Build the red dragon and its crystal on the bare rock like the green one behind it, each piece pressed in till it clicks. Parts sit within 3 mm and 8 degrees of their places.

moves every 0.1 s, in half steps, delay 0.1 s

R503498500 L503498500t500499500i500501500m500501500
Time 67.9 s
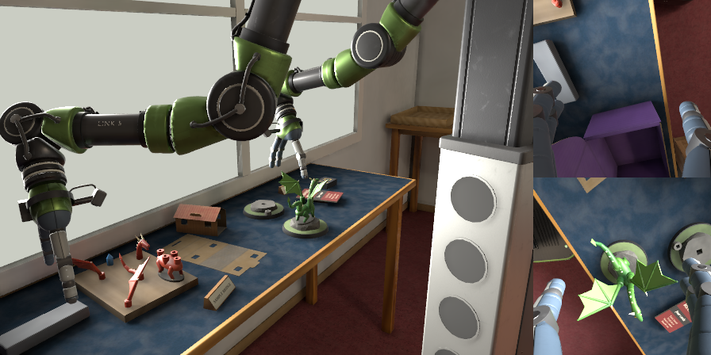C517 R512588552500600500446500584126t500425646i512574647m488574647e565503513 L413588403500600500554500416126t500575645i512426647m488426647e490522414

R500496503502500501500 Lt500491500i500509500m500509500
R496492505505500506500 Lt500488500i500512500m500512500
R487482513510498513500 Lt500489500i500511500m500511500
R477472523517498521500 Lt500489500i500511500m500511500
R472460529525496527500 Lt500489500i500511500m500511500
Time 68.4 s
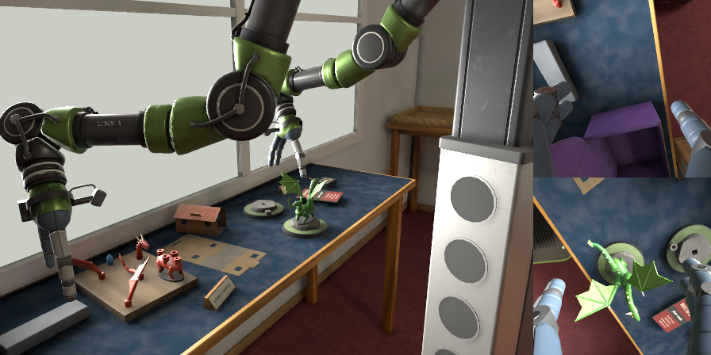C517 R510586553496600503445495584126t500425646i512574647m488574647e567506512 L413588404500600500554500416107t500563646i512438647m488438647e490522414

R476454527530496530500 Lt500489500i500511500m500511500
R489452521531494532500 Lt500489500i500511500m500511500
R505452514533494533500 Lt500489500i500511500m500511500
R521450511533496533500 Lt500489500i500511500m500511500
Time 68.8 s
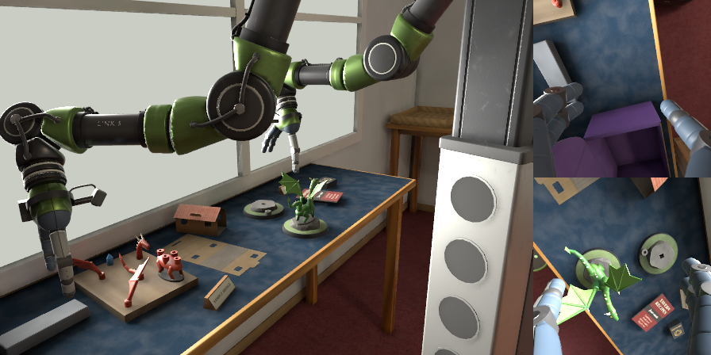C517 R506580558482597516446476580126t500425646i512574647m488574647e572511507 L413588404500600500554500416084t500551646i512450647m488450647e490522414

R537444511533498533500 Lt500489500i500511500m500511500
R550434511532500530500 Lt500489500i500512500m500512500
R561424512532502530500 Lt500488500i500512500m500512500
R571414509534504528500 Lt500488500i500512500m500512500
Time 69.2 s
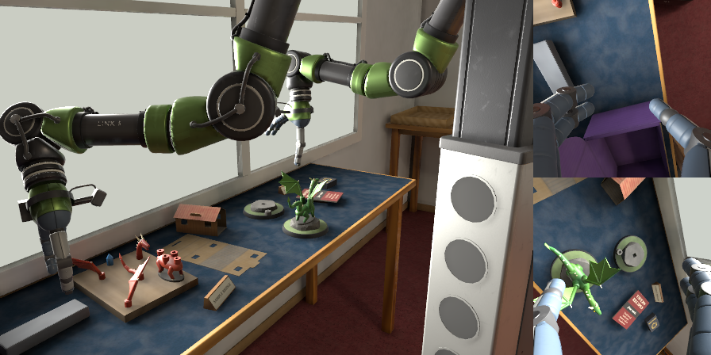C517 R511570560463586535452450572126t500425646i512574647m488574647e589522494 L413588403500600500554500416055t500537646i512465647m488465647e490522414

R577404501536504528500 Lt500487500i500512500m500512500
R583394493538506526500 Lt500493498i500506499m500506499
R587384486538506526500 Lt500478492i500517495m500517495
R591376479537506524500 Lt500493498i500506499m500506499
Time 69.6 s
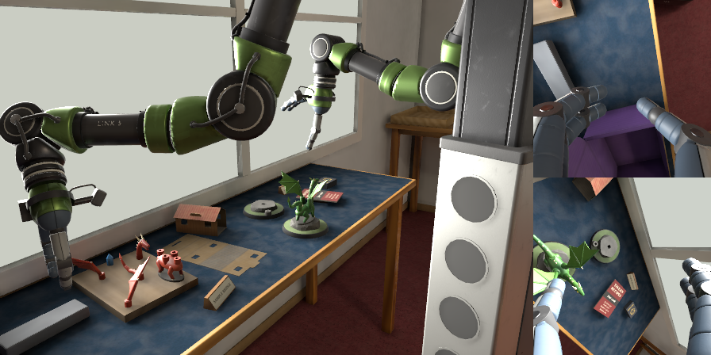C517 R523554561451570552463430561126t500425646i512574647m488574647e603526482 L413588404500600500554500416030t500523645i512477646m488477646e490522414

R595368472537506524500 Lt500482493i500514495m500514495
R600372466537506521500 Lt500509504i500495502m500495502
R601386457532506517500
R602424452524506508500
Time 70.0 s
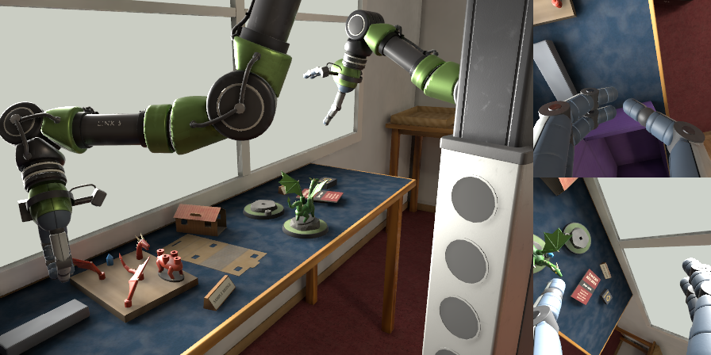C517 R536535558446554564474416548126t500425646i512574647m488574647e613527471 L413588403500600500554500416006t500510641i512487643m488487643e490522414

R600472448516506499500
R596518447505506491500
R590552448495506486500
R582562452491506485500
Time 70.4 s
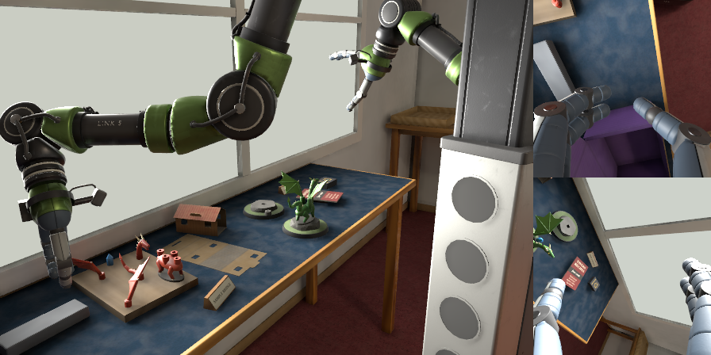C517 R554528549447546571476412540126t500425646i512574647m488574647e627524453 L413588403500600500554500416025t500522645i512479646m488479646e489522414

R572560459490506487500
R557546468491506488500
R541532476
R524520485496502495500
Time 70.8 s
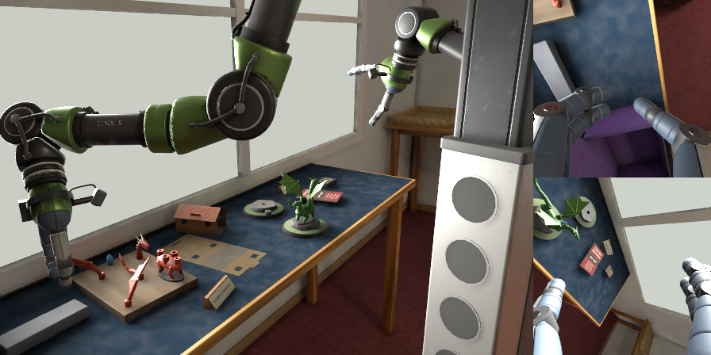C517 R565537543453554570471416545126t500425646i512574647m488574647e631520443 L413588403500600500554500416026t500522645i512479646m488479646e489522414

R513510493
hold
hold
hold
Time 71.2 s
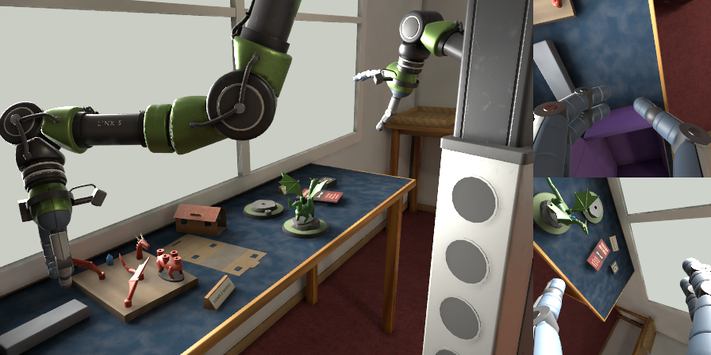C517 R567539542455555570470417546126t500425646i512574647m488574647e632520442 L413588403500600500554500416026t500522645i512479646m488479646e489522414

hold
hold
R504498498 L504496498
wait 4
L503498500 B504498500
B513494500
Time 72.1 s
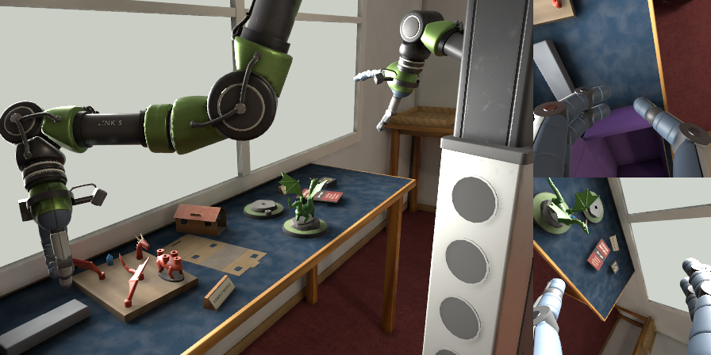C517 R567539541455555570470417546126t500425646i512574647m488574647e632520442 L414588403500600500554500416026t500522645i512479646m488479646e490522415

B526489500
R503504510 B538484500
B547480500
B552477499
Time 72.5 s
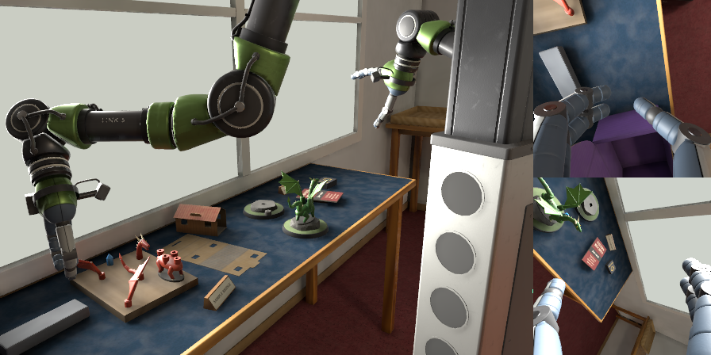C517 R566538550454555570470416546126t500425646i512574647m488574647e630520452 L412588412500600501554501416026t500522645i512479646m488479646e488522425

B553476499
B551478500
B545481500
B536484500
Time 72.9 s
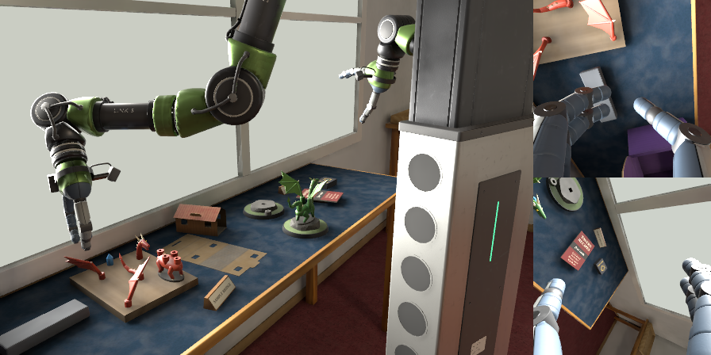C517 R561540580455556570470417547126t500425646i512574647m488574647e625519481 L407588442500600500554499416026t500522645i512479646m488479646e483522454

B524489500
B512495500
hold
hold
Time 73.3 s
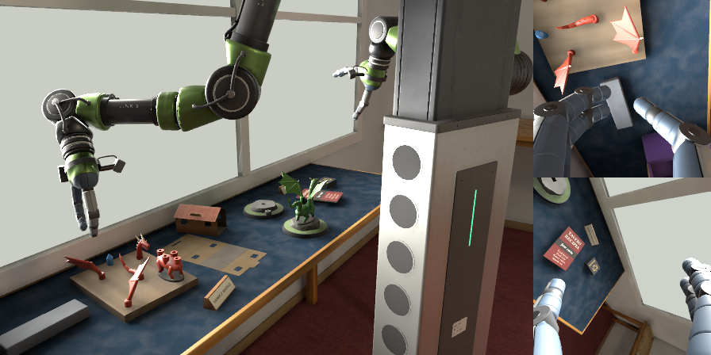C517 R560540590455556570470417547126t500425646i512574647m488574647e625519488 L406588452500600500554499416026t500522645i512479646m488479646e482522461

hold
hold
hold
hold
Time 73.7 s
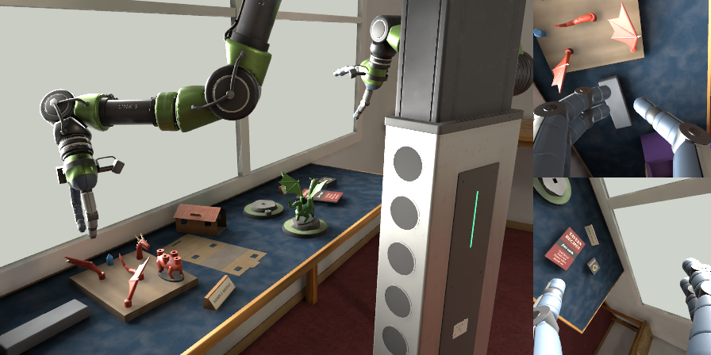C517 R560539588455555570470417546126t500425646i512574647m488574647e624520488 L406588450500600500554500416026t500522645i512479646m488479646e482522461

hold
hold
hold
hold
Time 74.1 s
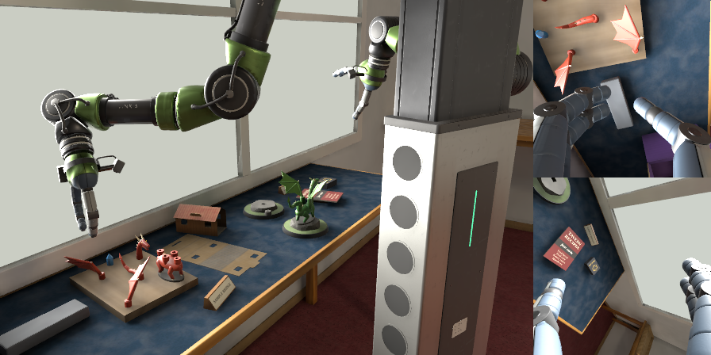C517 R560539589455555570470417546126t500425646i512574647m488574647e624519488 L406588451500600500554500416026t500522645i512479646m488479646e482522461

R503506500e499508502 L503504500e500506500
R502520501e499522502 L502520501e500520500
R502540501e500538500 L502538501e500538500
R502556501e501550498 L502554501e497550500
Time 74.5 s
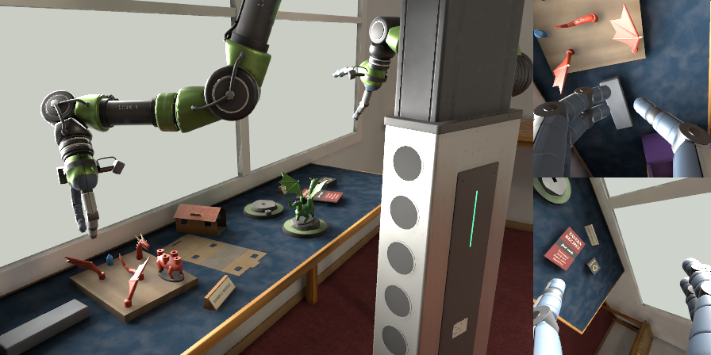C517 R560541589455555570470417546126t500425646i512574647m488574647e624522488 L406590451500600500554500416026t500522645i512479646m488479646e482525461

R503566500e502554497 L503564500e497554500
R503562500e501554498 L501562498e500556500
R504558498e501554498 L501556498e500556500
R504546498e498556503 L501544498e500556500
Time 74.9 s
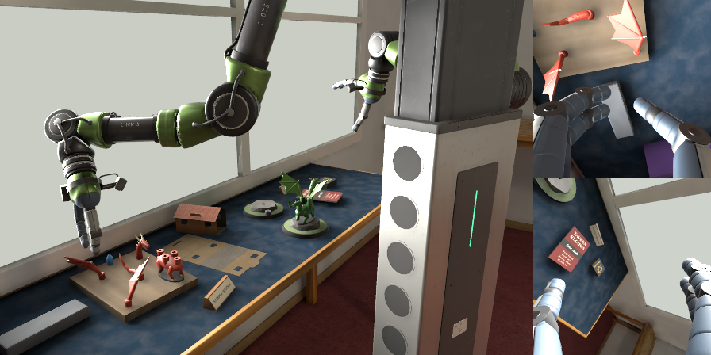C517 R560550589455555570470417546126t500425646i512574647m488574647e624529488 L406599451500600500554500416026t500522645i512479646m488479646e482531461

Re498544503 L503526500e503542500
R503512500
hold
hold
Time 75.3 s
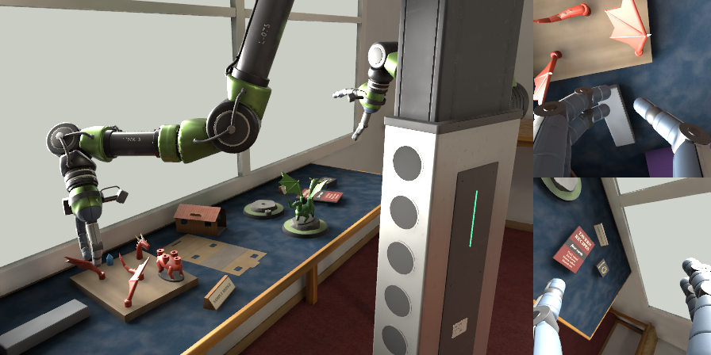C517 R560556589455555570470417546126t500425646i512574647m488574647e624536489 L406604451500600500554500416026t500522645i512479646m488479646e482539461

hold
L501500506500506500500
L499500514500514500500
L494498531500528500500
L490498545500542500500
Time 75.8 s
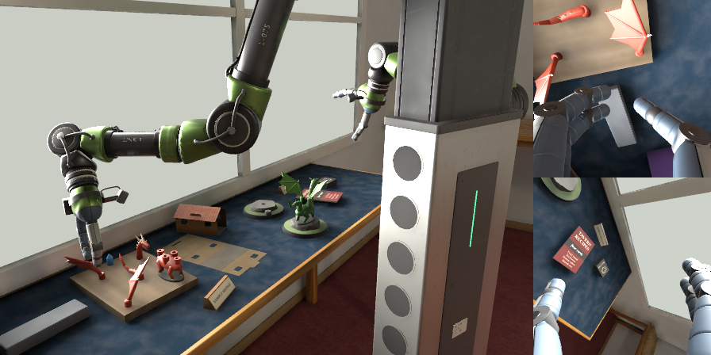C517 R560556589455555570470417546126t500425646i512574647m488574647e624536489 L406605452500600500550500414026t500522645i512479646m488479646e482539462

L484498563502558501500
L479498583502568501500
L476498597502572501500
L473498608502574501500
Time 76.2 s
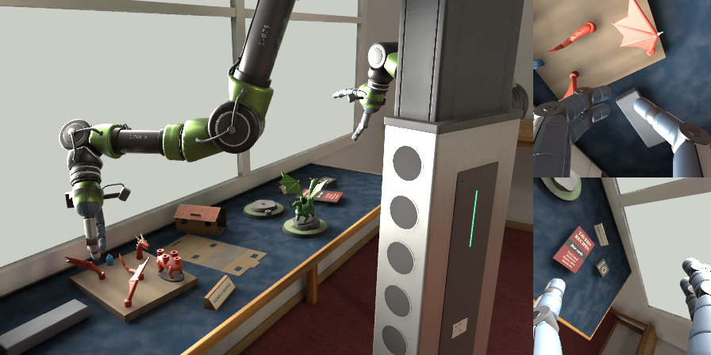C517 R560556589455555570470417546126t500425646i512574647m488574647e624536489 L403604461500600500526500403026t500522645i512479646m488479646e483539464

L471498614502576501500
L472498615502576501500
L473502610502576501500
L476506603502574501500
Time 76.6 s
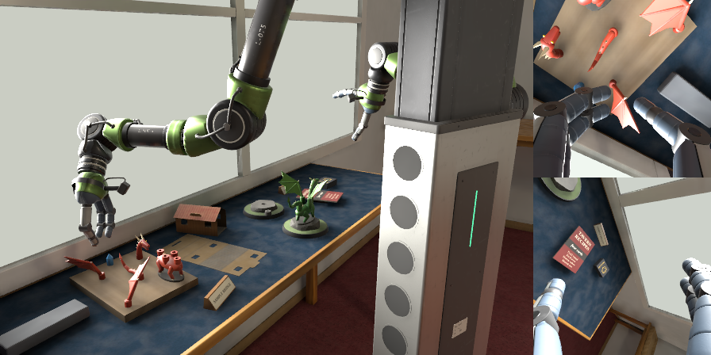C517 R560556589455555570470417546126t500425646i512574647m488574647e624536489 L397605481501600500478501402026t500522645i512479646m488479646e482538471

L479514587503570500500
L484520571503562500500
L488520551502546501500
L492514534502532501500
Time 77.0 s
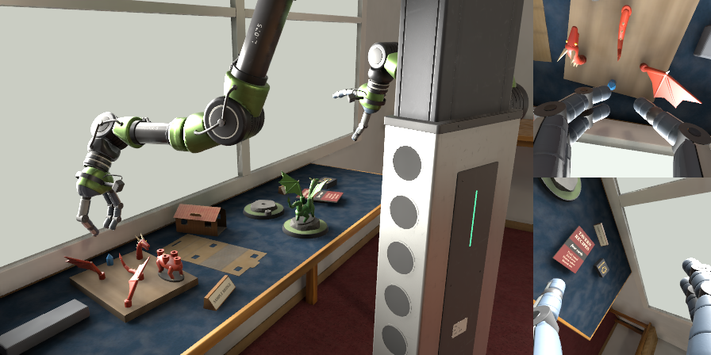C517 R560556589455555570470417546126t500425646i512574647m488574647e624536488 L394607496502600501443502418026t500522645i512479646m488479646e480537474

L497508518502518501500
hold
hold
hold
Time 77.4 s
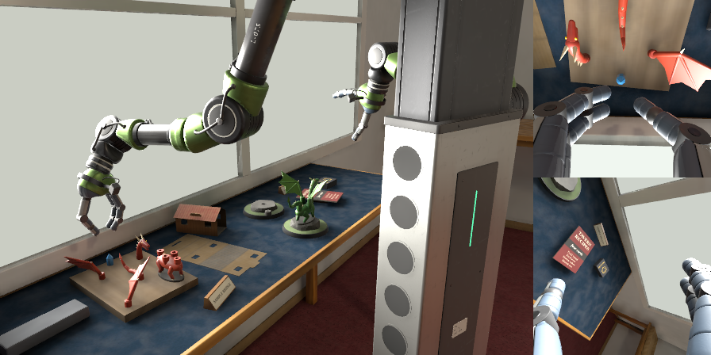C517 R560556589455555570470417546126t500425646i512574647m488574647e624536488 L393609499501600501435502424026t500522645i512479646m488479646e480537475

hold
L503504500
L503512500
L503528500
L503542500
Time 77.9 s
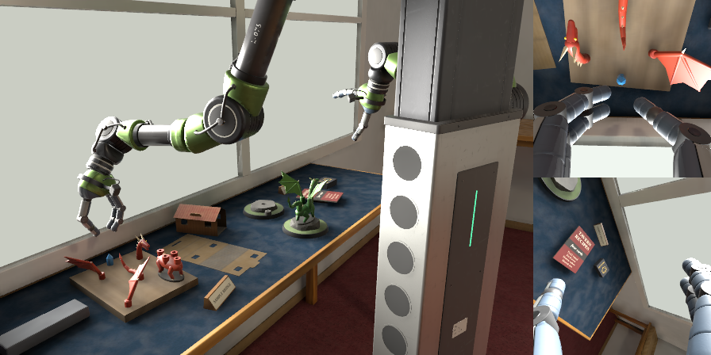C517 R560556589455555570470417546126t500425646i512574647m488574647e624536488 L393610499501600501434502425026t500522645i512479646m488479646e480537475

L503556500
L503566500t500497500i500503500m500503500
L503568500t500497499i500501500m500501500
L501564498t500498500i500502500m500502500
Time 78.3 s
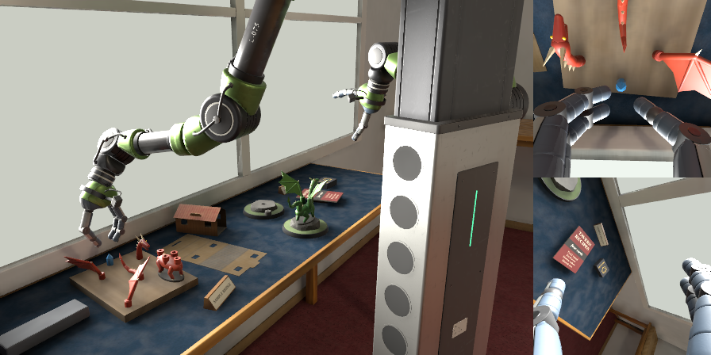C517 R560556589455555570470417546126t500425646i512574647m488574647e624536488 L393619499501600501434502425024t500521645i512480646m488480646e477536476

L501552498t500497499
L501540498t500500501
L503526500t500498500i500502500m500502500
L503514500t500501500i500499500m500499500
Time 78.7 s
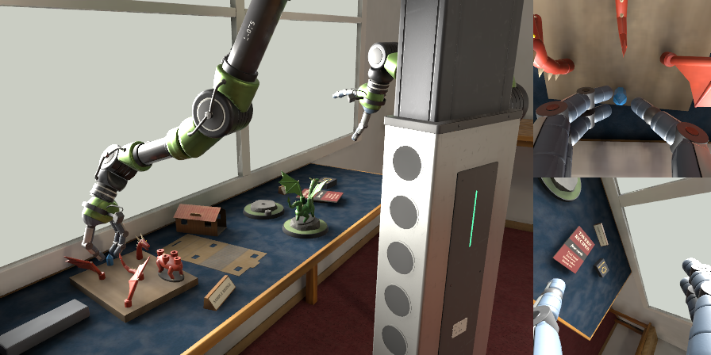C517 R560556589455555570470417546126t500425646i512574647m488574647e624536488 L393628499501600501434502425020t500519645i512481646m488481646e474534478

Li500500501m500500501
Lt500501500
L501500498i500501500m500501500
Lt500497501i500505500m500505500
Lt500496501i500506500m500506500
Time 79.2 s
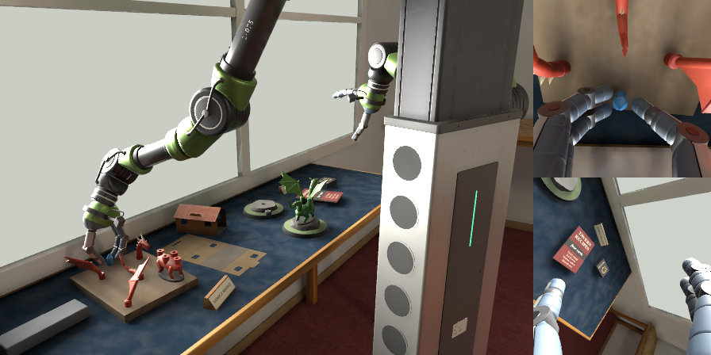C517 R560556589455555570470417546126t500425646i512574647m488574647e624536488 L393630499501600501434502425021t500519645i512482647m488482647e473533478

Lt500495500
L503498500t500494500i500506500m500506500
Lt500494500i500506500m500506500
Lt500494500i500506500m500506500
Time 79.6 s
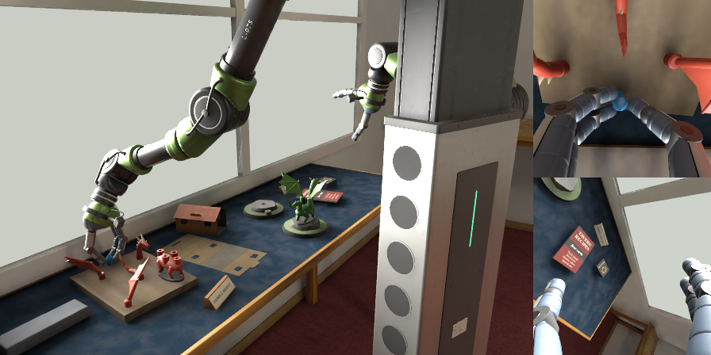C517 R560556589455555570470417546126t500425646i512574647m488574647e624536488 L393630499501600501434502425009t500514646i512488647m488488647e473533478

Lt500498499i500503499m500502499
Lt500495497i500505497m500504497
Lt500491495i500507496m500507496
Lt500491496m500506497
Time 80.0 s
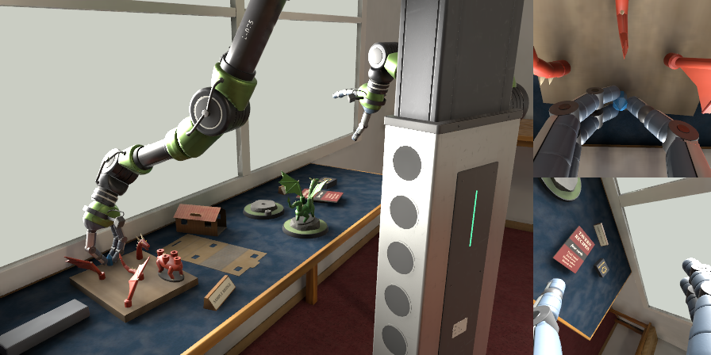C517 R560556589455555570470417546126t500425646i512574647m488574647e624536488 L393630499501600501434502425006t500513646i512489647m488489647e473534478

hold
L501494498t500493497
L501492498
L501490498
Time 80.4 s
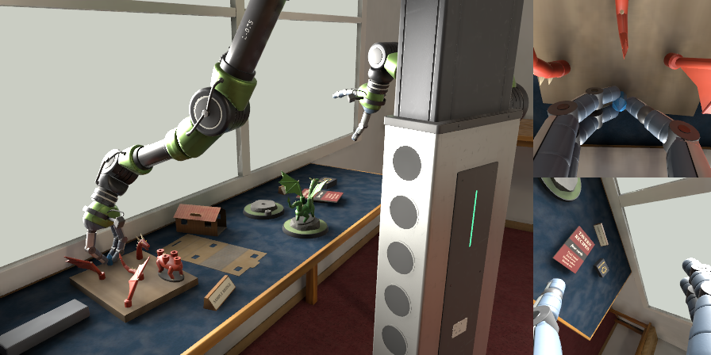C517 R560556589455555570470417546126t500425646i512574647m488574647e624536488 L393630499501600501434502425005t500512645i512489647m488490647e473534478

L503490500
hold
hold
L501496498
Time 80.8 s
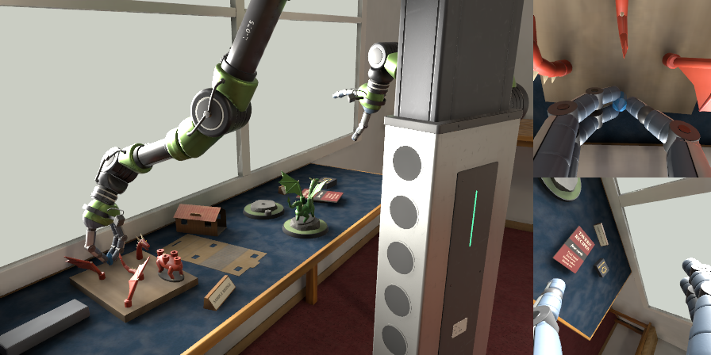C517 R560556589455555570470417546126t500425646i512574647m488574647e624536488 L393628499501600501434502425005t500512645i512489647m488490646e474534478

hold
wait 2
L503490500
L503480500
L503460500
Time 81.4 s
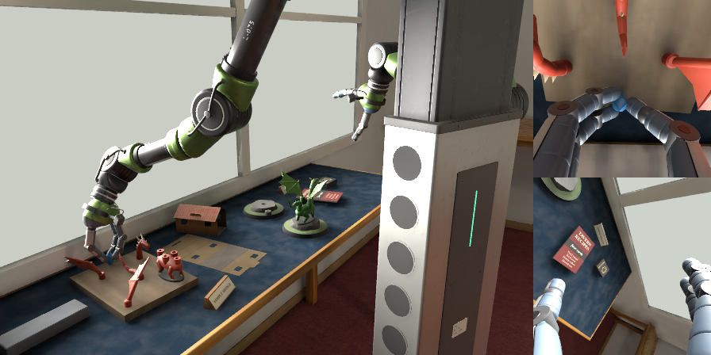C517 R560556589455555570470417546126t500425646i512574647m488574647e624536488 L393628499501600501434502425005t500512645i512489647m488490646e475534478

L503444500
L508432503500504500500
L514426511500508500500
L530424523500518500500
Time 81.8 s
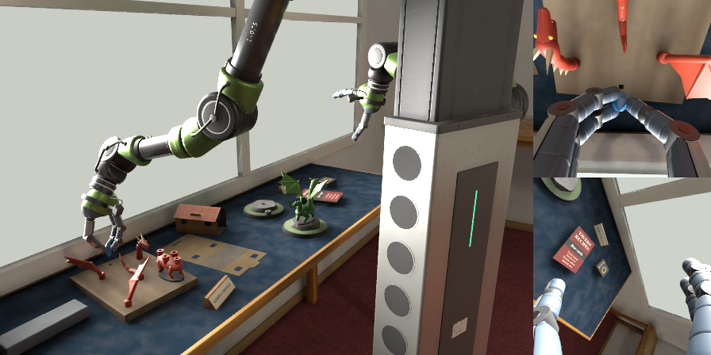C517 R560556589455555570470417546126t500425646i512574647m488574647e624536488 L393619499501600501434502425005t500512645i512489647m488490646e479537476

L546422538500526500500
L568422552500534500500
L584426565500538500500
L597440577500542500500
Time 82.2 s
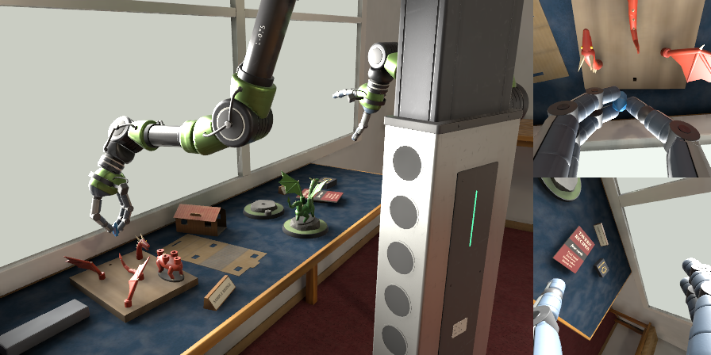C517 R560556589455555570470417546126t500425646i512574647m488574647e624536488 L401607506501600501423501436005t500512645i512489647m488490646e490540473

L608458586500544500500
L615476591500544500500
L616488592501544498500
L615496593501544498500
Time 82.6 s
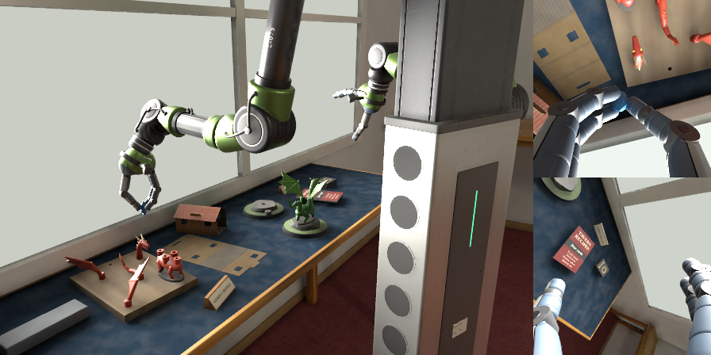C517 R560556589455555570470417546126t500425646i512574647m488574647e624536489 L418600520501600500410501456005t500512645i512489647m488490646e500542471

L615498593501544498500
L616500592500544500500
L616500592500544500500
L616500592501544498500
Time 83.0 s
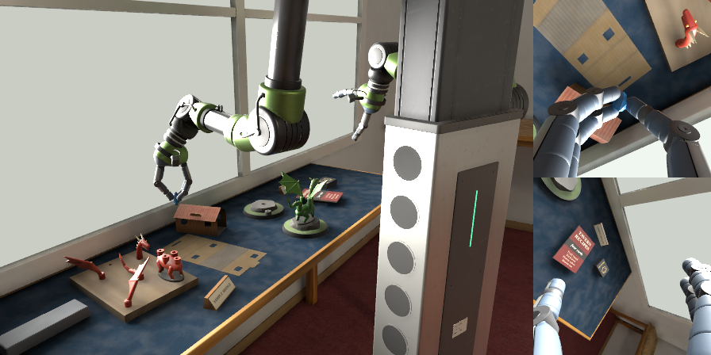C517 R560556589455555570470417546126t500425646i512574647m488574647e624536489 L437600536501600500402501480005t500512645i512489647m488490646e505543470

L615498593501544498500
L615498593501544498500
L615500593501544498500
L616504592501544498500
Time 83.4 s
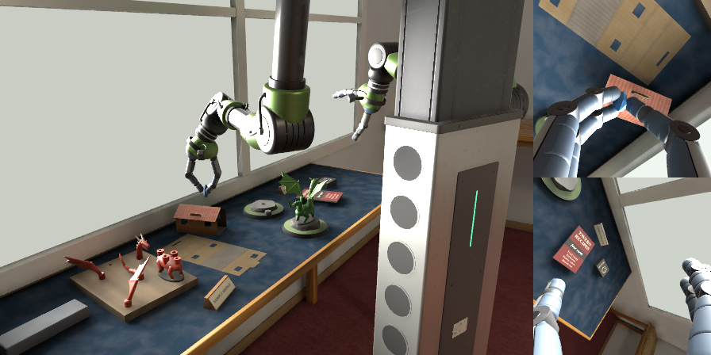C517 R560556589455555570470417546126t500425646i512574647m488574647e624536489 L455600551501600499400501505005t500512645i512489647m488490646e507543472

L616512592501544498500
L616526592500542500500
L613540592500542500500
L610554587501544498500
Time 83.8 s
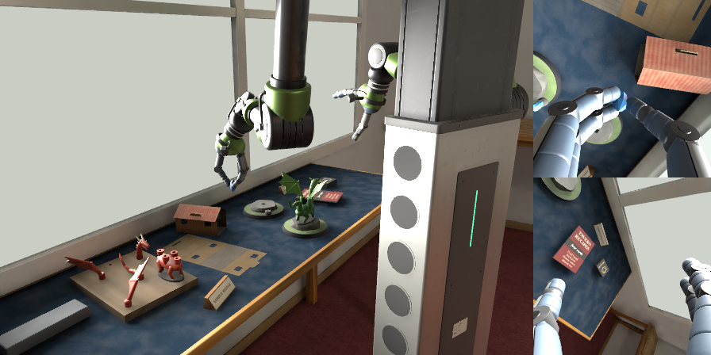C517 R560556589455555570470417546126t500425646i512574647m488574647e624536489 L471602565500600499404501526005t500512645i512489647m488490646e508542477

L602562581501544498500
L587568567501540498500
L571568555501536498500
R500498497 L551566539501528498500
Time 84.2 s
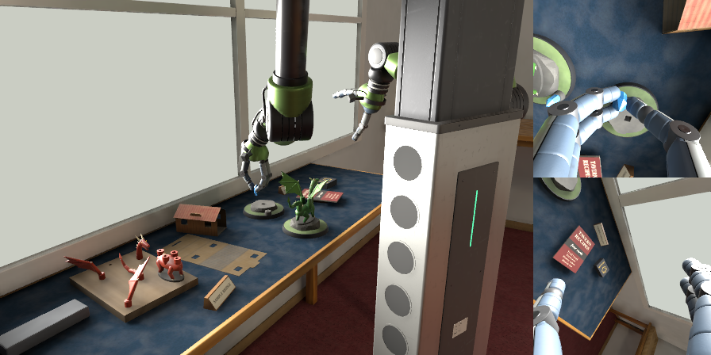C517 R560556589455555570470417546126t500425646i512574647m488574647e624536488 L490613580500600498414501551005t500512645i512489647m488490646e510539488

L533558526501520498500
L517544513
L506528505
L503516500
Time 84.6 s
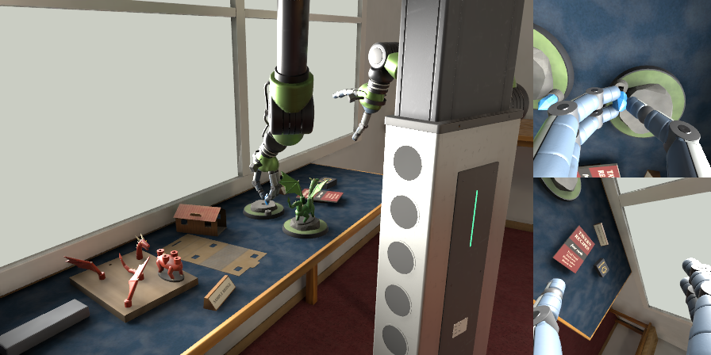C517 R560556589455555570470417546126t500425646i512574647m488574647e624536489 L495622585500600498420501560005t500512645i512489647m488490646e511538494

hold
hold
hold
hold
hold
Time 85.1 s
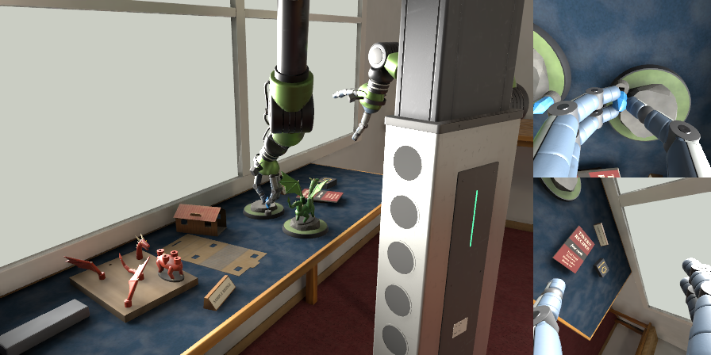C517 R560556589455555570470417546126t500425646i512574647m488574647e624536489 L495623585501600499420501560005t500512645i512489647m488490646e511538494

hold
L497498498
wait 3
L500504497498500499500
L500510497495498496500
L501512498
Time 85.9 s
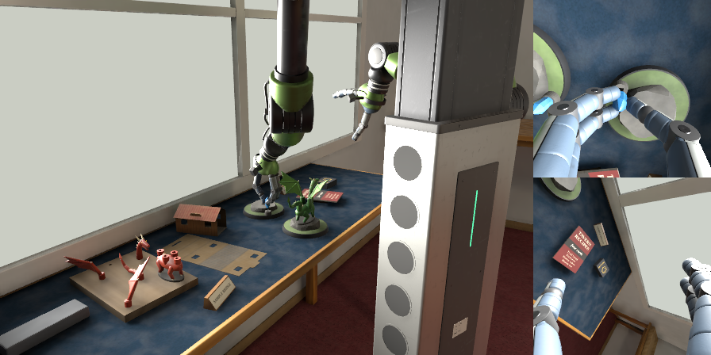C517 R560556589455555570470417546126t500425646i512574647m488574647e624536489 L495624585501600498420502560005t500512645i512489647m488490646e511538494

L500510500
L500510497
L500510497
L500510497
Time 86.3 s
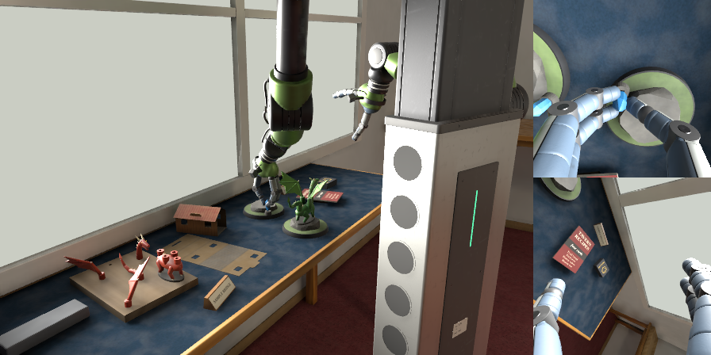C517 R560556589455555570470417546126t500425646i512574647m488574647e624536489 L495626585502600496420504559005t500512645i512489647m488490646e511537496

L500510497
L500508500
L500508500
hold
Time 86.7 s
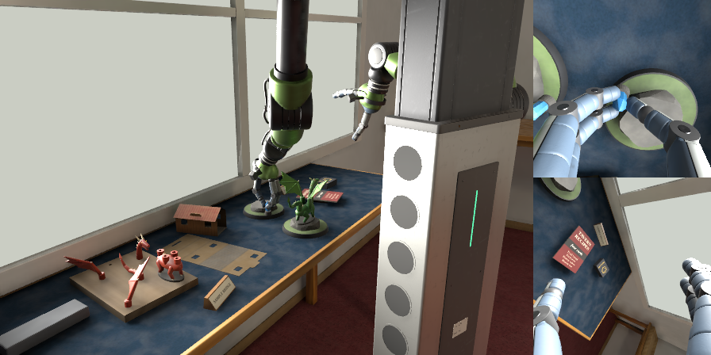C517 R560556589455555570470417546126t500425646i512574647m488574647e624536489 L495628585502600496420504559005t500512645i512489647m488490646e511536497

hold
hold
L499510494t500491497i500510496m500508497
L500518490498500499500t500482491i500517492m500515493
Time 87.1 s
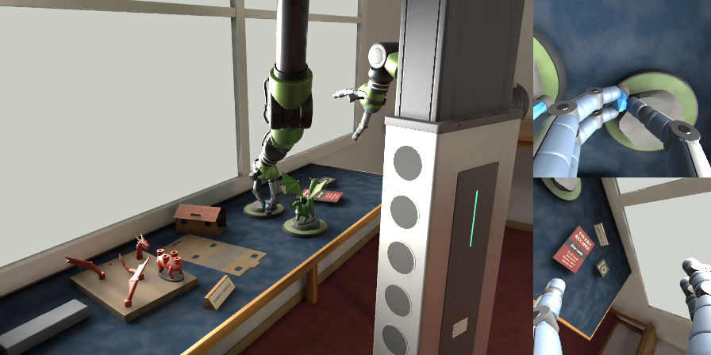C517 R560556589455555570470417546126t500425646i512574647m488574647e624536489 L495628585502600496420504559005t500512645i512489647m488490646e511536498

L501532486t500473484i500524487m500523488
L502544481t500472483i500524487
L501546478496500499500i500523489
hold
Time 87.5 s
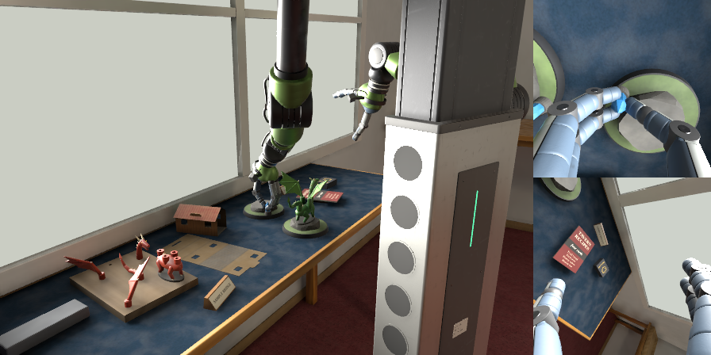C517 R560556589455555570470417546126t500425646i512574647m488574647e624536489 L495629585502600497420504559002t500510643i512490645m488491645e510535499

L502528484496500499500
L501514488498500499500
L502502491
L502494494500500500500
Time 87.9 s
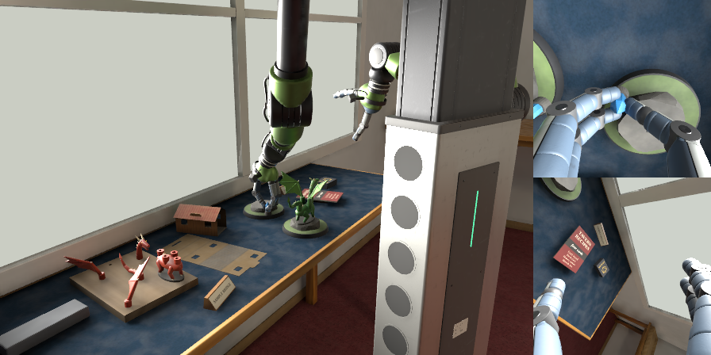C517 R560556589455555570470417546126t500425646i512574647m488574647e624536489 L495629585503600496420504559001t500509642i512489645m488493644e510536499

L502490497
L502488497
hold
hold
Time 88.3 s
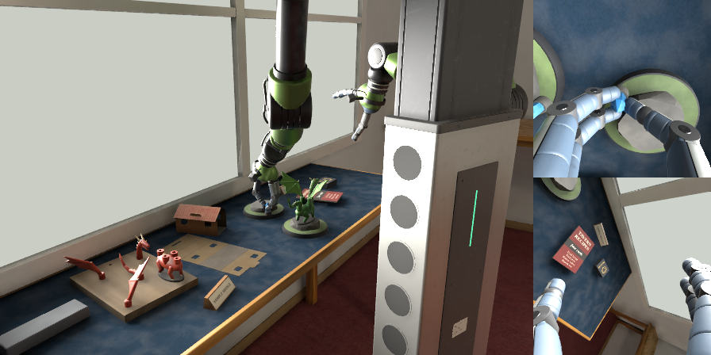C517 R560556589455555570470417546126t500425646i512574647m488574647e624537489 L495629585503600496419505559001t500509643i512489646m488493645e510536498

hold
hold
hold
L500500497
L500504497t500480489i500519491m500515492
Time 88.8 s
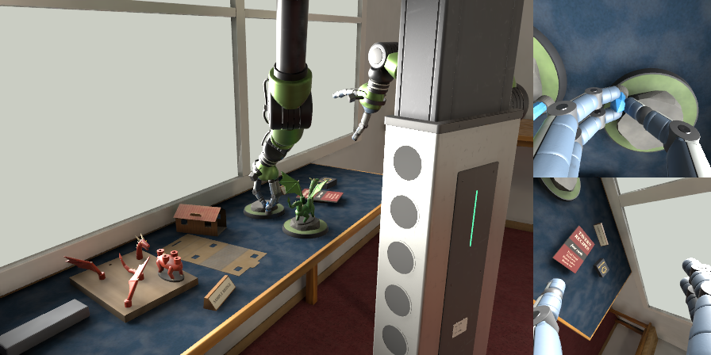C517 R560556589455555570470417546126t500425646i512574647m488574647e624536488 L495628584503600496419505559001t500509643i512489646m488493645e511536498

Lt500493497i500507498m500505498
L500500500t500501500i500499500m500499500
Lt500502500i500498500m500498500
Lt500503500i500497500m500497500
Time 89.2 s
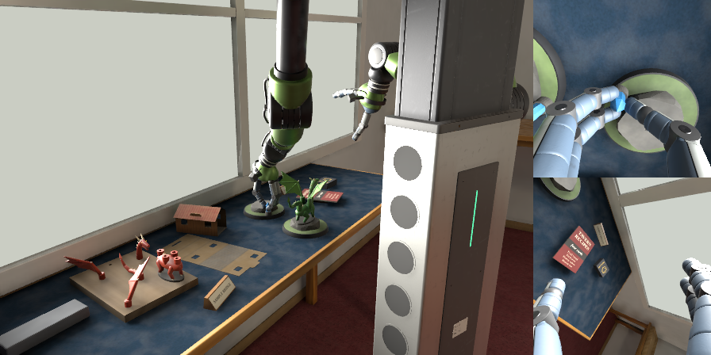C517 R560556589455555570470417546126t500425646i512574647m488574647e624536488 L495629585502600496420504559005t500511643i512486647m488491646e510536498

Lt500504500i500497500m500496500
Lt500508501i500494499m500489500
Lt500507502i500494500m500487501
L501500496t500507502i500495500m500487501
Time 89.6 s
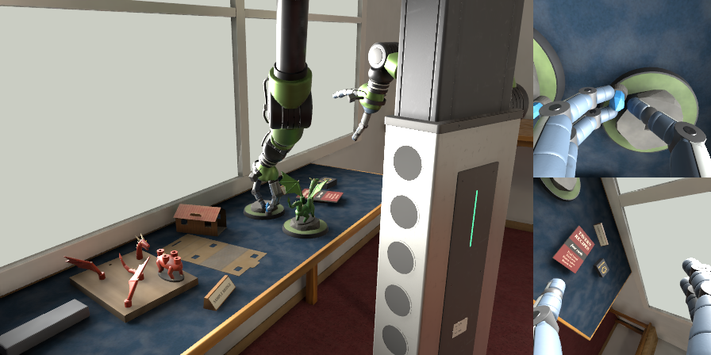C517 R560556589455555570470417546126t500425646i512574647m488574647e624536489 L495629585502600496420504559015t500516644i512482646m488486646e510536498

Lt500506502i500498500m500495501
Lt500507502i500501500m500500501
Li500501500m500503500
Lt500507502
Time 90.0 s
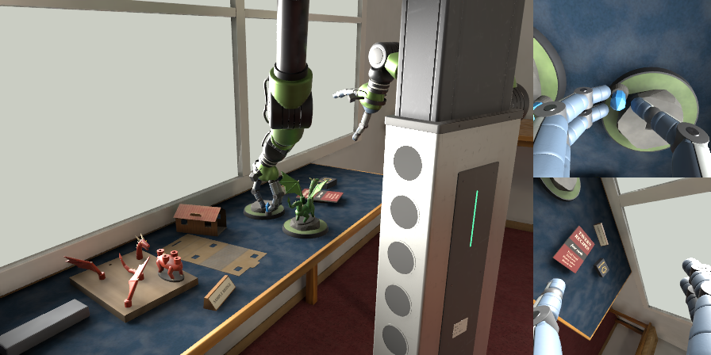C517 R560556589455555570470417546126t500425646i512574647m488574647e624536489 L495629585502600497420504559023t500519645i512480646m488479647e511536498

hold
hold
L499494494501502498500t500512501i500496500m500495500
L499482492503504500500m500496500
L499460492t500514501i500494500m500494500
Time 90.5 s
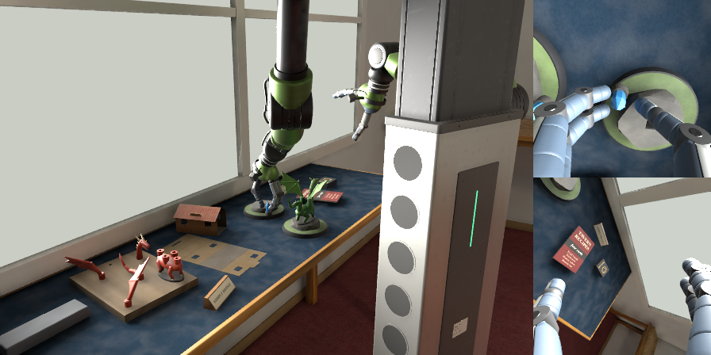C517 R560556589455555570470417546126t500425646i512574647m488574647e624536489 L495628584503600497420504560034t500528646i512477646m488477647e510537496

L499436494t500504500i500495500m500495500
L501420496501502498500t500503499i500491500m500491500
L502412497
L500412497
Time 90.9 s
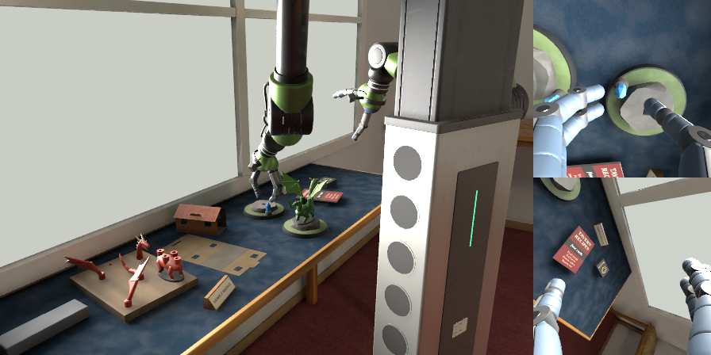C517 R560556589455555570470417546126t500425646i512574647m488574647e624536489 L495616584503600498421504561048t500534645i512469647m488469647e511539490

L500410497
L495412491500496500500
L491416483500490500500
L480432464500480503500
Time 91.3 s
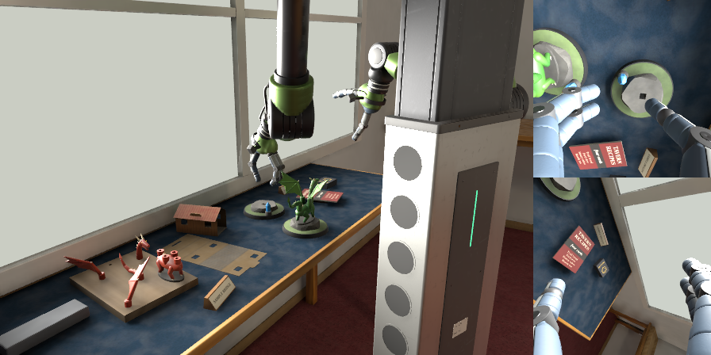C517 R560556589455555570470417546126t500425646i512574647m488574647e624536489 L495604583503600498420503560050t500535645i512467647m488467647e511540488

L470452444500470503500
L455472420502460504500
L444486402502452504500
L433496383502448507500
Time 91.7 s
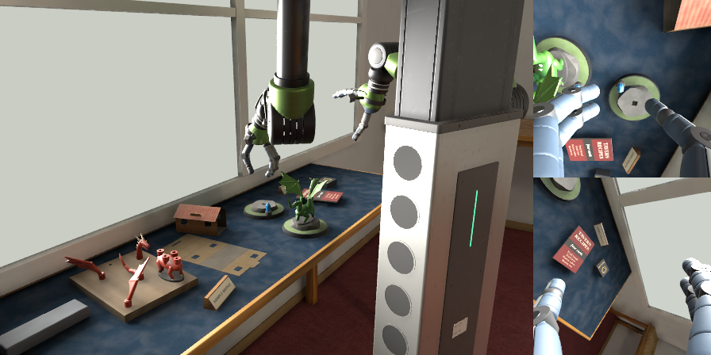C517 R560556589455555570470417546126t500425646i512574647m488574647e624536489 L488596572502600500410501543050t500535645i512467647m488467647e510542478

L426498373501446506500
L421500366500446507500
L421500363500448507500
L422500362500448507500
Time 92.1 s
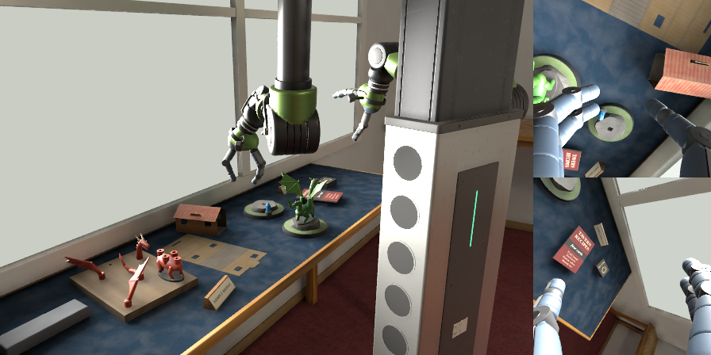C517 R560556589455555570470417546126t500425646i512574647m488574647e624536489 L477596554499600501401499517050t500535645i512467647m488467647e510544467

L422498362500448507500
L421498363500446507500
L421500363498446506500
L421500363497446508500
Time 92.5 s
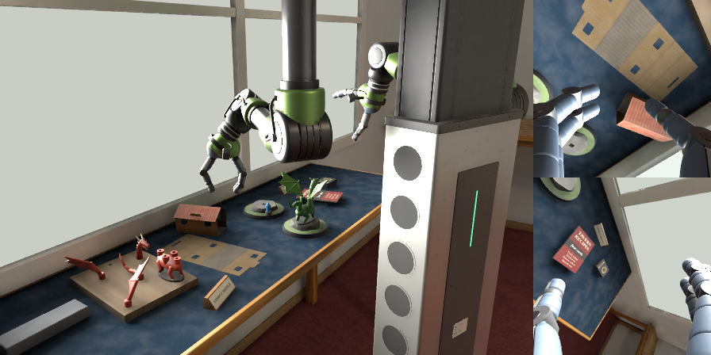C517 R560556589455555570470417546126t500425646i512574647m488574647e624536489 L463596529495600500401495484050t500535645i512467647m488467647e515543452

L421500363497448508500
L421504363497448508500
L422508365497448508500
L426518370495446506500
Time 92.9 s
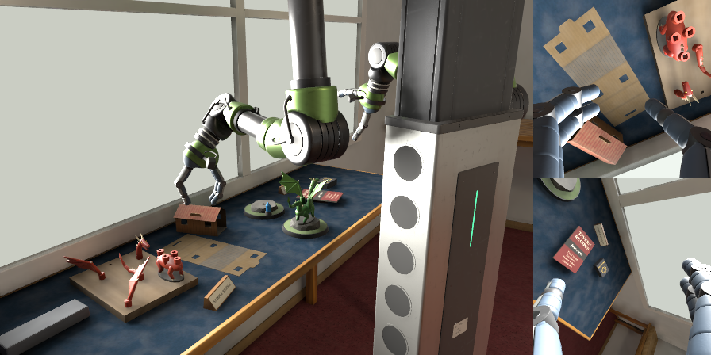C517 R560556589455555570470417546126t500425646i512574647m488574647e624536489 L451596509493600497409492459050t500535645i512467647m488467647e520543447

L430524381495448506500
L440532398494450505500
L451532417494456505500
L462526441495466504500
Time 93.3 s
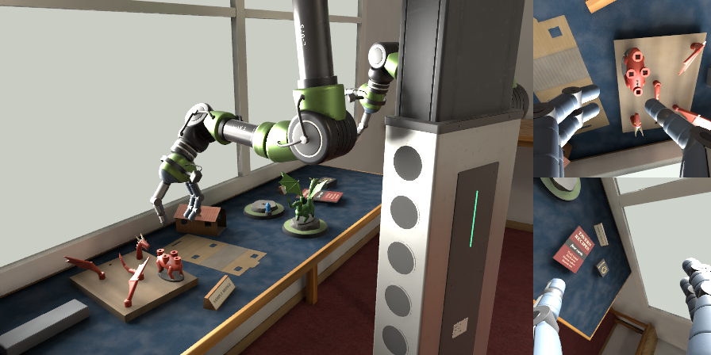C517 R560556589455555570470417546126t500425646i512574647m488574647e624536489 L440601489491599492427488432050t500535645i512467647m488467647e523543450

L475518461498478503500
L487510477499488502500
hold
L499502494499498502500
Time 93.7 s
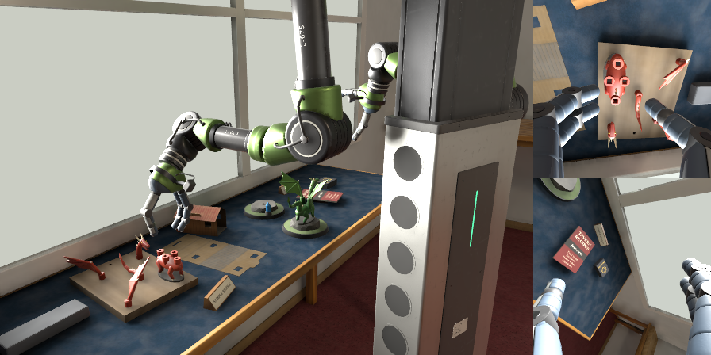C517 R560556589455555570470417546126t500425646i512574647m488574647e624536489 L436603483491599490435487426050t500535645i512467647m488467647e523543452

hold
L500500500
hold
hold
hold
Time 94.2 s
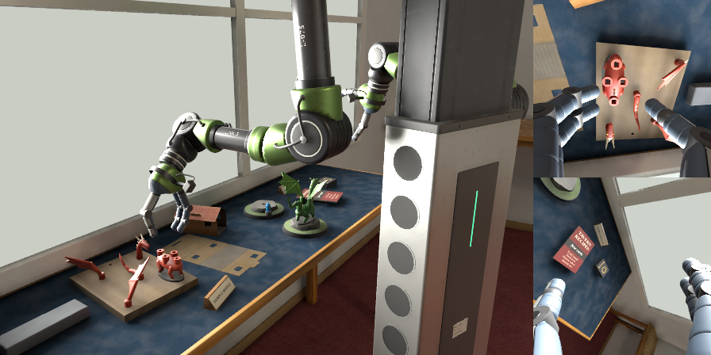C517 R560556589455555570470417546126t500425646i512574647m488574647e624536489 L436603483491599490435486425050t500535645i512467647m488467647e523543452

L502500501
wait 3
L501506498
L503514500
L503528500
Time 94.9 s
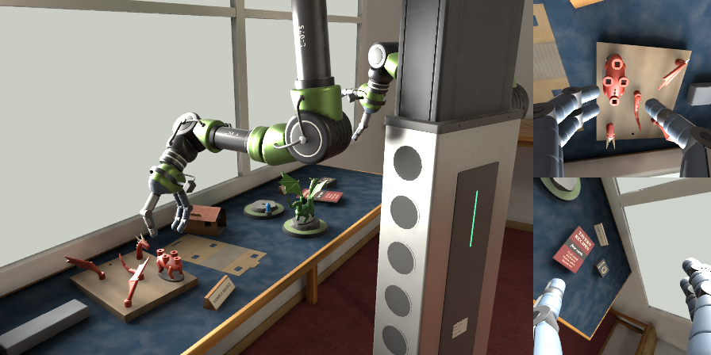C517 R560556589455555570470417546126t500425646i512574647m488574647e624536489 L436604484491599490435486425050t500535645i512467647m488467647e522543452

L502540501
L501556498
L500564500t500496500i500504500m500504500
L500568500t500498500i500502500m500502500
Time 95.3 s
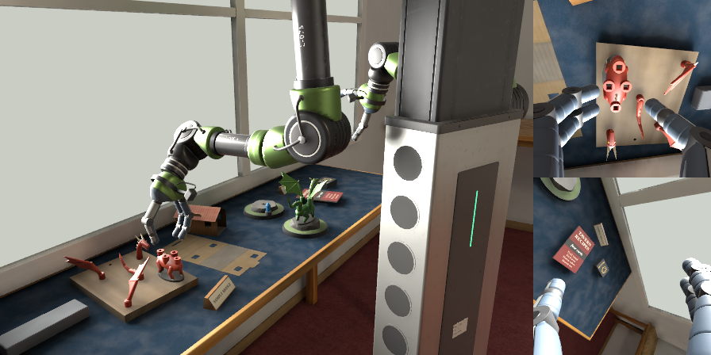C517 R560556589455555570470417546126t500425646i512574647m488574647e624536489 L437610484491599490435486425050t500535645i512467647m488467647e522543452

L500564500t500493499i500505499m500506499
L501554498t500499500i500501500m500501500
L501540498t500494499i500505499m500505499
L501526498t500501500i500499500m500499500
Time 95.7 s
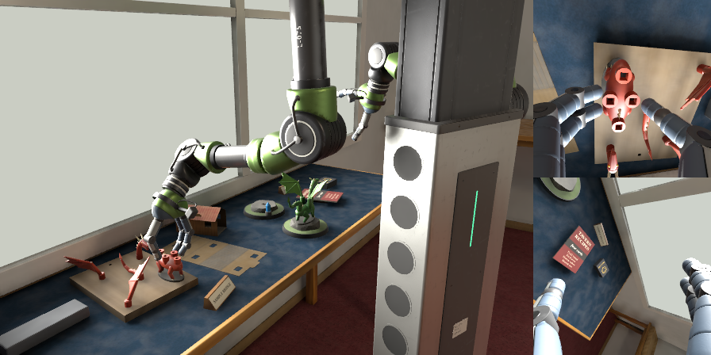C517 R560556589455555570470417546126t500425646i512574647m488574647e624536489 L436621484491599490435486425042t500530645i512471646m488471646e519543454

L501516498t500500501i500500501m500499500
Lt500502501i500499501m500499501
hold
hold
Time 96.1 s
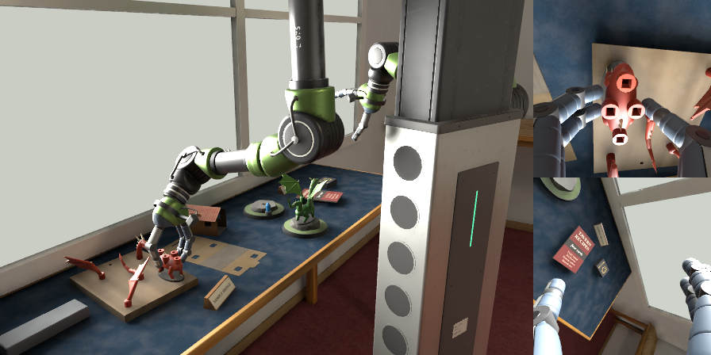C517 R560556589455555570470417546126t500425646i512574647m488574647e624536489 L436624484491599490435486425042t500530645i512471647m488471647e519543454

Lt500496500i500505500m500504500
Lt500495500m500506500
Lt500495500i500506500
Lt500495500i500506500m500506500
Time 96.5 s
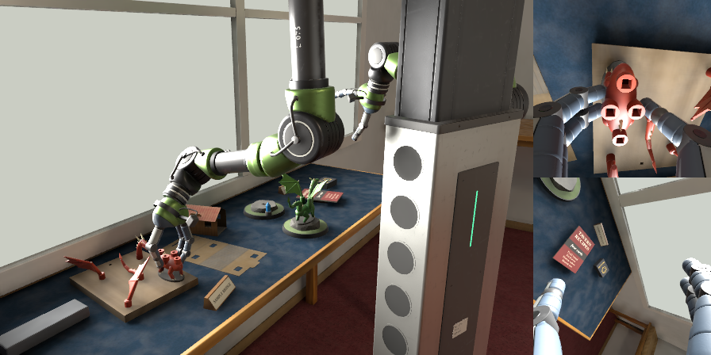C517 R560556589455555570470417546126t500425646i512574647m488574647e624536489 L436624484491599490435486425035t500527646i512474647m488474647e519543454

Lt500499500i500501500m500501500
Lt500494498i500504498m500505498
Lt500489496i500508497m500508497
Lt500486495i500510496m500511496
L500498500i500510497m500511497
L500496500i500511497
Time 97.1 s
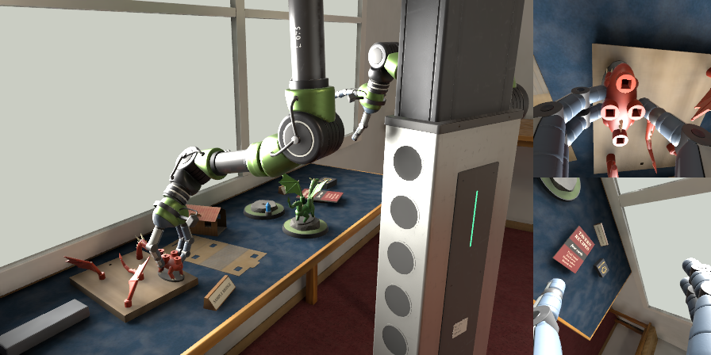C517 R560556589455555570470417546126t500425646i512574647m488574647e624536489 L436624484491599490435486425032t500524645i512476646m488476647e519543454

L500492500t500489497
L501488498
L501486498
L501488498
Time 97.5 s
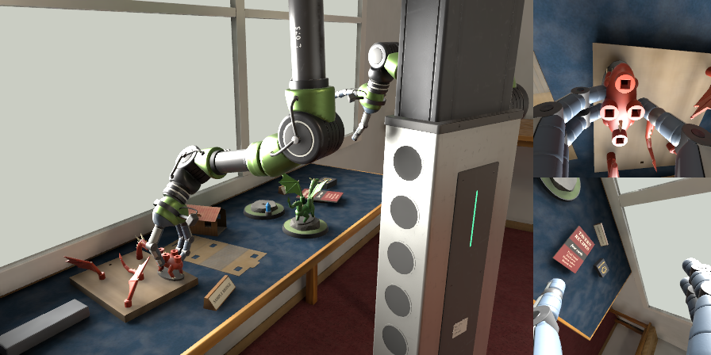C517 R560556589455555570470417546126t500425646i512574647m488574647e624536489 L436623484491599490435486425031t500524645i512476646m488476647e519543454

hold
hold
hold
hold
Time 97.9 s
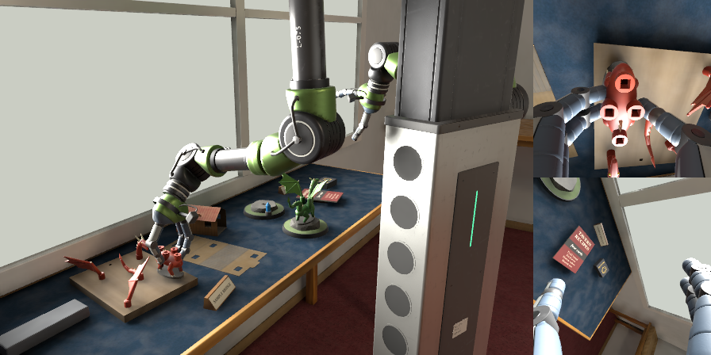C517 R560556589455555570470417546126t500425646i512574647m488574647e624536489 L436622484491599490435486425031t500524645i512476646m488476647e520543454

L501490498
L502478501
L505460506500502500500
L511444516500508500500
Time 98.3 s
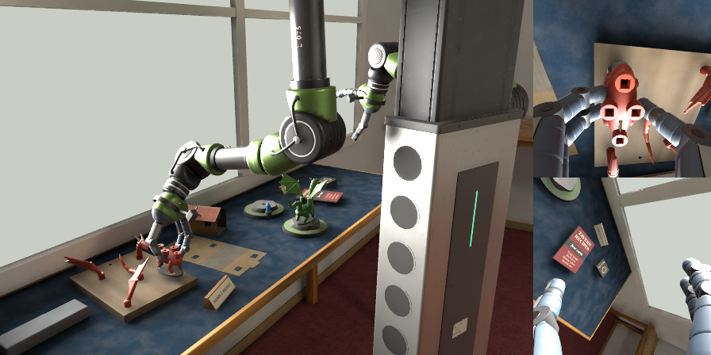C517 R560556589455555570470417546126t500425646i512574647m488574647e624536489 L436620484491599490435486425031t500524645i512476646m488476647e520543454

L520430533500518500500
L528422552500528500500
L540420576501538498500
L550420596501544498500
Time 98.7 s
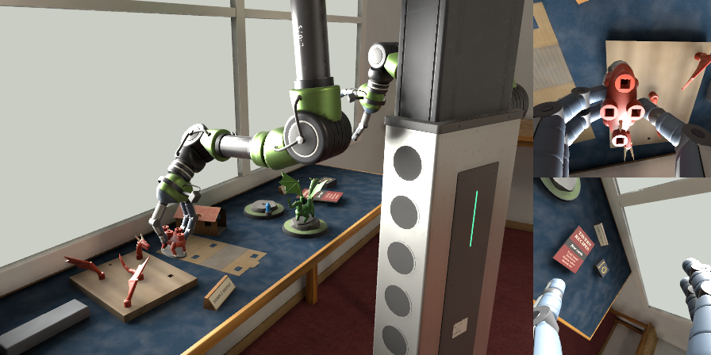C517 R560556589455555570470417546126t500425646i512574647m488574647e624536489 L440608492489599491425486435031t500524645i512476646m488476647e522543450

L558422615501546498500
L564424627501548498500
L568438635501548498500
L571456638501550498500
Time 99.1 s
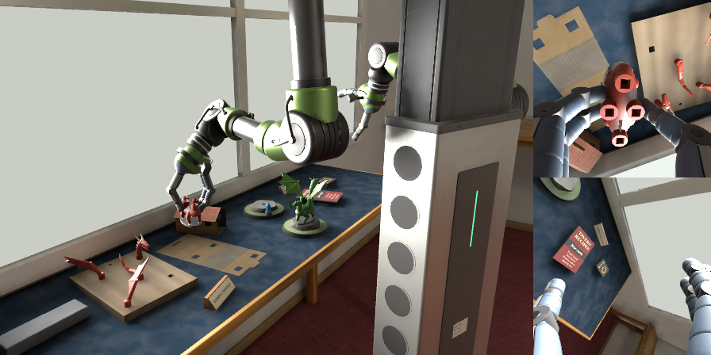C517 R560556589455555570470417546126t500425646i512574647m488574647e624536489 L450596511488599494411487457031t500524645i512476646m488476647e518543449

L571474638501550498500
L571488638501550496500
L570494639501548496500
L570498639501548496500
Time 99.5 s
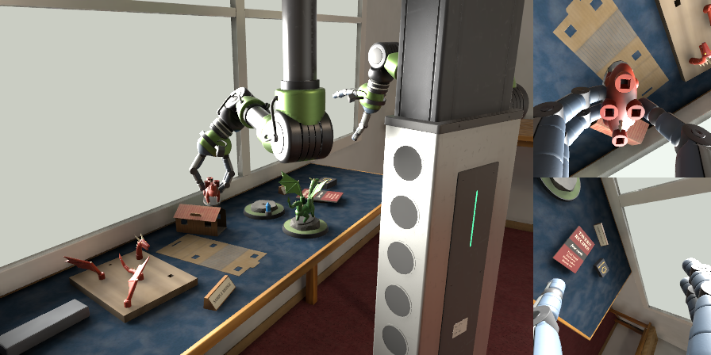C517 R560556589455555570470417546126t500425646i512574647m488574647e624536489 L460593531488599497403487480031t500524645i512476646m488476647e514544454

L570498639501550498500
L571500638501550498500
L571504638501550498500
L571512638502548497500
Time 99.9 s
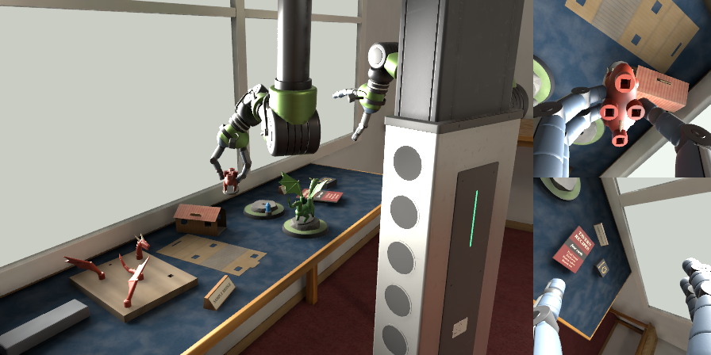C517 R560556589455555570470417546126t500425646i512574647m488574647e624536489 L472593557488599500401488511031t500524645i512476646m488476647e510543470

L571524638502548497500
L569538636501548498500
L565552628501550498500
L561562620501550498500
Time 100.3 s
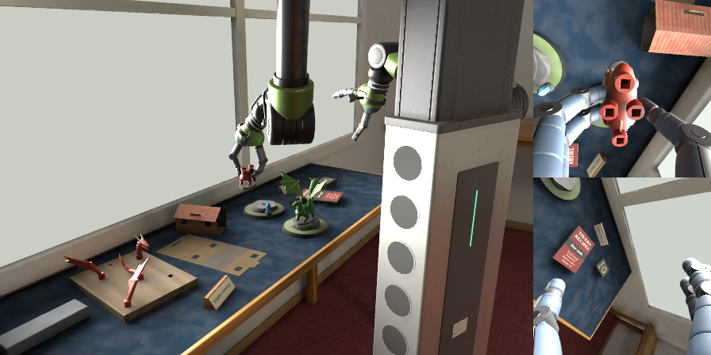C517 R560556589455555570470417546126t500425646i512574647m488574647e624536489 L482597577490599503407489534031t500524645i512476646m488476647e510541481

L553568601501546498500
L542568583501540498500
L529564558501530498500
L519558537502522497500
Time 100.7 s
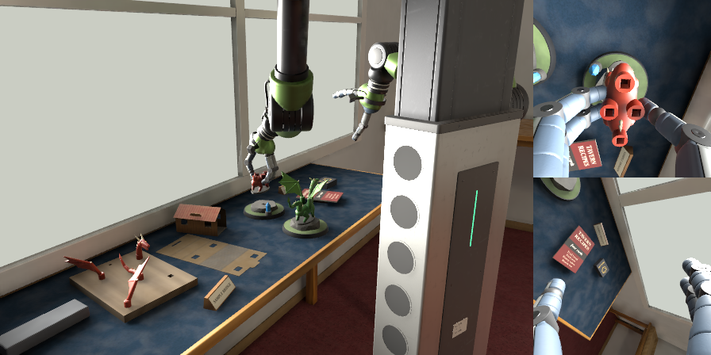C517 R560556589455555570470417546126t500425646i512574647m488574647e624536489 L491610595491600505419490558031t500524645i512476646m488476647e511536498

L510544520
L504530508
hold
L500506497
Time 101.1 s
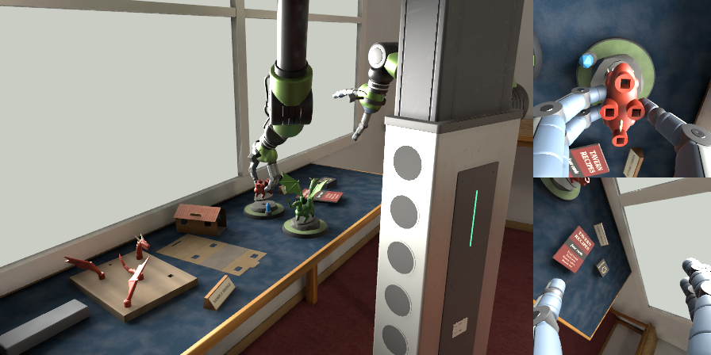C517 R560556589455555570470417546126t500425646i512574647m488574647e624536488 L492616597493600506422491562031t500524645i512476646m488476647e511534501

hold
L500500497
hold
hold
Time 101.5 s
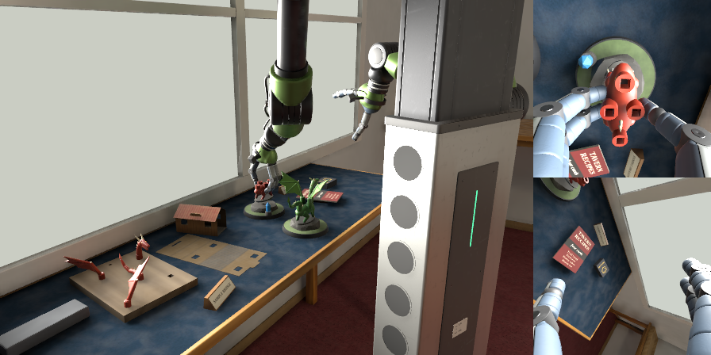C517 R560556589455555570470417546126t500425646i512574647m488574647e624536488 L492616597493600506422491562031t500524645i512476646m488476647e511534501

L498502499498502499500m500512496
L498506499497502498500
L498508499
L501508498
L500510497
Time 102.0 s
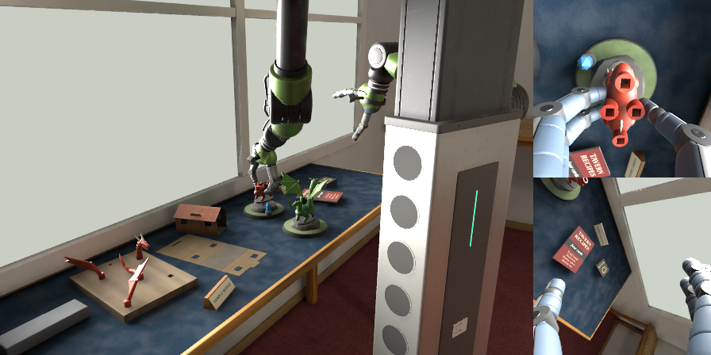C517 R560556589455555570470417546126t500425646i512574647m488574647e624536488 L492618598494600505422492563031t500524645i512476646m488476646e511533503

L500508497
L500510497
L500510497
L501512498
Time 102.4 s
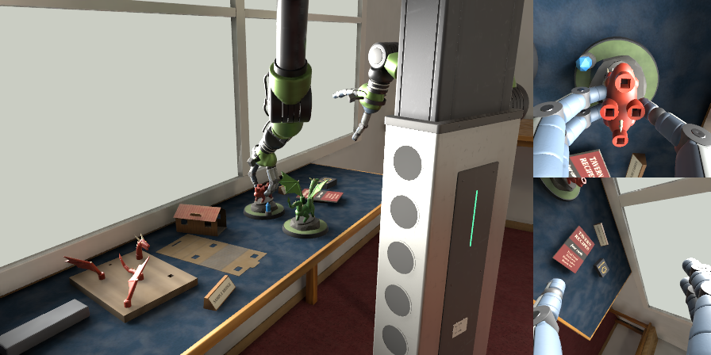C517 R560556589455555570470417546126t500425646i512574647m488574647e624536488 L492620597494600505422492563031t500524645i512476646m488476646e511533504

L501510498
hold
hold
hold
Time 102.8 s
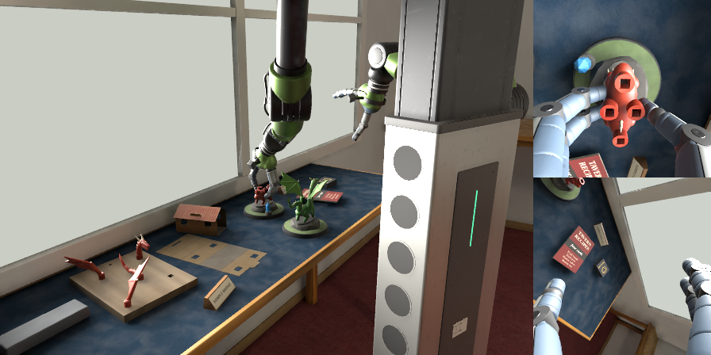C517 R560556589455555570470417546126t500425646i512574647m488574647e624536488 L492621597494600504422492563031t500524645i512476646m488477646e511533505

L499508494498500499500t500485496i500514496m500514496
L499518492t500472488i500524491m500525491
L498532486t500461477i500534484m500534484
L499544482497500500500t500461477i500534484m500534484
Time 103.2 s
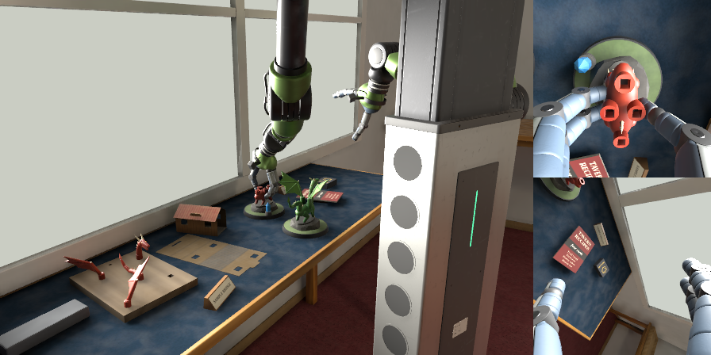C517 R560556589455555570470417546126t500425646i512574647m488574647e624536489 L492622597494600504423493563029t500523644i512477646m488477646e511532505

L497546480t500461477i500534485
Lt500461477m500533486
L497532485i500533486
L497516490
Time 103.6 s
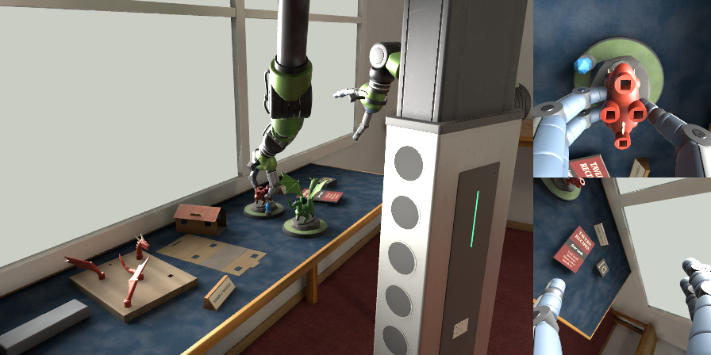C517 R561556588454555570470416546126t500425646i512574647m488574647e624536489 L492622597495600505423493563028t500523643i512478645m488478645e510531506

L498504493499498502500
L500494497
L500490497
L501488498
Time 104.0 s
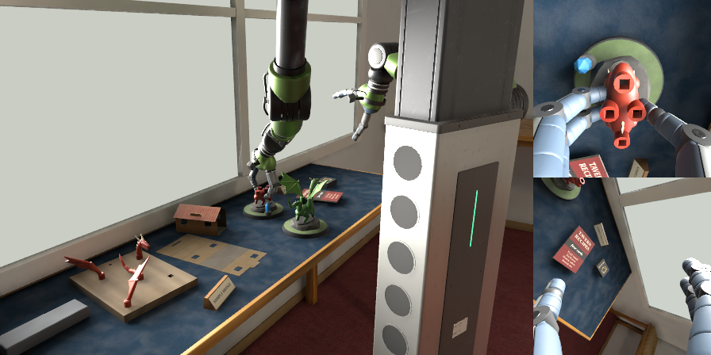C517 R560556589455555570470417546126t500425646i512574647m488574647e624537489 L492622597495600504422494563028t500523643i512478645m488478645e510532505

hold
hold
hold
hold
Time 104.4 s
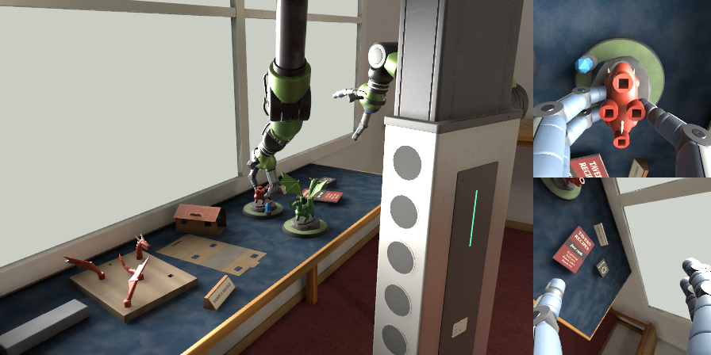C517 R560556589455555570470417546126t500425646i512574647m488574647e624536488 L492621597495600503422494563027t500522643i512477646m488478646e511532505

hold
L500498500
L501504498t500470485i500526490m500526490
Lt500489496i500510497m500509497
Lt500501500i500499500m500499500
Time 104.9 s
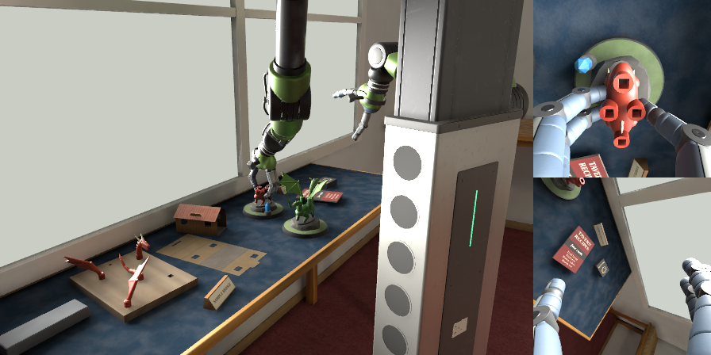C517 R560556589455555570470417546126t500425646i512574647m488574647e624536488 L492622598495600504422494563028t500523644i512477646m488478646e510532505

Lt500501500i500498500m500498500
L501500496t500502500i500496500m500496500
L501500496502500501500t500502499i500496500m500495500
Lt500507500i500492500m500492500
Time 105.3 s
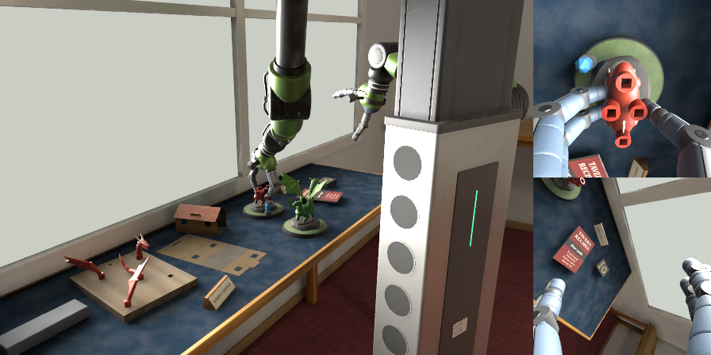C517 R560556589455555570470417546126t500425646i512574647m488574647e624536488 L492622598494600504422493563036t500527644i512474646m488475646e511532505

Lt500509501m500493500
Lm500495501
Lt500503502i500498501m500497501
Lt500500501
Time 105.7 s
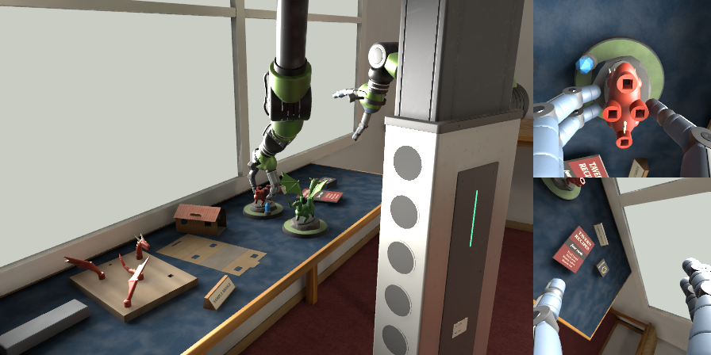C517 R560556589455555570470417546126t500425646i512574647m488574647e624536488 L492622597494600504422493563051t500535645i512468646m488468647e511532505

hold
Lt500499500
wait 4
L500498497
hold
hold
L497492498504496505500t500504500i500496500m500496500
L495480496507492508500
L493462492505490506500t500506500i500493500m500493500
L489444481503490502500t500495500i500505500m500505500
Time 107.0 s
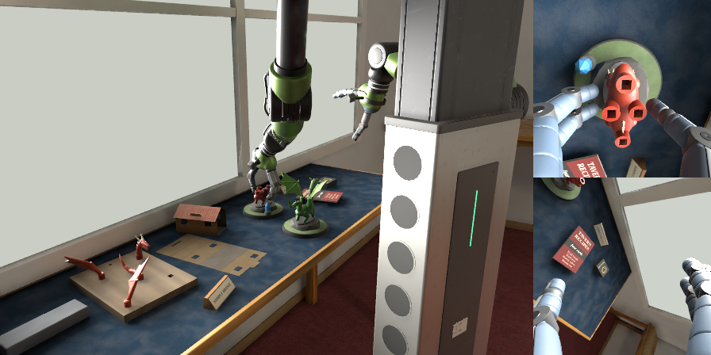C517 R560556589455555570470417546126t500425646i512574647m488574647e624536488 L491620597492599506421490561056t500537646i512464647m488464647e511534503

L478432466500488500500t500488500i500512500m500512500
L467430447498482499500
L453442426500476497500t500492500
L441458407498472496500t500488497i500510498m500510498
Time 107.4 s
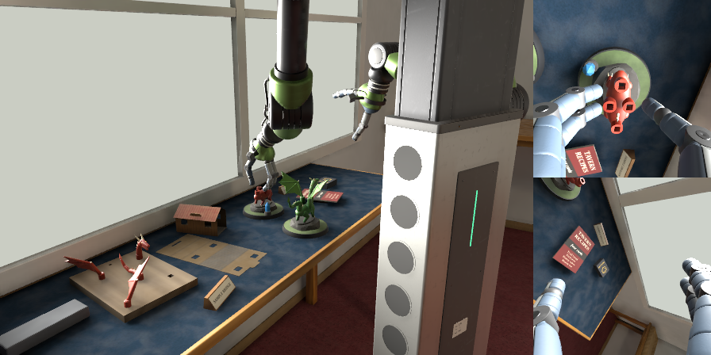C517 R560556589455555570470417546126t500425646i512574647m488574647e624536488 L488610592491599506417489554038t500528646i512473647m488473647e510538493

L430476388498470496500t500497500i500504500m500504500
L423486378496470495500t500489497i500509498m500509498
L420496371496470495500t500478490i500519493m500518493
L419498369498470496500t500502501i500499500m500499500
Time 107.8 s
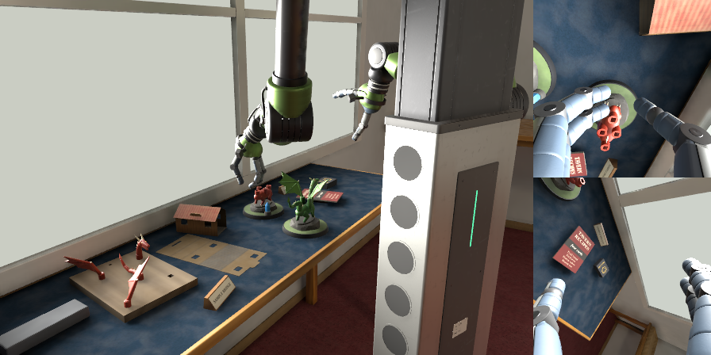C517 R560556589455555570470417546126t500425646i512574647m488574647e624536489 L478606577493600504409492541025t500521645i512480646m488479646e509541482

L417500368498470496500m500494502
L417498368497468498500
L417498368497468498500t500506502
L419498369498468496500
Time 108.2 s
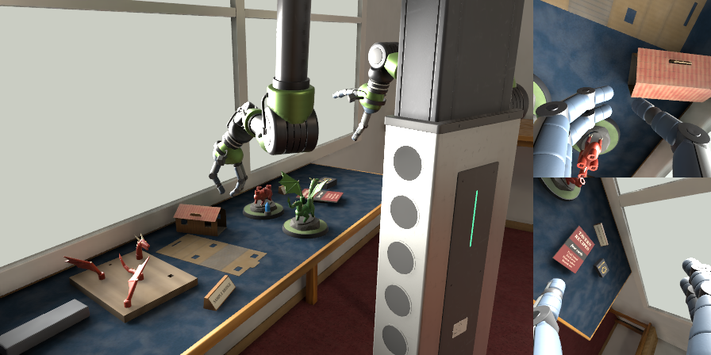C517 R560556589455555570470417546126t500425646i512574647m488574647e624536489 L463606553495600502403495523025t500522645i512480646m488480646e510544465

L419500369498470496500
L420500368498470496500
L420500368498470496500
L420500368498470496500
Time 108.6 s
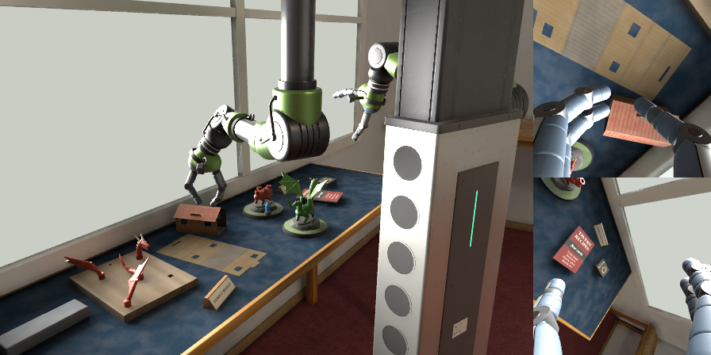C517 R560556589455555570470417546126t500425646i512574647m488574647e624536489 L449606531498600500400498506026t500522645i512479646m488479646e514544456

L419498369500470497500
L419498369500468497500
L419498369500468497500
L420500368498468496500
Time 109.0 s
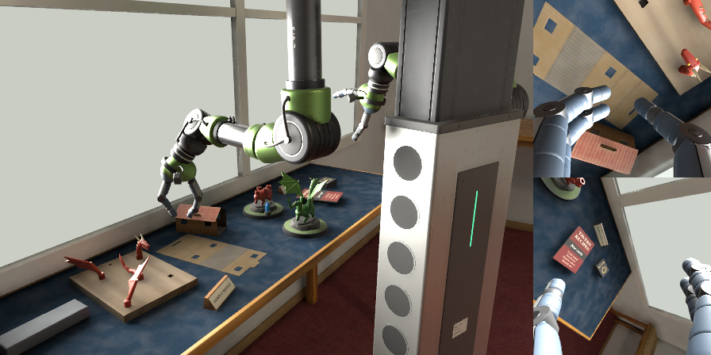C517 R560556589455555570470417546126t500425646i512574647m488574647e624536489 L438606513501600501400501491026t500522645i512479646m488479646e517544454

L422504375501470496500
L429506382501470496500
L440512401500472497500
L451518419500474497500
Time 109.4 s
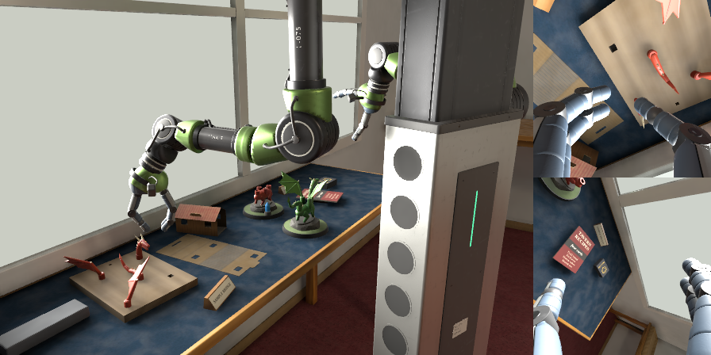C517 R560556589455555570470417546126t500425646i512574647m488574647e624536489 L425606492504600502404504474026t500522645i512479646m488479646e517544457

L464518442498480499500
L475514461498486499500
L487506477
hold
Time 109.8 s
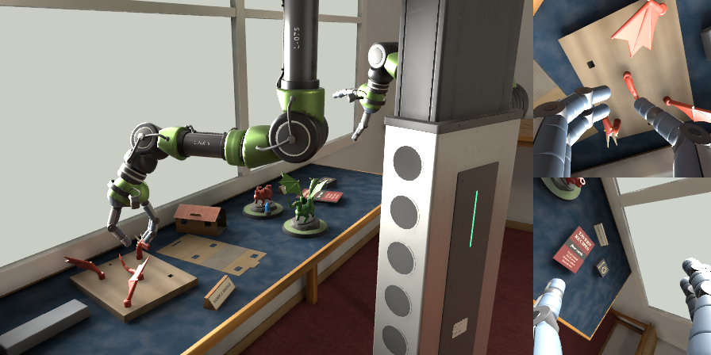C517 R560556589455555570470417546126t500425646i512574647m488574647e624536489 L418609481505600502408505462026t500522645i512479646m488479646e513544459

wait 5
L502500501
hold
hold
hold
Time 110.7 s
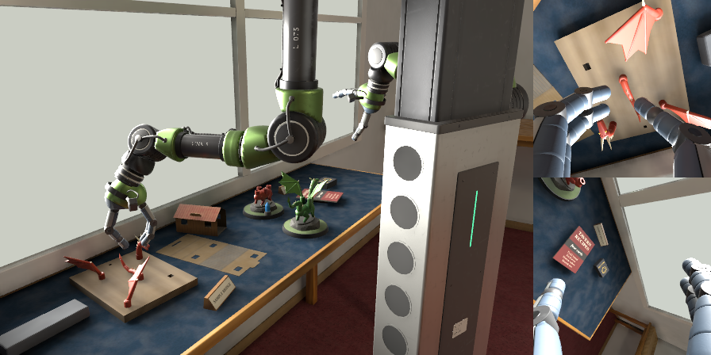C517 R560556589455555570470417546126t500425646i512574647m488574647e624536489 L418610480505600502408505461026t500522645i512479646m488479646e513544459

L502506501
L502514501
L503528500
L501542498
L501558498502500501500
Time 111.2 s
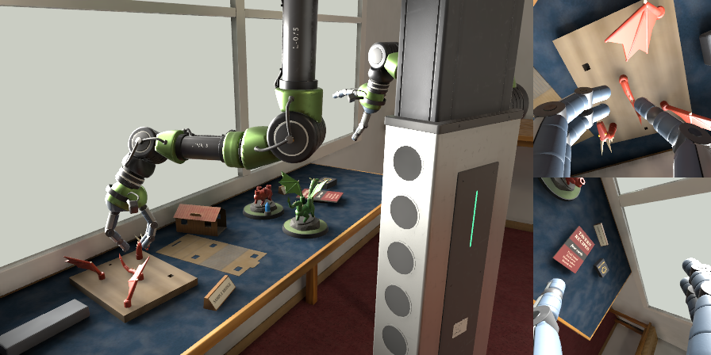C517 R560556589455555570470417546126t500425646i512574647m488574647e624536489 L418613480505600502408505461026t500522645i512479646m488479646e512544460

L500566500t500497500i500503500m500503500
L501568498t500497499i500501500m500502500
L501566498t500497500i500502500m500503500
L503556500t500498500
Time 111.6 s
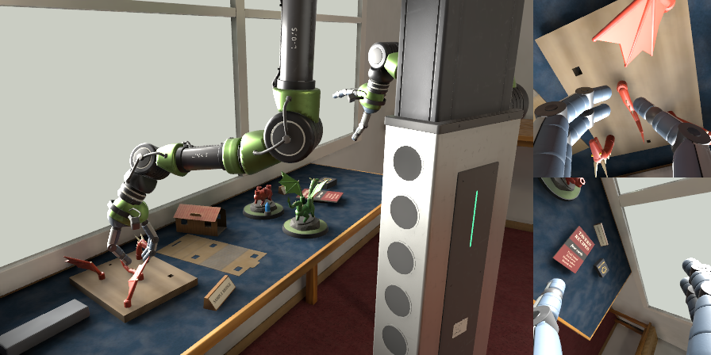C517 R560556589455555570470417546126t500425646i512574647m488574647e624536489 L418623480505600502408505461023t500520645i512480646m488481646e510544460

L503542500t500495499i500504499m500504499
L500526500t500499500i500501500m500501500
L500514500t500501500m500499500
Li500499501
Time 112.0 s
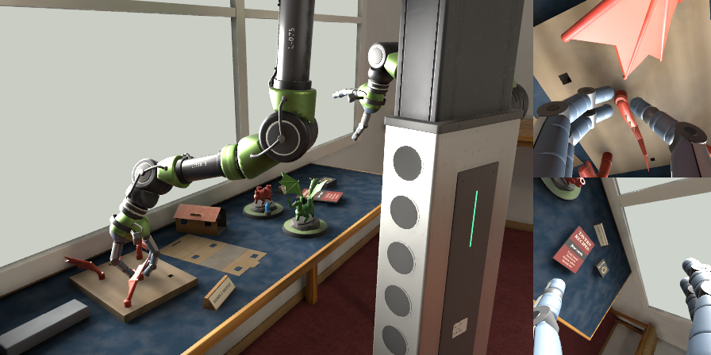C517 R560556589455555570470417546126t500425646i512574647m488574647e624536489 L418630480505600502408505461017t500517645i512482646m488483646e508544461

L503502500
hold
Lt500497500i500504500m500504500
Lt500496500i500505500
Li500505500m500504500
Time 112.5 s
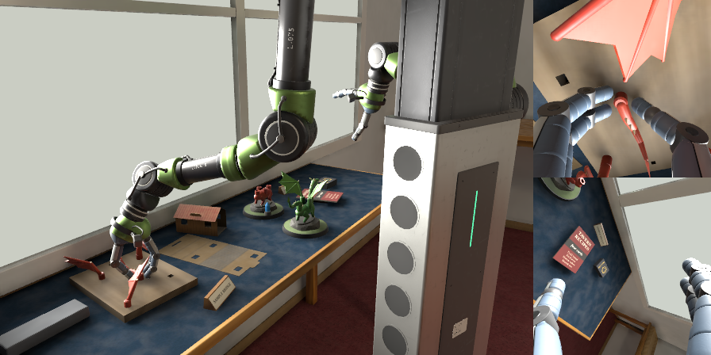C517 R560556589455555570470417546126t500425646i512574647m488574647e624536489 L418631480505600502408505461018t500518645i512483647m488483646e508544461

Lt500496500i500505500m500504500
Lt500496500i500505500m500504500
Lt500496500i500505500m500504500
Lt500501500i500501499m500504500
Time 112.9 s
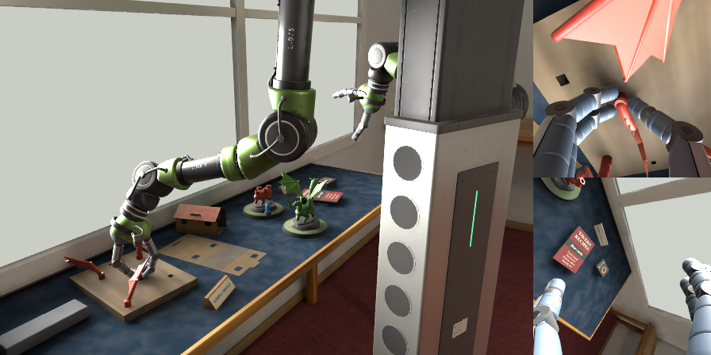C517 R560556589455555570470417546126t500425646i512574647m488574647e624536489 L418631480505600502408505461009t500514645i512488647m488487646e508544461

Li500500499m500502500
Lt500496498i500504498m500502499
Lt500492497i500506498m500503498
Lt500494498i500504499m500501499
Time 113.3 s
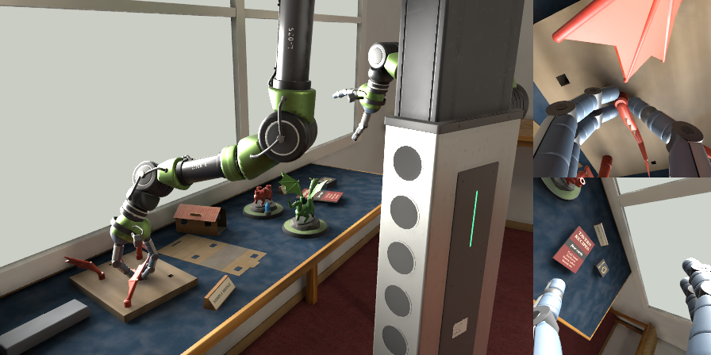C517 R560556589455555570470417546126t500425646i512574647m488574647e624536489 L418631480505600502408505461008t500514645i512489646m488489647e508544461

L500496500i500504499m500503499
L500494500t500495499
L500490500i500505499
L501490498
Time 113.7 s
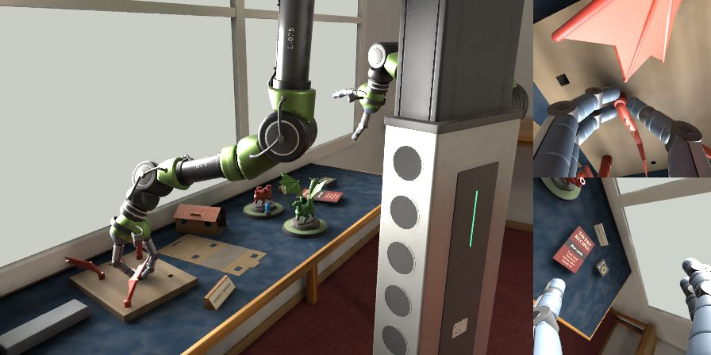C517 R560556589455555570470417546126t500425646i512574647m488574647e624536489 L418631480505600502408505461007t500513645i512489647m488488646e508544461

L501492498
hold
hold
hold
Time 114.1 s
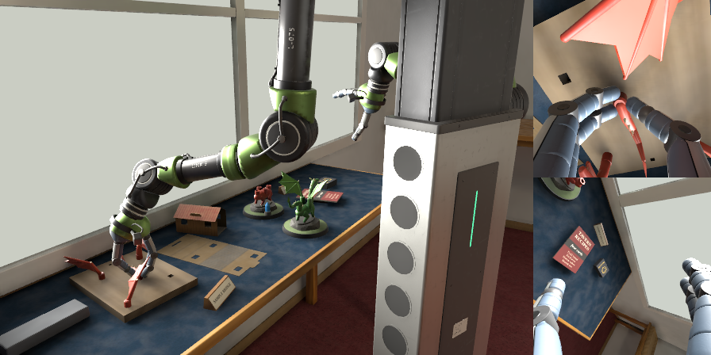C517 R560556589455555570470417546126t500425646i512574647m488574647e624536489 L418630480505600502408505461007t500513645i512489647m488488647e509544461

L501488498
L502476501
L505456506500504500500
L511440516500508500500
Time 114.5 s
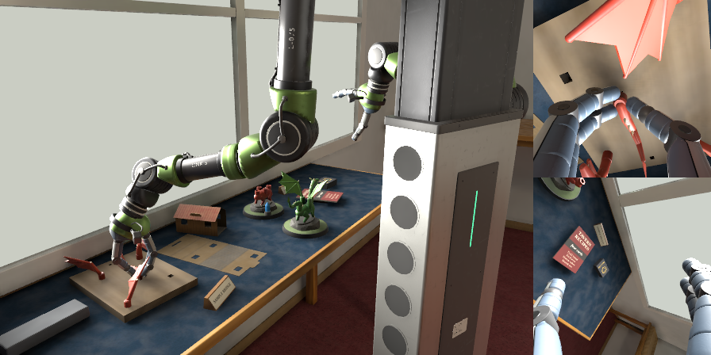C517 R560556589455555570470417546126t500425646i512574647m488574647e624536489 L418628480505600502408505461007t500513645i512489647m488488647e509544461

L520426530500516500500
L531420549500522500500
L544418571500530500500
L556422588503534500500t500495498i500505498m500505498
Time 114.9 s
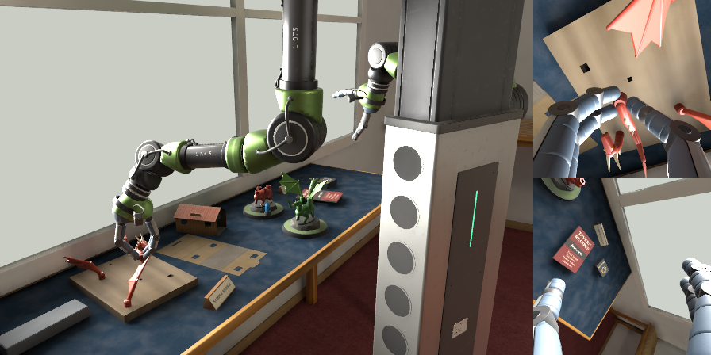C517 R560556589455555570470417546126t500425646i512574647m488574647e624536489 L420618484505600502406505467007t500513645i512489647m488488647e513544459

L567436607503538500500t500494498i500506498
L574454617503538500500t500493497m500506497
L576472624501540498500m500505498
L579486627501540498500
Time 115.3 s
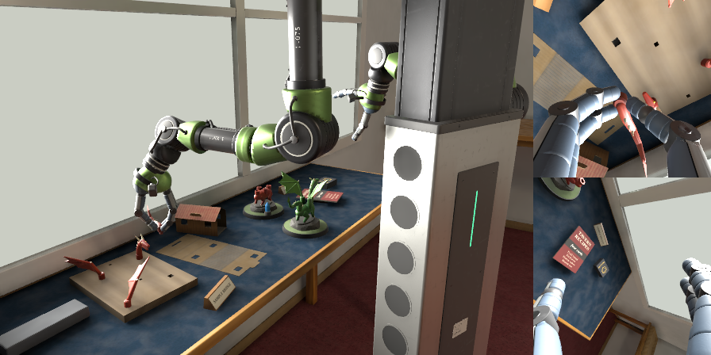C517 R560556589455555570470417546126t500425646i512574647m488574647e624536489 L430607500504600501401505487007t500513645i512489647m488489646e517544456

L579496627503540500500
L581500628503540500500
L581500628503538500500
L581500628503538500500
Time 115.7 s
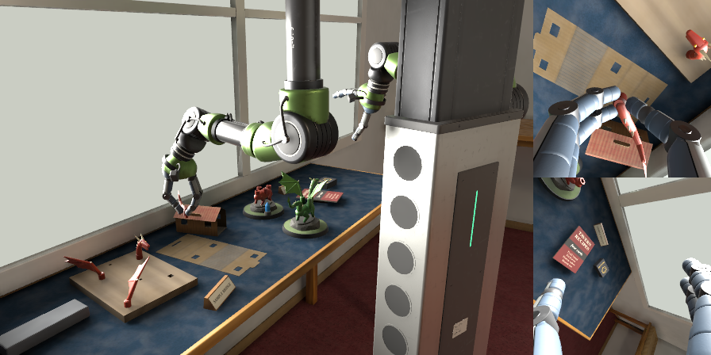C517 R560556589455555570470417546126t500425646i512574647m488574647e624536489 L442605521505600500401504509006t500512645i512489647m488489646e515544456

L581500628502538497500
L581500631504540498500
L583500629502540497500
L584500627503540500500
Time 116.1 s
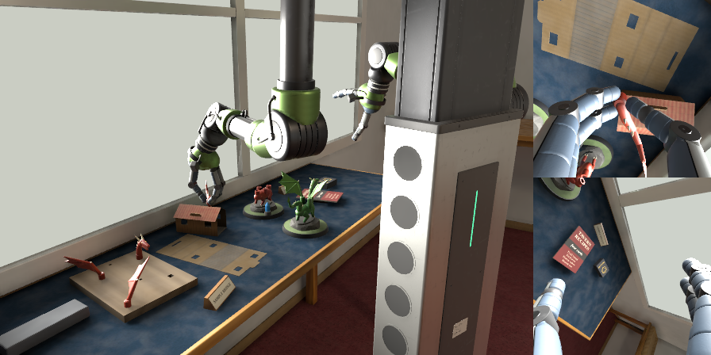C517 R560556589455555570470417546126t500425646i512574647m488574647e624536489 L457605545505600500406505534006t500512645i512489647m488489646e510544464

L584498627503540500500
L584498627503540500500
L584498627501538498500
L583498625502538497500
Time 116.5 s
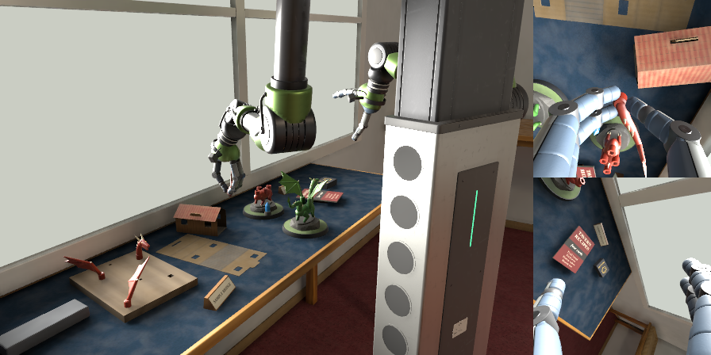C517 R560556589455555570470417546126t500425646i512574647m488574647e624536489 L468605563505600499414504552006t500512645i512489647m488489646e507543473

L585498623502538497500
L585498623504540498500
L581500618503540500500
L576504608503538500500
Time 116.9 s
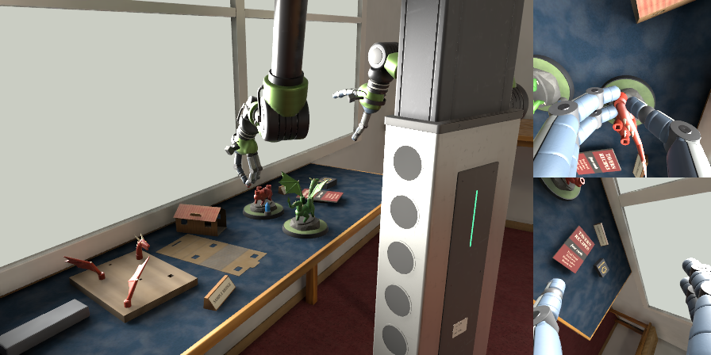C517 R560556589455555570470417546126t500425646i512574647m488574647e624536489 L484605587506600499430505571006t500512645i512489647m488489646e507538492

L563510592501536498500
L552516573501532498500
L538516552501524498500
L524512534503516500500
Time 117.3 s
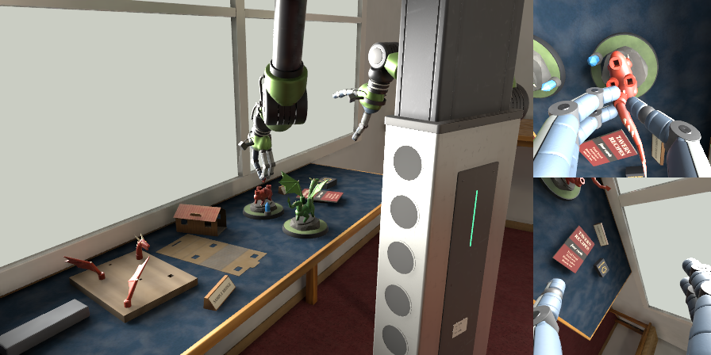C517 R560556589455555570470417546126t500425646i512574647m488574647e624536488 L494607602506600498445505584006t500512645i512489647m488489646e508532505

L515506517
L506502505501504498500t500496499i500505498m500504499
hold
hold
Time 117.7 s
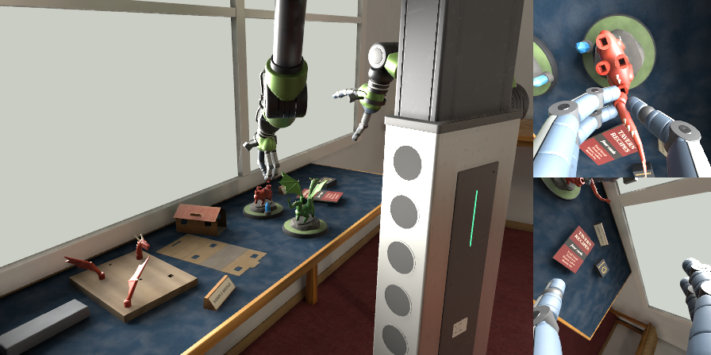C517 R560556589455555570470417546126t500425646i512574647m488574647e624536488 L496609605506600498450505586007t500513645i512489647m488489646e508531508

Li500504498
hold
hold
hold
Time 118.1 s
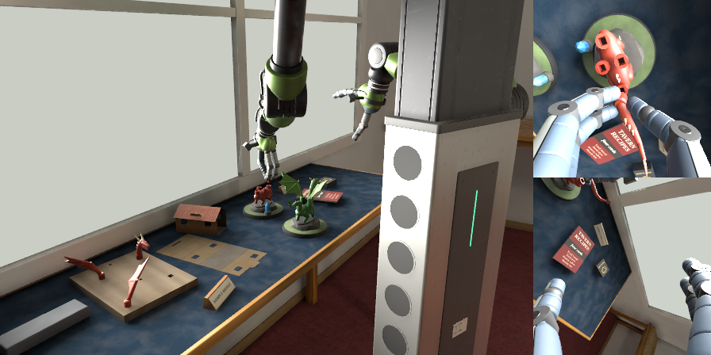C517 R560556589455555570470417546126t500425646i512574647m488574647e624536488 L496609605506600498450505586007t500513646i512489647m488489646e508531508

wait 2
L500504497498504499500
L500510497497506498500
L500512497
L500512497
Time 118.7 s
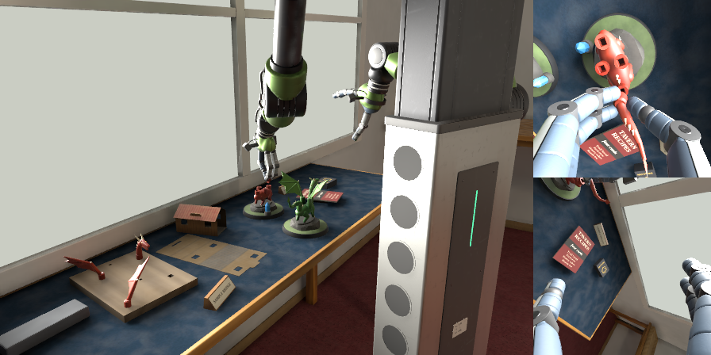C517 R560556589455555570470417546126t500425646i512574647m488574647e624536488 L496609605507600497451506587007t500513646i512489647m488489646e508530508

L500510497
L500510497
L501508498500500500500
L500510497
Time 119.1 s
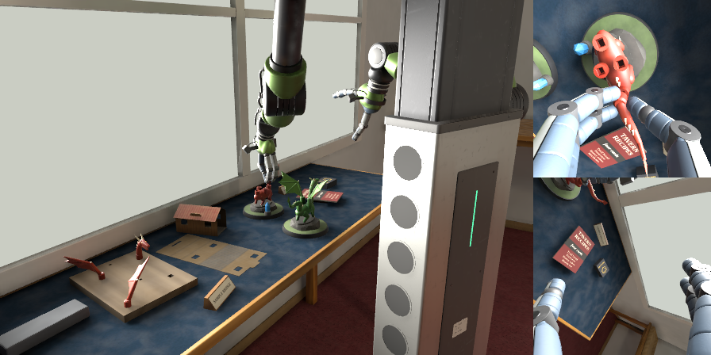C517 R560556589455555570470417546126t500425646i512574647m488574647e624536488 L496612605507600496452507588007t500513646i512489647m488489646e508530509

L500510497
L500510497
Lt500495498i500503499
L500502497
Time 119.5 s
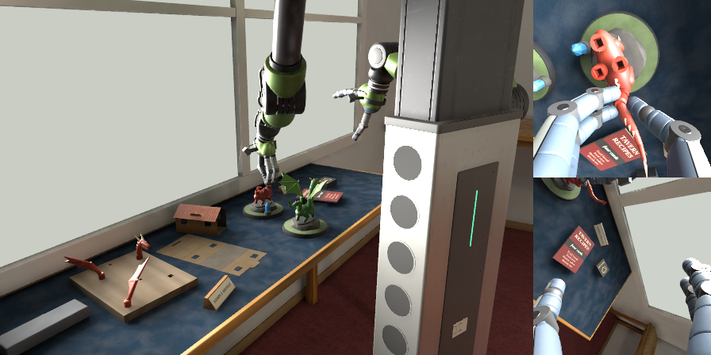C517 R560556589455555570470417546126t500425646i512574647m488574647e624536488 L496613605507600496452507588007t500513645i512490647m488489646e507529510

Lt500494498i500504499m500504498
Li500505499m500505498
Lt500493497i500505498
hold
L501506496t500487494i500511496m500511496
L502514491497500500500t500478488i500518492m500518491
L503526487t500474485i500521490m500522489
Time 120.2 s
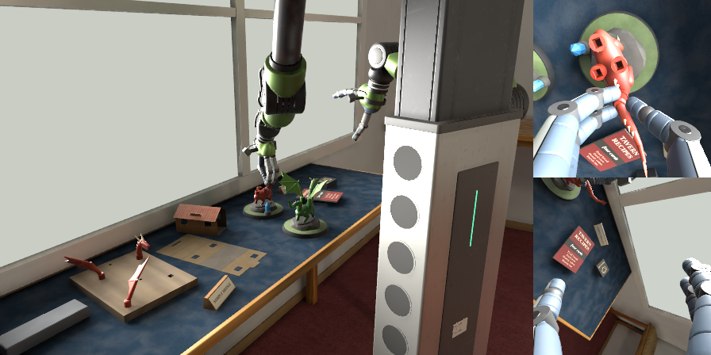C517 R560556589455555570470417546126t500425646i512574647m488574647e624536488 L496614605507600496452507588005t500512645i512490646m488489646e507529510

L502540481496500499500
L504548478
L504546475i500520490m500520490
L503538480
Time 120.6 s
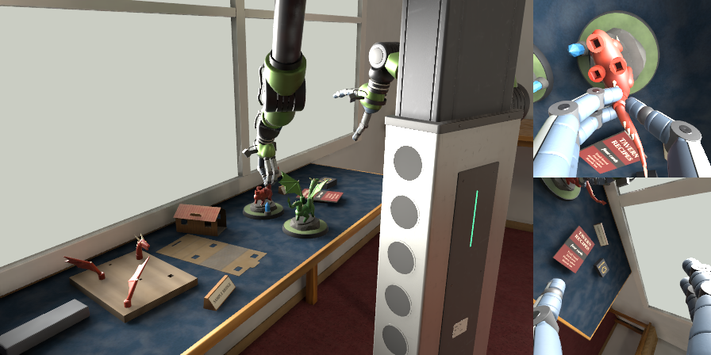C517 R560556589455555570470417546126t500425646i512574647m488574647e624536489 L496615605507600496452507588003t500510643i512492645m488490645e507528512

L502522484
L500508490498500499500
L501496496
L501490496
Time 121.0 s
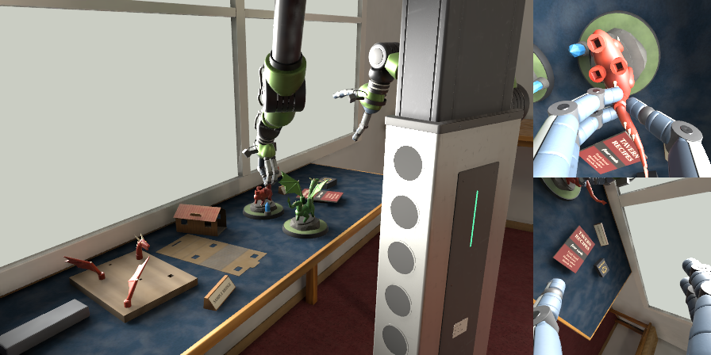C517 R560556589455555570470417546126t500425646i512574647m488574647e624537489 L496615605507600495453508588003t500511643i512492645m488491645e507529511

L501488496
L502488497
hold
hold
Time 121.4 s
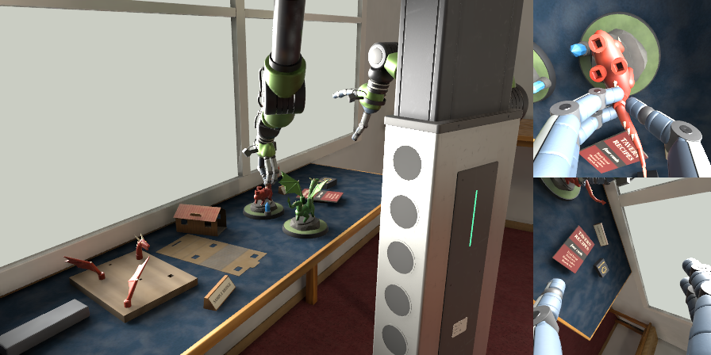C517 R560556589455555570470417546126t500425646i512574647m488574647e624536488 L496614605507600495453508588002t500511643i512493645m488490646e507529510

hold
hold
L500498500
L500502500t500481490i500515493m500516492
Lt500493497i500505498m500506498
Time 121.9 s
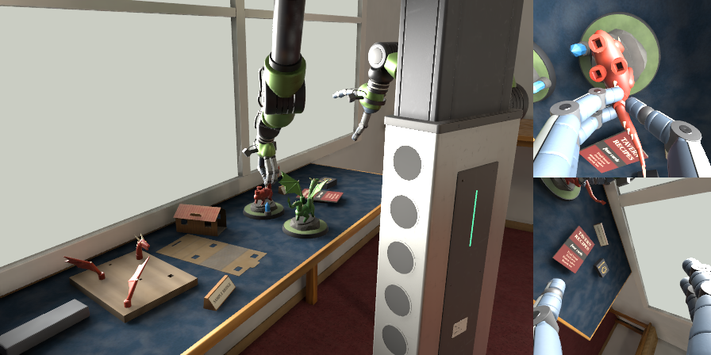C517 R560556589455555570470417546126t500425646i512574647m488574647e624536488 L496614605507600495453508588003t500511643i512493645m488490646e507529510

L500502497t500501500i500499500m500499500
Lt500502500i500498500m500498500
Lt500503500i500497500m500497500
Lt500504500i500496500m500496500
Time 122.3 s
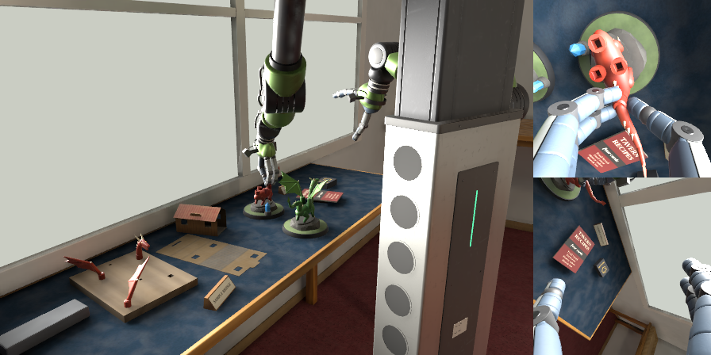C517 R560556589455555570470417546126t500425646i512574647m488574647e624536488 L496614605507600495453508588008t500514644i512491645m488487646e507529511

Lt500508501i500489501m500492500
Lt500506501i500487501m500492500
Lt500504501i500485502m500495500
Li500485503
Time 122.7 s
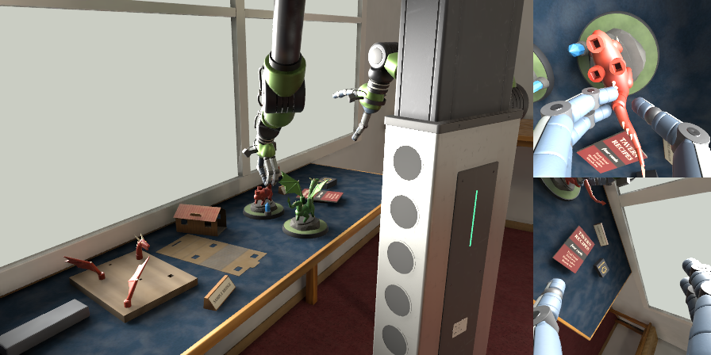C517 R560556589455555570470417546126t500425646i512574647m488574647e624536488 L496615605507600495453508588023t500520645i512481646m488479646e507529511

Li500497501
Li500503500
hold
hold
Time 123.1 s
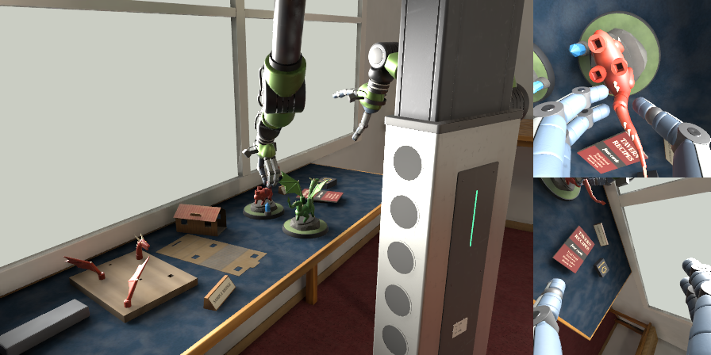C517 R560556589455555570470417546126t500425646i512574647m488574647e624536488 L496615605507600495453508588025t500521645i512478647m488479646e507529511

hold
L501492498505500504500t500505500i500497500m500496500
L502482497509500505500t500506500i500496500
L502468494511494506500t500507500i500494500m500494500
L496454492510486503500
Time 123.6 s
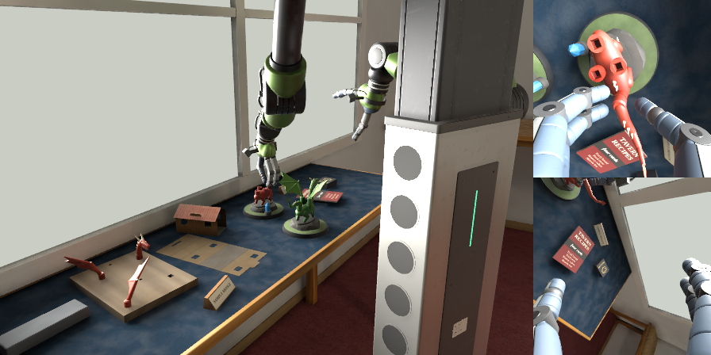C517 R560556589455555570470417546126t500425646i512574647m488574647e624536488 L496614605506600497452505588030t500524645i512477647m488477646e508530509

L488446483509468502500
L479446474510450500500i500499500
L470454464513432500500
L463466456517420498500
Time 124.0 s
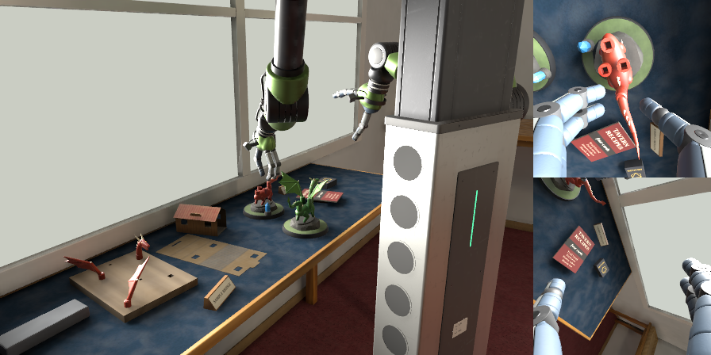C517 R560556589455555570470417546126t500425646i512574647m488574647e624536488 L495606603505600503440500580038t500528645i512473647m488473646e509534503

L456480449518414496500
L450490444518412496500
L448496440519410495500
L448498440518410493500
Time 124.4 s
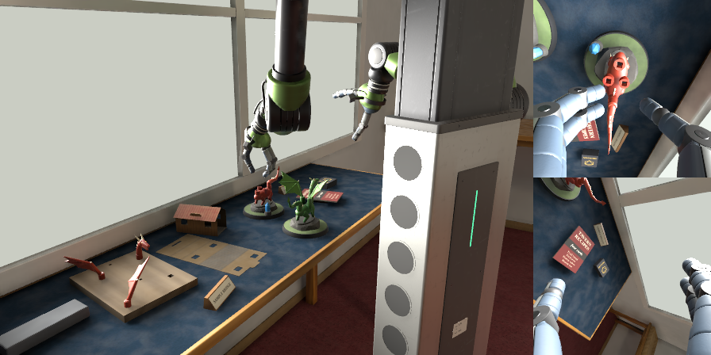C517 R560556589455555570470417546126t500425646i512574647m488574647e624536488 L488602596502599515411496545039t500529645i512473647m488473646e509537494

L448500440519410492500
L448498440519412489500
L448500437519412489500
L449498438518412486500
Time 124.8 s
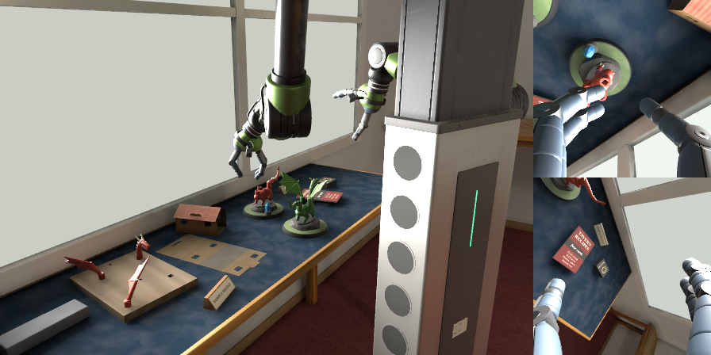C517 R560556589455555570470417546126t500425646i512574647m488574647e624536489 L478602585496596526401499489039t500529645i512473647m488473646e508540487

L449500438518412486500
L448500440518412483500
L448500440518414483500
L449500438518414483500
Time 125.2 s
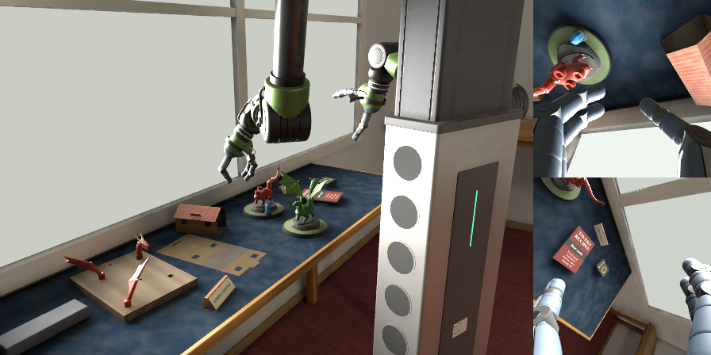C517 R560556589455555570470417546126t500425646i512574647m488574647e624536489 L470602576490594533418511443039t500529645i512473647m488473646e507541482

L451498439519414482500
L449500438517414481500
L449500438519416479500
L449500438519416479500
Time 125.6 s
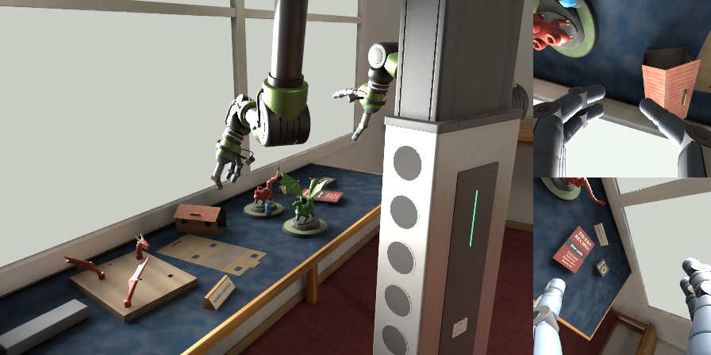C517 R560556589455555570470417546126t500425646i512574647m488574647e624536489 L461602566482592536456525414039t500529645i512473647m488473646e505542478

L451498439519416479500
L451498439517416478500
L451498439517418478500
L451498439518418476500
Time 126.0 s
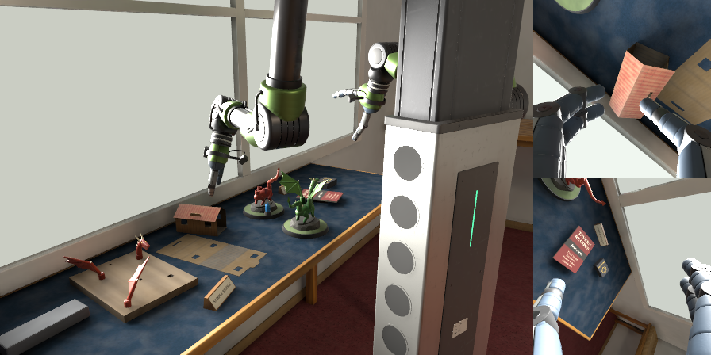C517 R560556589455555570470417546126t500425646i512574647m488574647e624536489 L453602556476590536503538407039t500529645i512473647m488473646e504542475

L451498439518418476500
L451500439518416476500
L452500438518416476500
L450500437517416478500
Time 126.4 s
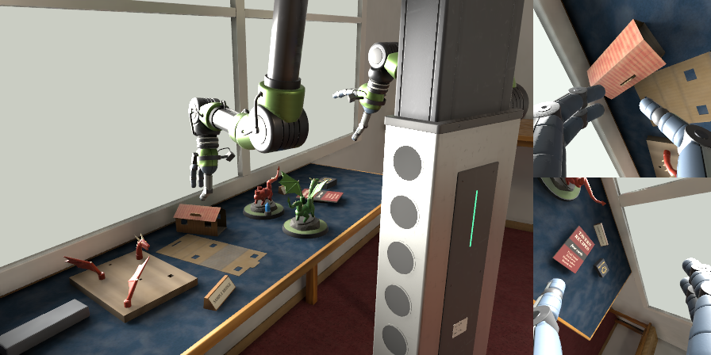C517 R560556589455555570470417546126t500425646i512574647m488574647e624536489 L445602546472590533549543424039t500529645i512473647m488473646e503543471

L451498439517418478500
L451498439517418478500
L451498439518416476500
L452498438518416476500
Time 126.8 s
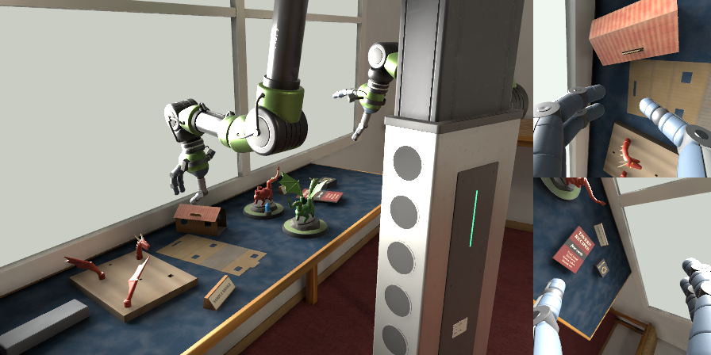C517 R560556589455555570470417546126t500425646i512574647m488574647e624536489 L436602537469591528583540461039t500529645i512473647m488473646e502543468

L452498438517416478500
L452498438517416478500
L452498438515416477500
L452498438515416477500
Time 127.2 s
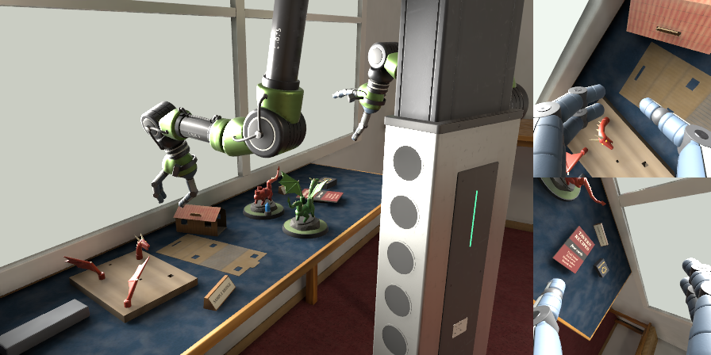C517 R560556589455555570470417546126t500425646i512574647m488574647e624536489 L428602526469592522595530508039t500529645i512473647m488473646e501543466

L452498438514416478500
L452498441514414478500
L453498439513414480500
L453498439513414480500
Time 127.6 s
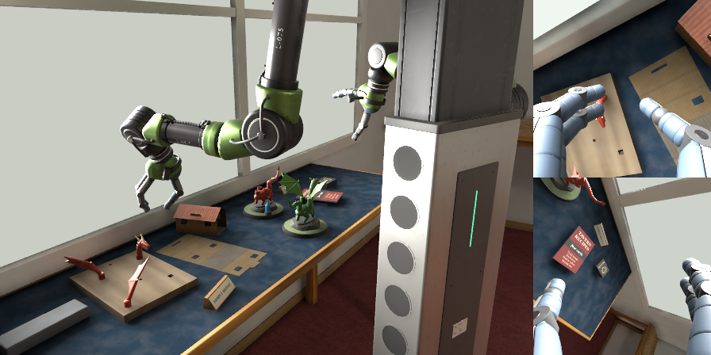C517 R560556589455555570470417546126t500425646i512574647m488574647e624536489 L420602516472595516583515554039t500529645i512473647m488473646e500543464

L452498438513414480500
L452498438512414481500
L452498438510412480500
L453498439510412480500
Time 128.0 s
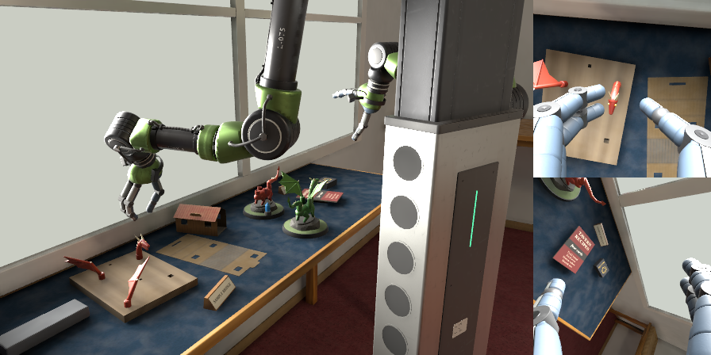C517 R560556589455555570470417546126t500425646i512574647m488574647e624536489 L412602506477597510549502587039t500529645i512473647m488473646e499543463

L453498439507412480500
L453500439507412480500
L453502439506412482500
L452506441505412484500
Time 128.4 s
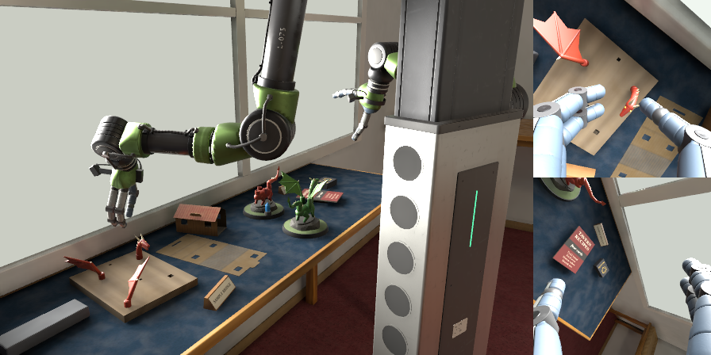C517 R560556589455555570470417546126t500425646i512574647m488574647e624536489 L405602496485599505501495600039t500529645i512473647m488473646e498543462

L455514443503410482500
L459524446501412483500
L467528454499418484500
L472530464500426487500
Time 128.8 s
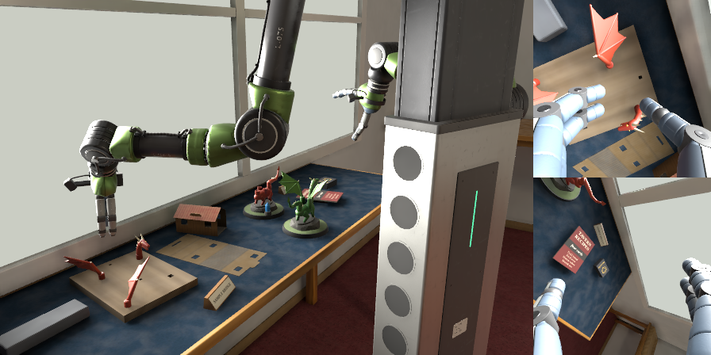C517 R560556589455555570470417546126t500425646i512574647m488574647e624536489 L397605487494600502452496588039t500529645i512473647m488473646e494542462

L479524474499442492500
L488516483499460494500
L495508491
L498502496498490499500
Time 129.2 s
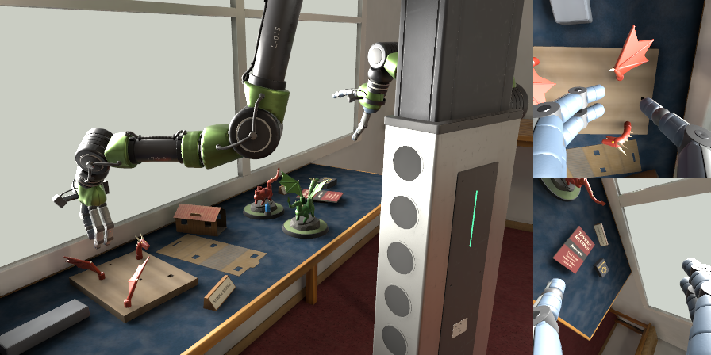C517 R560556589455555570470417546126t500425646i512574647m488574647e624536489 L394609483499600501428499569039t500529645i512473647m488473646e492542462

hold
hold
hold
hold
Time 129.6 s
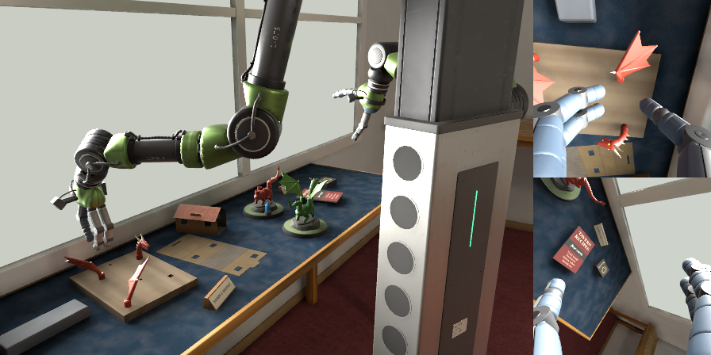C517 R560556589455555570470417546126t500425646i512574647m488574647e624536489 L394609482500600500425500566039t500529645i512473647m488473646e492542462

hold
hold
L506498499
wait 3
L501506498
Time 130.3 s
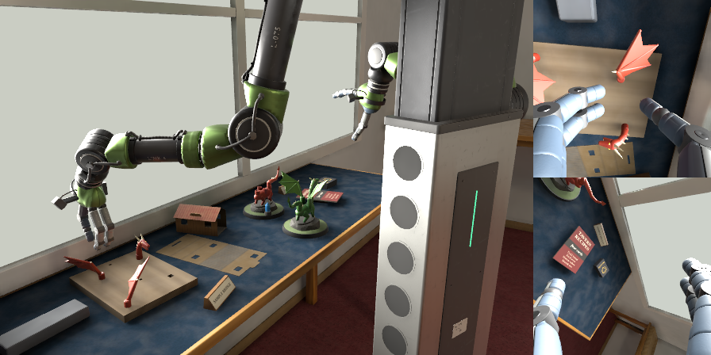C517 R560556589455555570470417546126t500425646i512574647m488574647e624536489 L394609482500600500425500566039t500529645i512473647m488473646e492542462

L501514498
L501530498t500497499i500503499m500502500
L501542498t500497500i500503500
L501556498t500499500i500502500m500501500
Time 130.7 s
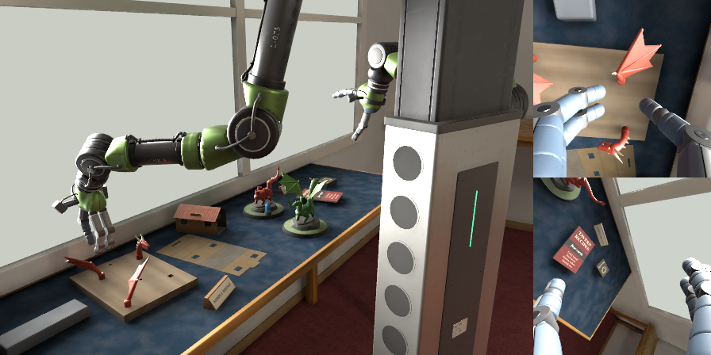C517 R560556589455555570470417546126t500425646i512574647m488574647e624536489 L394614482500600500425500566035t500527645i512475646m488474646e492542462

L501566498t500496499i500504499m500503499
L503570500t500496500i500505500m500504500
L503566500
L503554500t500498501i500503501m500503501
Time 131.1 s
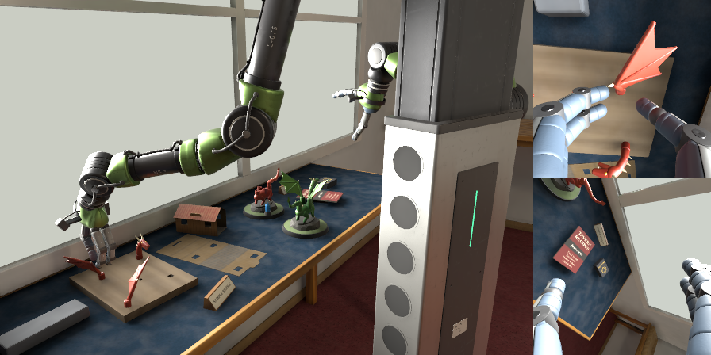C517 R560556589455555570470417546126t500425646i512574647m488574647e624536489 L394625482500600500425500566028t500523645i512479646m488477646e488541462

L503540500t500497501i500504501m500504501
L503526500t500496500i500503500
L501516498t500499500i500501500m500501500
Lt500496499i500504499m500503499
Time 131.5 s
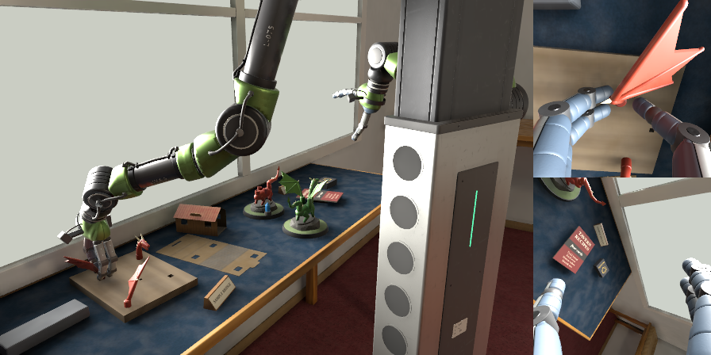C517 R560556589455555570470417546126t500425646i512574647m488574647e624536489 L394631482500600500425500566022t500520645i512482647m488480647e486540462

Lt500498500i500501500m500503500
Lt500497499i500503499m500503499
Lt500498500i500503500m500502500
Lt500496500i500505500m500505500
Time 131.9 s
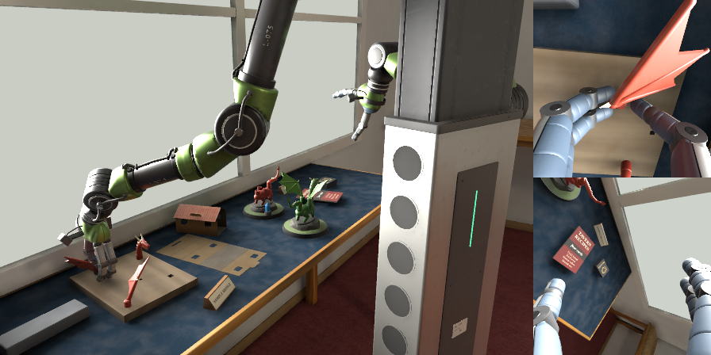C517 R560556589455555570470417546126t500425646i512574647m488574647e624536489 L394631482500600500425500566016t500517645i512485646m488483646e486540462

Lt500497501m500504501
Lt500497501i500505500m500504500
Lt500496500i500505500m500505500
Lt500495500i500505500m500505500
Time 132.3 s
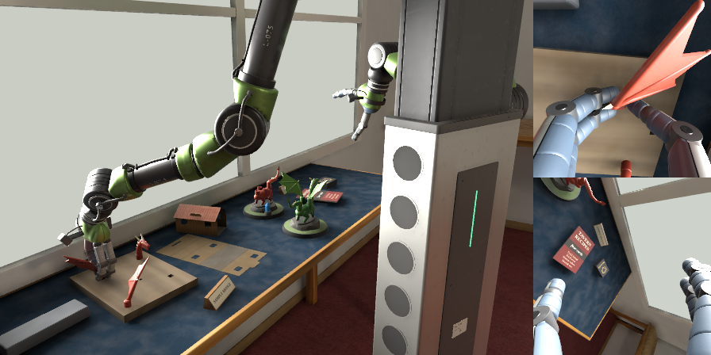C517 R560556589455555570470417546126t500425646i512574647m488574647e624536489 L394631482500600500425500566008t500514646i512489647m488488647e486540462

Lt500499500i500500499m500505500
Lt500498499i500502499m500501499
Lt500495498i500505498m500503498
Lt500494497
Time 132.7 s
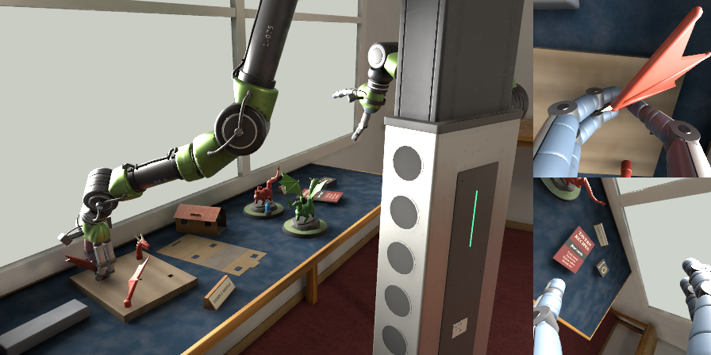C517 R560556589455555570470417546126t500425646i512574647m488574647e624536489 L394631482500600500425500566006t500513646i512490647m488489647e486540462

Lm500504499
L502496501m500504499
L502492501i500505498
L502490501m500504498
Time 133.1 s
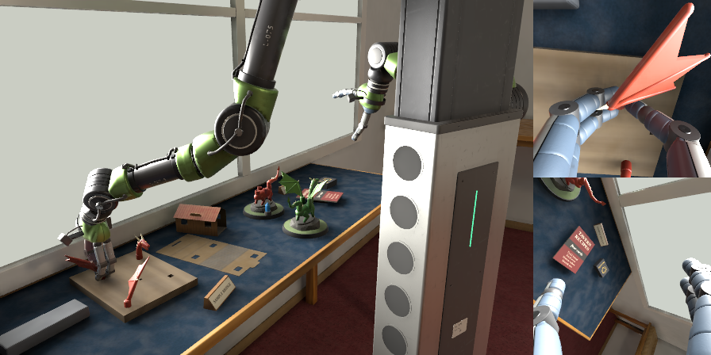C517 R560556589455555570470417546126t500425646i512574647m488574647e624536489 L394631482500600500425500566005t500512645i512490647m488489647e486540462

L503488500
hold
hold
Lt500495498
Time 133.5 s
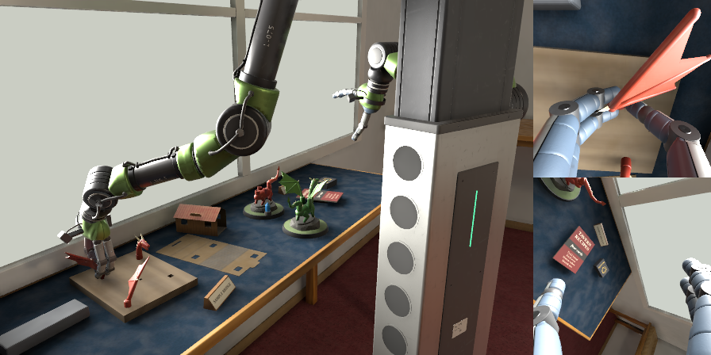C517 R560556589455555570470417546126t500425646i512574647m488574647e624536489 L394629482500600500425500566005t500512645i512491647m488490646e487540462

Lm500504498
Li500505498
Lt500494498
L501494498
L503484500i500506498m500505499
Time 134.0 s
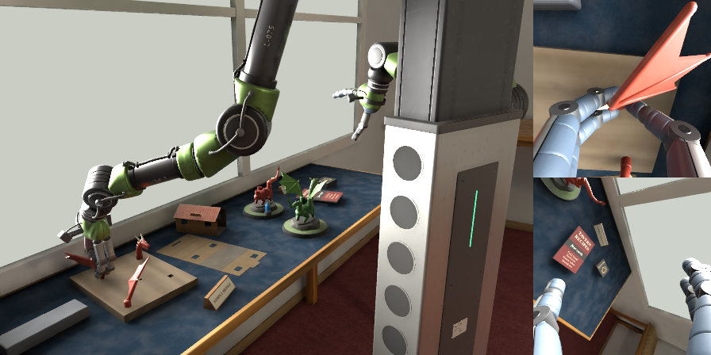C517 R560556589455555570470417546126t500425646i512574647m488574647e624536489 L394629482500600500425500566005t500512645i512491646m488490646e487540462

L505466504500502500500
L508446509500504500500
L519430522500510500500
L532420537500518500500m500505498
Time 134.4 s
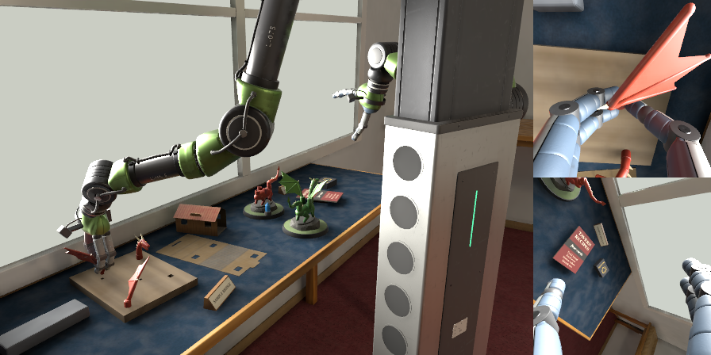C517 R560556589455555570470417546126t500425646i512574647m488574647e624536489 L395624483500600500426500567004t500512645i512491647m488490647e490541462

L549416555499526502500
L564416574499532502500t500493498
L579426591499536502500
L588442605499538502500
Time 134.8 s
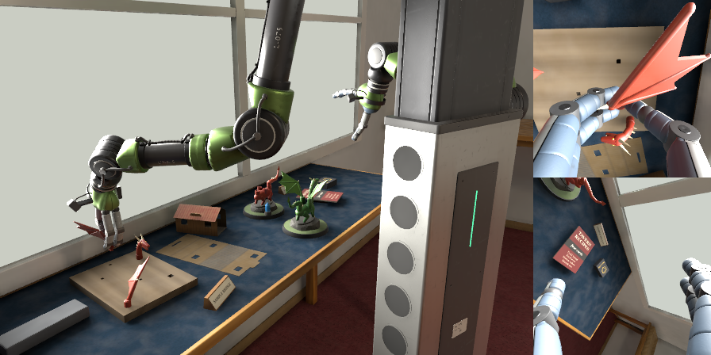C517 R560556589455555570470417546126t500425646i512574647m488574647e624536489 L402611493499600499436500577004t500512645i512491647m488490647e499543463

L593462612500540500500
L598480616500540500500
L599492617500540500500
L599496617502538501500
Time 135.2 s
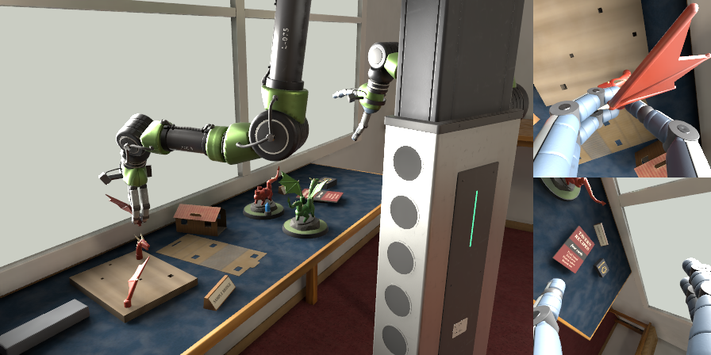C517 R560556589455555570470417546126t500425646i512574647m488574647e624536489 L417605511498600498455500589004t500512645i512491647m488490647e506544462

L599500617502538501500
L598498618502538501500
L598500618502538501500
L599500617502540501500
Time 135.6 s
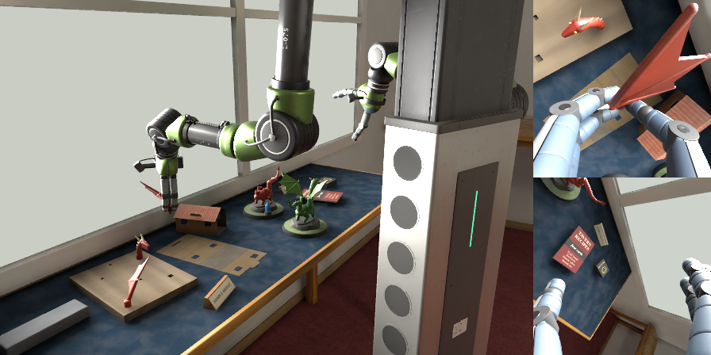C517 R560556589455555570470417546126t500425646i512574647m488574647e624536489 L433604531496600499476500597004t500512645i512491647m488490647e508544463

L599500617502540501500
L599498617502538501500
L598498618502538501500
L599500617502538501500
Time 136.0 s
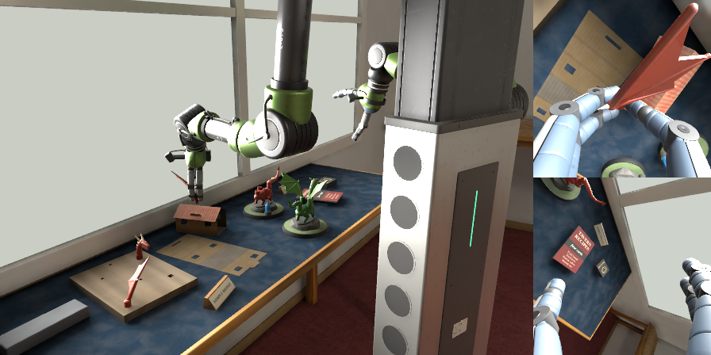C517 R560556589455555570470417546126t500425646i512574647m488574647e624536489 L449604550495600499497500600004t500512645i512491647m488490647e506543467

L599498617502540501500
L599498617502540501500
L599498617502538501500
L599498617502538501500
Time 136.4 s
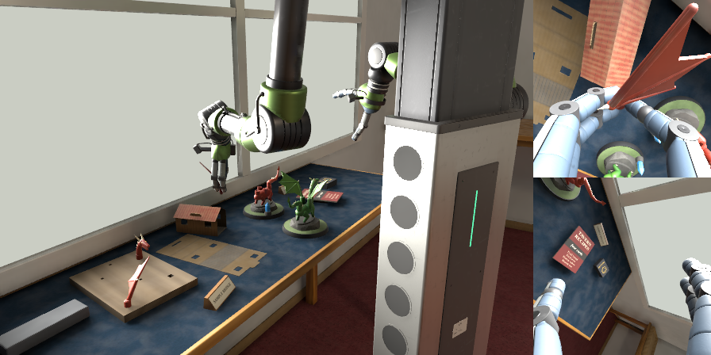C517 R560556589455555570470417546126t500425646i512574647m488574647e624536489 L464605569494600501520501598004t500512645i512491647m488490647e503542477

L598500613502538501500
L592502606502540501500
L582508593502538501500
L569514578503534500500
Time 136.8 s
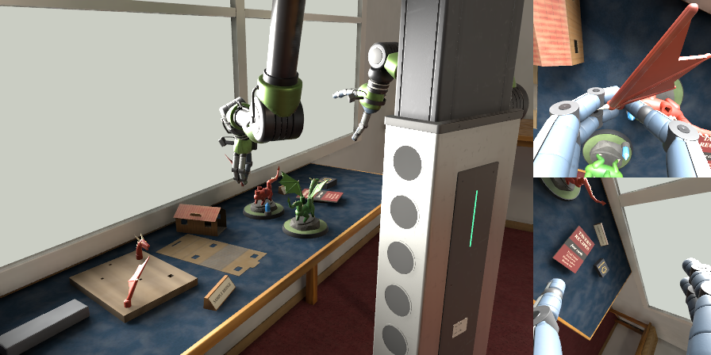C517 R560556589455555570470417546126t500425646i512574647m488574647e624536489 L480605588493600502540501591004t500511645i512491647m488490647e502538491

L553516559503528500500
L537514541503520500500
L523508523503512500500
hold
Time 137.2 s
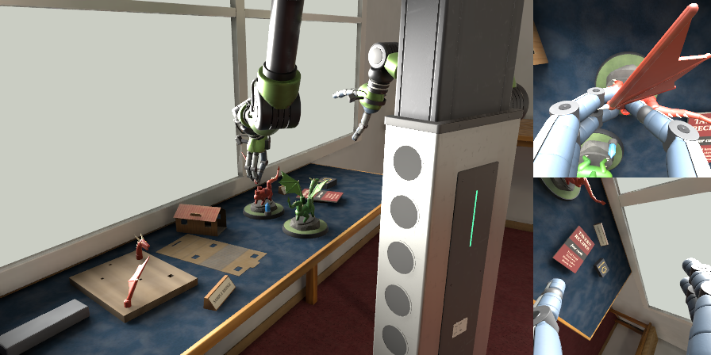C517 R560556589455555570470417546126t500425646i512574647m488574647e624536488 L488608598493600504554500584004t500511645i512491647m488490647e502535499

hold
L501500498500502500500
hold
hold
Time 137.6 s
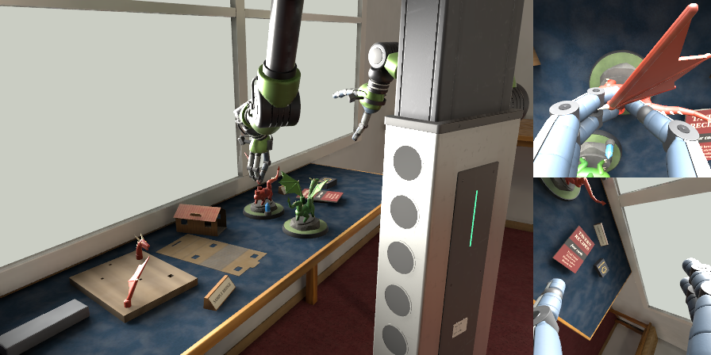C517 R560556589455555570470417546126t500425646i512574647m488574647e624536488 L489608599493600505556500583004t500511645i512491647m488490647e502535499

L500502500497500498500
L498506499494502498500
L498508499
L498510499
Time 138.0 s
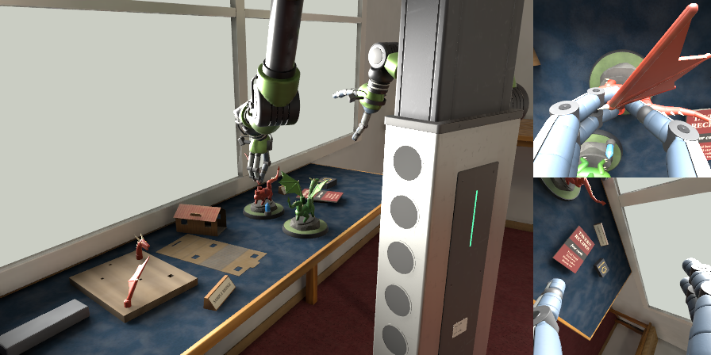C517 R560556589455555570470417546126t500425646i512574647m488574647e624536488 L489609599494600503556501583004t500511645i512491647m488490647e502534501

L500510500
L500510500
L501510498
L500510497
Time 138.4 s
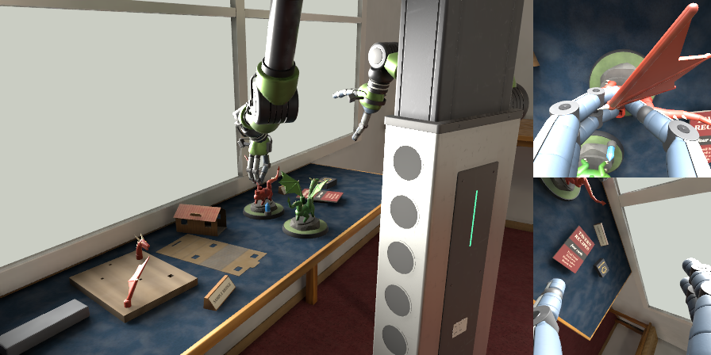C517 R560556589455555570470417546126t500425646i512574647m488574647e624536488 L489611599494600502556502583004t500511645i512491647m488490647e502533502

L500508497
L500508497
L500508497
hold
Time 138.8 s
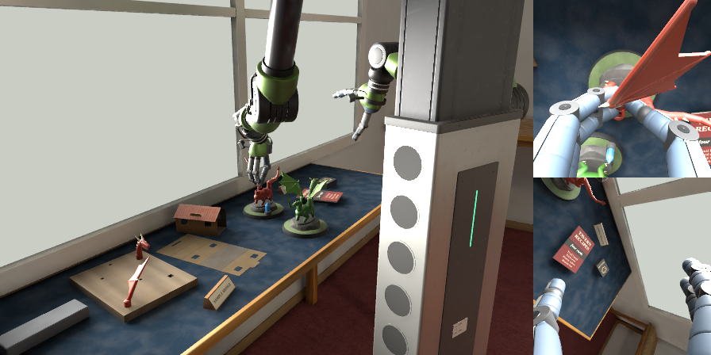C517 R560556589455555570470417546126t500425646i512574647m488574647e624536488 L489612599494600502556502583004t500511645i512491647m488490646e501533503

hold
hold
hold
hold
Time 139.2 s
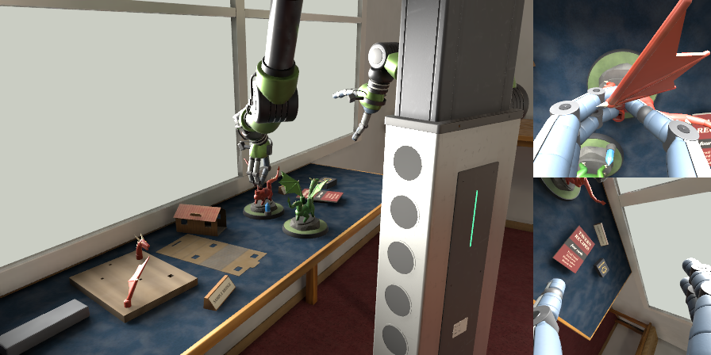C517 R560556589455555570470417546126t500425646i512574647m488574647e624536489 L489613599494600502556502583004t500511645i512491647m488490646e501533503

L500506493500500500500t500487494i500511495m500511495
L500516490498500499500t500478488i500518491m500518491
L501532486t500474484i500522488m500521489
L502544481496500499500i500521489
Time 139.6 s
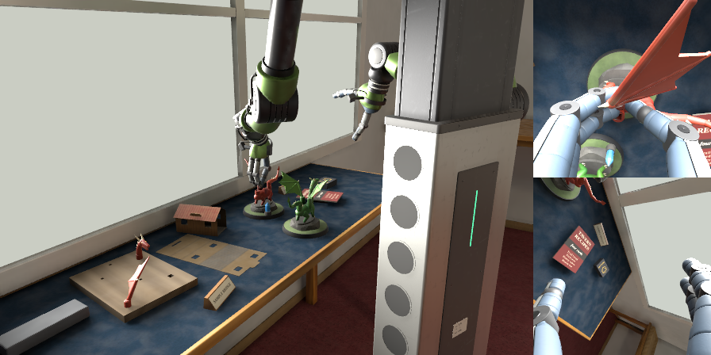C517 R560556589455555570470417546126t500425646i512574647m488574647e624536488 L489613599494600502556502583002t500510644i512493646m488491645e501533503

L501546478t500475485
Lm500520491
L501528483i500518491
L501514488498500499500
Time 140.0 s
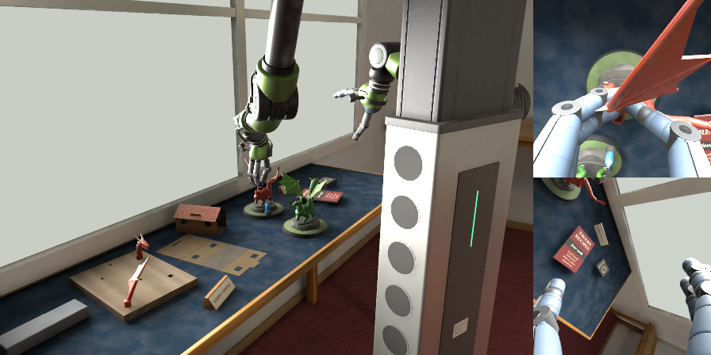C517 R561556588455555570470417546126t500425646i512574647m488574647e624536489 L489614599494600502556502583000t500511643i512495644m488491644e501532504

L500502493
L498492496500500500500
L498488496
L498486496
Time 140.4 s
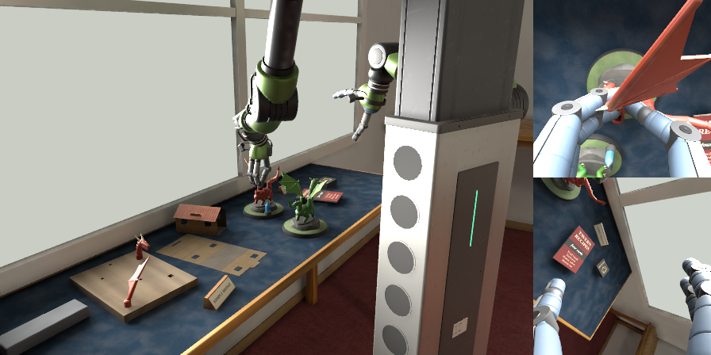C517 R560556589455555570470417546126t500425646i512574647m488574647e624537489 L489614599495600501556502583000t500510643i512495645m488491645e501533504

hold
hold
hold
hold
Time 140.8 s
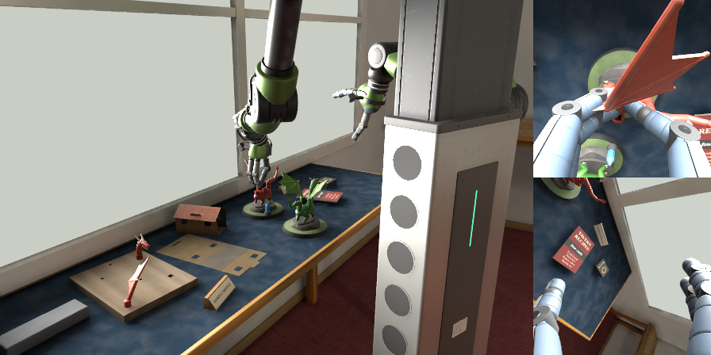C517 R560556589455555570470417546126t500425646i512574647m488574647e624536488 L489613599495600501556502583000t500510643i512494645m488491646e501533503

Li500520489m500521489
hold
L500494500
L501498498
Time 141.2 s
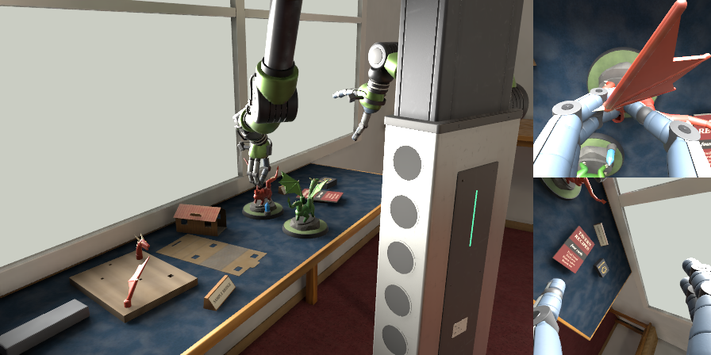C517 R560556589455555570470417546126t500425646i512574647m488574647e624536488 L489613599494600501556502583000t500510643i512494645m488491646e501533503

L501500498t500487494i500510495m500511495
Lt500499500i500500501m500501500
Lt500501500i500499500m500498500
Lt500502500i500498500m500497500
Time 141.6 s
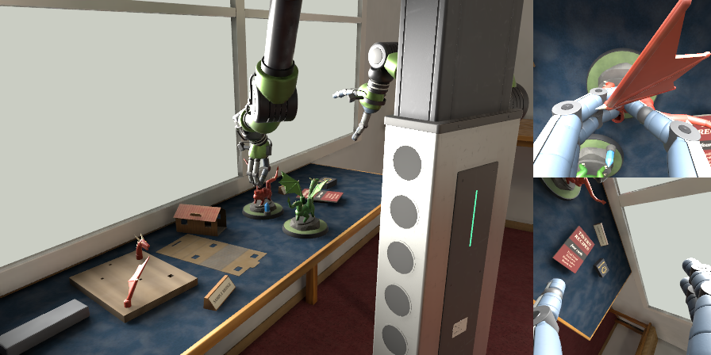C517 R560556589455555570470417546126t500425646i512574647m488574647e624536488 L488613600494600501556502583004t500511644i512492647m488489646e501533503

Lt500503499i500497499m500497500
Lt500507500i500490499m500494500
L502500494t500507501i500488499m500493500
Li500488499m500493500
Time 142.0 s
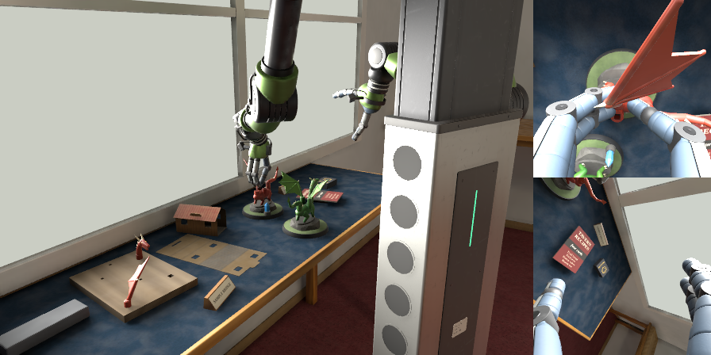C517 R560556589455555570470417546126t500425646i512574647m488574647e624536488 L489613600494600502556502583013t500516644i512487646m488485646e501533503

Li500494500m500497500
Lt500501501i500499501
Li500502501
hold
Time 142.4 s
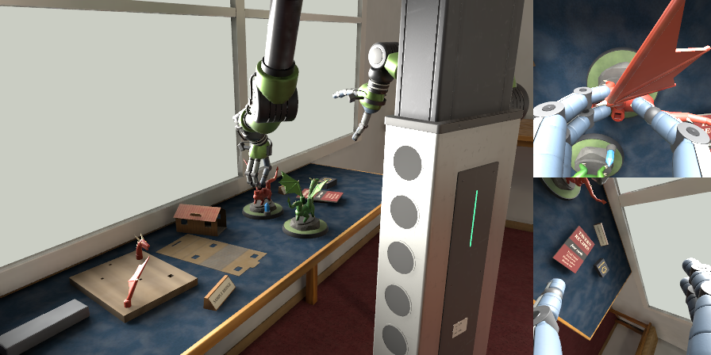C517 R560556589455555570470417546126t500425646i512574647m488574647e624536488 L489613599494600501556502583023t500520645i512480646m488480646e501533503

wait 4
L500500497
hold
hold
L498490496503502500500t500505500i500496500m500496500
L498480496506502499500
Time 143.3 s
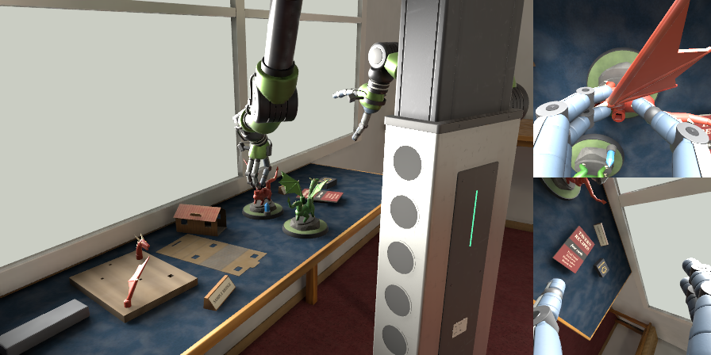C517 R560556589455555570470417546126t500425646i512574647m488574647e624536488 L489613599494600502556502583023t500521646i512480646m488480646e501533503

L498462496t500507500i500494500m500494500
L498448496t500504500
L495434494501498498500
L488428486501494498500t500502500i500497500m500498500
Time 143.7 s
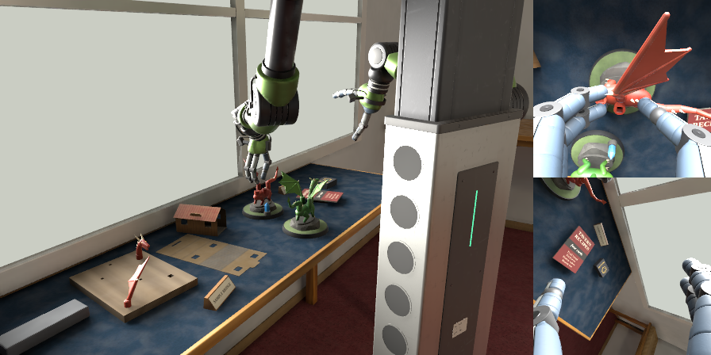C517 R560556589455555570470417546126t500425646i512574647m488574647e624536488 L488606599495600504557500582035t500527646i512475646m488475646e502534500

L478428470498488499500i500498500
L465430453498480499500
L450442434498474499500
L436458416497470500500
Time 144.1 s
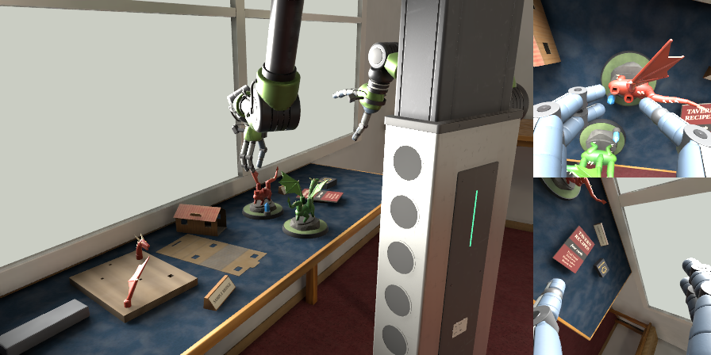C517 R560556589455555570470417546126t500425646i512574647m488574647e624536488 L483595593495600503549499587038t500528646i512473646m488473646e502537492

L425476397497468500500
L420488388497466500500
L419496379498466499500
L418498377498466499500
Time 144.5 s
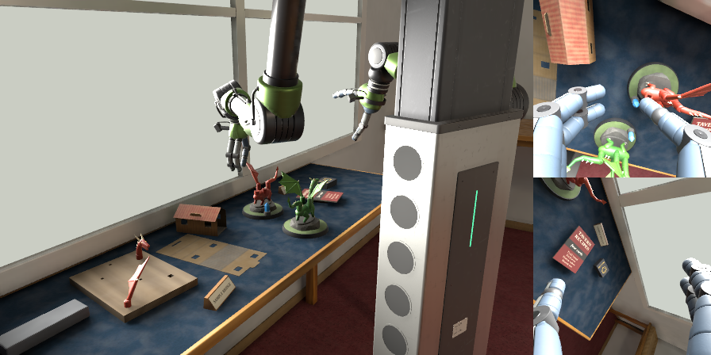C517 R560556589455555570470417546126t500425646i512574647m488574647e624536488 L472592578495600502534500594038t500528646i512473646m488473646e502541483

L421500373497466500500
L425500372497466500500
L427500371497464500500
L429500370497464500500
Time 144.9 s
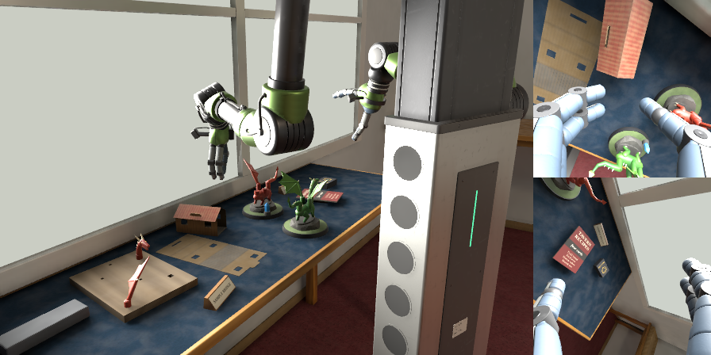C517 R560556589455555570470417546126t500425646i512574647m488574647e624536489 L459592557496600500516501599038t500528646i512473646m488473646e506543469

L431500369497466500500
L434500369498466499500
L437498368498466499500
L438498367497466498500
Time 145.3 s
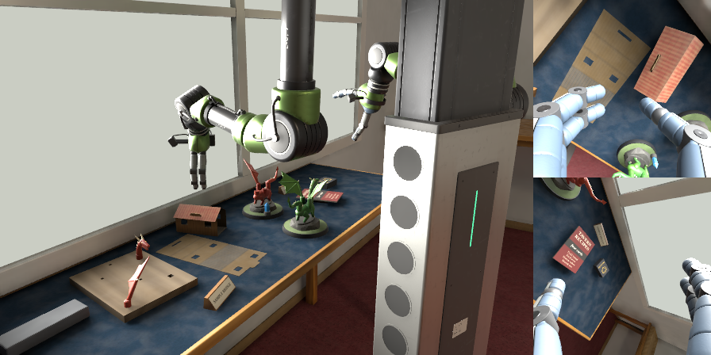C517 R560556589455555570470417546126t500425646i512574647m488574647e624536489 L447592533497600499493501600038t500528646i512473646m488473646e513544459

L441498367496466499500
L444500366497466500500
L447500366497466500500
L447500366497466500500
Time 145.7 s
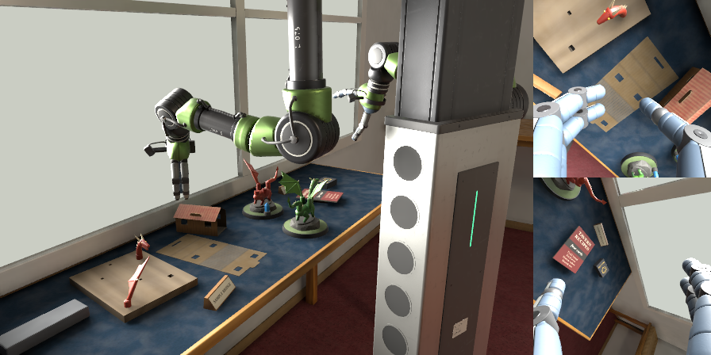C517 R560556589455555570470417546126t500425646i512574647m488574647e624536489 L437592512499600498474502597038t500528646i512473646m488473646e519544456

L450500365498466499500
L452500365498466499500
L456504367498466499500
L458512367497466498500
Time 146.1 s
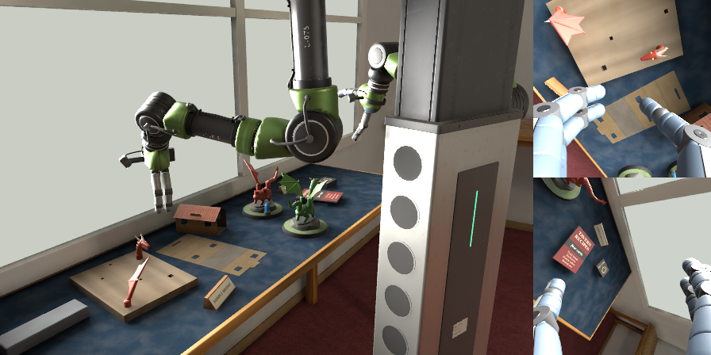C517 R560556589455555570470417546126t500425646i512574647m488574647e624536489 L429592490500600497456502590038t500528646i512473646m488473646e521543458

L460526368497466498500
L461540370497466498500
L464554376497466500500
L469562386497466500500
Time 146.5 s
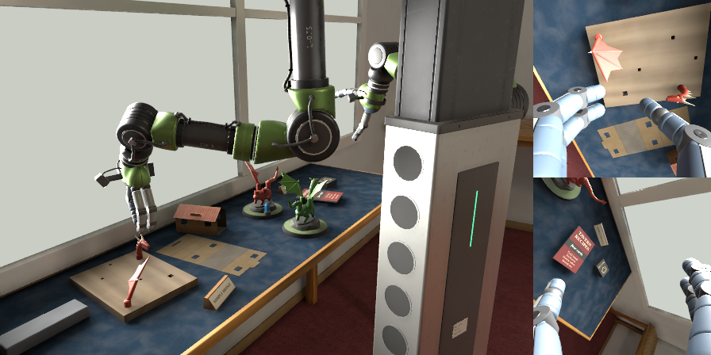C517 R560556589455555570470417546126t500425646i512574647m488574647e624536489 L423598469502600497439504580038t500528646i512473646m488473646e519544460

L474564402498468499500
L480558421498472499500
L485544443498478499500
L491530463497484500500
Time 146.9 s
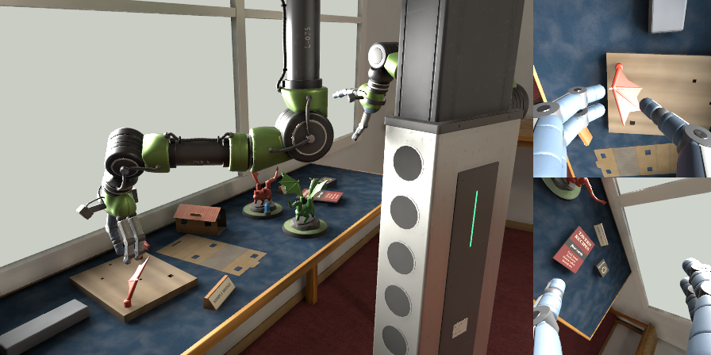C517 R560556589455555570470417546126t500425646i512574647m488574647e624536489 L420607456504600497428505569038t500528646i512473646m488473646e516544461

L496516479
hold
hold
hold
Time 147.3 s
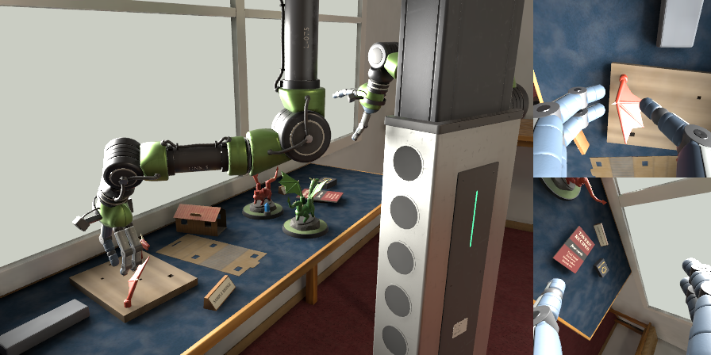C517 R560556589455555570470417546126t500425646i512574647m488574647e624536489 L419610452504600496425505565038t500528646i512473646m488473646e514544460

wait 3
L502498501
hold
hold
L502506501
L502514501t500499500
L500530500t500496499i500503500m500502500
L500542500t500496500
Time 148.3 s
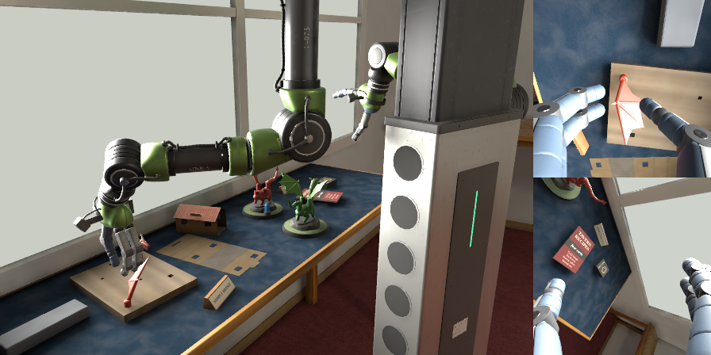C517 R560556589455555570470417546126t500425646i512574647m488574647e624536489 L419611452504600496425505565038t500528646i512473646m488473646e514544460

L500558500i500502500
L502566501t500495499i500504499m500504499
L502570501t500495500i500505500m500504500
L503566500
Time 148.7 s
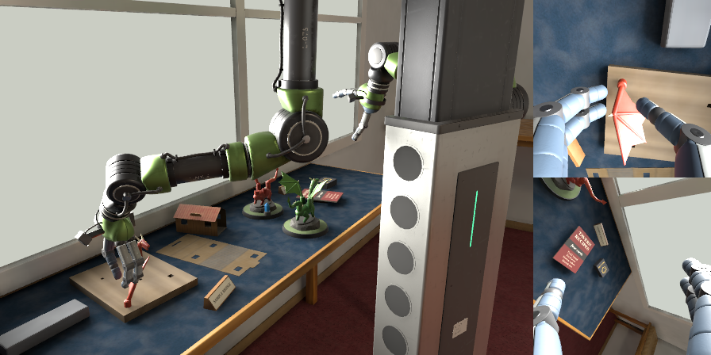C517 R560556589455555570470417546126t500425646i512574647m488574647e624536489 L419620452504600496425505565029t500523645i512477646m488476646e512544460

L501554498t500496501i500504501m500503501
L501542498i500504500m500504500
L501526498i500503500m500504500
L502516501t500497499m500502500
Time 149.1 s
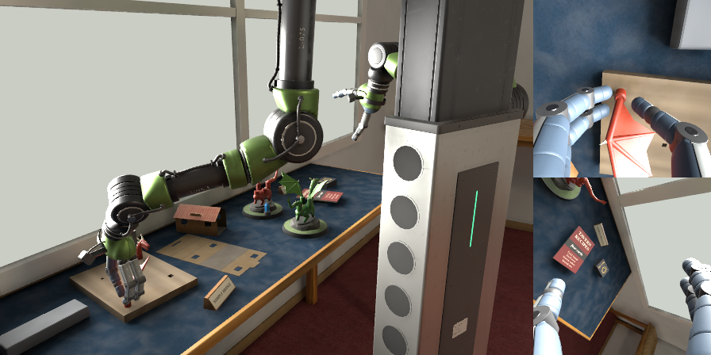C517 R560556589455555570470417546126t500425646i512574647m488574647e624536489 L419629452504600496425505566020t500518646i512482647m488480646e510544459

Lt500500499m500502500
hold
Lt500501500
Lt500497500i500504500m500503500
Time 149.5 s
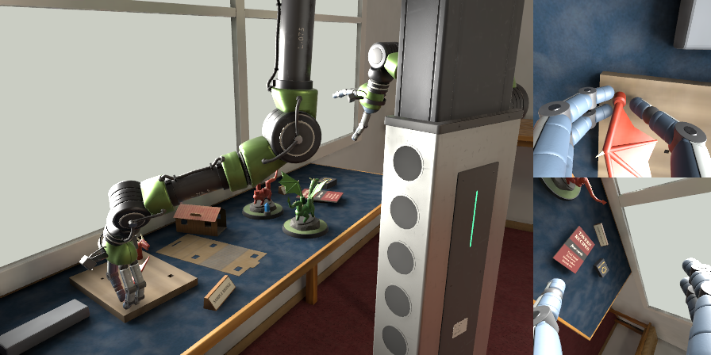C517 R560556589455555570470417546126t500425646i512574647m488574647e624536489 L419631453504600496425505565018t500518645i512483646m488483646e509544459

Li500505500m500504500
Lt500496500m500504500
Lt500496500i500505500m500504500
Li500505500m500504500
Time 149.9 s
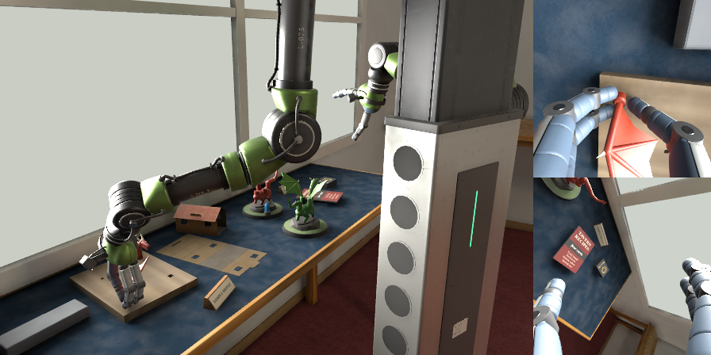C517 R560556589455555570470417546126t500425646i512574647m488574647e624536489 L419631453504600496425505565011t500514645i512487647m488486646e509544459

Lt500496501i500499500m500504501
Lt500501500i500499499m500504500
Lm500505500
Lt500497499i500505499m500502499
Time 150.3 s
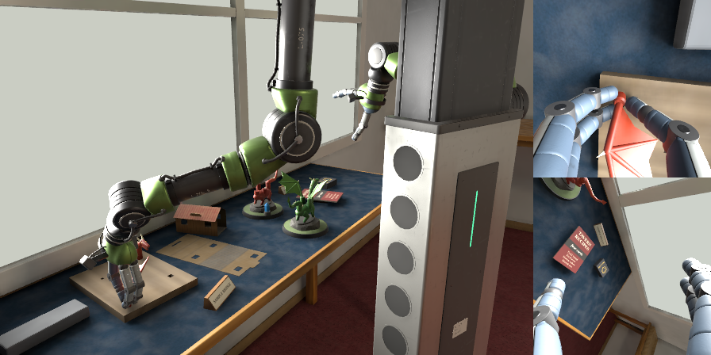C517 R560556589455555570470417546126t500425646i512574647m488574647e624536489 L419631453504600496425505565008t500513645i512487646m488490647e509544459

Lt500493498i500507499m500504498
Lt500495498i500505499m500502498
L501496498t500497499
L501494498t500496499m500503499
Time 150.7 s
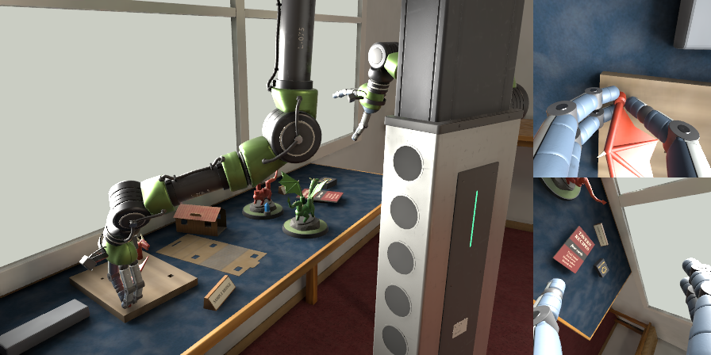C517 R560556589455555570470417546126t500425646i512574647m488574647e624536489 L419631453504600496425505565005t500512645i512488647m488491646e509544459

L501492498i500505499
L502490501t500495498i500505498
hold
Lt500494498
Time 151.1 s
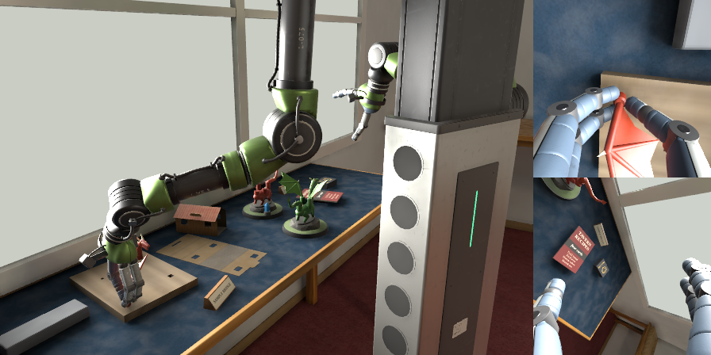C517 R560556589455555570470417546126t500425646i512574647m488574647e624536489 L419630453504600496425505565005t500512645i512488647m488491647e510544460

Li500506498m500504498
L501498498
hold
hold
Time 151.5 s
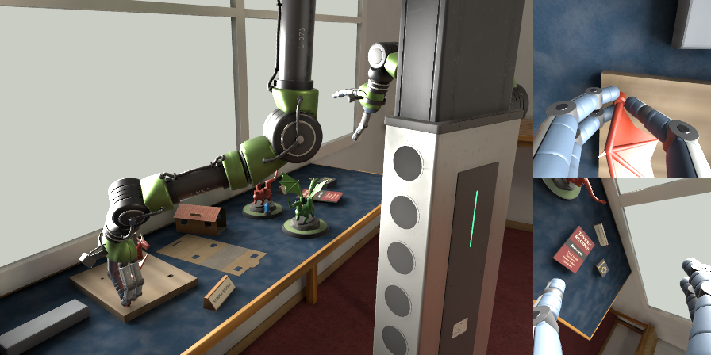C517 R560556589455555570470417546126t500425646i512574647m488574647e624536489 L419629452504600496425505565005t500511645i512489647m488491646e510544459

hold
L500490500t500494497
L502478501501502498500i500507497
L502456507501504498500
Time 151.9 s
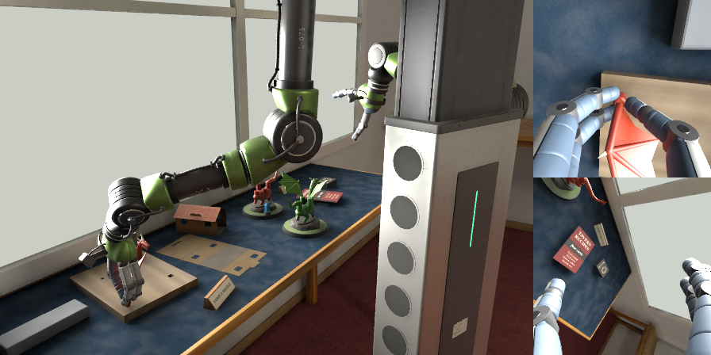C517 R560556589455555570470417546126t500425646i512574647m488574647e624536489 L419628452504600496425505566004t500511645i512489647m488491646e510544460

L506440515500506500500
L510424530500512500500
L516418548500520500500t500493498
L520416569500526500500
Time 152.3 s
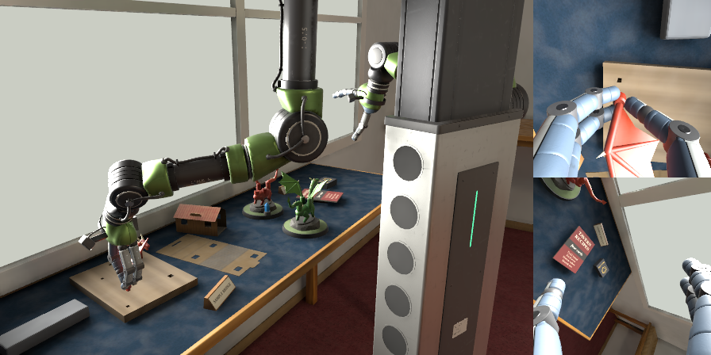C517 R560556589455555570470417546126t500425646i512574647m488574647e624536489 L420619456504600496428505569004t500511645i512489646m488491646e513544460

L526422588501532498500
L531436604503534500500t500493497i500507497
L537452616503534500500
L541472624503534500500
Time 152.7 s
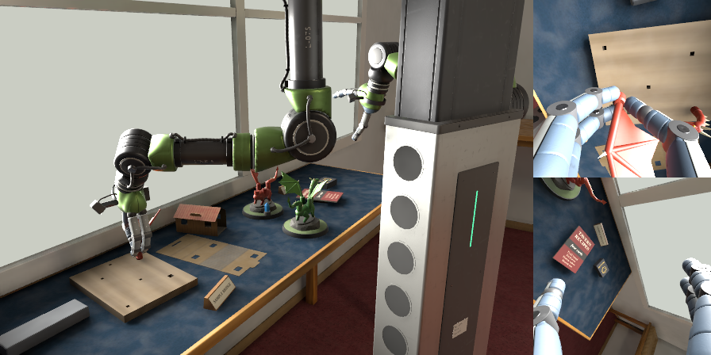C517 R560556589455555570470417546126t500425646i512574647m488574647e624536489 L424606473503600496443505582004t500511645i512489646m488491646e519544460

L545486628501534498500
L547496629501534498500
L549500631503536500500
L551500630503536500500
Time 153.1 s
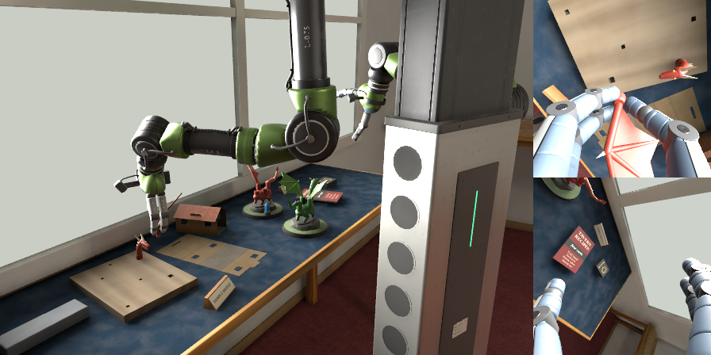C517 R560556589455555570470417546126t500425646i512574647m488574647e624536489 L431604491503600495457505590004t500511645i512489646m488491646e520543458

L554500630503536500500
L559500631504534498500
L560500632504534498500
L563500632504534498500
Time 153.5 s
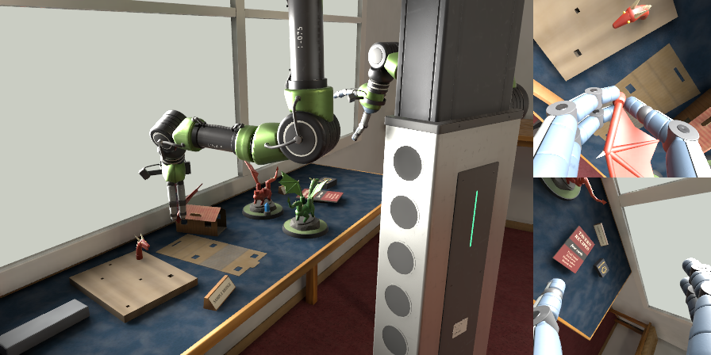C517 R560556589455555570470417546126t500425646i512574647m488574647e624536489 L440605515502600496479505598004t500511645i512489646m488491646e517544457

L566500631503534500500
L569500631503534500500
L570500629501534498500
L573500629502536497500
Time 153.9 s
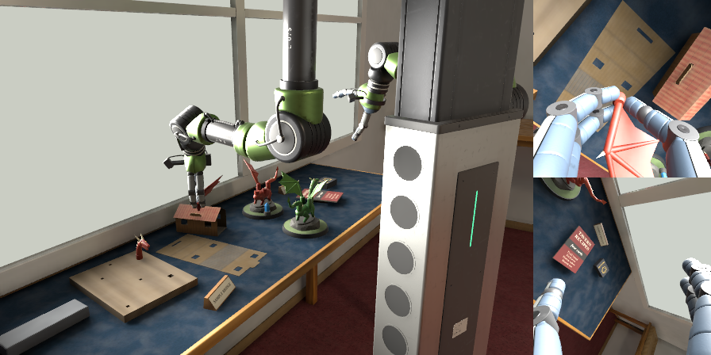C517 R560556589455555570470417546126t500425646i512574647m488574647e624536489 L451605536501600495498505600004t500511645i512489646m488491646e511544460

L575498628502536497500
L579498627502536497500
L583498625503534500500
L586498621503534500500
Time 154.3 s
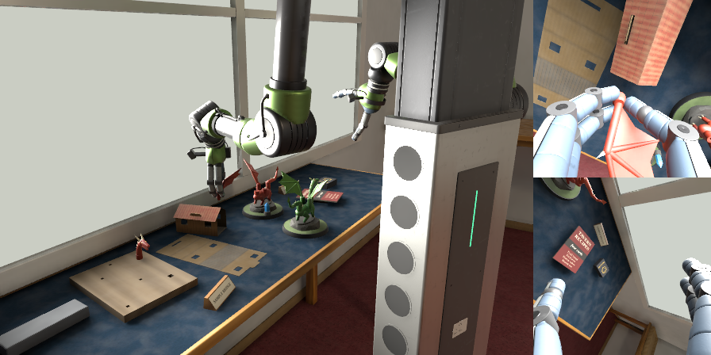C517 R560556589455555570470417546126t500425646i512574647m488574647e624536489 L463605557501600495518504598004t500511645i512489646m488491646e505543470

L587498620503534500500i500509496m500503499
L588498618502534497500
L591498615502534497500
L590502607501534498500
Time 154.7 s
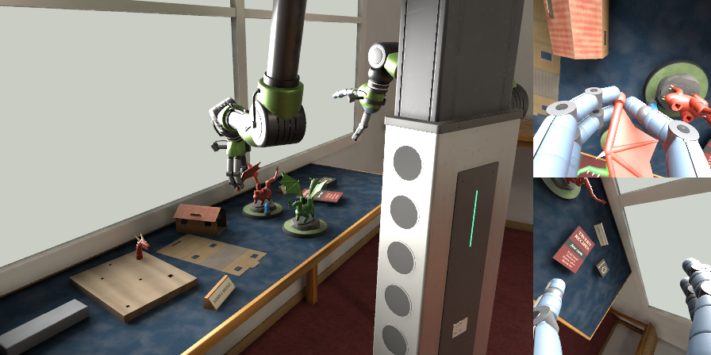C517 R560556589455555570470417546126t500425646i512574647m488574647e624536489 L477605577501600496537503593004t500511645i512489646m488491646e502540483

L585504596501534498500
L573512582501532498500
L561516565501530498500
L544516544501522498500
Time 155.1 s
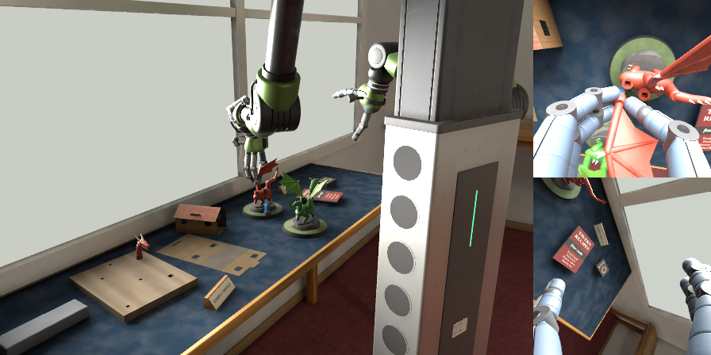C517 R560556589455555570470417546126t500425646i512574647m488574647e624536488 L490607592501600495553503584004t500511645i512489646m488491646e502536497

L531512529501516498500
hold
L508502506
hold
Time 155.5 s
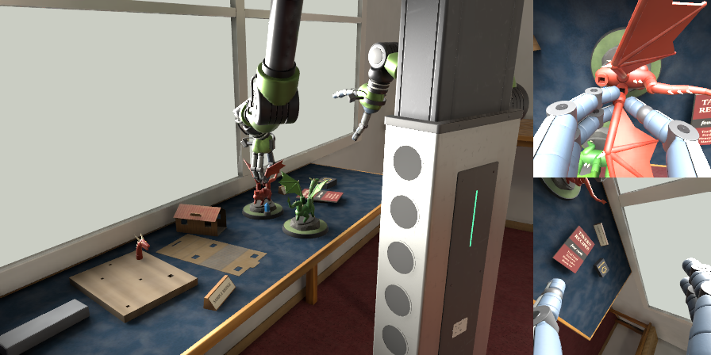C517 R560556589455555570470417546126t500425646i512574647m488574647e624536488 L494608596501600496559503581004t500511645i512489646m488491646e502534502

hold
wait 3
L498498496
hold
hold
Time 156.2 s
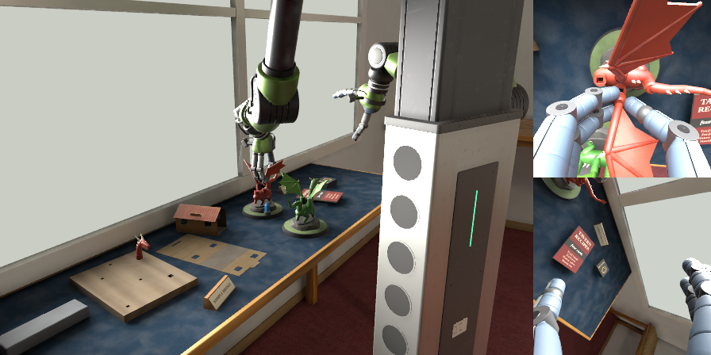C517 R560556589455555570470417546126t500425646i512574647m488574647e624536488 L494608596501600496559503581004t500511645i512489646m488491646e502533502

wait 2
L502504497501498498500
L504508495502496497500
L504512495
L502510497
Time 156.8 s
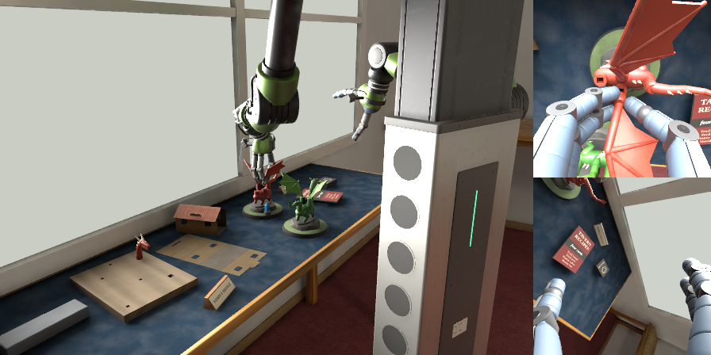C517 R560556589455555570470417546126t500425646i512574647m488574647e624536488 L494609595502600496558502581004t500511645i512489646m488491646e502534501

L501510498
L500508500
L501510498
L500510497
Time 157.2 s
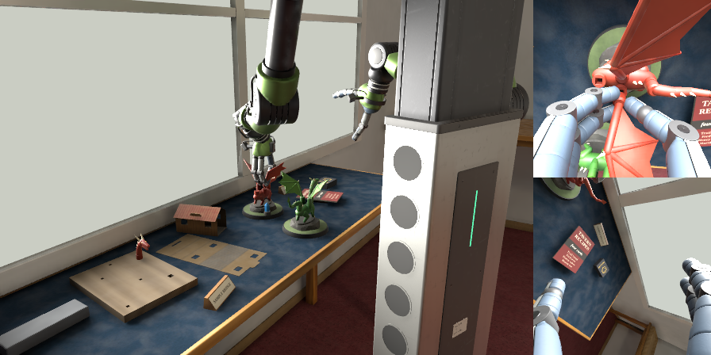C517 R560556589455555570470417546126t500425646i512574647m488574647e624536488 L494611596503600497558501582004t500511645i512489646m488491646e502534501

L500510497
L500508497t500494498i500507498
Lt500495498i500506498m500502499
hold
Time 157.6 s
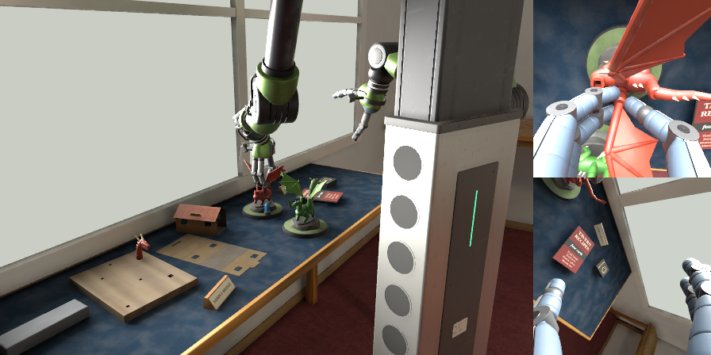C517 R560556589455555570470417546126t500425646i512574647m488574647e624536488 L494613596503600497558501582004t500511645i512489646m488491646e502533502

hold
L502510494t500488494i500512495m500508497
L503520490t500479489i500519491m500515494
L504534485497500500500t500474484i500524488m500519491
L505544481i500524488
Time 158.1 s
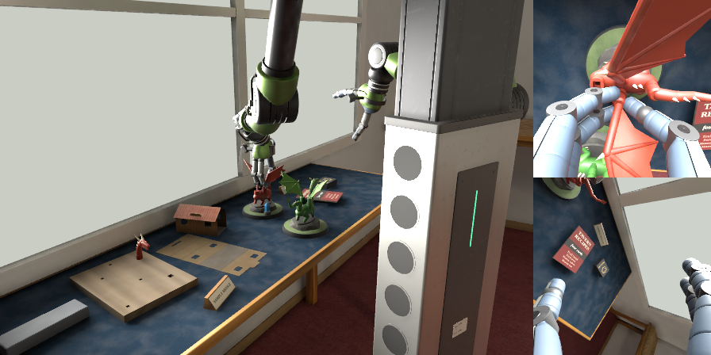C517 R560556589455555570470417546126t500425646i512574647m488574647e624536488 L494613596502600498558501582001t500509644i512489646m488494645e502533502

L504548478496500499500i500522490m500517491
L503544480t500477487
L502530481
L501514486497500498500
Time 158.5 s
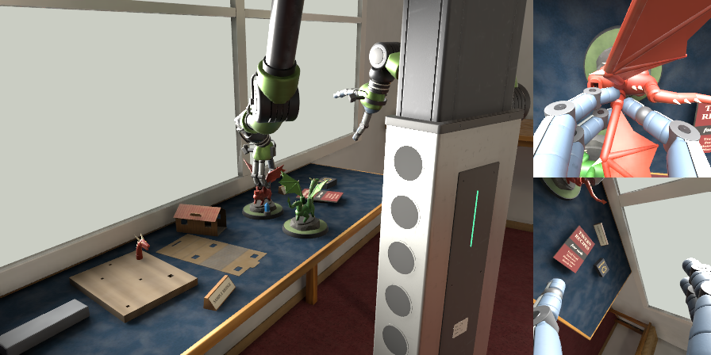C517 R561556588455555570470417546126t500425646i512574647m488574647e624536489 L494614596501600498558501582000t500508642i512489644m488497644e502533503

L500504490
L499494494
L499492494498500499500
L499490494
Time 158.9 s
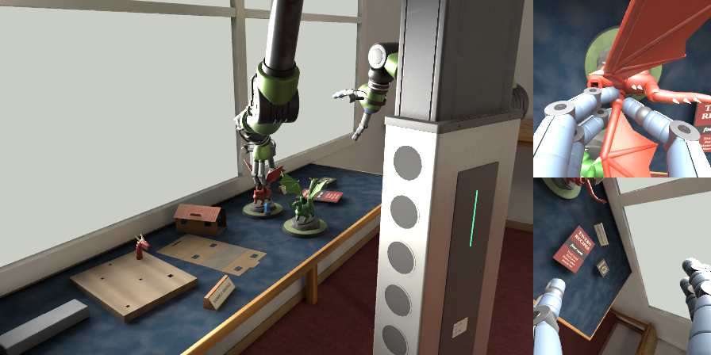C517 R560556589455555570470417547126t500425646i512574647m488574647e624537489 L494614596502600497558501582000t500508642i512489645m488497644e502533502

hold
hold
hold
hold
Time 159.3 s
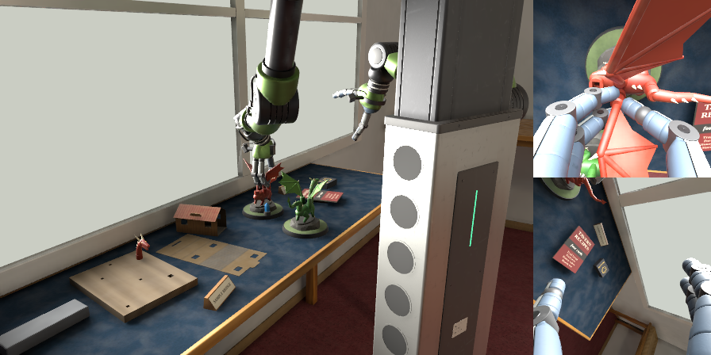C517 R560556589455555570470417546126t500425646i512574647m488574647e624536488 L494613596502600497558501582000t500507642i512488646m488497644e502534502

L501494496t500480489i500522490m500513492
L501492496t500485493i500518493m500509495
L501486496t500488495i500515494m500506496
L502482494t500491497i500513495m500504498
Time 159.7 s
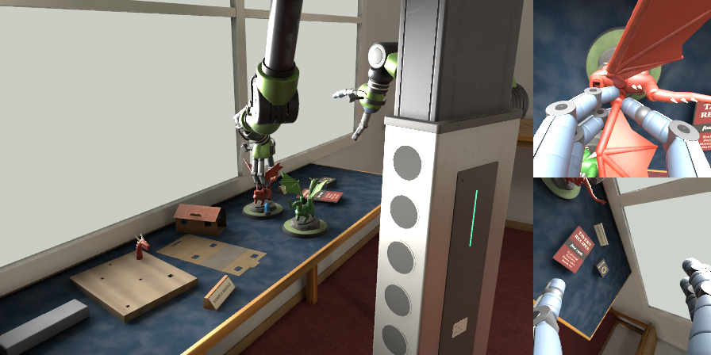C517 R560556589455555570470417546126t500425646i512574647m488574647e624536488 L494612596502600497558501582000t500508642i512488646m488496644e502534502

L501482496t500492497i500512495m500503498
L501484498t500494498i500511496m500502499
Lt500494498m500501499
Lt500495499i500510496
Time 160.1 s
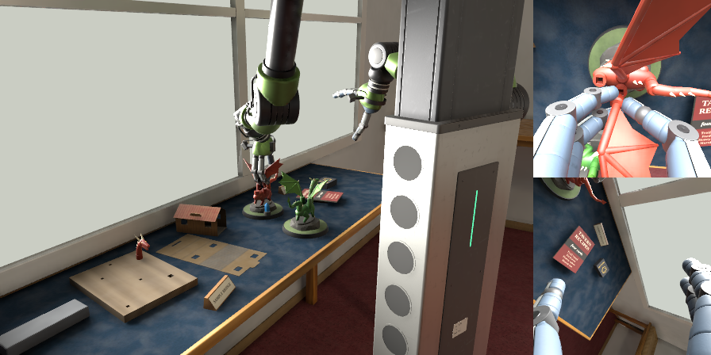C517 R560556589455555570470417546126t500425646i512574647m488574647e624536488 L494610595502600497558501582000t500508643i512487647m488496645e502534501

Lt500495499
Lm500500499
hold
L500498497t500496498m500499500
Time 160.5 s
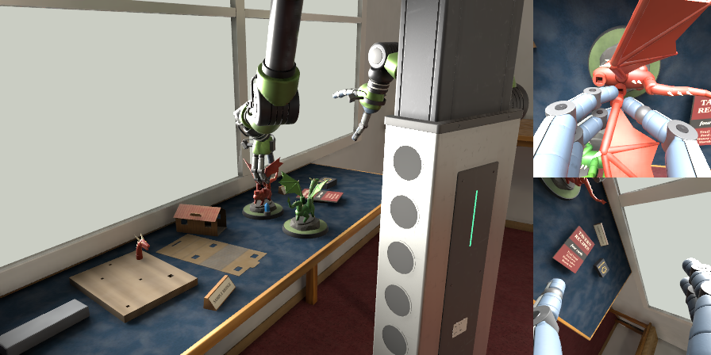C517 R560556589455555570470417546126t500425646i512574647m488574647e624536488 L494609595502600497558502582000t500508644i512487647m488496644e502534501

L501498498505500504500i500510496
L502500497510502510500
L505502496513502515500t500496499
L506506495515502517500
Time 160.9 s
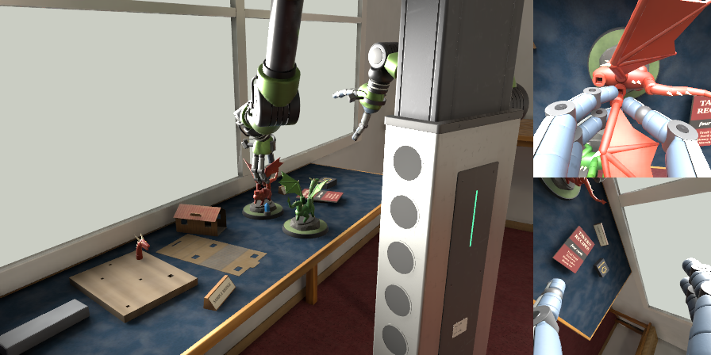C517 R560556589455555570470417546126t500425646i512574647m488574647e624536488 L494609596499600500558501581000t500508644i512487647m488495644e503535498

L507508498512500514500
L504510498508500509500
L501508498
L498510499
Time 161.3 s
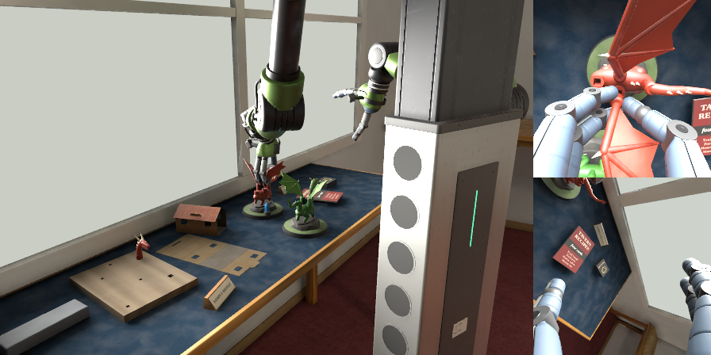C517 R560556589455555570470417546126t500425646i512574647m488574647e624536488 L495611595492600506558500581000t500508644i512487647m488495644e505537495

L500510497
L500510497
L501510498m500498501
L502512497
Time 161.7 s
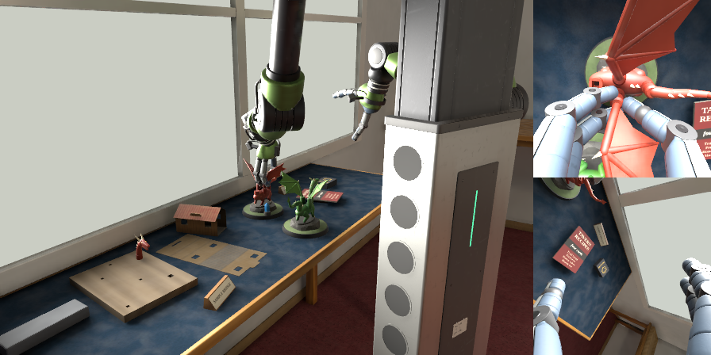C517 R560556589455555570470417546126t500425646i512574647m488574647e624536489 L494612596491599507558500581000t500508644i512487647m488495644e505537495

L502510497
hold
hold
hold
L501502496
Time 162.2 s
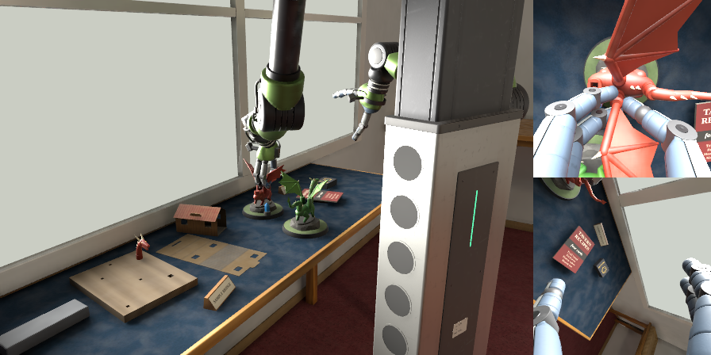C517 R560556589455555570470417546126t500425646i512574647m488574647e624536489 L495613596491599507558500581000t500508644i512487647m488495645e505537496

L501500496t500497499i500508498
Lt500499499i500503499m500499500
Lt500501500i500499500
Lt500502500i500498500m500498500
Lt500503500i500497500m500496500
Lt500504500i500496500m500494501
L501498498t500504500i500497500m500493501
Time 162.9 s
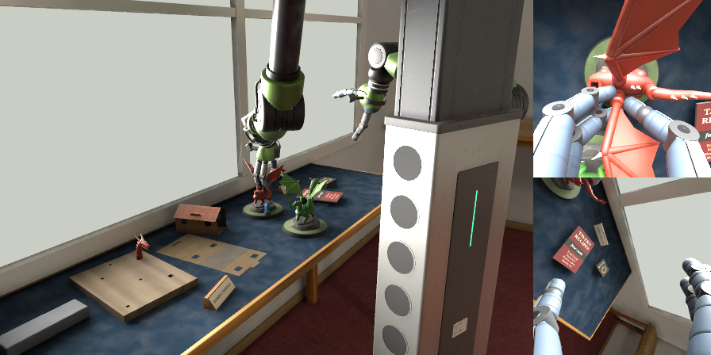C517 R560556589455555570470417546126t500425646i512574647m488574647e624536488 L495614595491599506558500581005t500511644i512484647m488494644e505537495

Li500497500
L500496500498500499500t500502501i500500499m500495501
L496492499489498494500t500502501i500502500m500496501
L490488500480498490500t500503501i500502500m500496501
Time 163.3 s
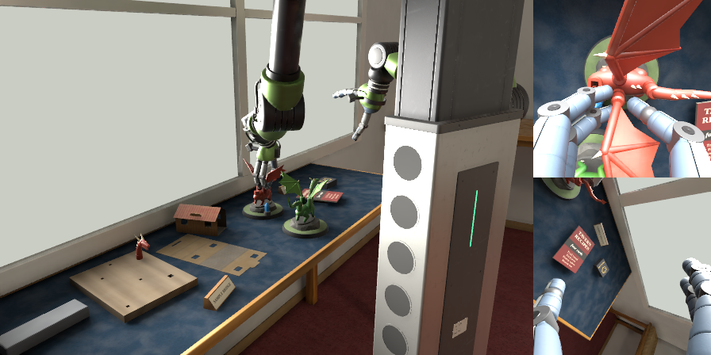C517 R560556589455555570470417546126t500425646i512574647m488574647e624536488 L495614595492600506558500581013t500515645i512482647m488488645e505536496

L490488500480498490500m500497501
hold
hold
Lt500496500i500505499m500503500
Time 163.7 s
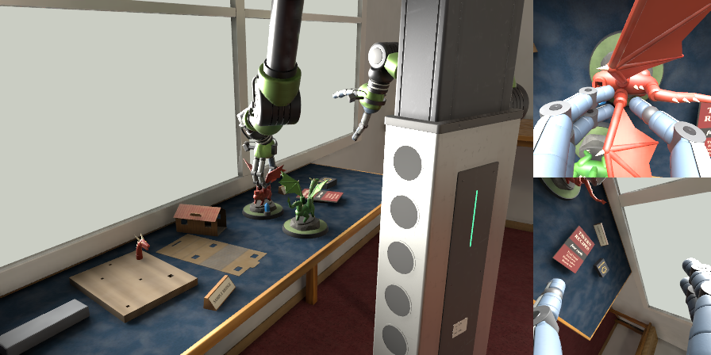C517 R560556589455555570470417546126t500425646i512574647m488574647e624536489 L494612595497600497558505582016t500517645i512483647m488485646e503534501

Lm500504500
Lt500496500i500505500m500504500
Lt500496500i500504500m500504500
Lt500501500i500504500m500504500
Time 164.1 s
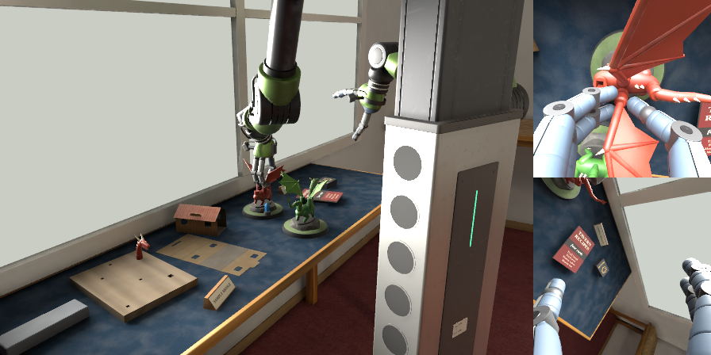C517 R560556589455555570470417546126t500425646i512574647m488574647e624536488 L494612595497600496558505582009t500514645i512487646m488487646e503534501

Lt500501500i500505500m500504500
Lt500498500i500501500m500501500
Lt500493498i500502499m500501499
Lt500490497i500503498m500504498
L501500498i500505498
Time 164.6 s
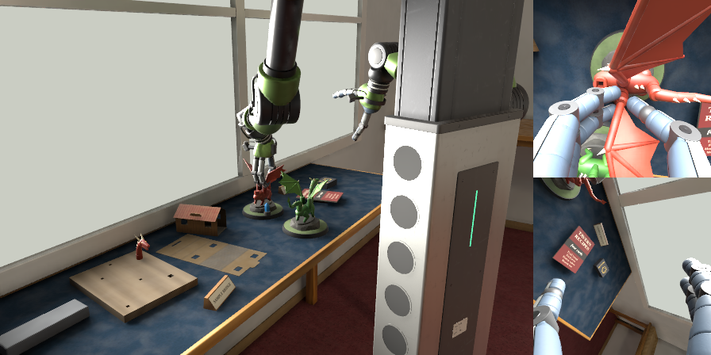C517 R560556589455555570470417546126t500425646i512574647m488574647e624536488 L494612595497600496558505582006t500512645i512490647m488490646e503534501

Lm500506498
Li500506498
hold
hold
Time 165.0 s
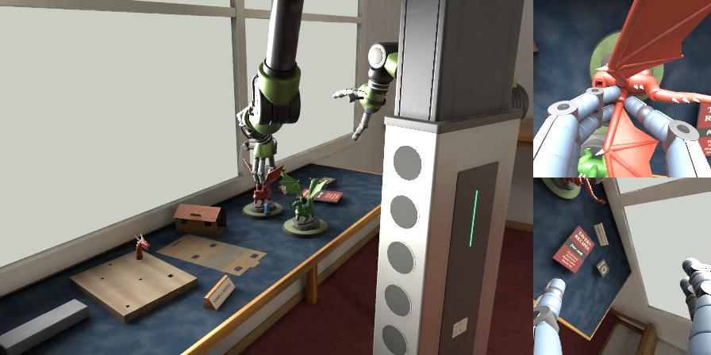C517 R560556589455555570470417546126t500425646i512574647m488574647e624536488 L494612595497600496558505582005t500512645i512490646m488490646e503534501

L500510493t500486493i500510495m500511495
L502522491t500477487i500518491m500518491
L502538484498500499500t500473484i500521489m500521489
L503552480496500499500
L501554476m500518491
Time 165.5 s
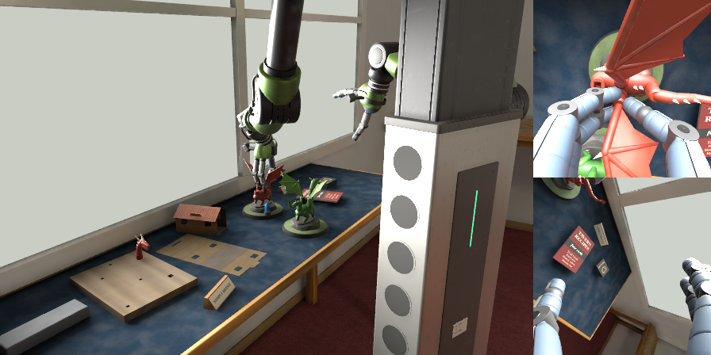C517 R560556589455555570470417546126t500425646i512574647m488574647e624536488 L494613596497600497558505582000t500509644i512491645m488493645e503533502

L501550476
L500534480
L498516486497500498500
L497504490
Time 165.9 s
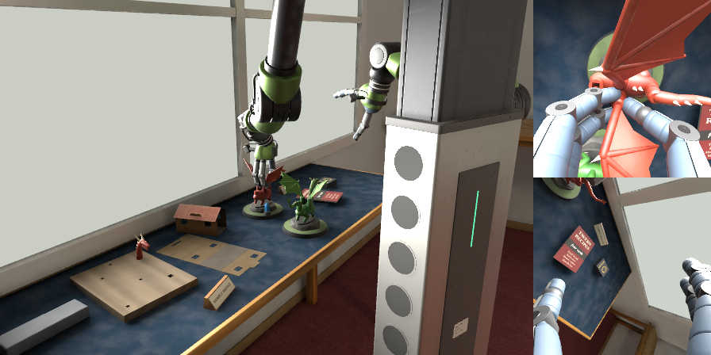C517 R561556589455555570470417546126t500425646i512574647m488574647e624536489 L494614596496600497558505582000t500508643i512490645m488494644e503533503

L498492493
L496490495500500500500
L496488495
hold
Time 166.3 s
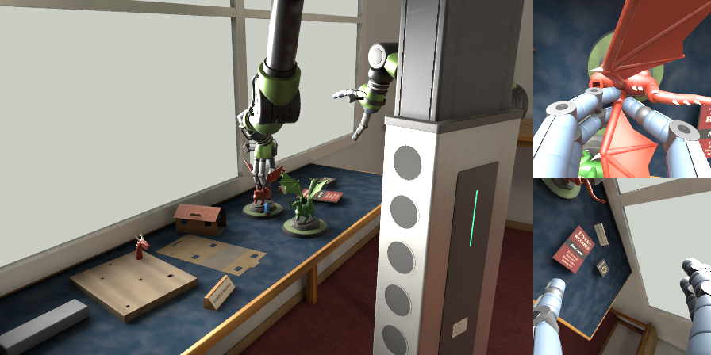C517 R560556589455555570470417546126t500425646i512574647m488574647e624537489 L494613595497600496558505581000t500508643i512490645m488494645e503534501

hold
L500490500
Lt500477487m500519490
hold
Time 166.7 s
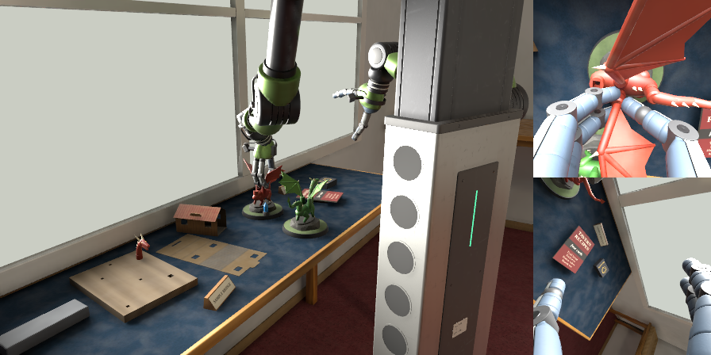C517 R560556589455555570470417546126t500425646i512574647m488574647e624536488 L493613595497600496558505581000t500508643i512489646m488493646e503534501

hold
hold
hold
L501498498
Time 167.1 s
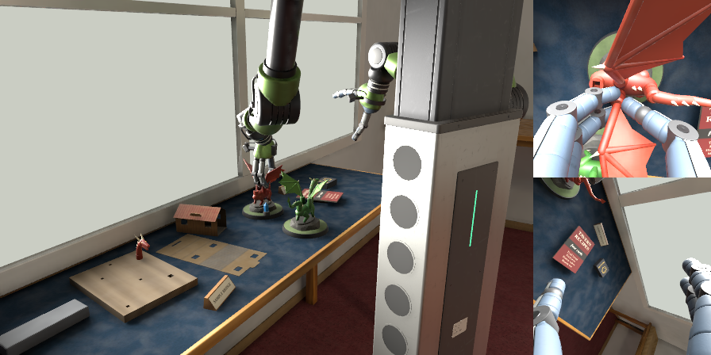C517 R560556589455555570470417546126t500425646i512574647m488574647e624536488 L494613595497600496558505581000t500508643i512489646m488493646e503534501

L501502498t500482490i500517492m500515492
Lt500494497i500506498m500505498
L498500499t500501500i500499500m500499500
Lt500502500i500498500m500498500
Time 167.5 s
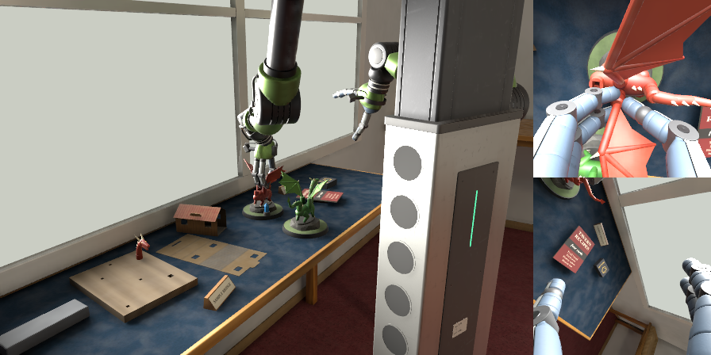C517 R560556589455555570470417546126t500425646i512574647m488574647e624536488 L494613595497600496558505581001t500509643i512489646m488492646e503534501

Lt500503500i500497500m500497500
Lt500504500i500496500m500496500
Lt500508501i500493500m500490500
Lt500507502i500492501m500488501
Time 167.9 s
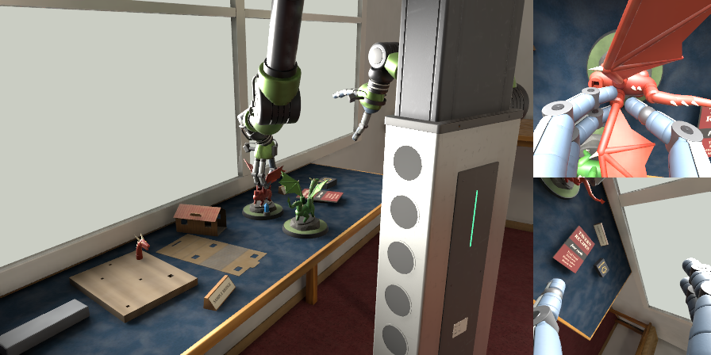C517 R560556589455555570470417546126t500425646i512574647m488574647e624536489 L494613595497600496558505582010t500514644i512484646m488489646e503534502

Li500493501m500487501
Lt500503501i500498500m500491500
Li500501500m500499500
Lt500503501m500503500
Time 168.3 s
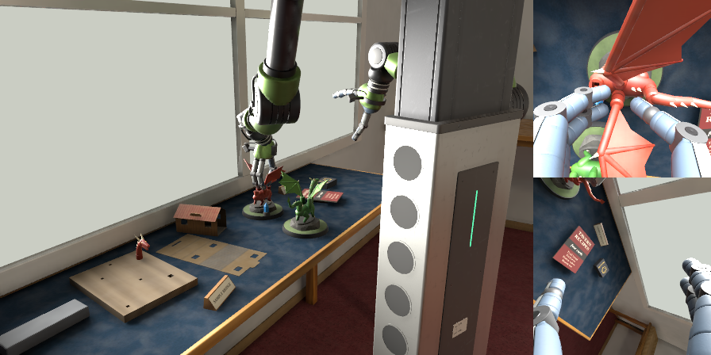C517 R560556589455555570470417546126t500425646i512574647m488574647e624536489 L494613595497600496558505581023t500518645i512479646m488477646e503534502

hold
Lt500503501
Lt500503501
Lt500504501
hold
L500496497498502496500t500510501i500495500m500495500
L498486496495504491500t500511501
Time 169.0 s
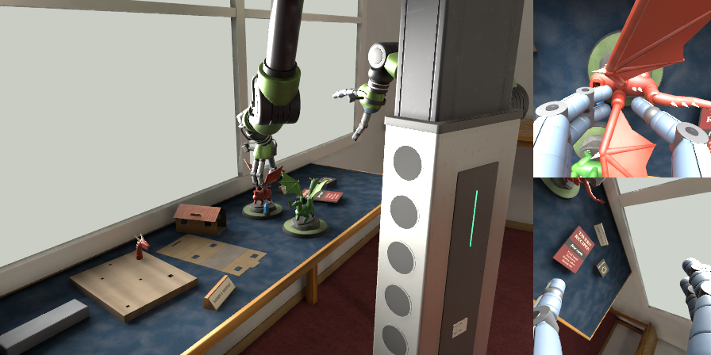C517 R560556589455555570470417546126t500425646i512574647m488574647e624536489 L494613595497600496558505582022t500519645i512481646m488481647e503534501

L496468492495506491500t500513500i500494500m500494500
L490444490496504495500t500511500
L481428478502502501500t500496499i500503499m500503499
L471420462504500505500t500481496i500511497m500511497
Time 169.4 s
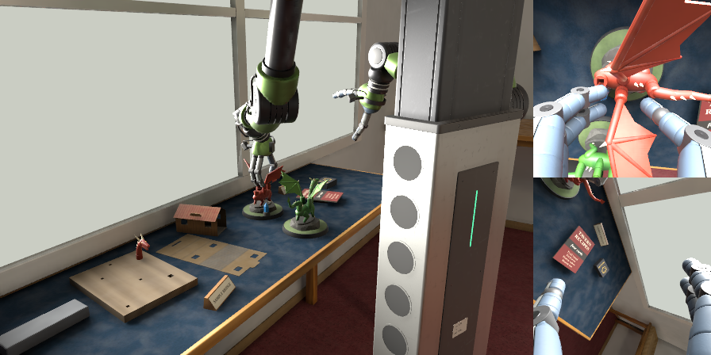C517 R560556589455555570470417546126t500425646i512574647m488574647e624536489 L493608594501600494560504580040t500532646i512475647m488475647e502534500

L454426445505500509500t500470490i500519494m500519494
L436442428507500513500t500498501i500500501m500500501
L423462413509502515500
L412480402509502515500
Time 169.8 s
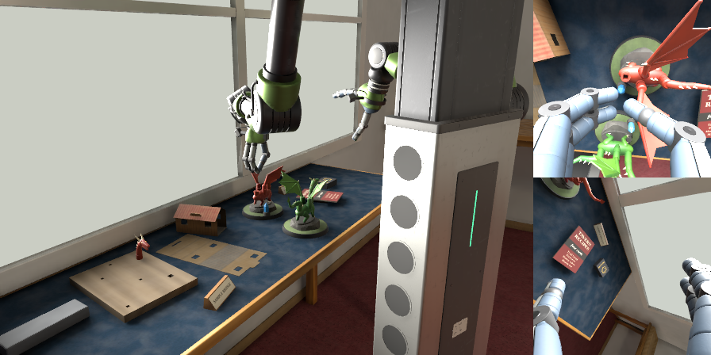C517 R560556589455555570470417546126t500425646i512574647m488574647e624536488 L485597585495600498560505580011t500513642i512485644m488485644e502539488

L406492395509502515500
L403498393508500516500
L402500392509500517500
L403498390509500517500
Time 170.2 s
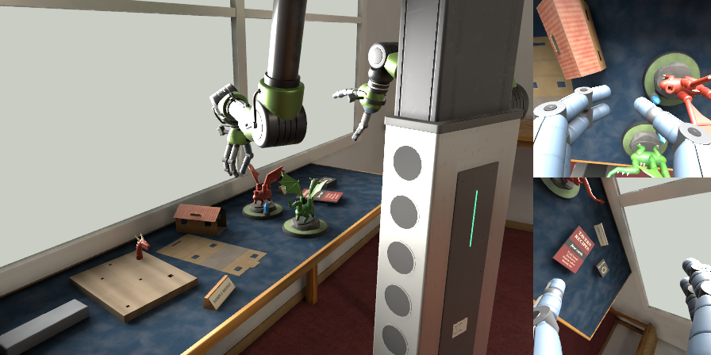C517 R560556589455555570470417546126t500425646i512574647m488574647e624536489 L469595569487599503560505580026t500522646i512479646m488479647e504543474

L403498390511502516500
L402500392511502516500
L402500392509500517500
L403500393508500516500
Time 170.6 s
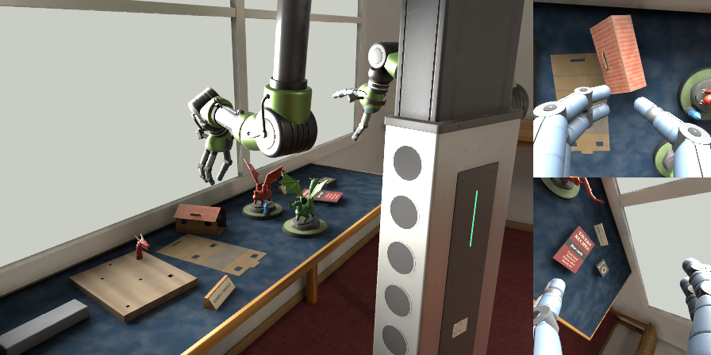C517 R560556589455555570470417546126t500425646i512574647m488574647e624536489 L453595551479597510560505580027t500522646i512479646m488479647e508544464

L403500393508500516500
L404500391509500515500
L402502392509500517500
L403508390509500517500
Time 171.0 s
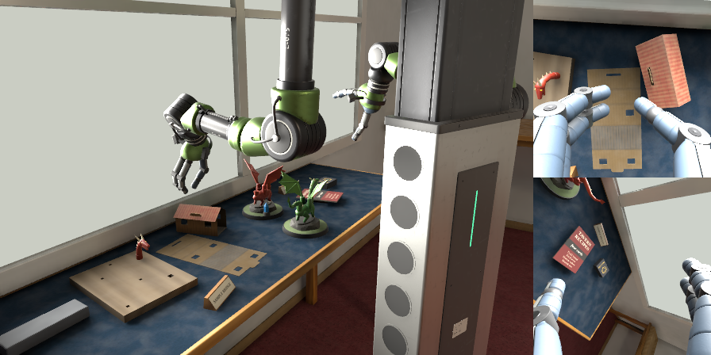C517 R560556589455555570470417546126t500425646i512574647m488574647e624536489 L437595534471594515560506580027t500522646i512479646m488479647e512544460

L405520394509500517500
L410536401511502516500
L421548412509502515500
L433554426509500515500
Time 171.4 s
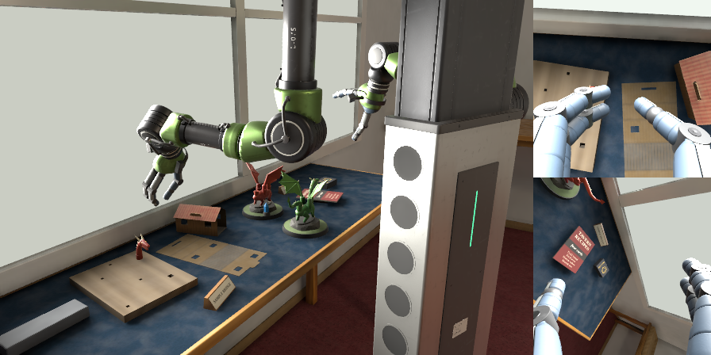C517 R560556589455555570470417546126t500425646i512574647m488574647e624536489 L421599517463590521560506580027t500522646i512479646m488479647e511544460

L449550441506500512500
L466538459504500508500
L479522474502500507500
L490510487
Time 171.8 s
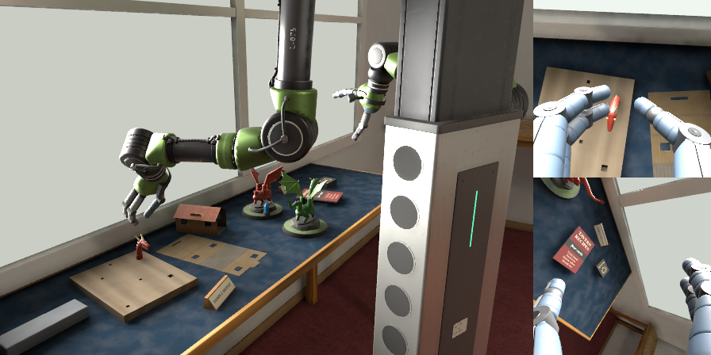C517 R560556589455555570470417546126t500425646i512574647m488574647e624536489 L413606508458587525560507580027t500522646i512479646m488479647e509544461

hold
hold
hold
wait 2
L503500500
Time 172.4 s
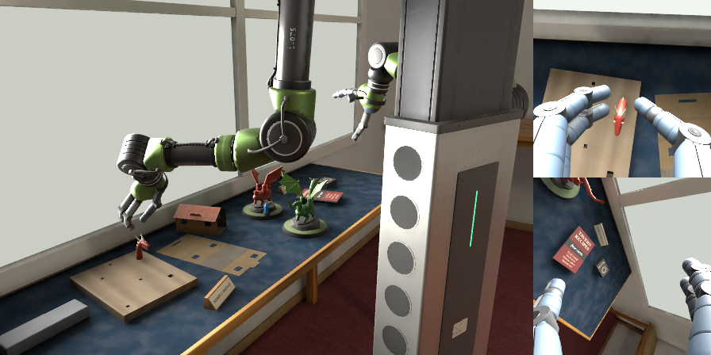C517 R560556589455555570470417546126t500425646i512574647m488574647e624536489 L411608507456586525560507580027t500522646i512479646m488479647e508544461

L504500501
hold
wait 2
L500504500
L500512497
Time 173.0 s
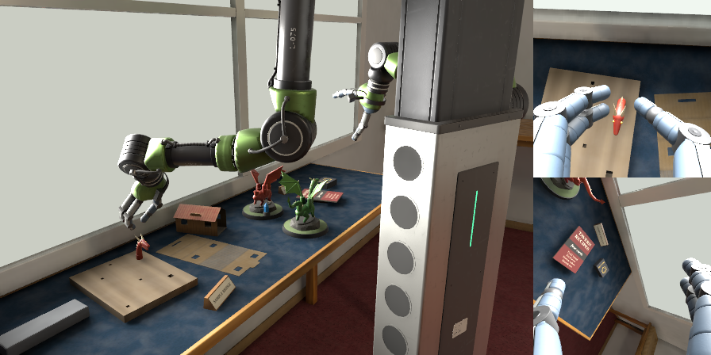C517 R560556589455555570470417546126t500425646i512574647m488574647e624536489 L412608507456586525560507580027t500522646i512479646m488479647e509544461

L500528497
L500542497
L501556498
L503566500t500496500i500504500m500504500
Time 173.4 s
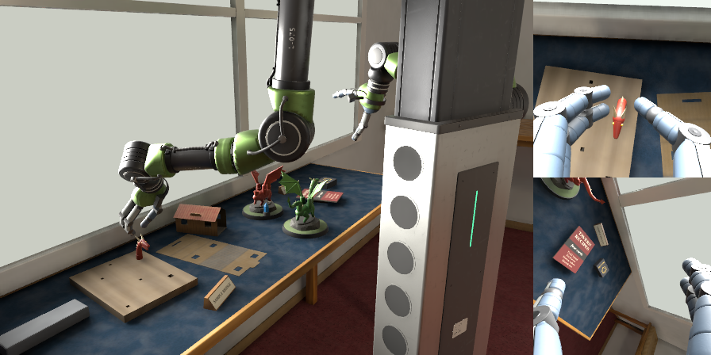C517 R560556589455555570470417546126t500425646i512574647m488574647e624536489 L412614507456586525560507580027t500522646i512479646m488479647e507544461

L503568500t500497499i500502500m500502500
L501564498t500497500i500503500m500503500
L501554498t500497499
L501542498t500494499i500504499m500504499
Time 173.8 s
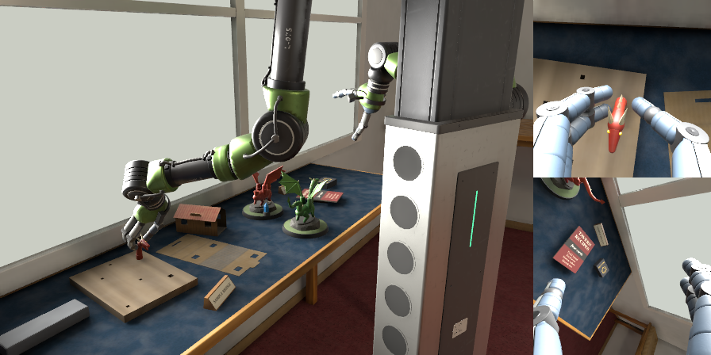C517 R560556589455555570470417546126t500425646i512574647m488574647e624536489 L412625507456586525560507580020t500519645i512481646m488482647e504544462

L501526498t500499500i500501500m500501500
L500514500
L503506500t500503501
hold
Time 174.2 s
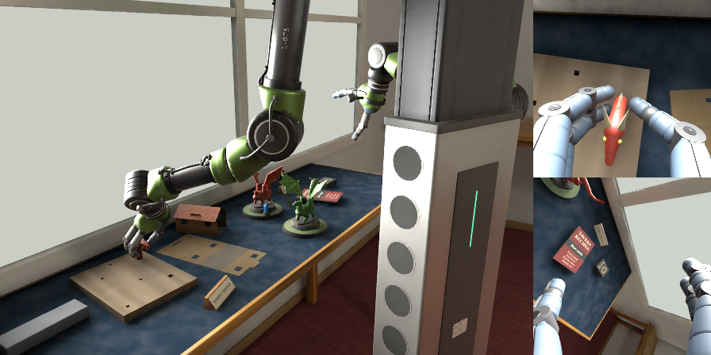C517 R560556589455555570470417546126t500425646i512574647m488574647e624536489 L411628507456586525560507580017t500517645i512483646m488483646e502543462

L503500500
Lt500496500i500504500m500504500
Lt500495500m500505500
Lt500495500i500505500
Lt500495500i500505500m500505500
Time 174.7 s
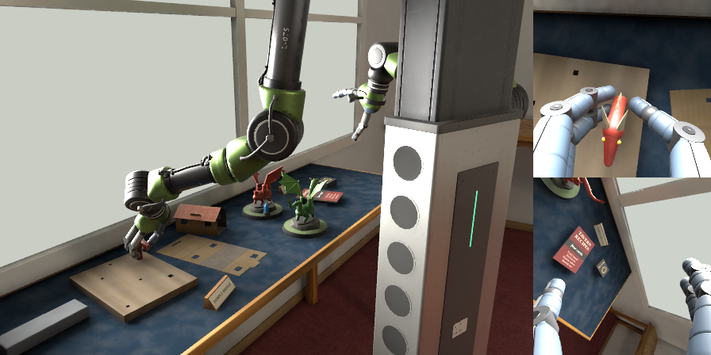C517 R560556589455555570470417546126t500425646i512574647m488574647e624536489 L412629507456586525560507580014t500516646i512485646m488485647e502543462

Lt500495500i500505500m500505500
Lt500495500i500505500m500502500
Lt500499500i500501500
Lt500496498i500502499m500504499
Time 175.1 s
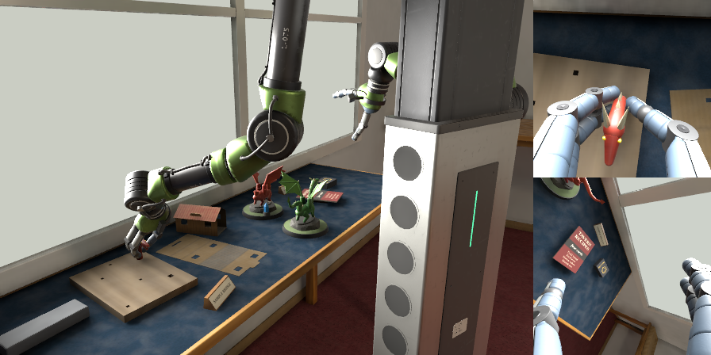C517 R560556589455555570470417546126t500425646i512574647m488574647e624536489 L412629507456586525560507580006t500512646i512489647m488488647e502543462

Lt500493496i500505497m500506497
hold
Lt500493497i500506498m500507498
L501496498
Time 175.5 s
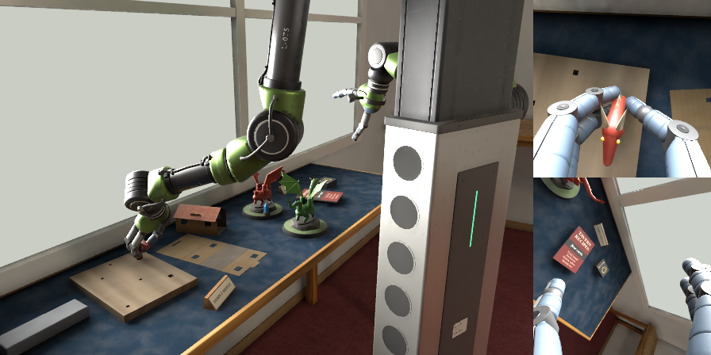C517 R560556589455555570470417546126t500425646i512574647m488574647e624536489 L412629507456586525560507580005t500511645i512490646m488489647e502543462

L501494498
L501490498
L500488500
hold
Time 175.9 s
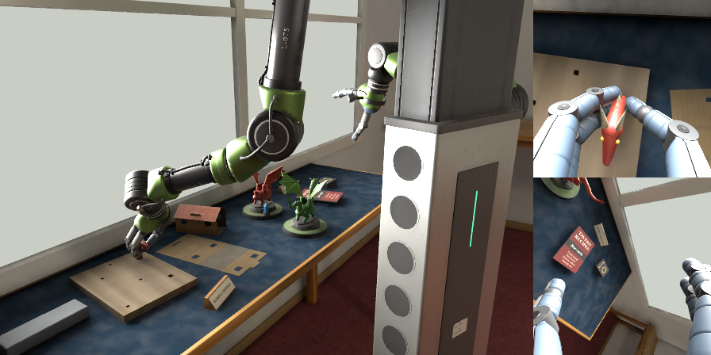C517 R560556589455555570470417546126t500425646i512574647m488574647e624536489 L412628507456586525560507580005t500511645i512490647m488489647e503543462

hold
hold
Lt500492497m500507497
hold
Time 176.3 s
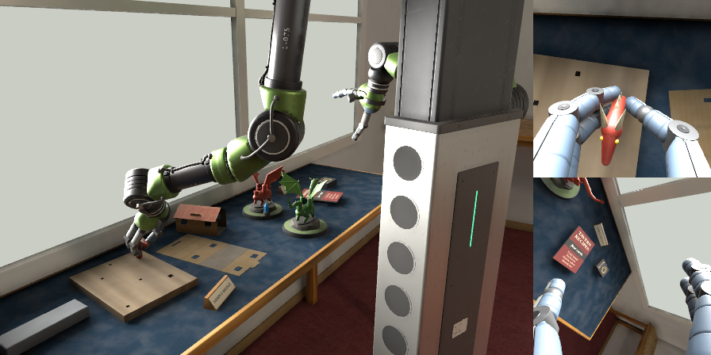C517 R560556589455555570470417546126t500425646i512574647m488574647e624536489 L412627507456586525560507580005t500511645i512490647m488489647e503543462

hold
L503490500
L503480500
L508462506500504500500
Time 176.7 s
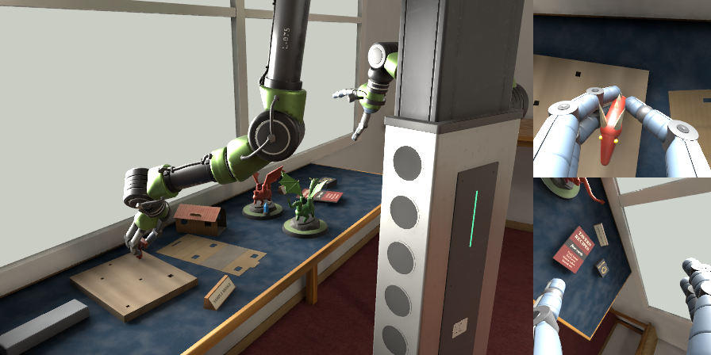C517 R560556589455555570470417546126t500425646i512574647m488574647e624536489 L412626507456586525560507580004t500511645i512490647m488489647e503543462

L513446513500508500500
L528432526500518500500t500495498i500504498m500505497
L542426540497530500500
L558424559497540500500m500505498
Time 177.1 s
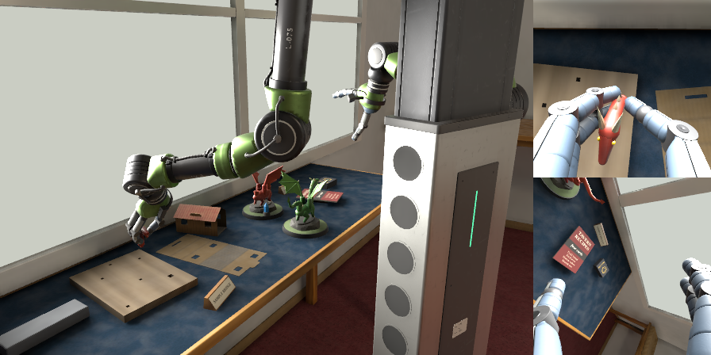C517 R560556589455555570470417546126t500425646i512574647m488574647e624536489 L415617511458586528566508574004t500511645i512490646m488489647e507544461

L571424575497546500500i500505498m500506498
L587426590498550499500t500494498i500506498m500507498
L594430600500552500500t500493498
L600442607500552500500
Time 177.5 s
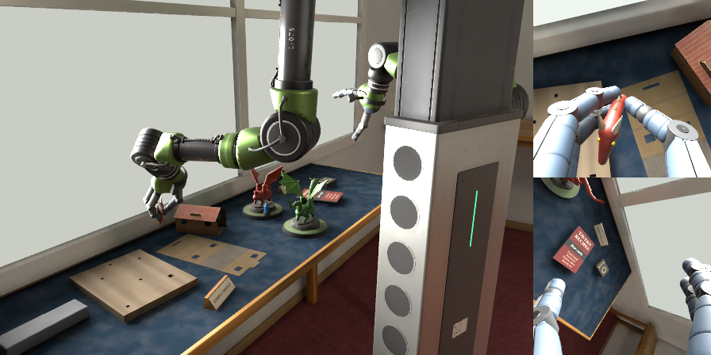C517 R560556589455555570470417546126t500425646i512574647m488574647e624536489 L428604525467587537584509554004t500511645i512490646m488489647e510544461

L601458608500552500500t500493497
L603474609500552500500m500507497
L603488609500554500500
L603494609500554500500
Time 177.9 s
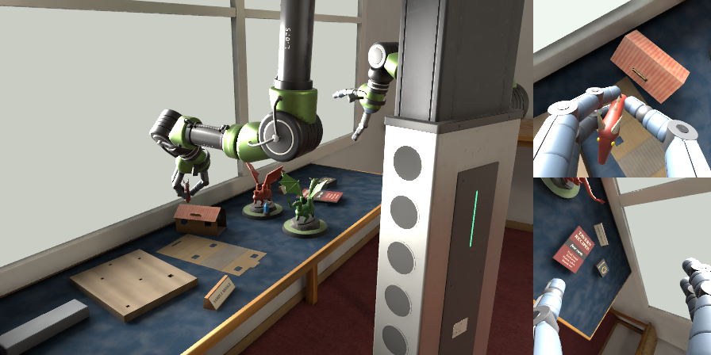C517 R560556589455555570470417546126t500425646i512574647m488574647e624536489 L442599541477587543594510531004t500510645i512490646m488489647e510544461

L603498609498554499500
L603498609498552499500
L603500609500552500500
L602502611500552500500
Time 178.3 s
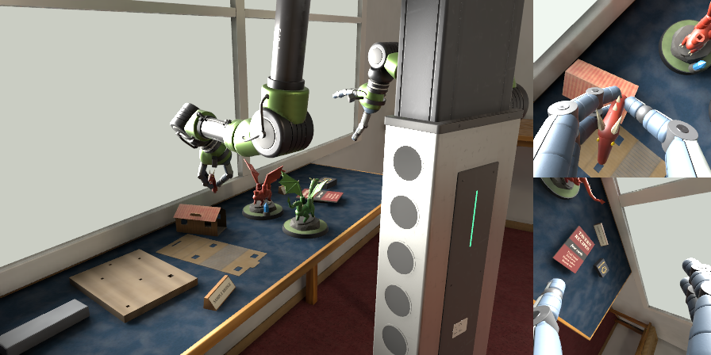C517 R560556589455555570470417546126t500425646i512574647m488574647e624536489 L461599561492588547599510498004t500511645i512490646m488489647e504543469

L602508611500552500500
L596516604500552500500
L590522597500552500500
L576528581500548500500
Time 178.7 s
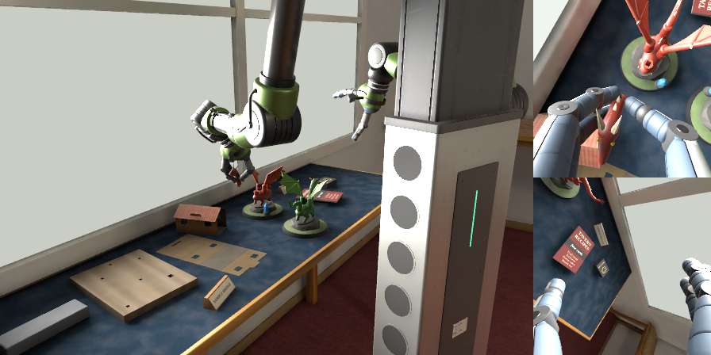C517 R560556589455555570470417546126t500425646i512574647m488574647e624536489 L477602579505588547595511470004t500511645i512490646m488489647e499540483

L563528566500544500500
L547524547502534501500
L532516530502524501500
hold
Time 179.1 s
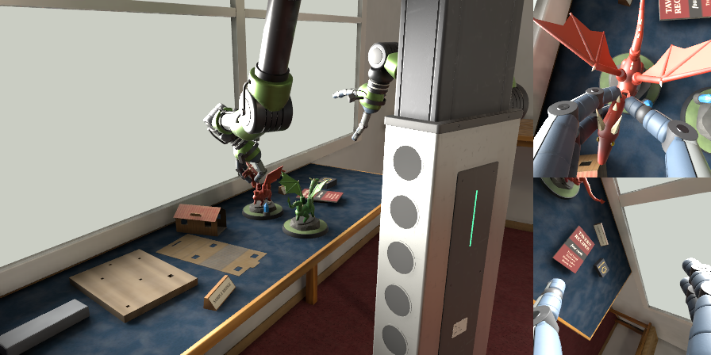C517 R560556589455555570470417546126t500425646i512574647m488574647e624536488 L486606588515588545586511450004t500511645i512490646m488489647e496536494

L508502506t500496499i500505498m500505498
hold
hold
Lt500495498
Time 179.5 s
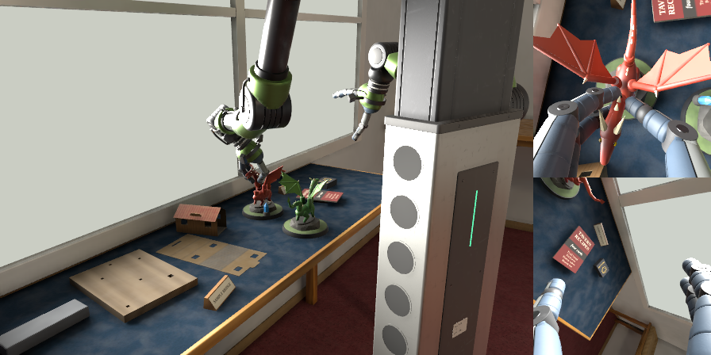C517 R560556589455555570470417546126t500425646i512574647m488574647e624536488 L487607589516588545585511448005t500511646i512490646m488489647e496535496

hold
hold
hold
L498498496
hold
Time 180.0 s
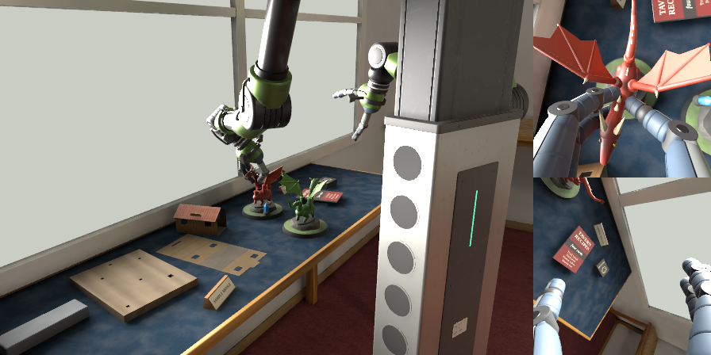C517 R560556589455555570470417546126t500425646i512574647m488574647e624536488 L487607589516588545585511448004t500511646i512490646m488489647e496535496

hold
hold
hold
L500500500493498502500
L500500500488494506500
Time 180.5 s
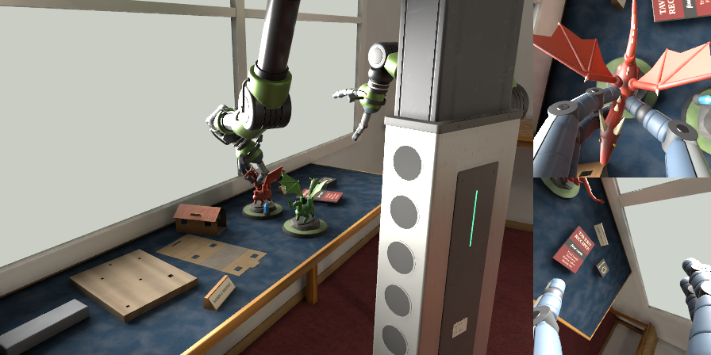C517 R560556589455555570470417546126t500425646i512574647m488574647e624536488 L487607589516588545585511448004t500511646i512490646m488489647e496535496

L502502501484494508500
L503504500487494507500
L503508500491496505500
L501510498
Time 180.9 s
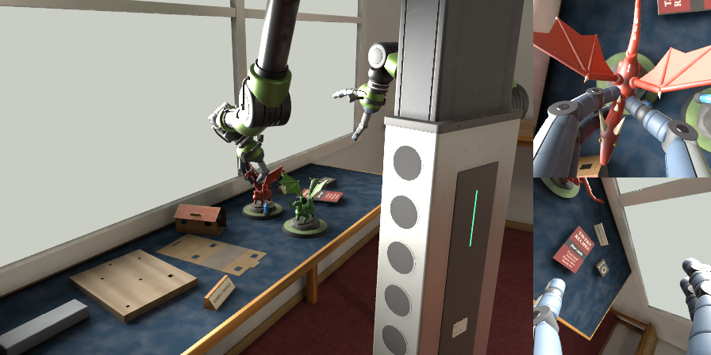C517 R560556589455555570470417546126t500425646i512574647m488574647e624536488 L487607589511592539586511450004t500511646i512490646m488489647e496534498

L501510498
L500508497
L500508497
L500510497
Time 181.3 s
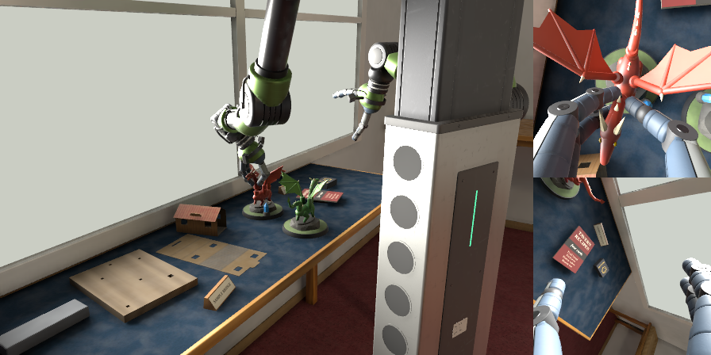C517 R560556589455555570470417546126t500425646i512574647m488574647e624536488 L487609589510592537586511451004t500511646i512490646m488489647e496534499

L501510498
L501508498
hold
hold
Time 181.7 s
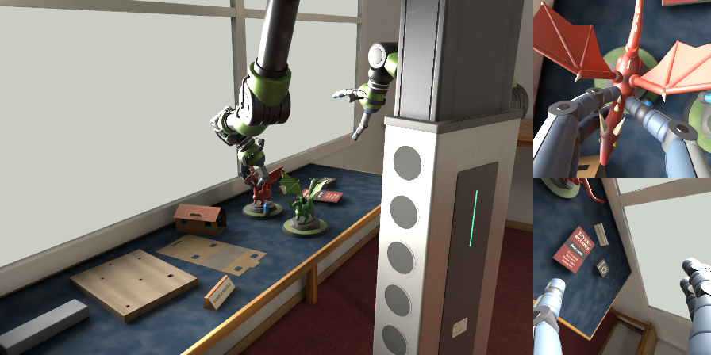C517 R560556589455555570470417546126t500425646i512574647m488574647e624536488 L487611589510592537586511451004t500511646i512490646m488489647e496534500

hold
L501510496t500489496i500508497m500510496
L502518494498500499500t500482491i500514494m500515493
L505530491t500478488i500517492m500519491
L506542489496500499500i500518492
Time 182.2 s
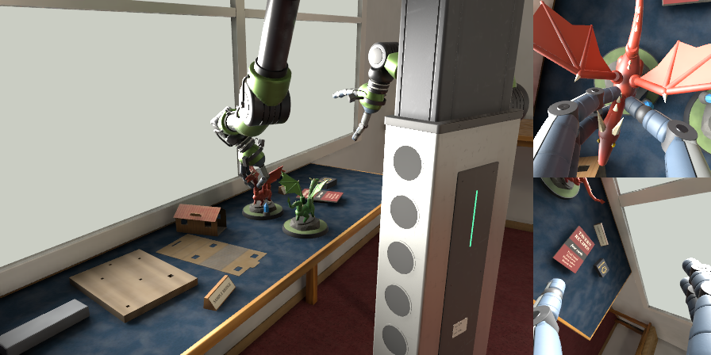C517 R560556589455555570470417546126t500425646i512574647m488574647e624536489 L487611589510592538586511451003t500509645i512490646m488489647e496533500

L506542489i500517492m500519491
Lt500480489
L502526491
L498512496497500498500
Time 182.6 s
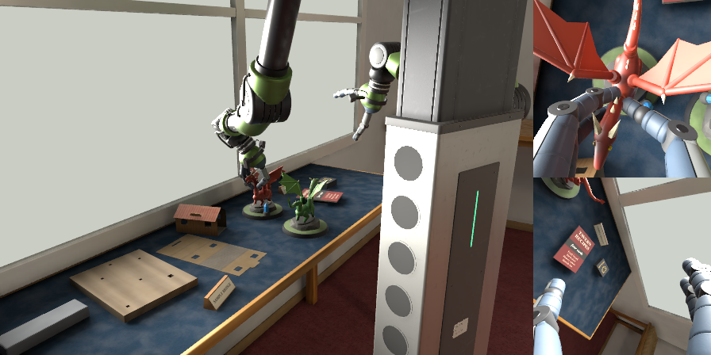C517 R561556588454555570470417546126t500425646i512574647m488574647e624536489 L487612589510592538586511451002t500507643i512490646m488486647e496533501

L497500498498500499500
L496492499
L496488499
L496488499
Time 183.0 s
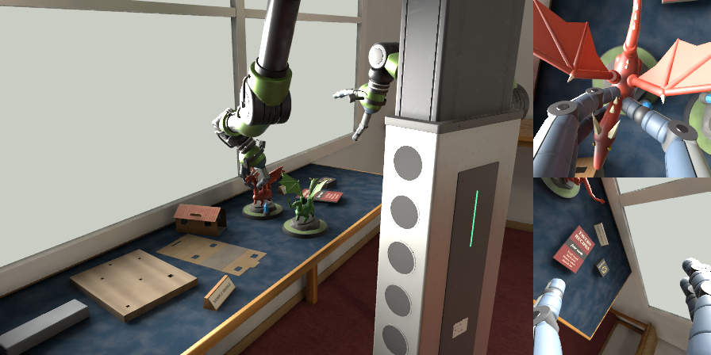C517 R560556589455555570470417546126t500425646i512574647m488574647e624537489 L487612589510592537586511451002t500507643i512490646m488487647e496534500

hold
hold
L500490500
hold
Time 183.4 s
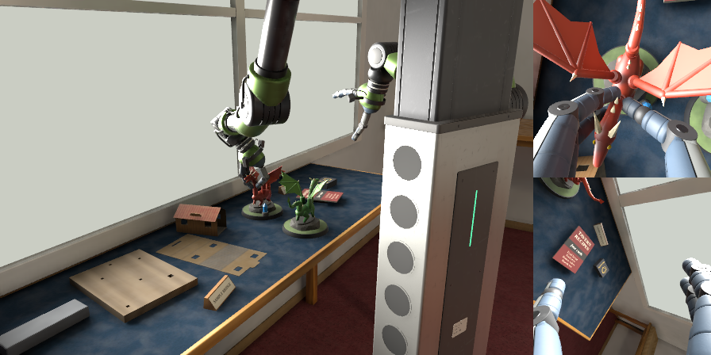C517 R560556589455555570470417546126t500425646i512574647m488574647e624536489 L486612589510593537586510451002t500507643i512490646m488487647e496534500

hold
hold
hold
L500498497
L500502497t500485493i500513494m500516494
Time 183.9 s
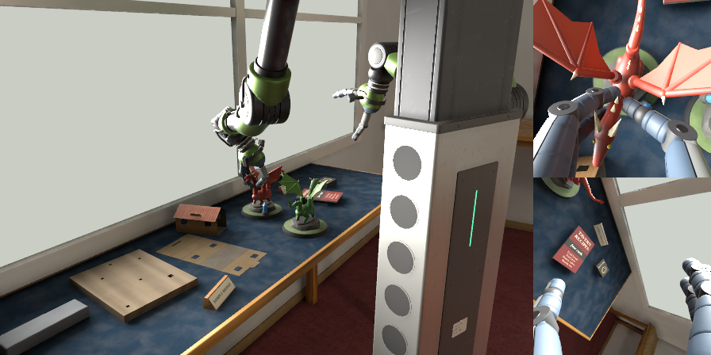C517 R560556589455555570470417546126t500425646i512574647m488574647e624536488 L487611589510592537586511451002t500507643i512490647m488487647e496533500

Lt500495498i500505498m500505498
Lt500501500i500499500m500499500
L503500500t500502500i500498500m500498500
Lt500503500i500497500m500497500
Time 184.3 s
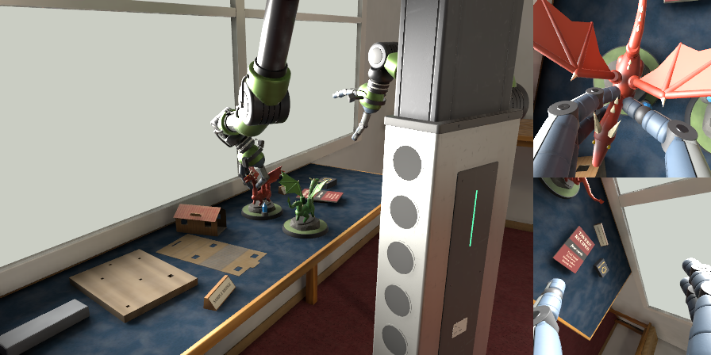C517 R560556589455555570470417546126t500425646i512574647m488574647e624536488 L486612589510592537586511451005t500509644i512489647m488486647e496533500

Lt500504500i500496500m500496500
Lt500510501i500491500m500493500
Li500493499m500493499
Lt500507501m500496499
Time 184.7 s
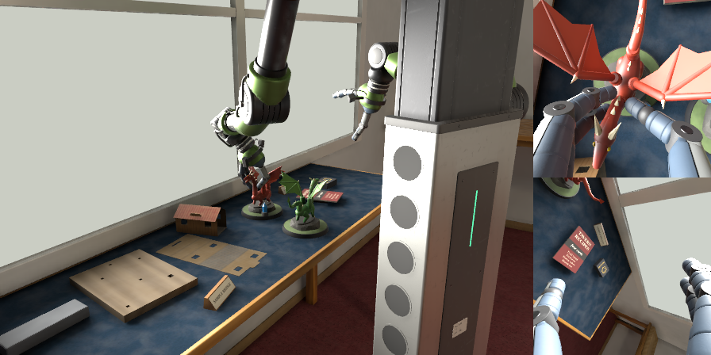C517 R560556589455555570470417546126t500425646i512574647m488574647e624536488 L486612590510592537586511451017t500516644i512483647m488481647e496533500

L501500496t500503501i500498500m500500499
Lm500502500
hold
hold
hold
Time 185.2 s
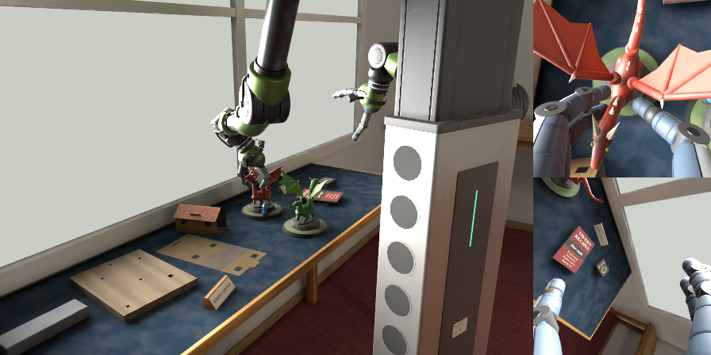C517 R560556589455555570470417546126t500425646i512574647m488574647e624536488 L487612589510592537586511451024t500521645i512479647m488480646e496533500

L495490496511512496500t500503500i500498500m500498500
L489478494520522493500
L489456494520520493500
L494438495515512497500t500504500i500496500m500496500
L500422497510504500500t500512500i500488500m500488500
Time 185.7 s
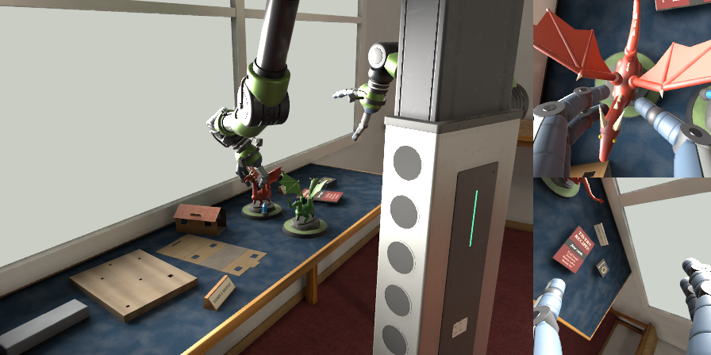C517 R560556589455555570470417546126t500425646i512574647m488574647e624536488 L485608589516588544582513444028t500523645i512478647m488478646e495535497

L501416496509502502500t500519500i500481500m500480500
L501412498509502502500t500517500i500483500m500482500
L501412498509500502500
L501414498509500502500
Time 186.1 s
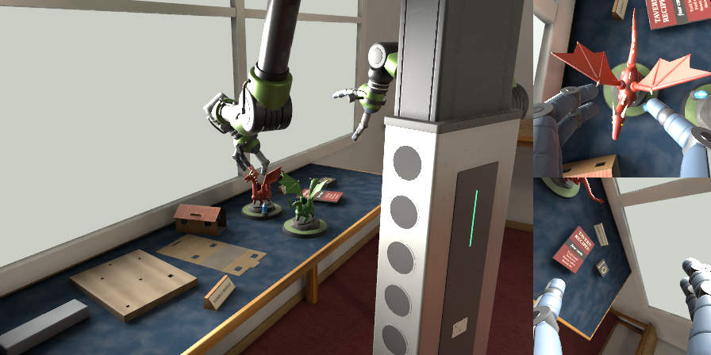C517 R560556589455555570470417546126t500425646i512574647m488574647e624536488 L485594589516586548581516444064t500541646i512460647m488460647e497537493

L501420498509500502500
L501438496509500502500
L502460497509500502500
L502486497509500502500i500499500
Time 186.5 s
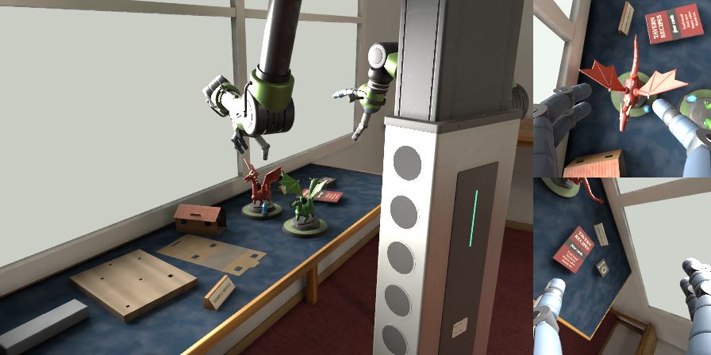C517 R560556589455555570470417546126t500425646i512574647m488574647e624536488 L485582589515584552581520445069t500544646i512458647m488457646e498538490

L501504498509500502500
L500514497
L500512497504500501500
L501508498
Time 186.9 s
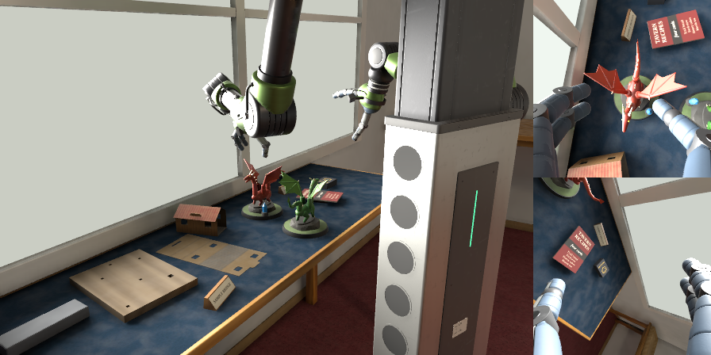C517 R560556589455555570470417546126t500425646i512574647m488574647e624536488 L485582589514582556581523446069t500544646i512457647m488457646e498538489

hold
hold
hold
hold
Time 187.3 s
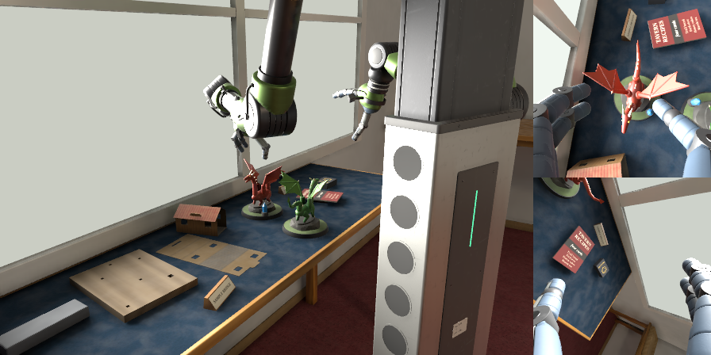C517 R560556589455555570470417546126t500425646i512574647m488574647e624536489 L485583589514581556581523446069t500544646i512457647m488457646e499538488

hold
hold
hold
hold
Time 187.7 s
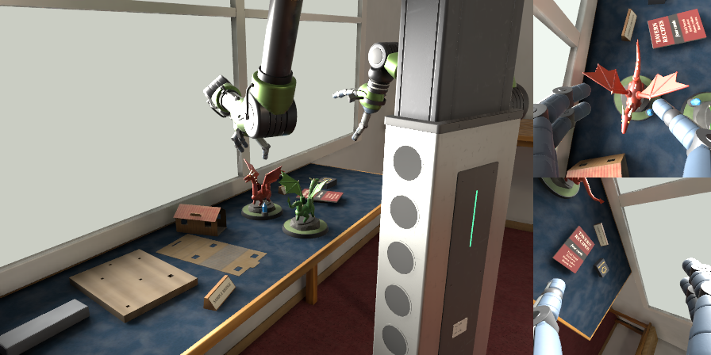C517 R560556589455555570470417546126t500425646i512574647m488574647e624536489 L485583589514581556581523446069t500544646i512457647m488457646e499538488

hold
hold
hold
hold
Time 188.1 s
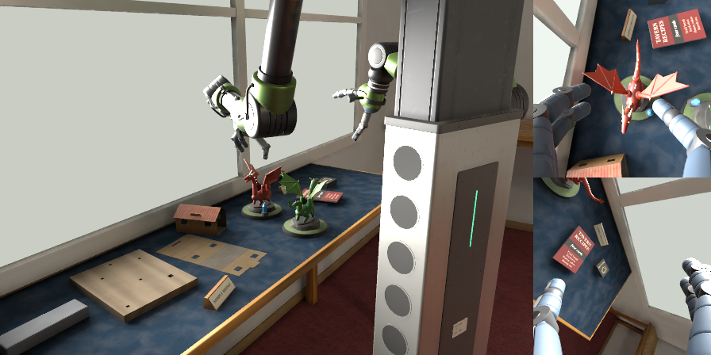C517 R560556589455555570470417546126t500425646i512574647m488574647e624536488 L485583589514581556581523446069t500544646i512457647m488457646e499538488

done
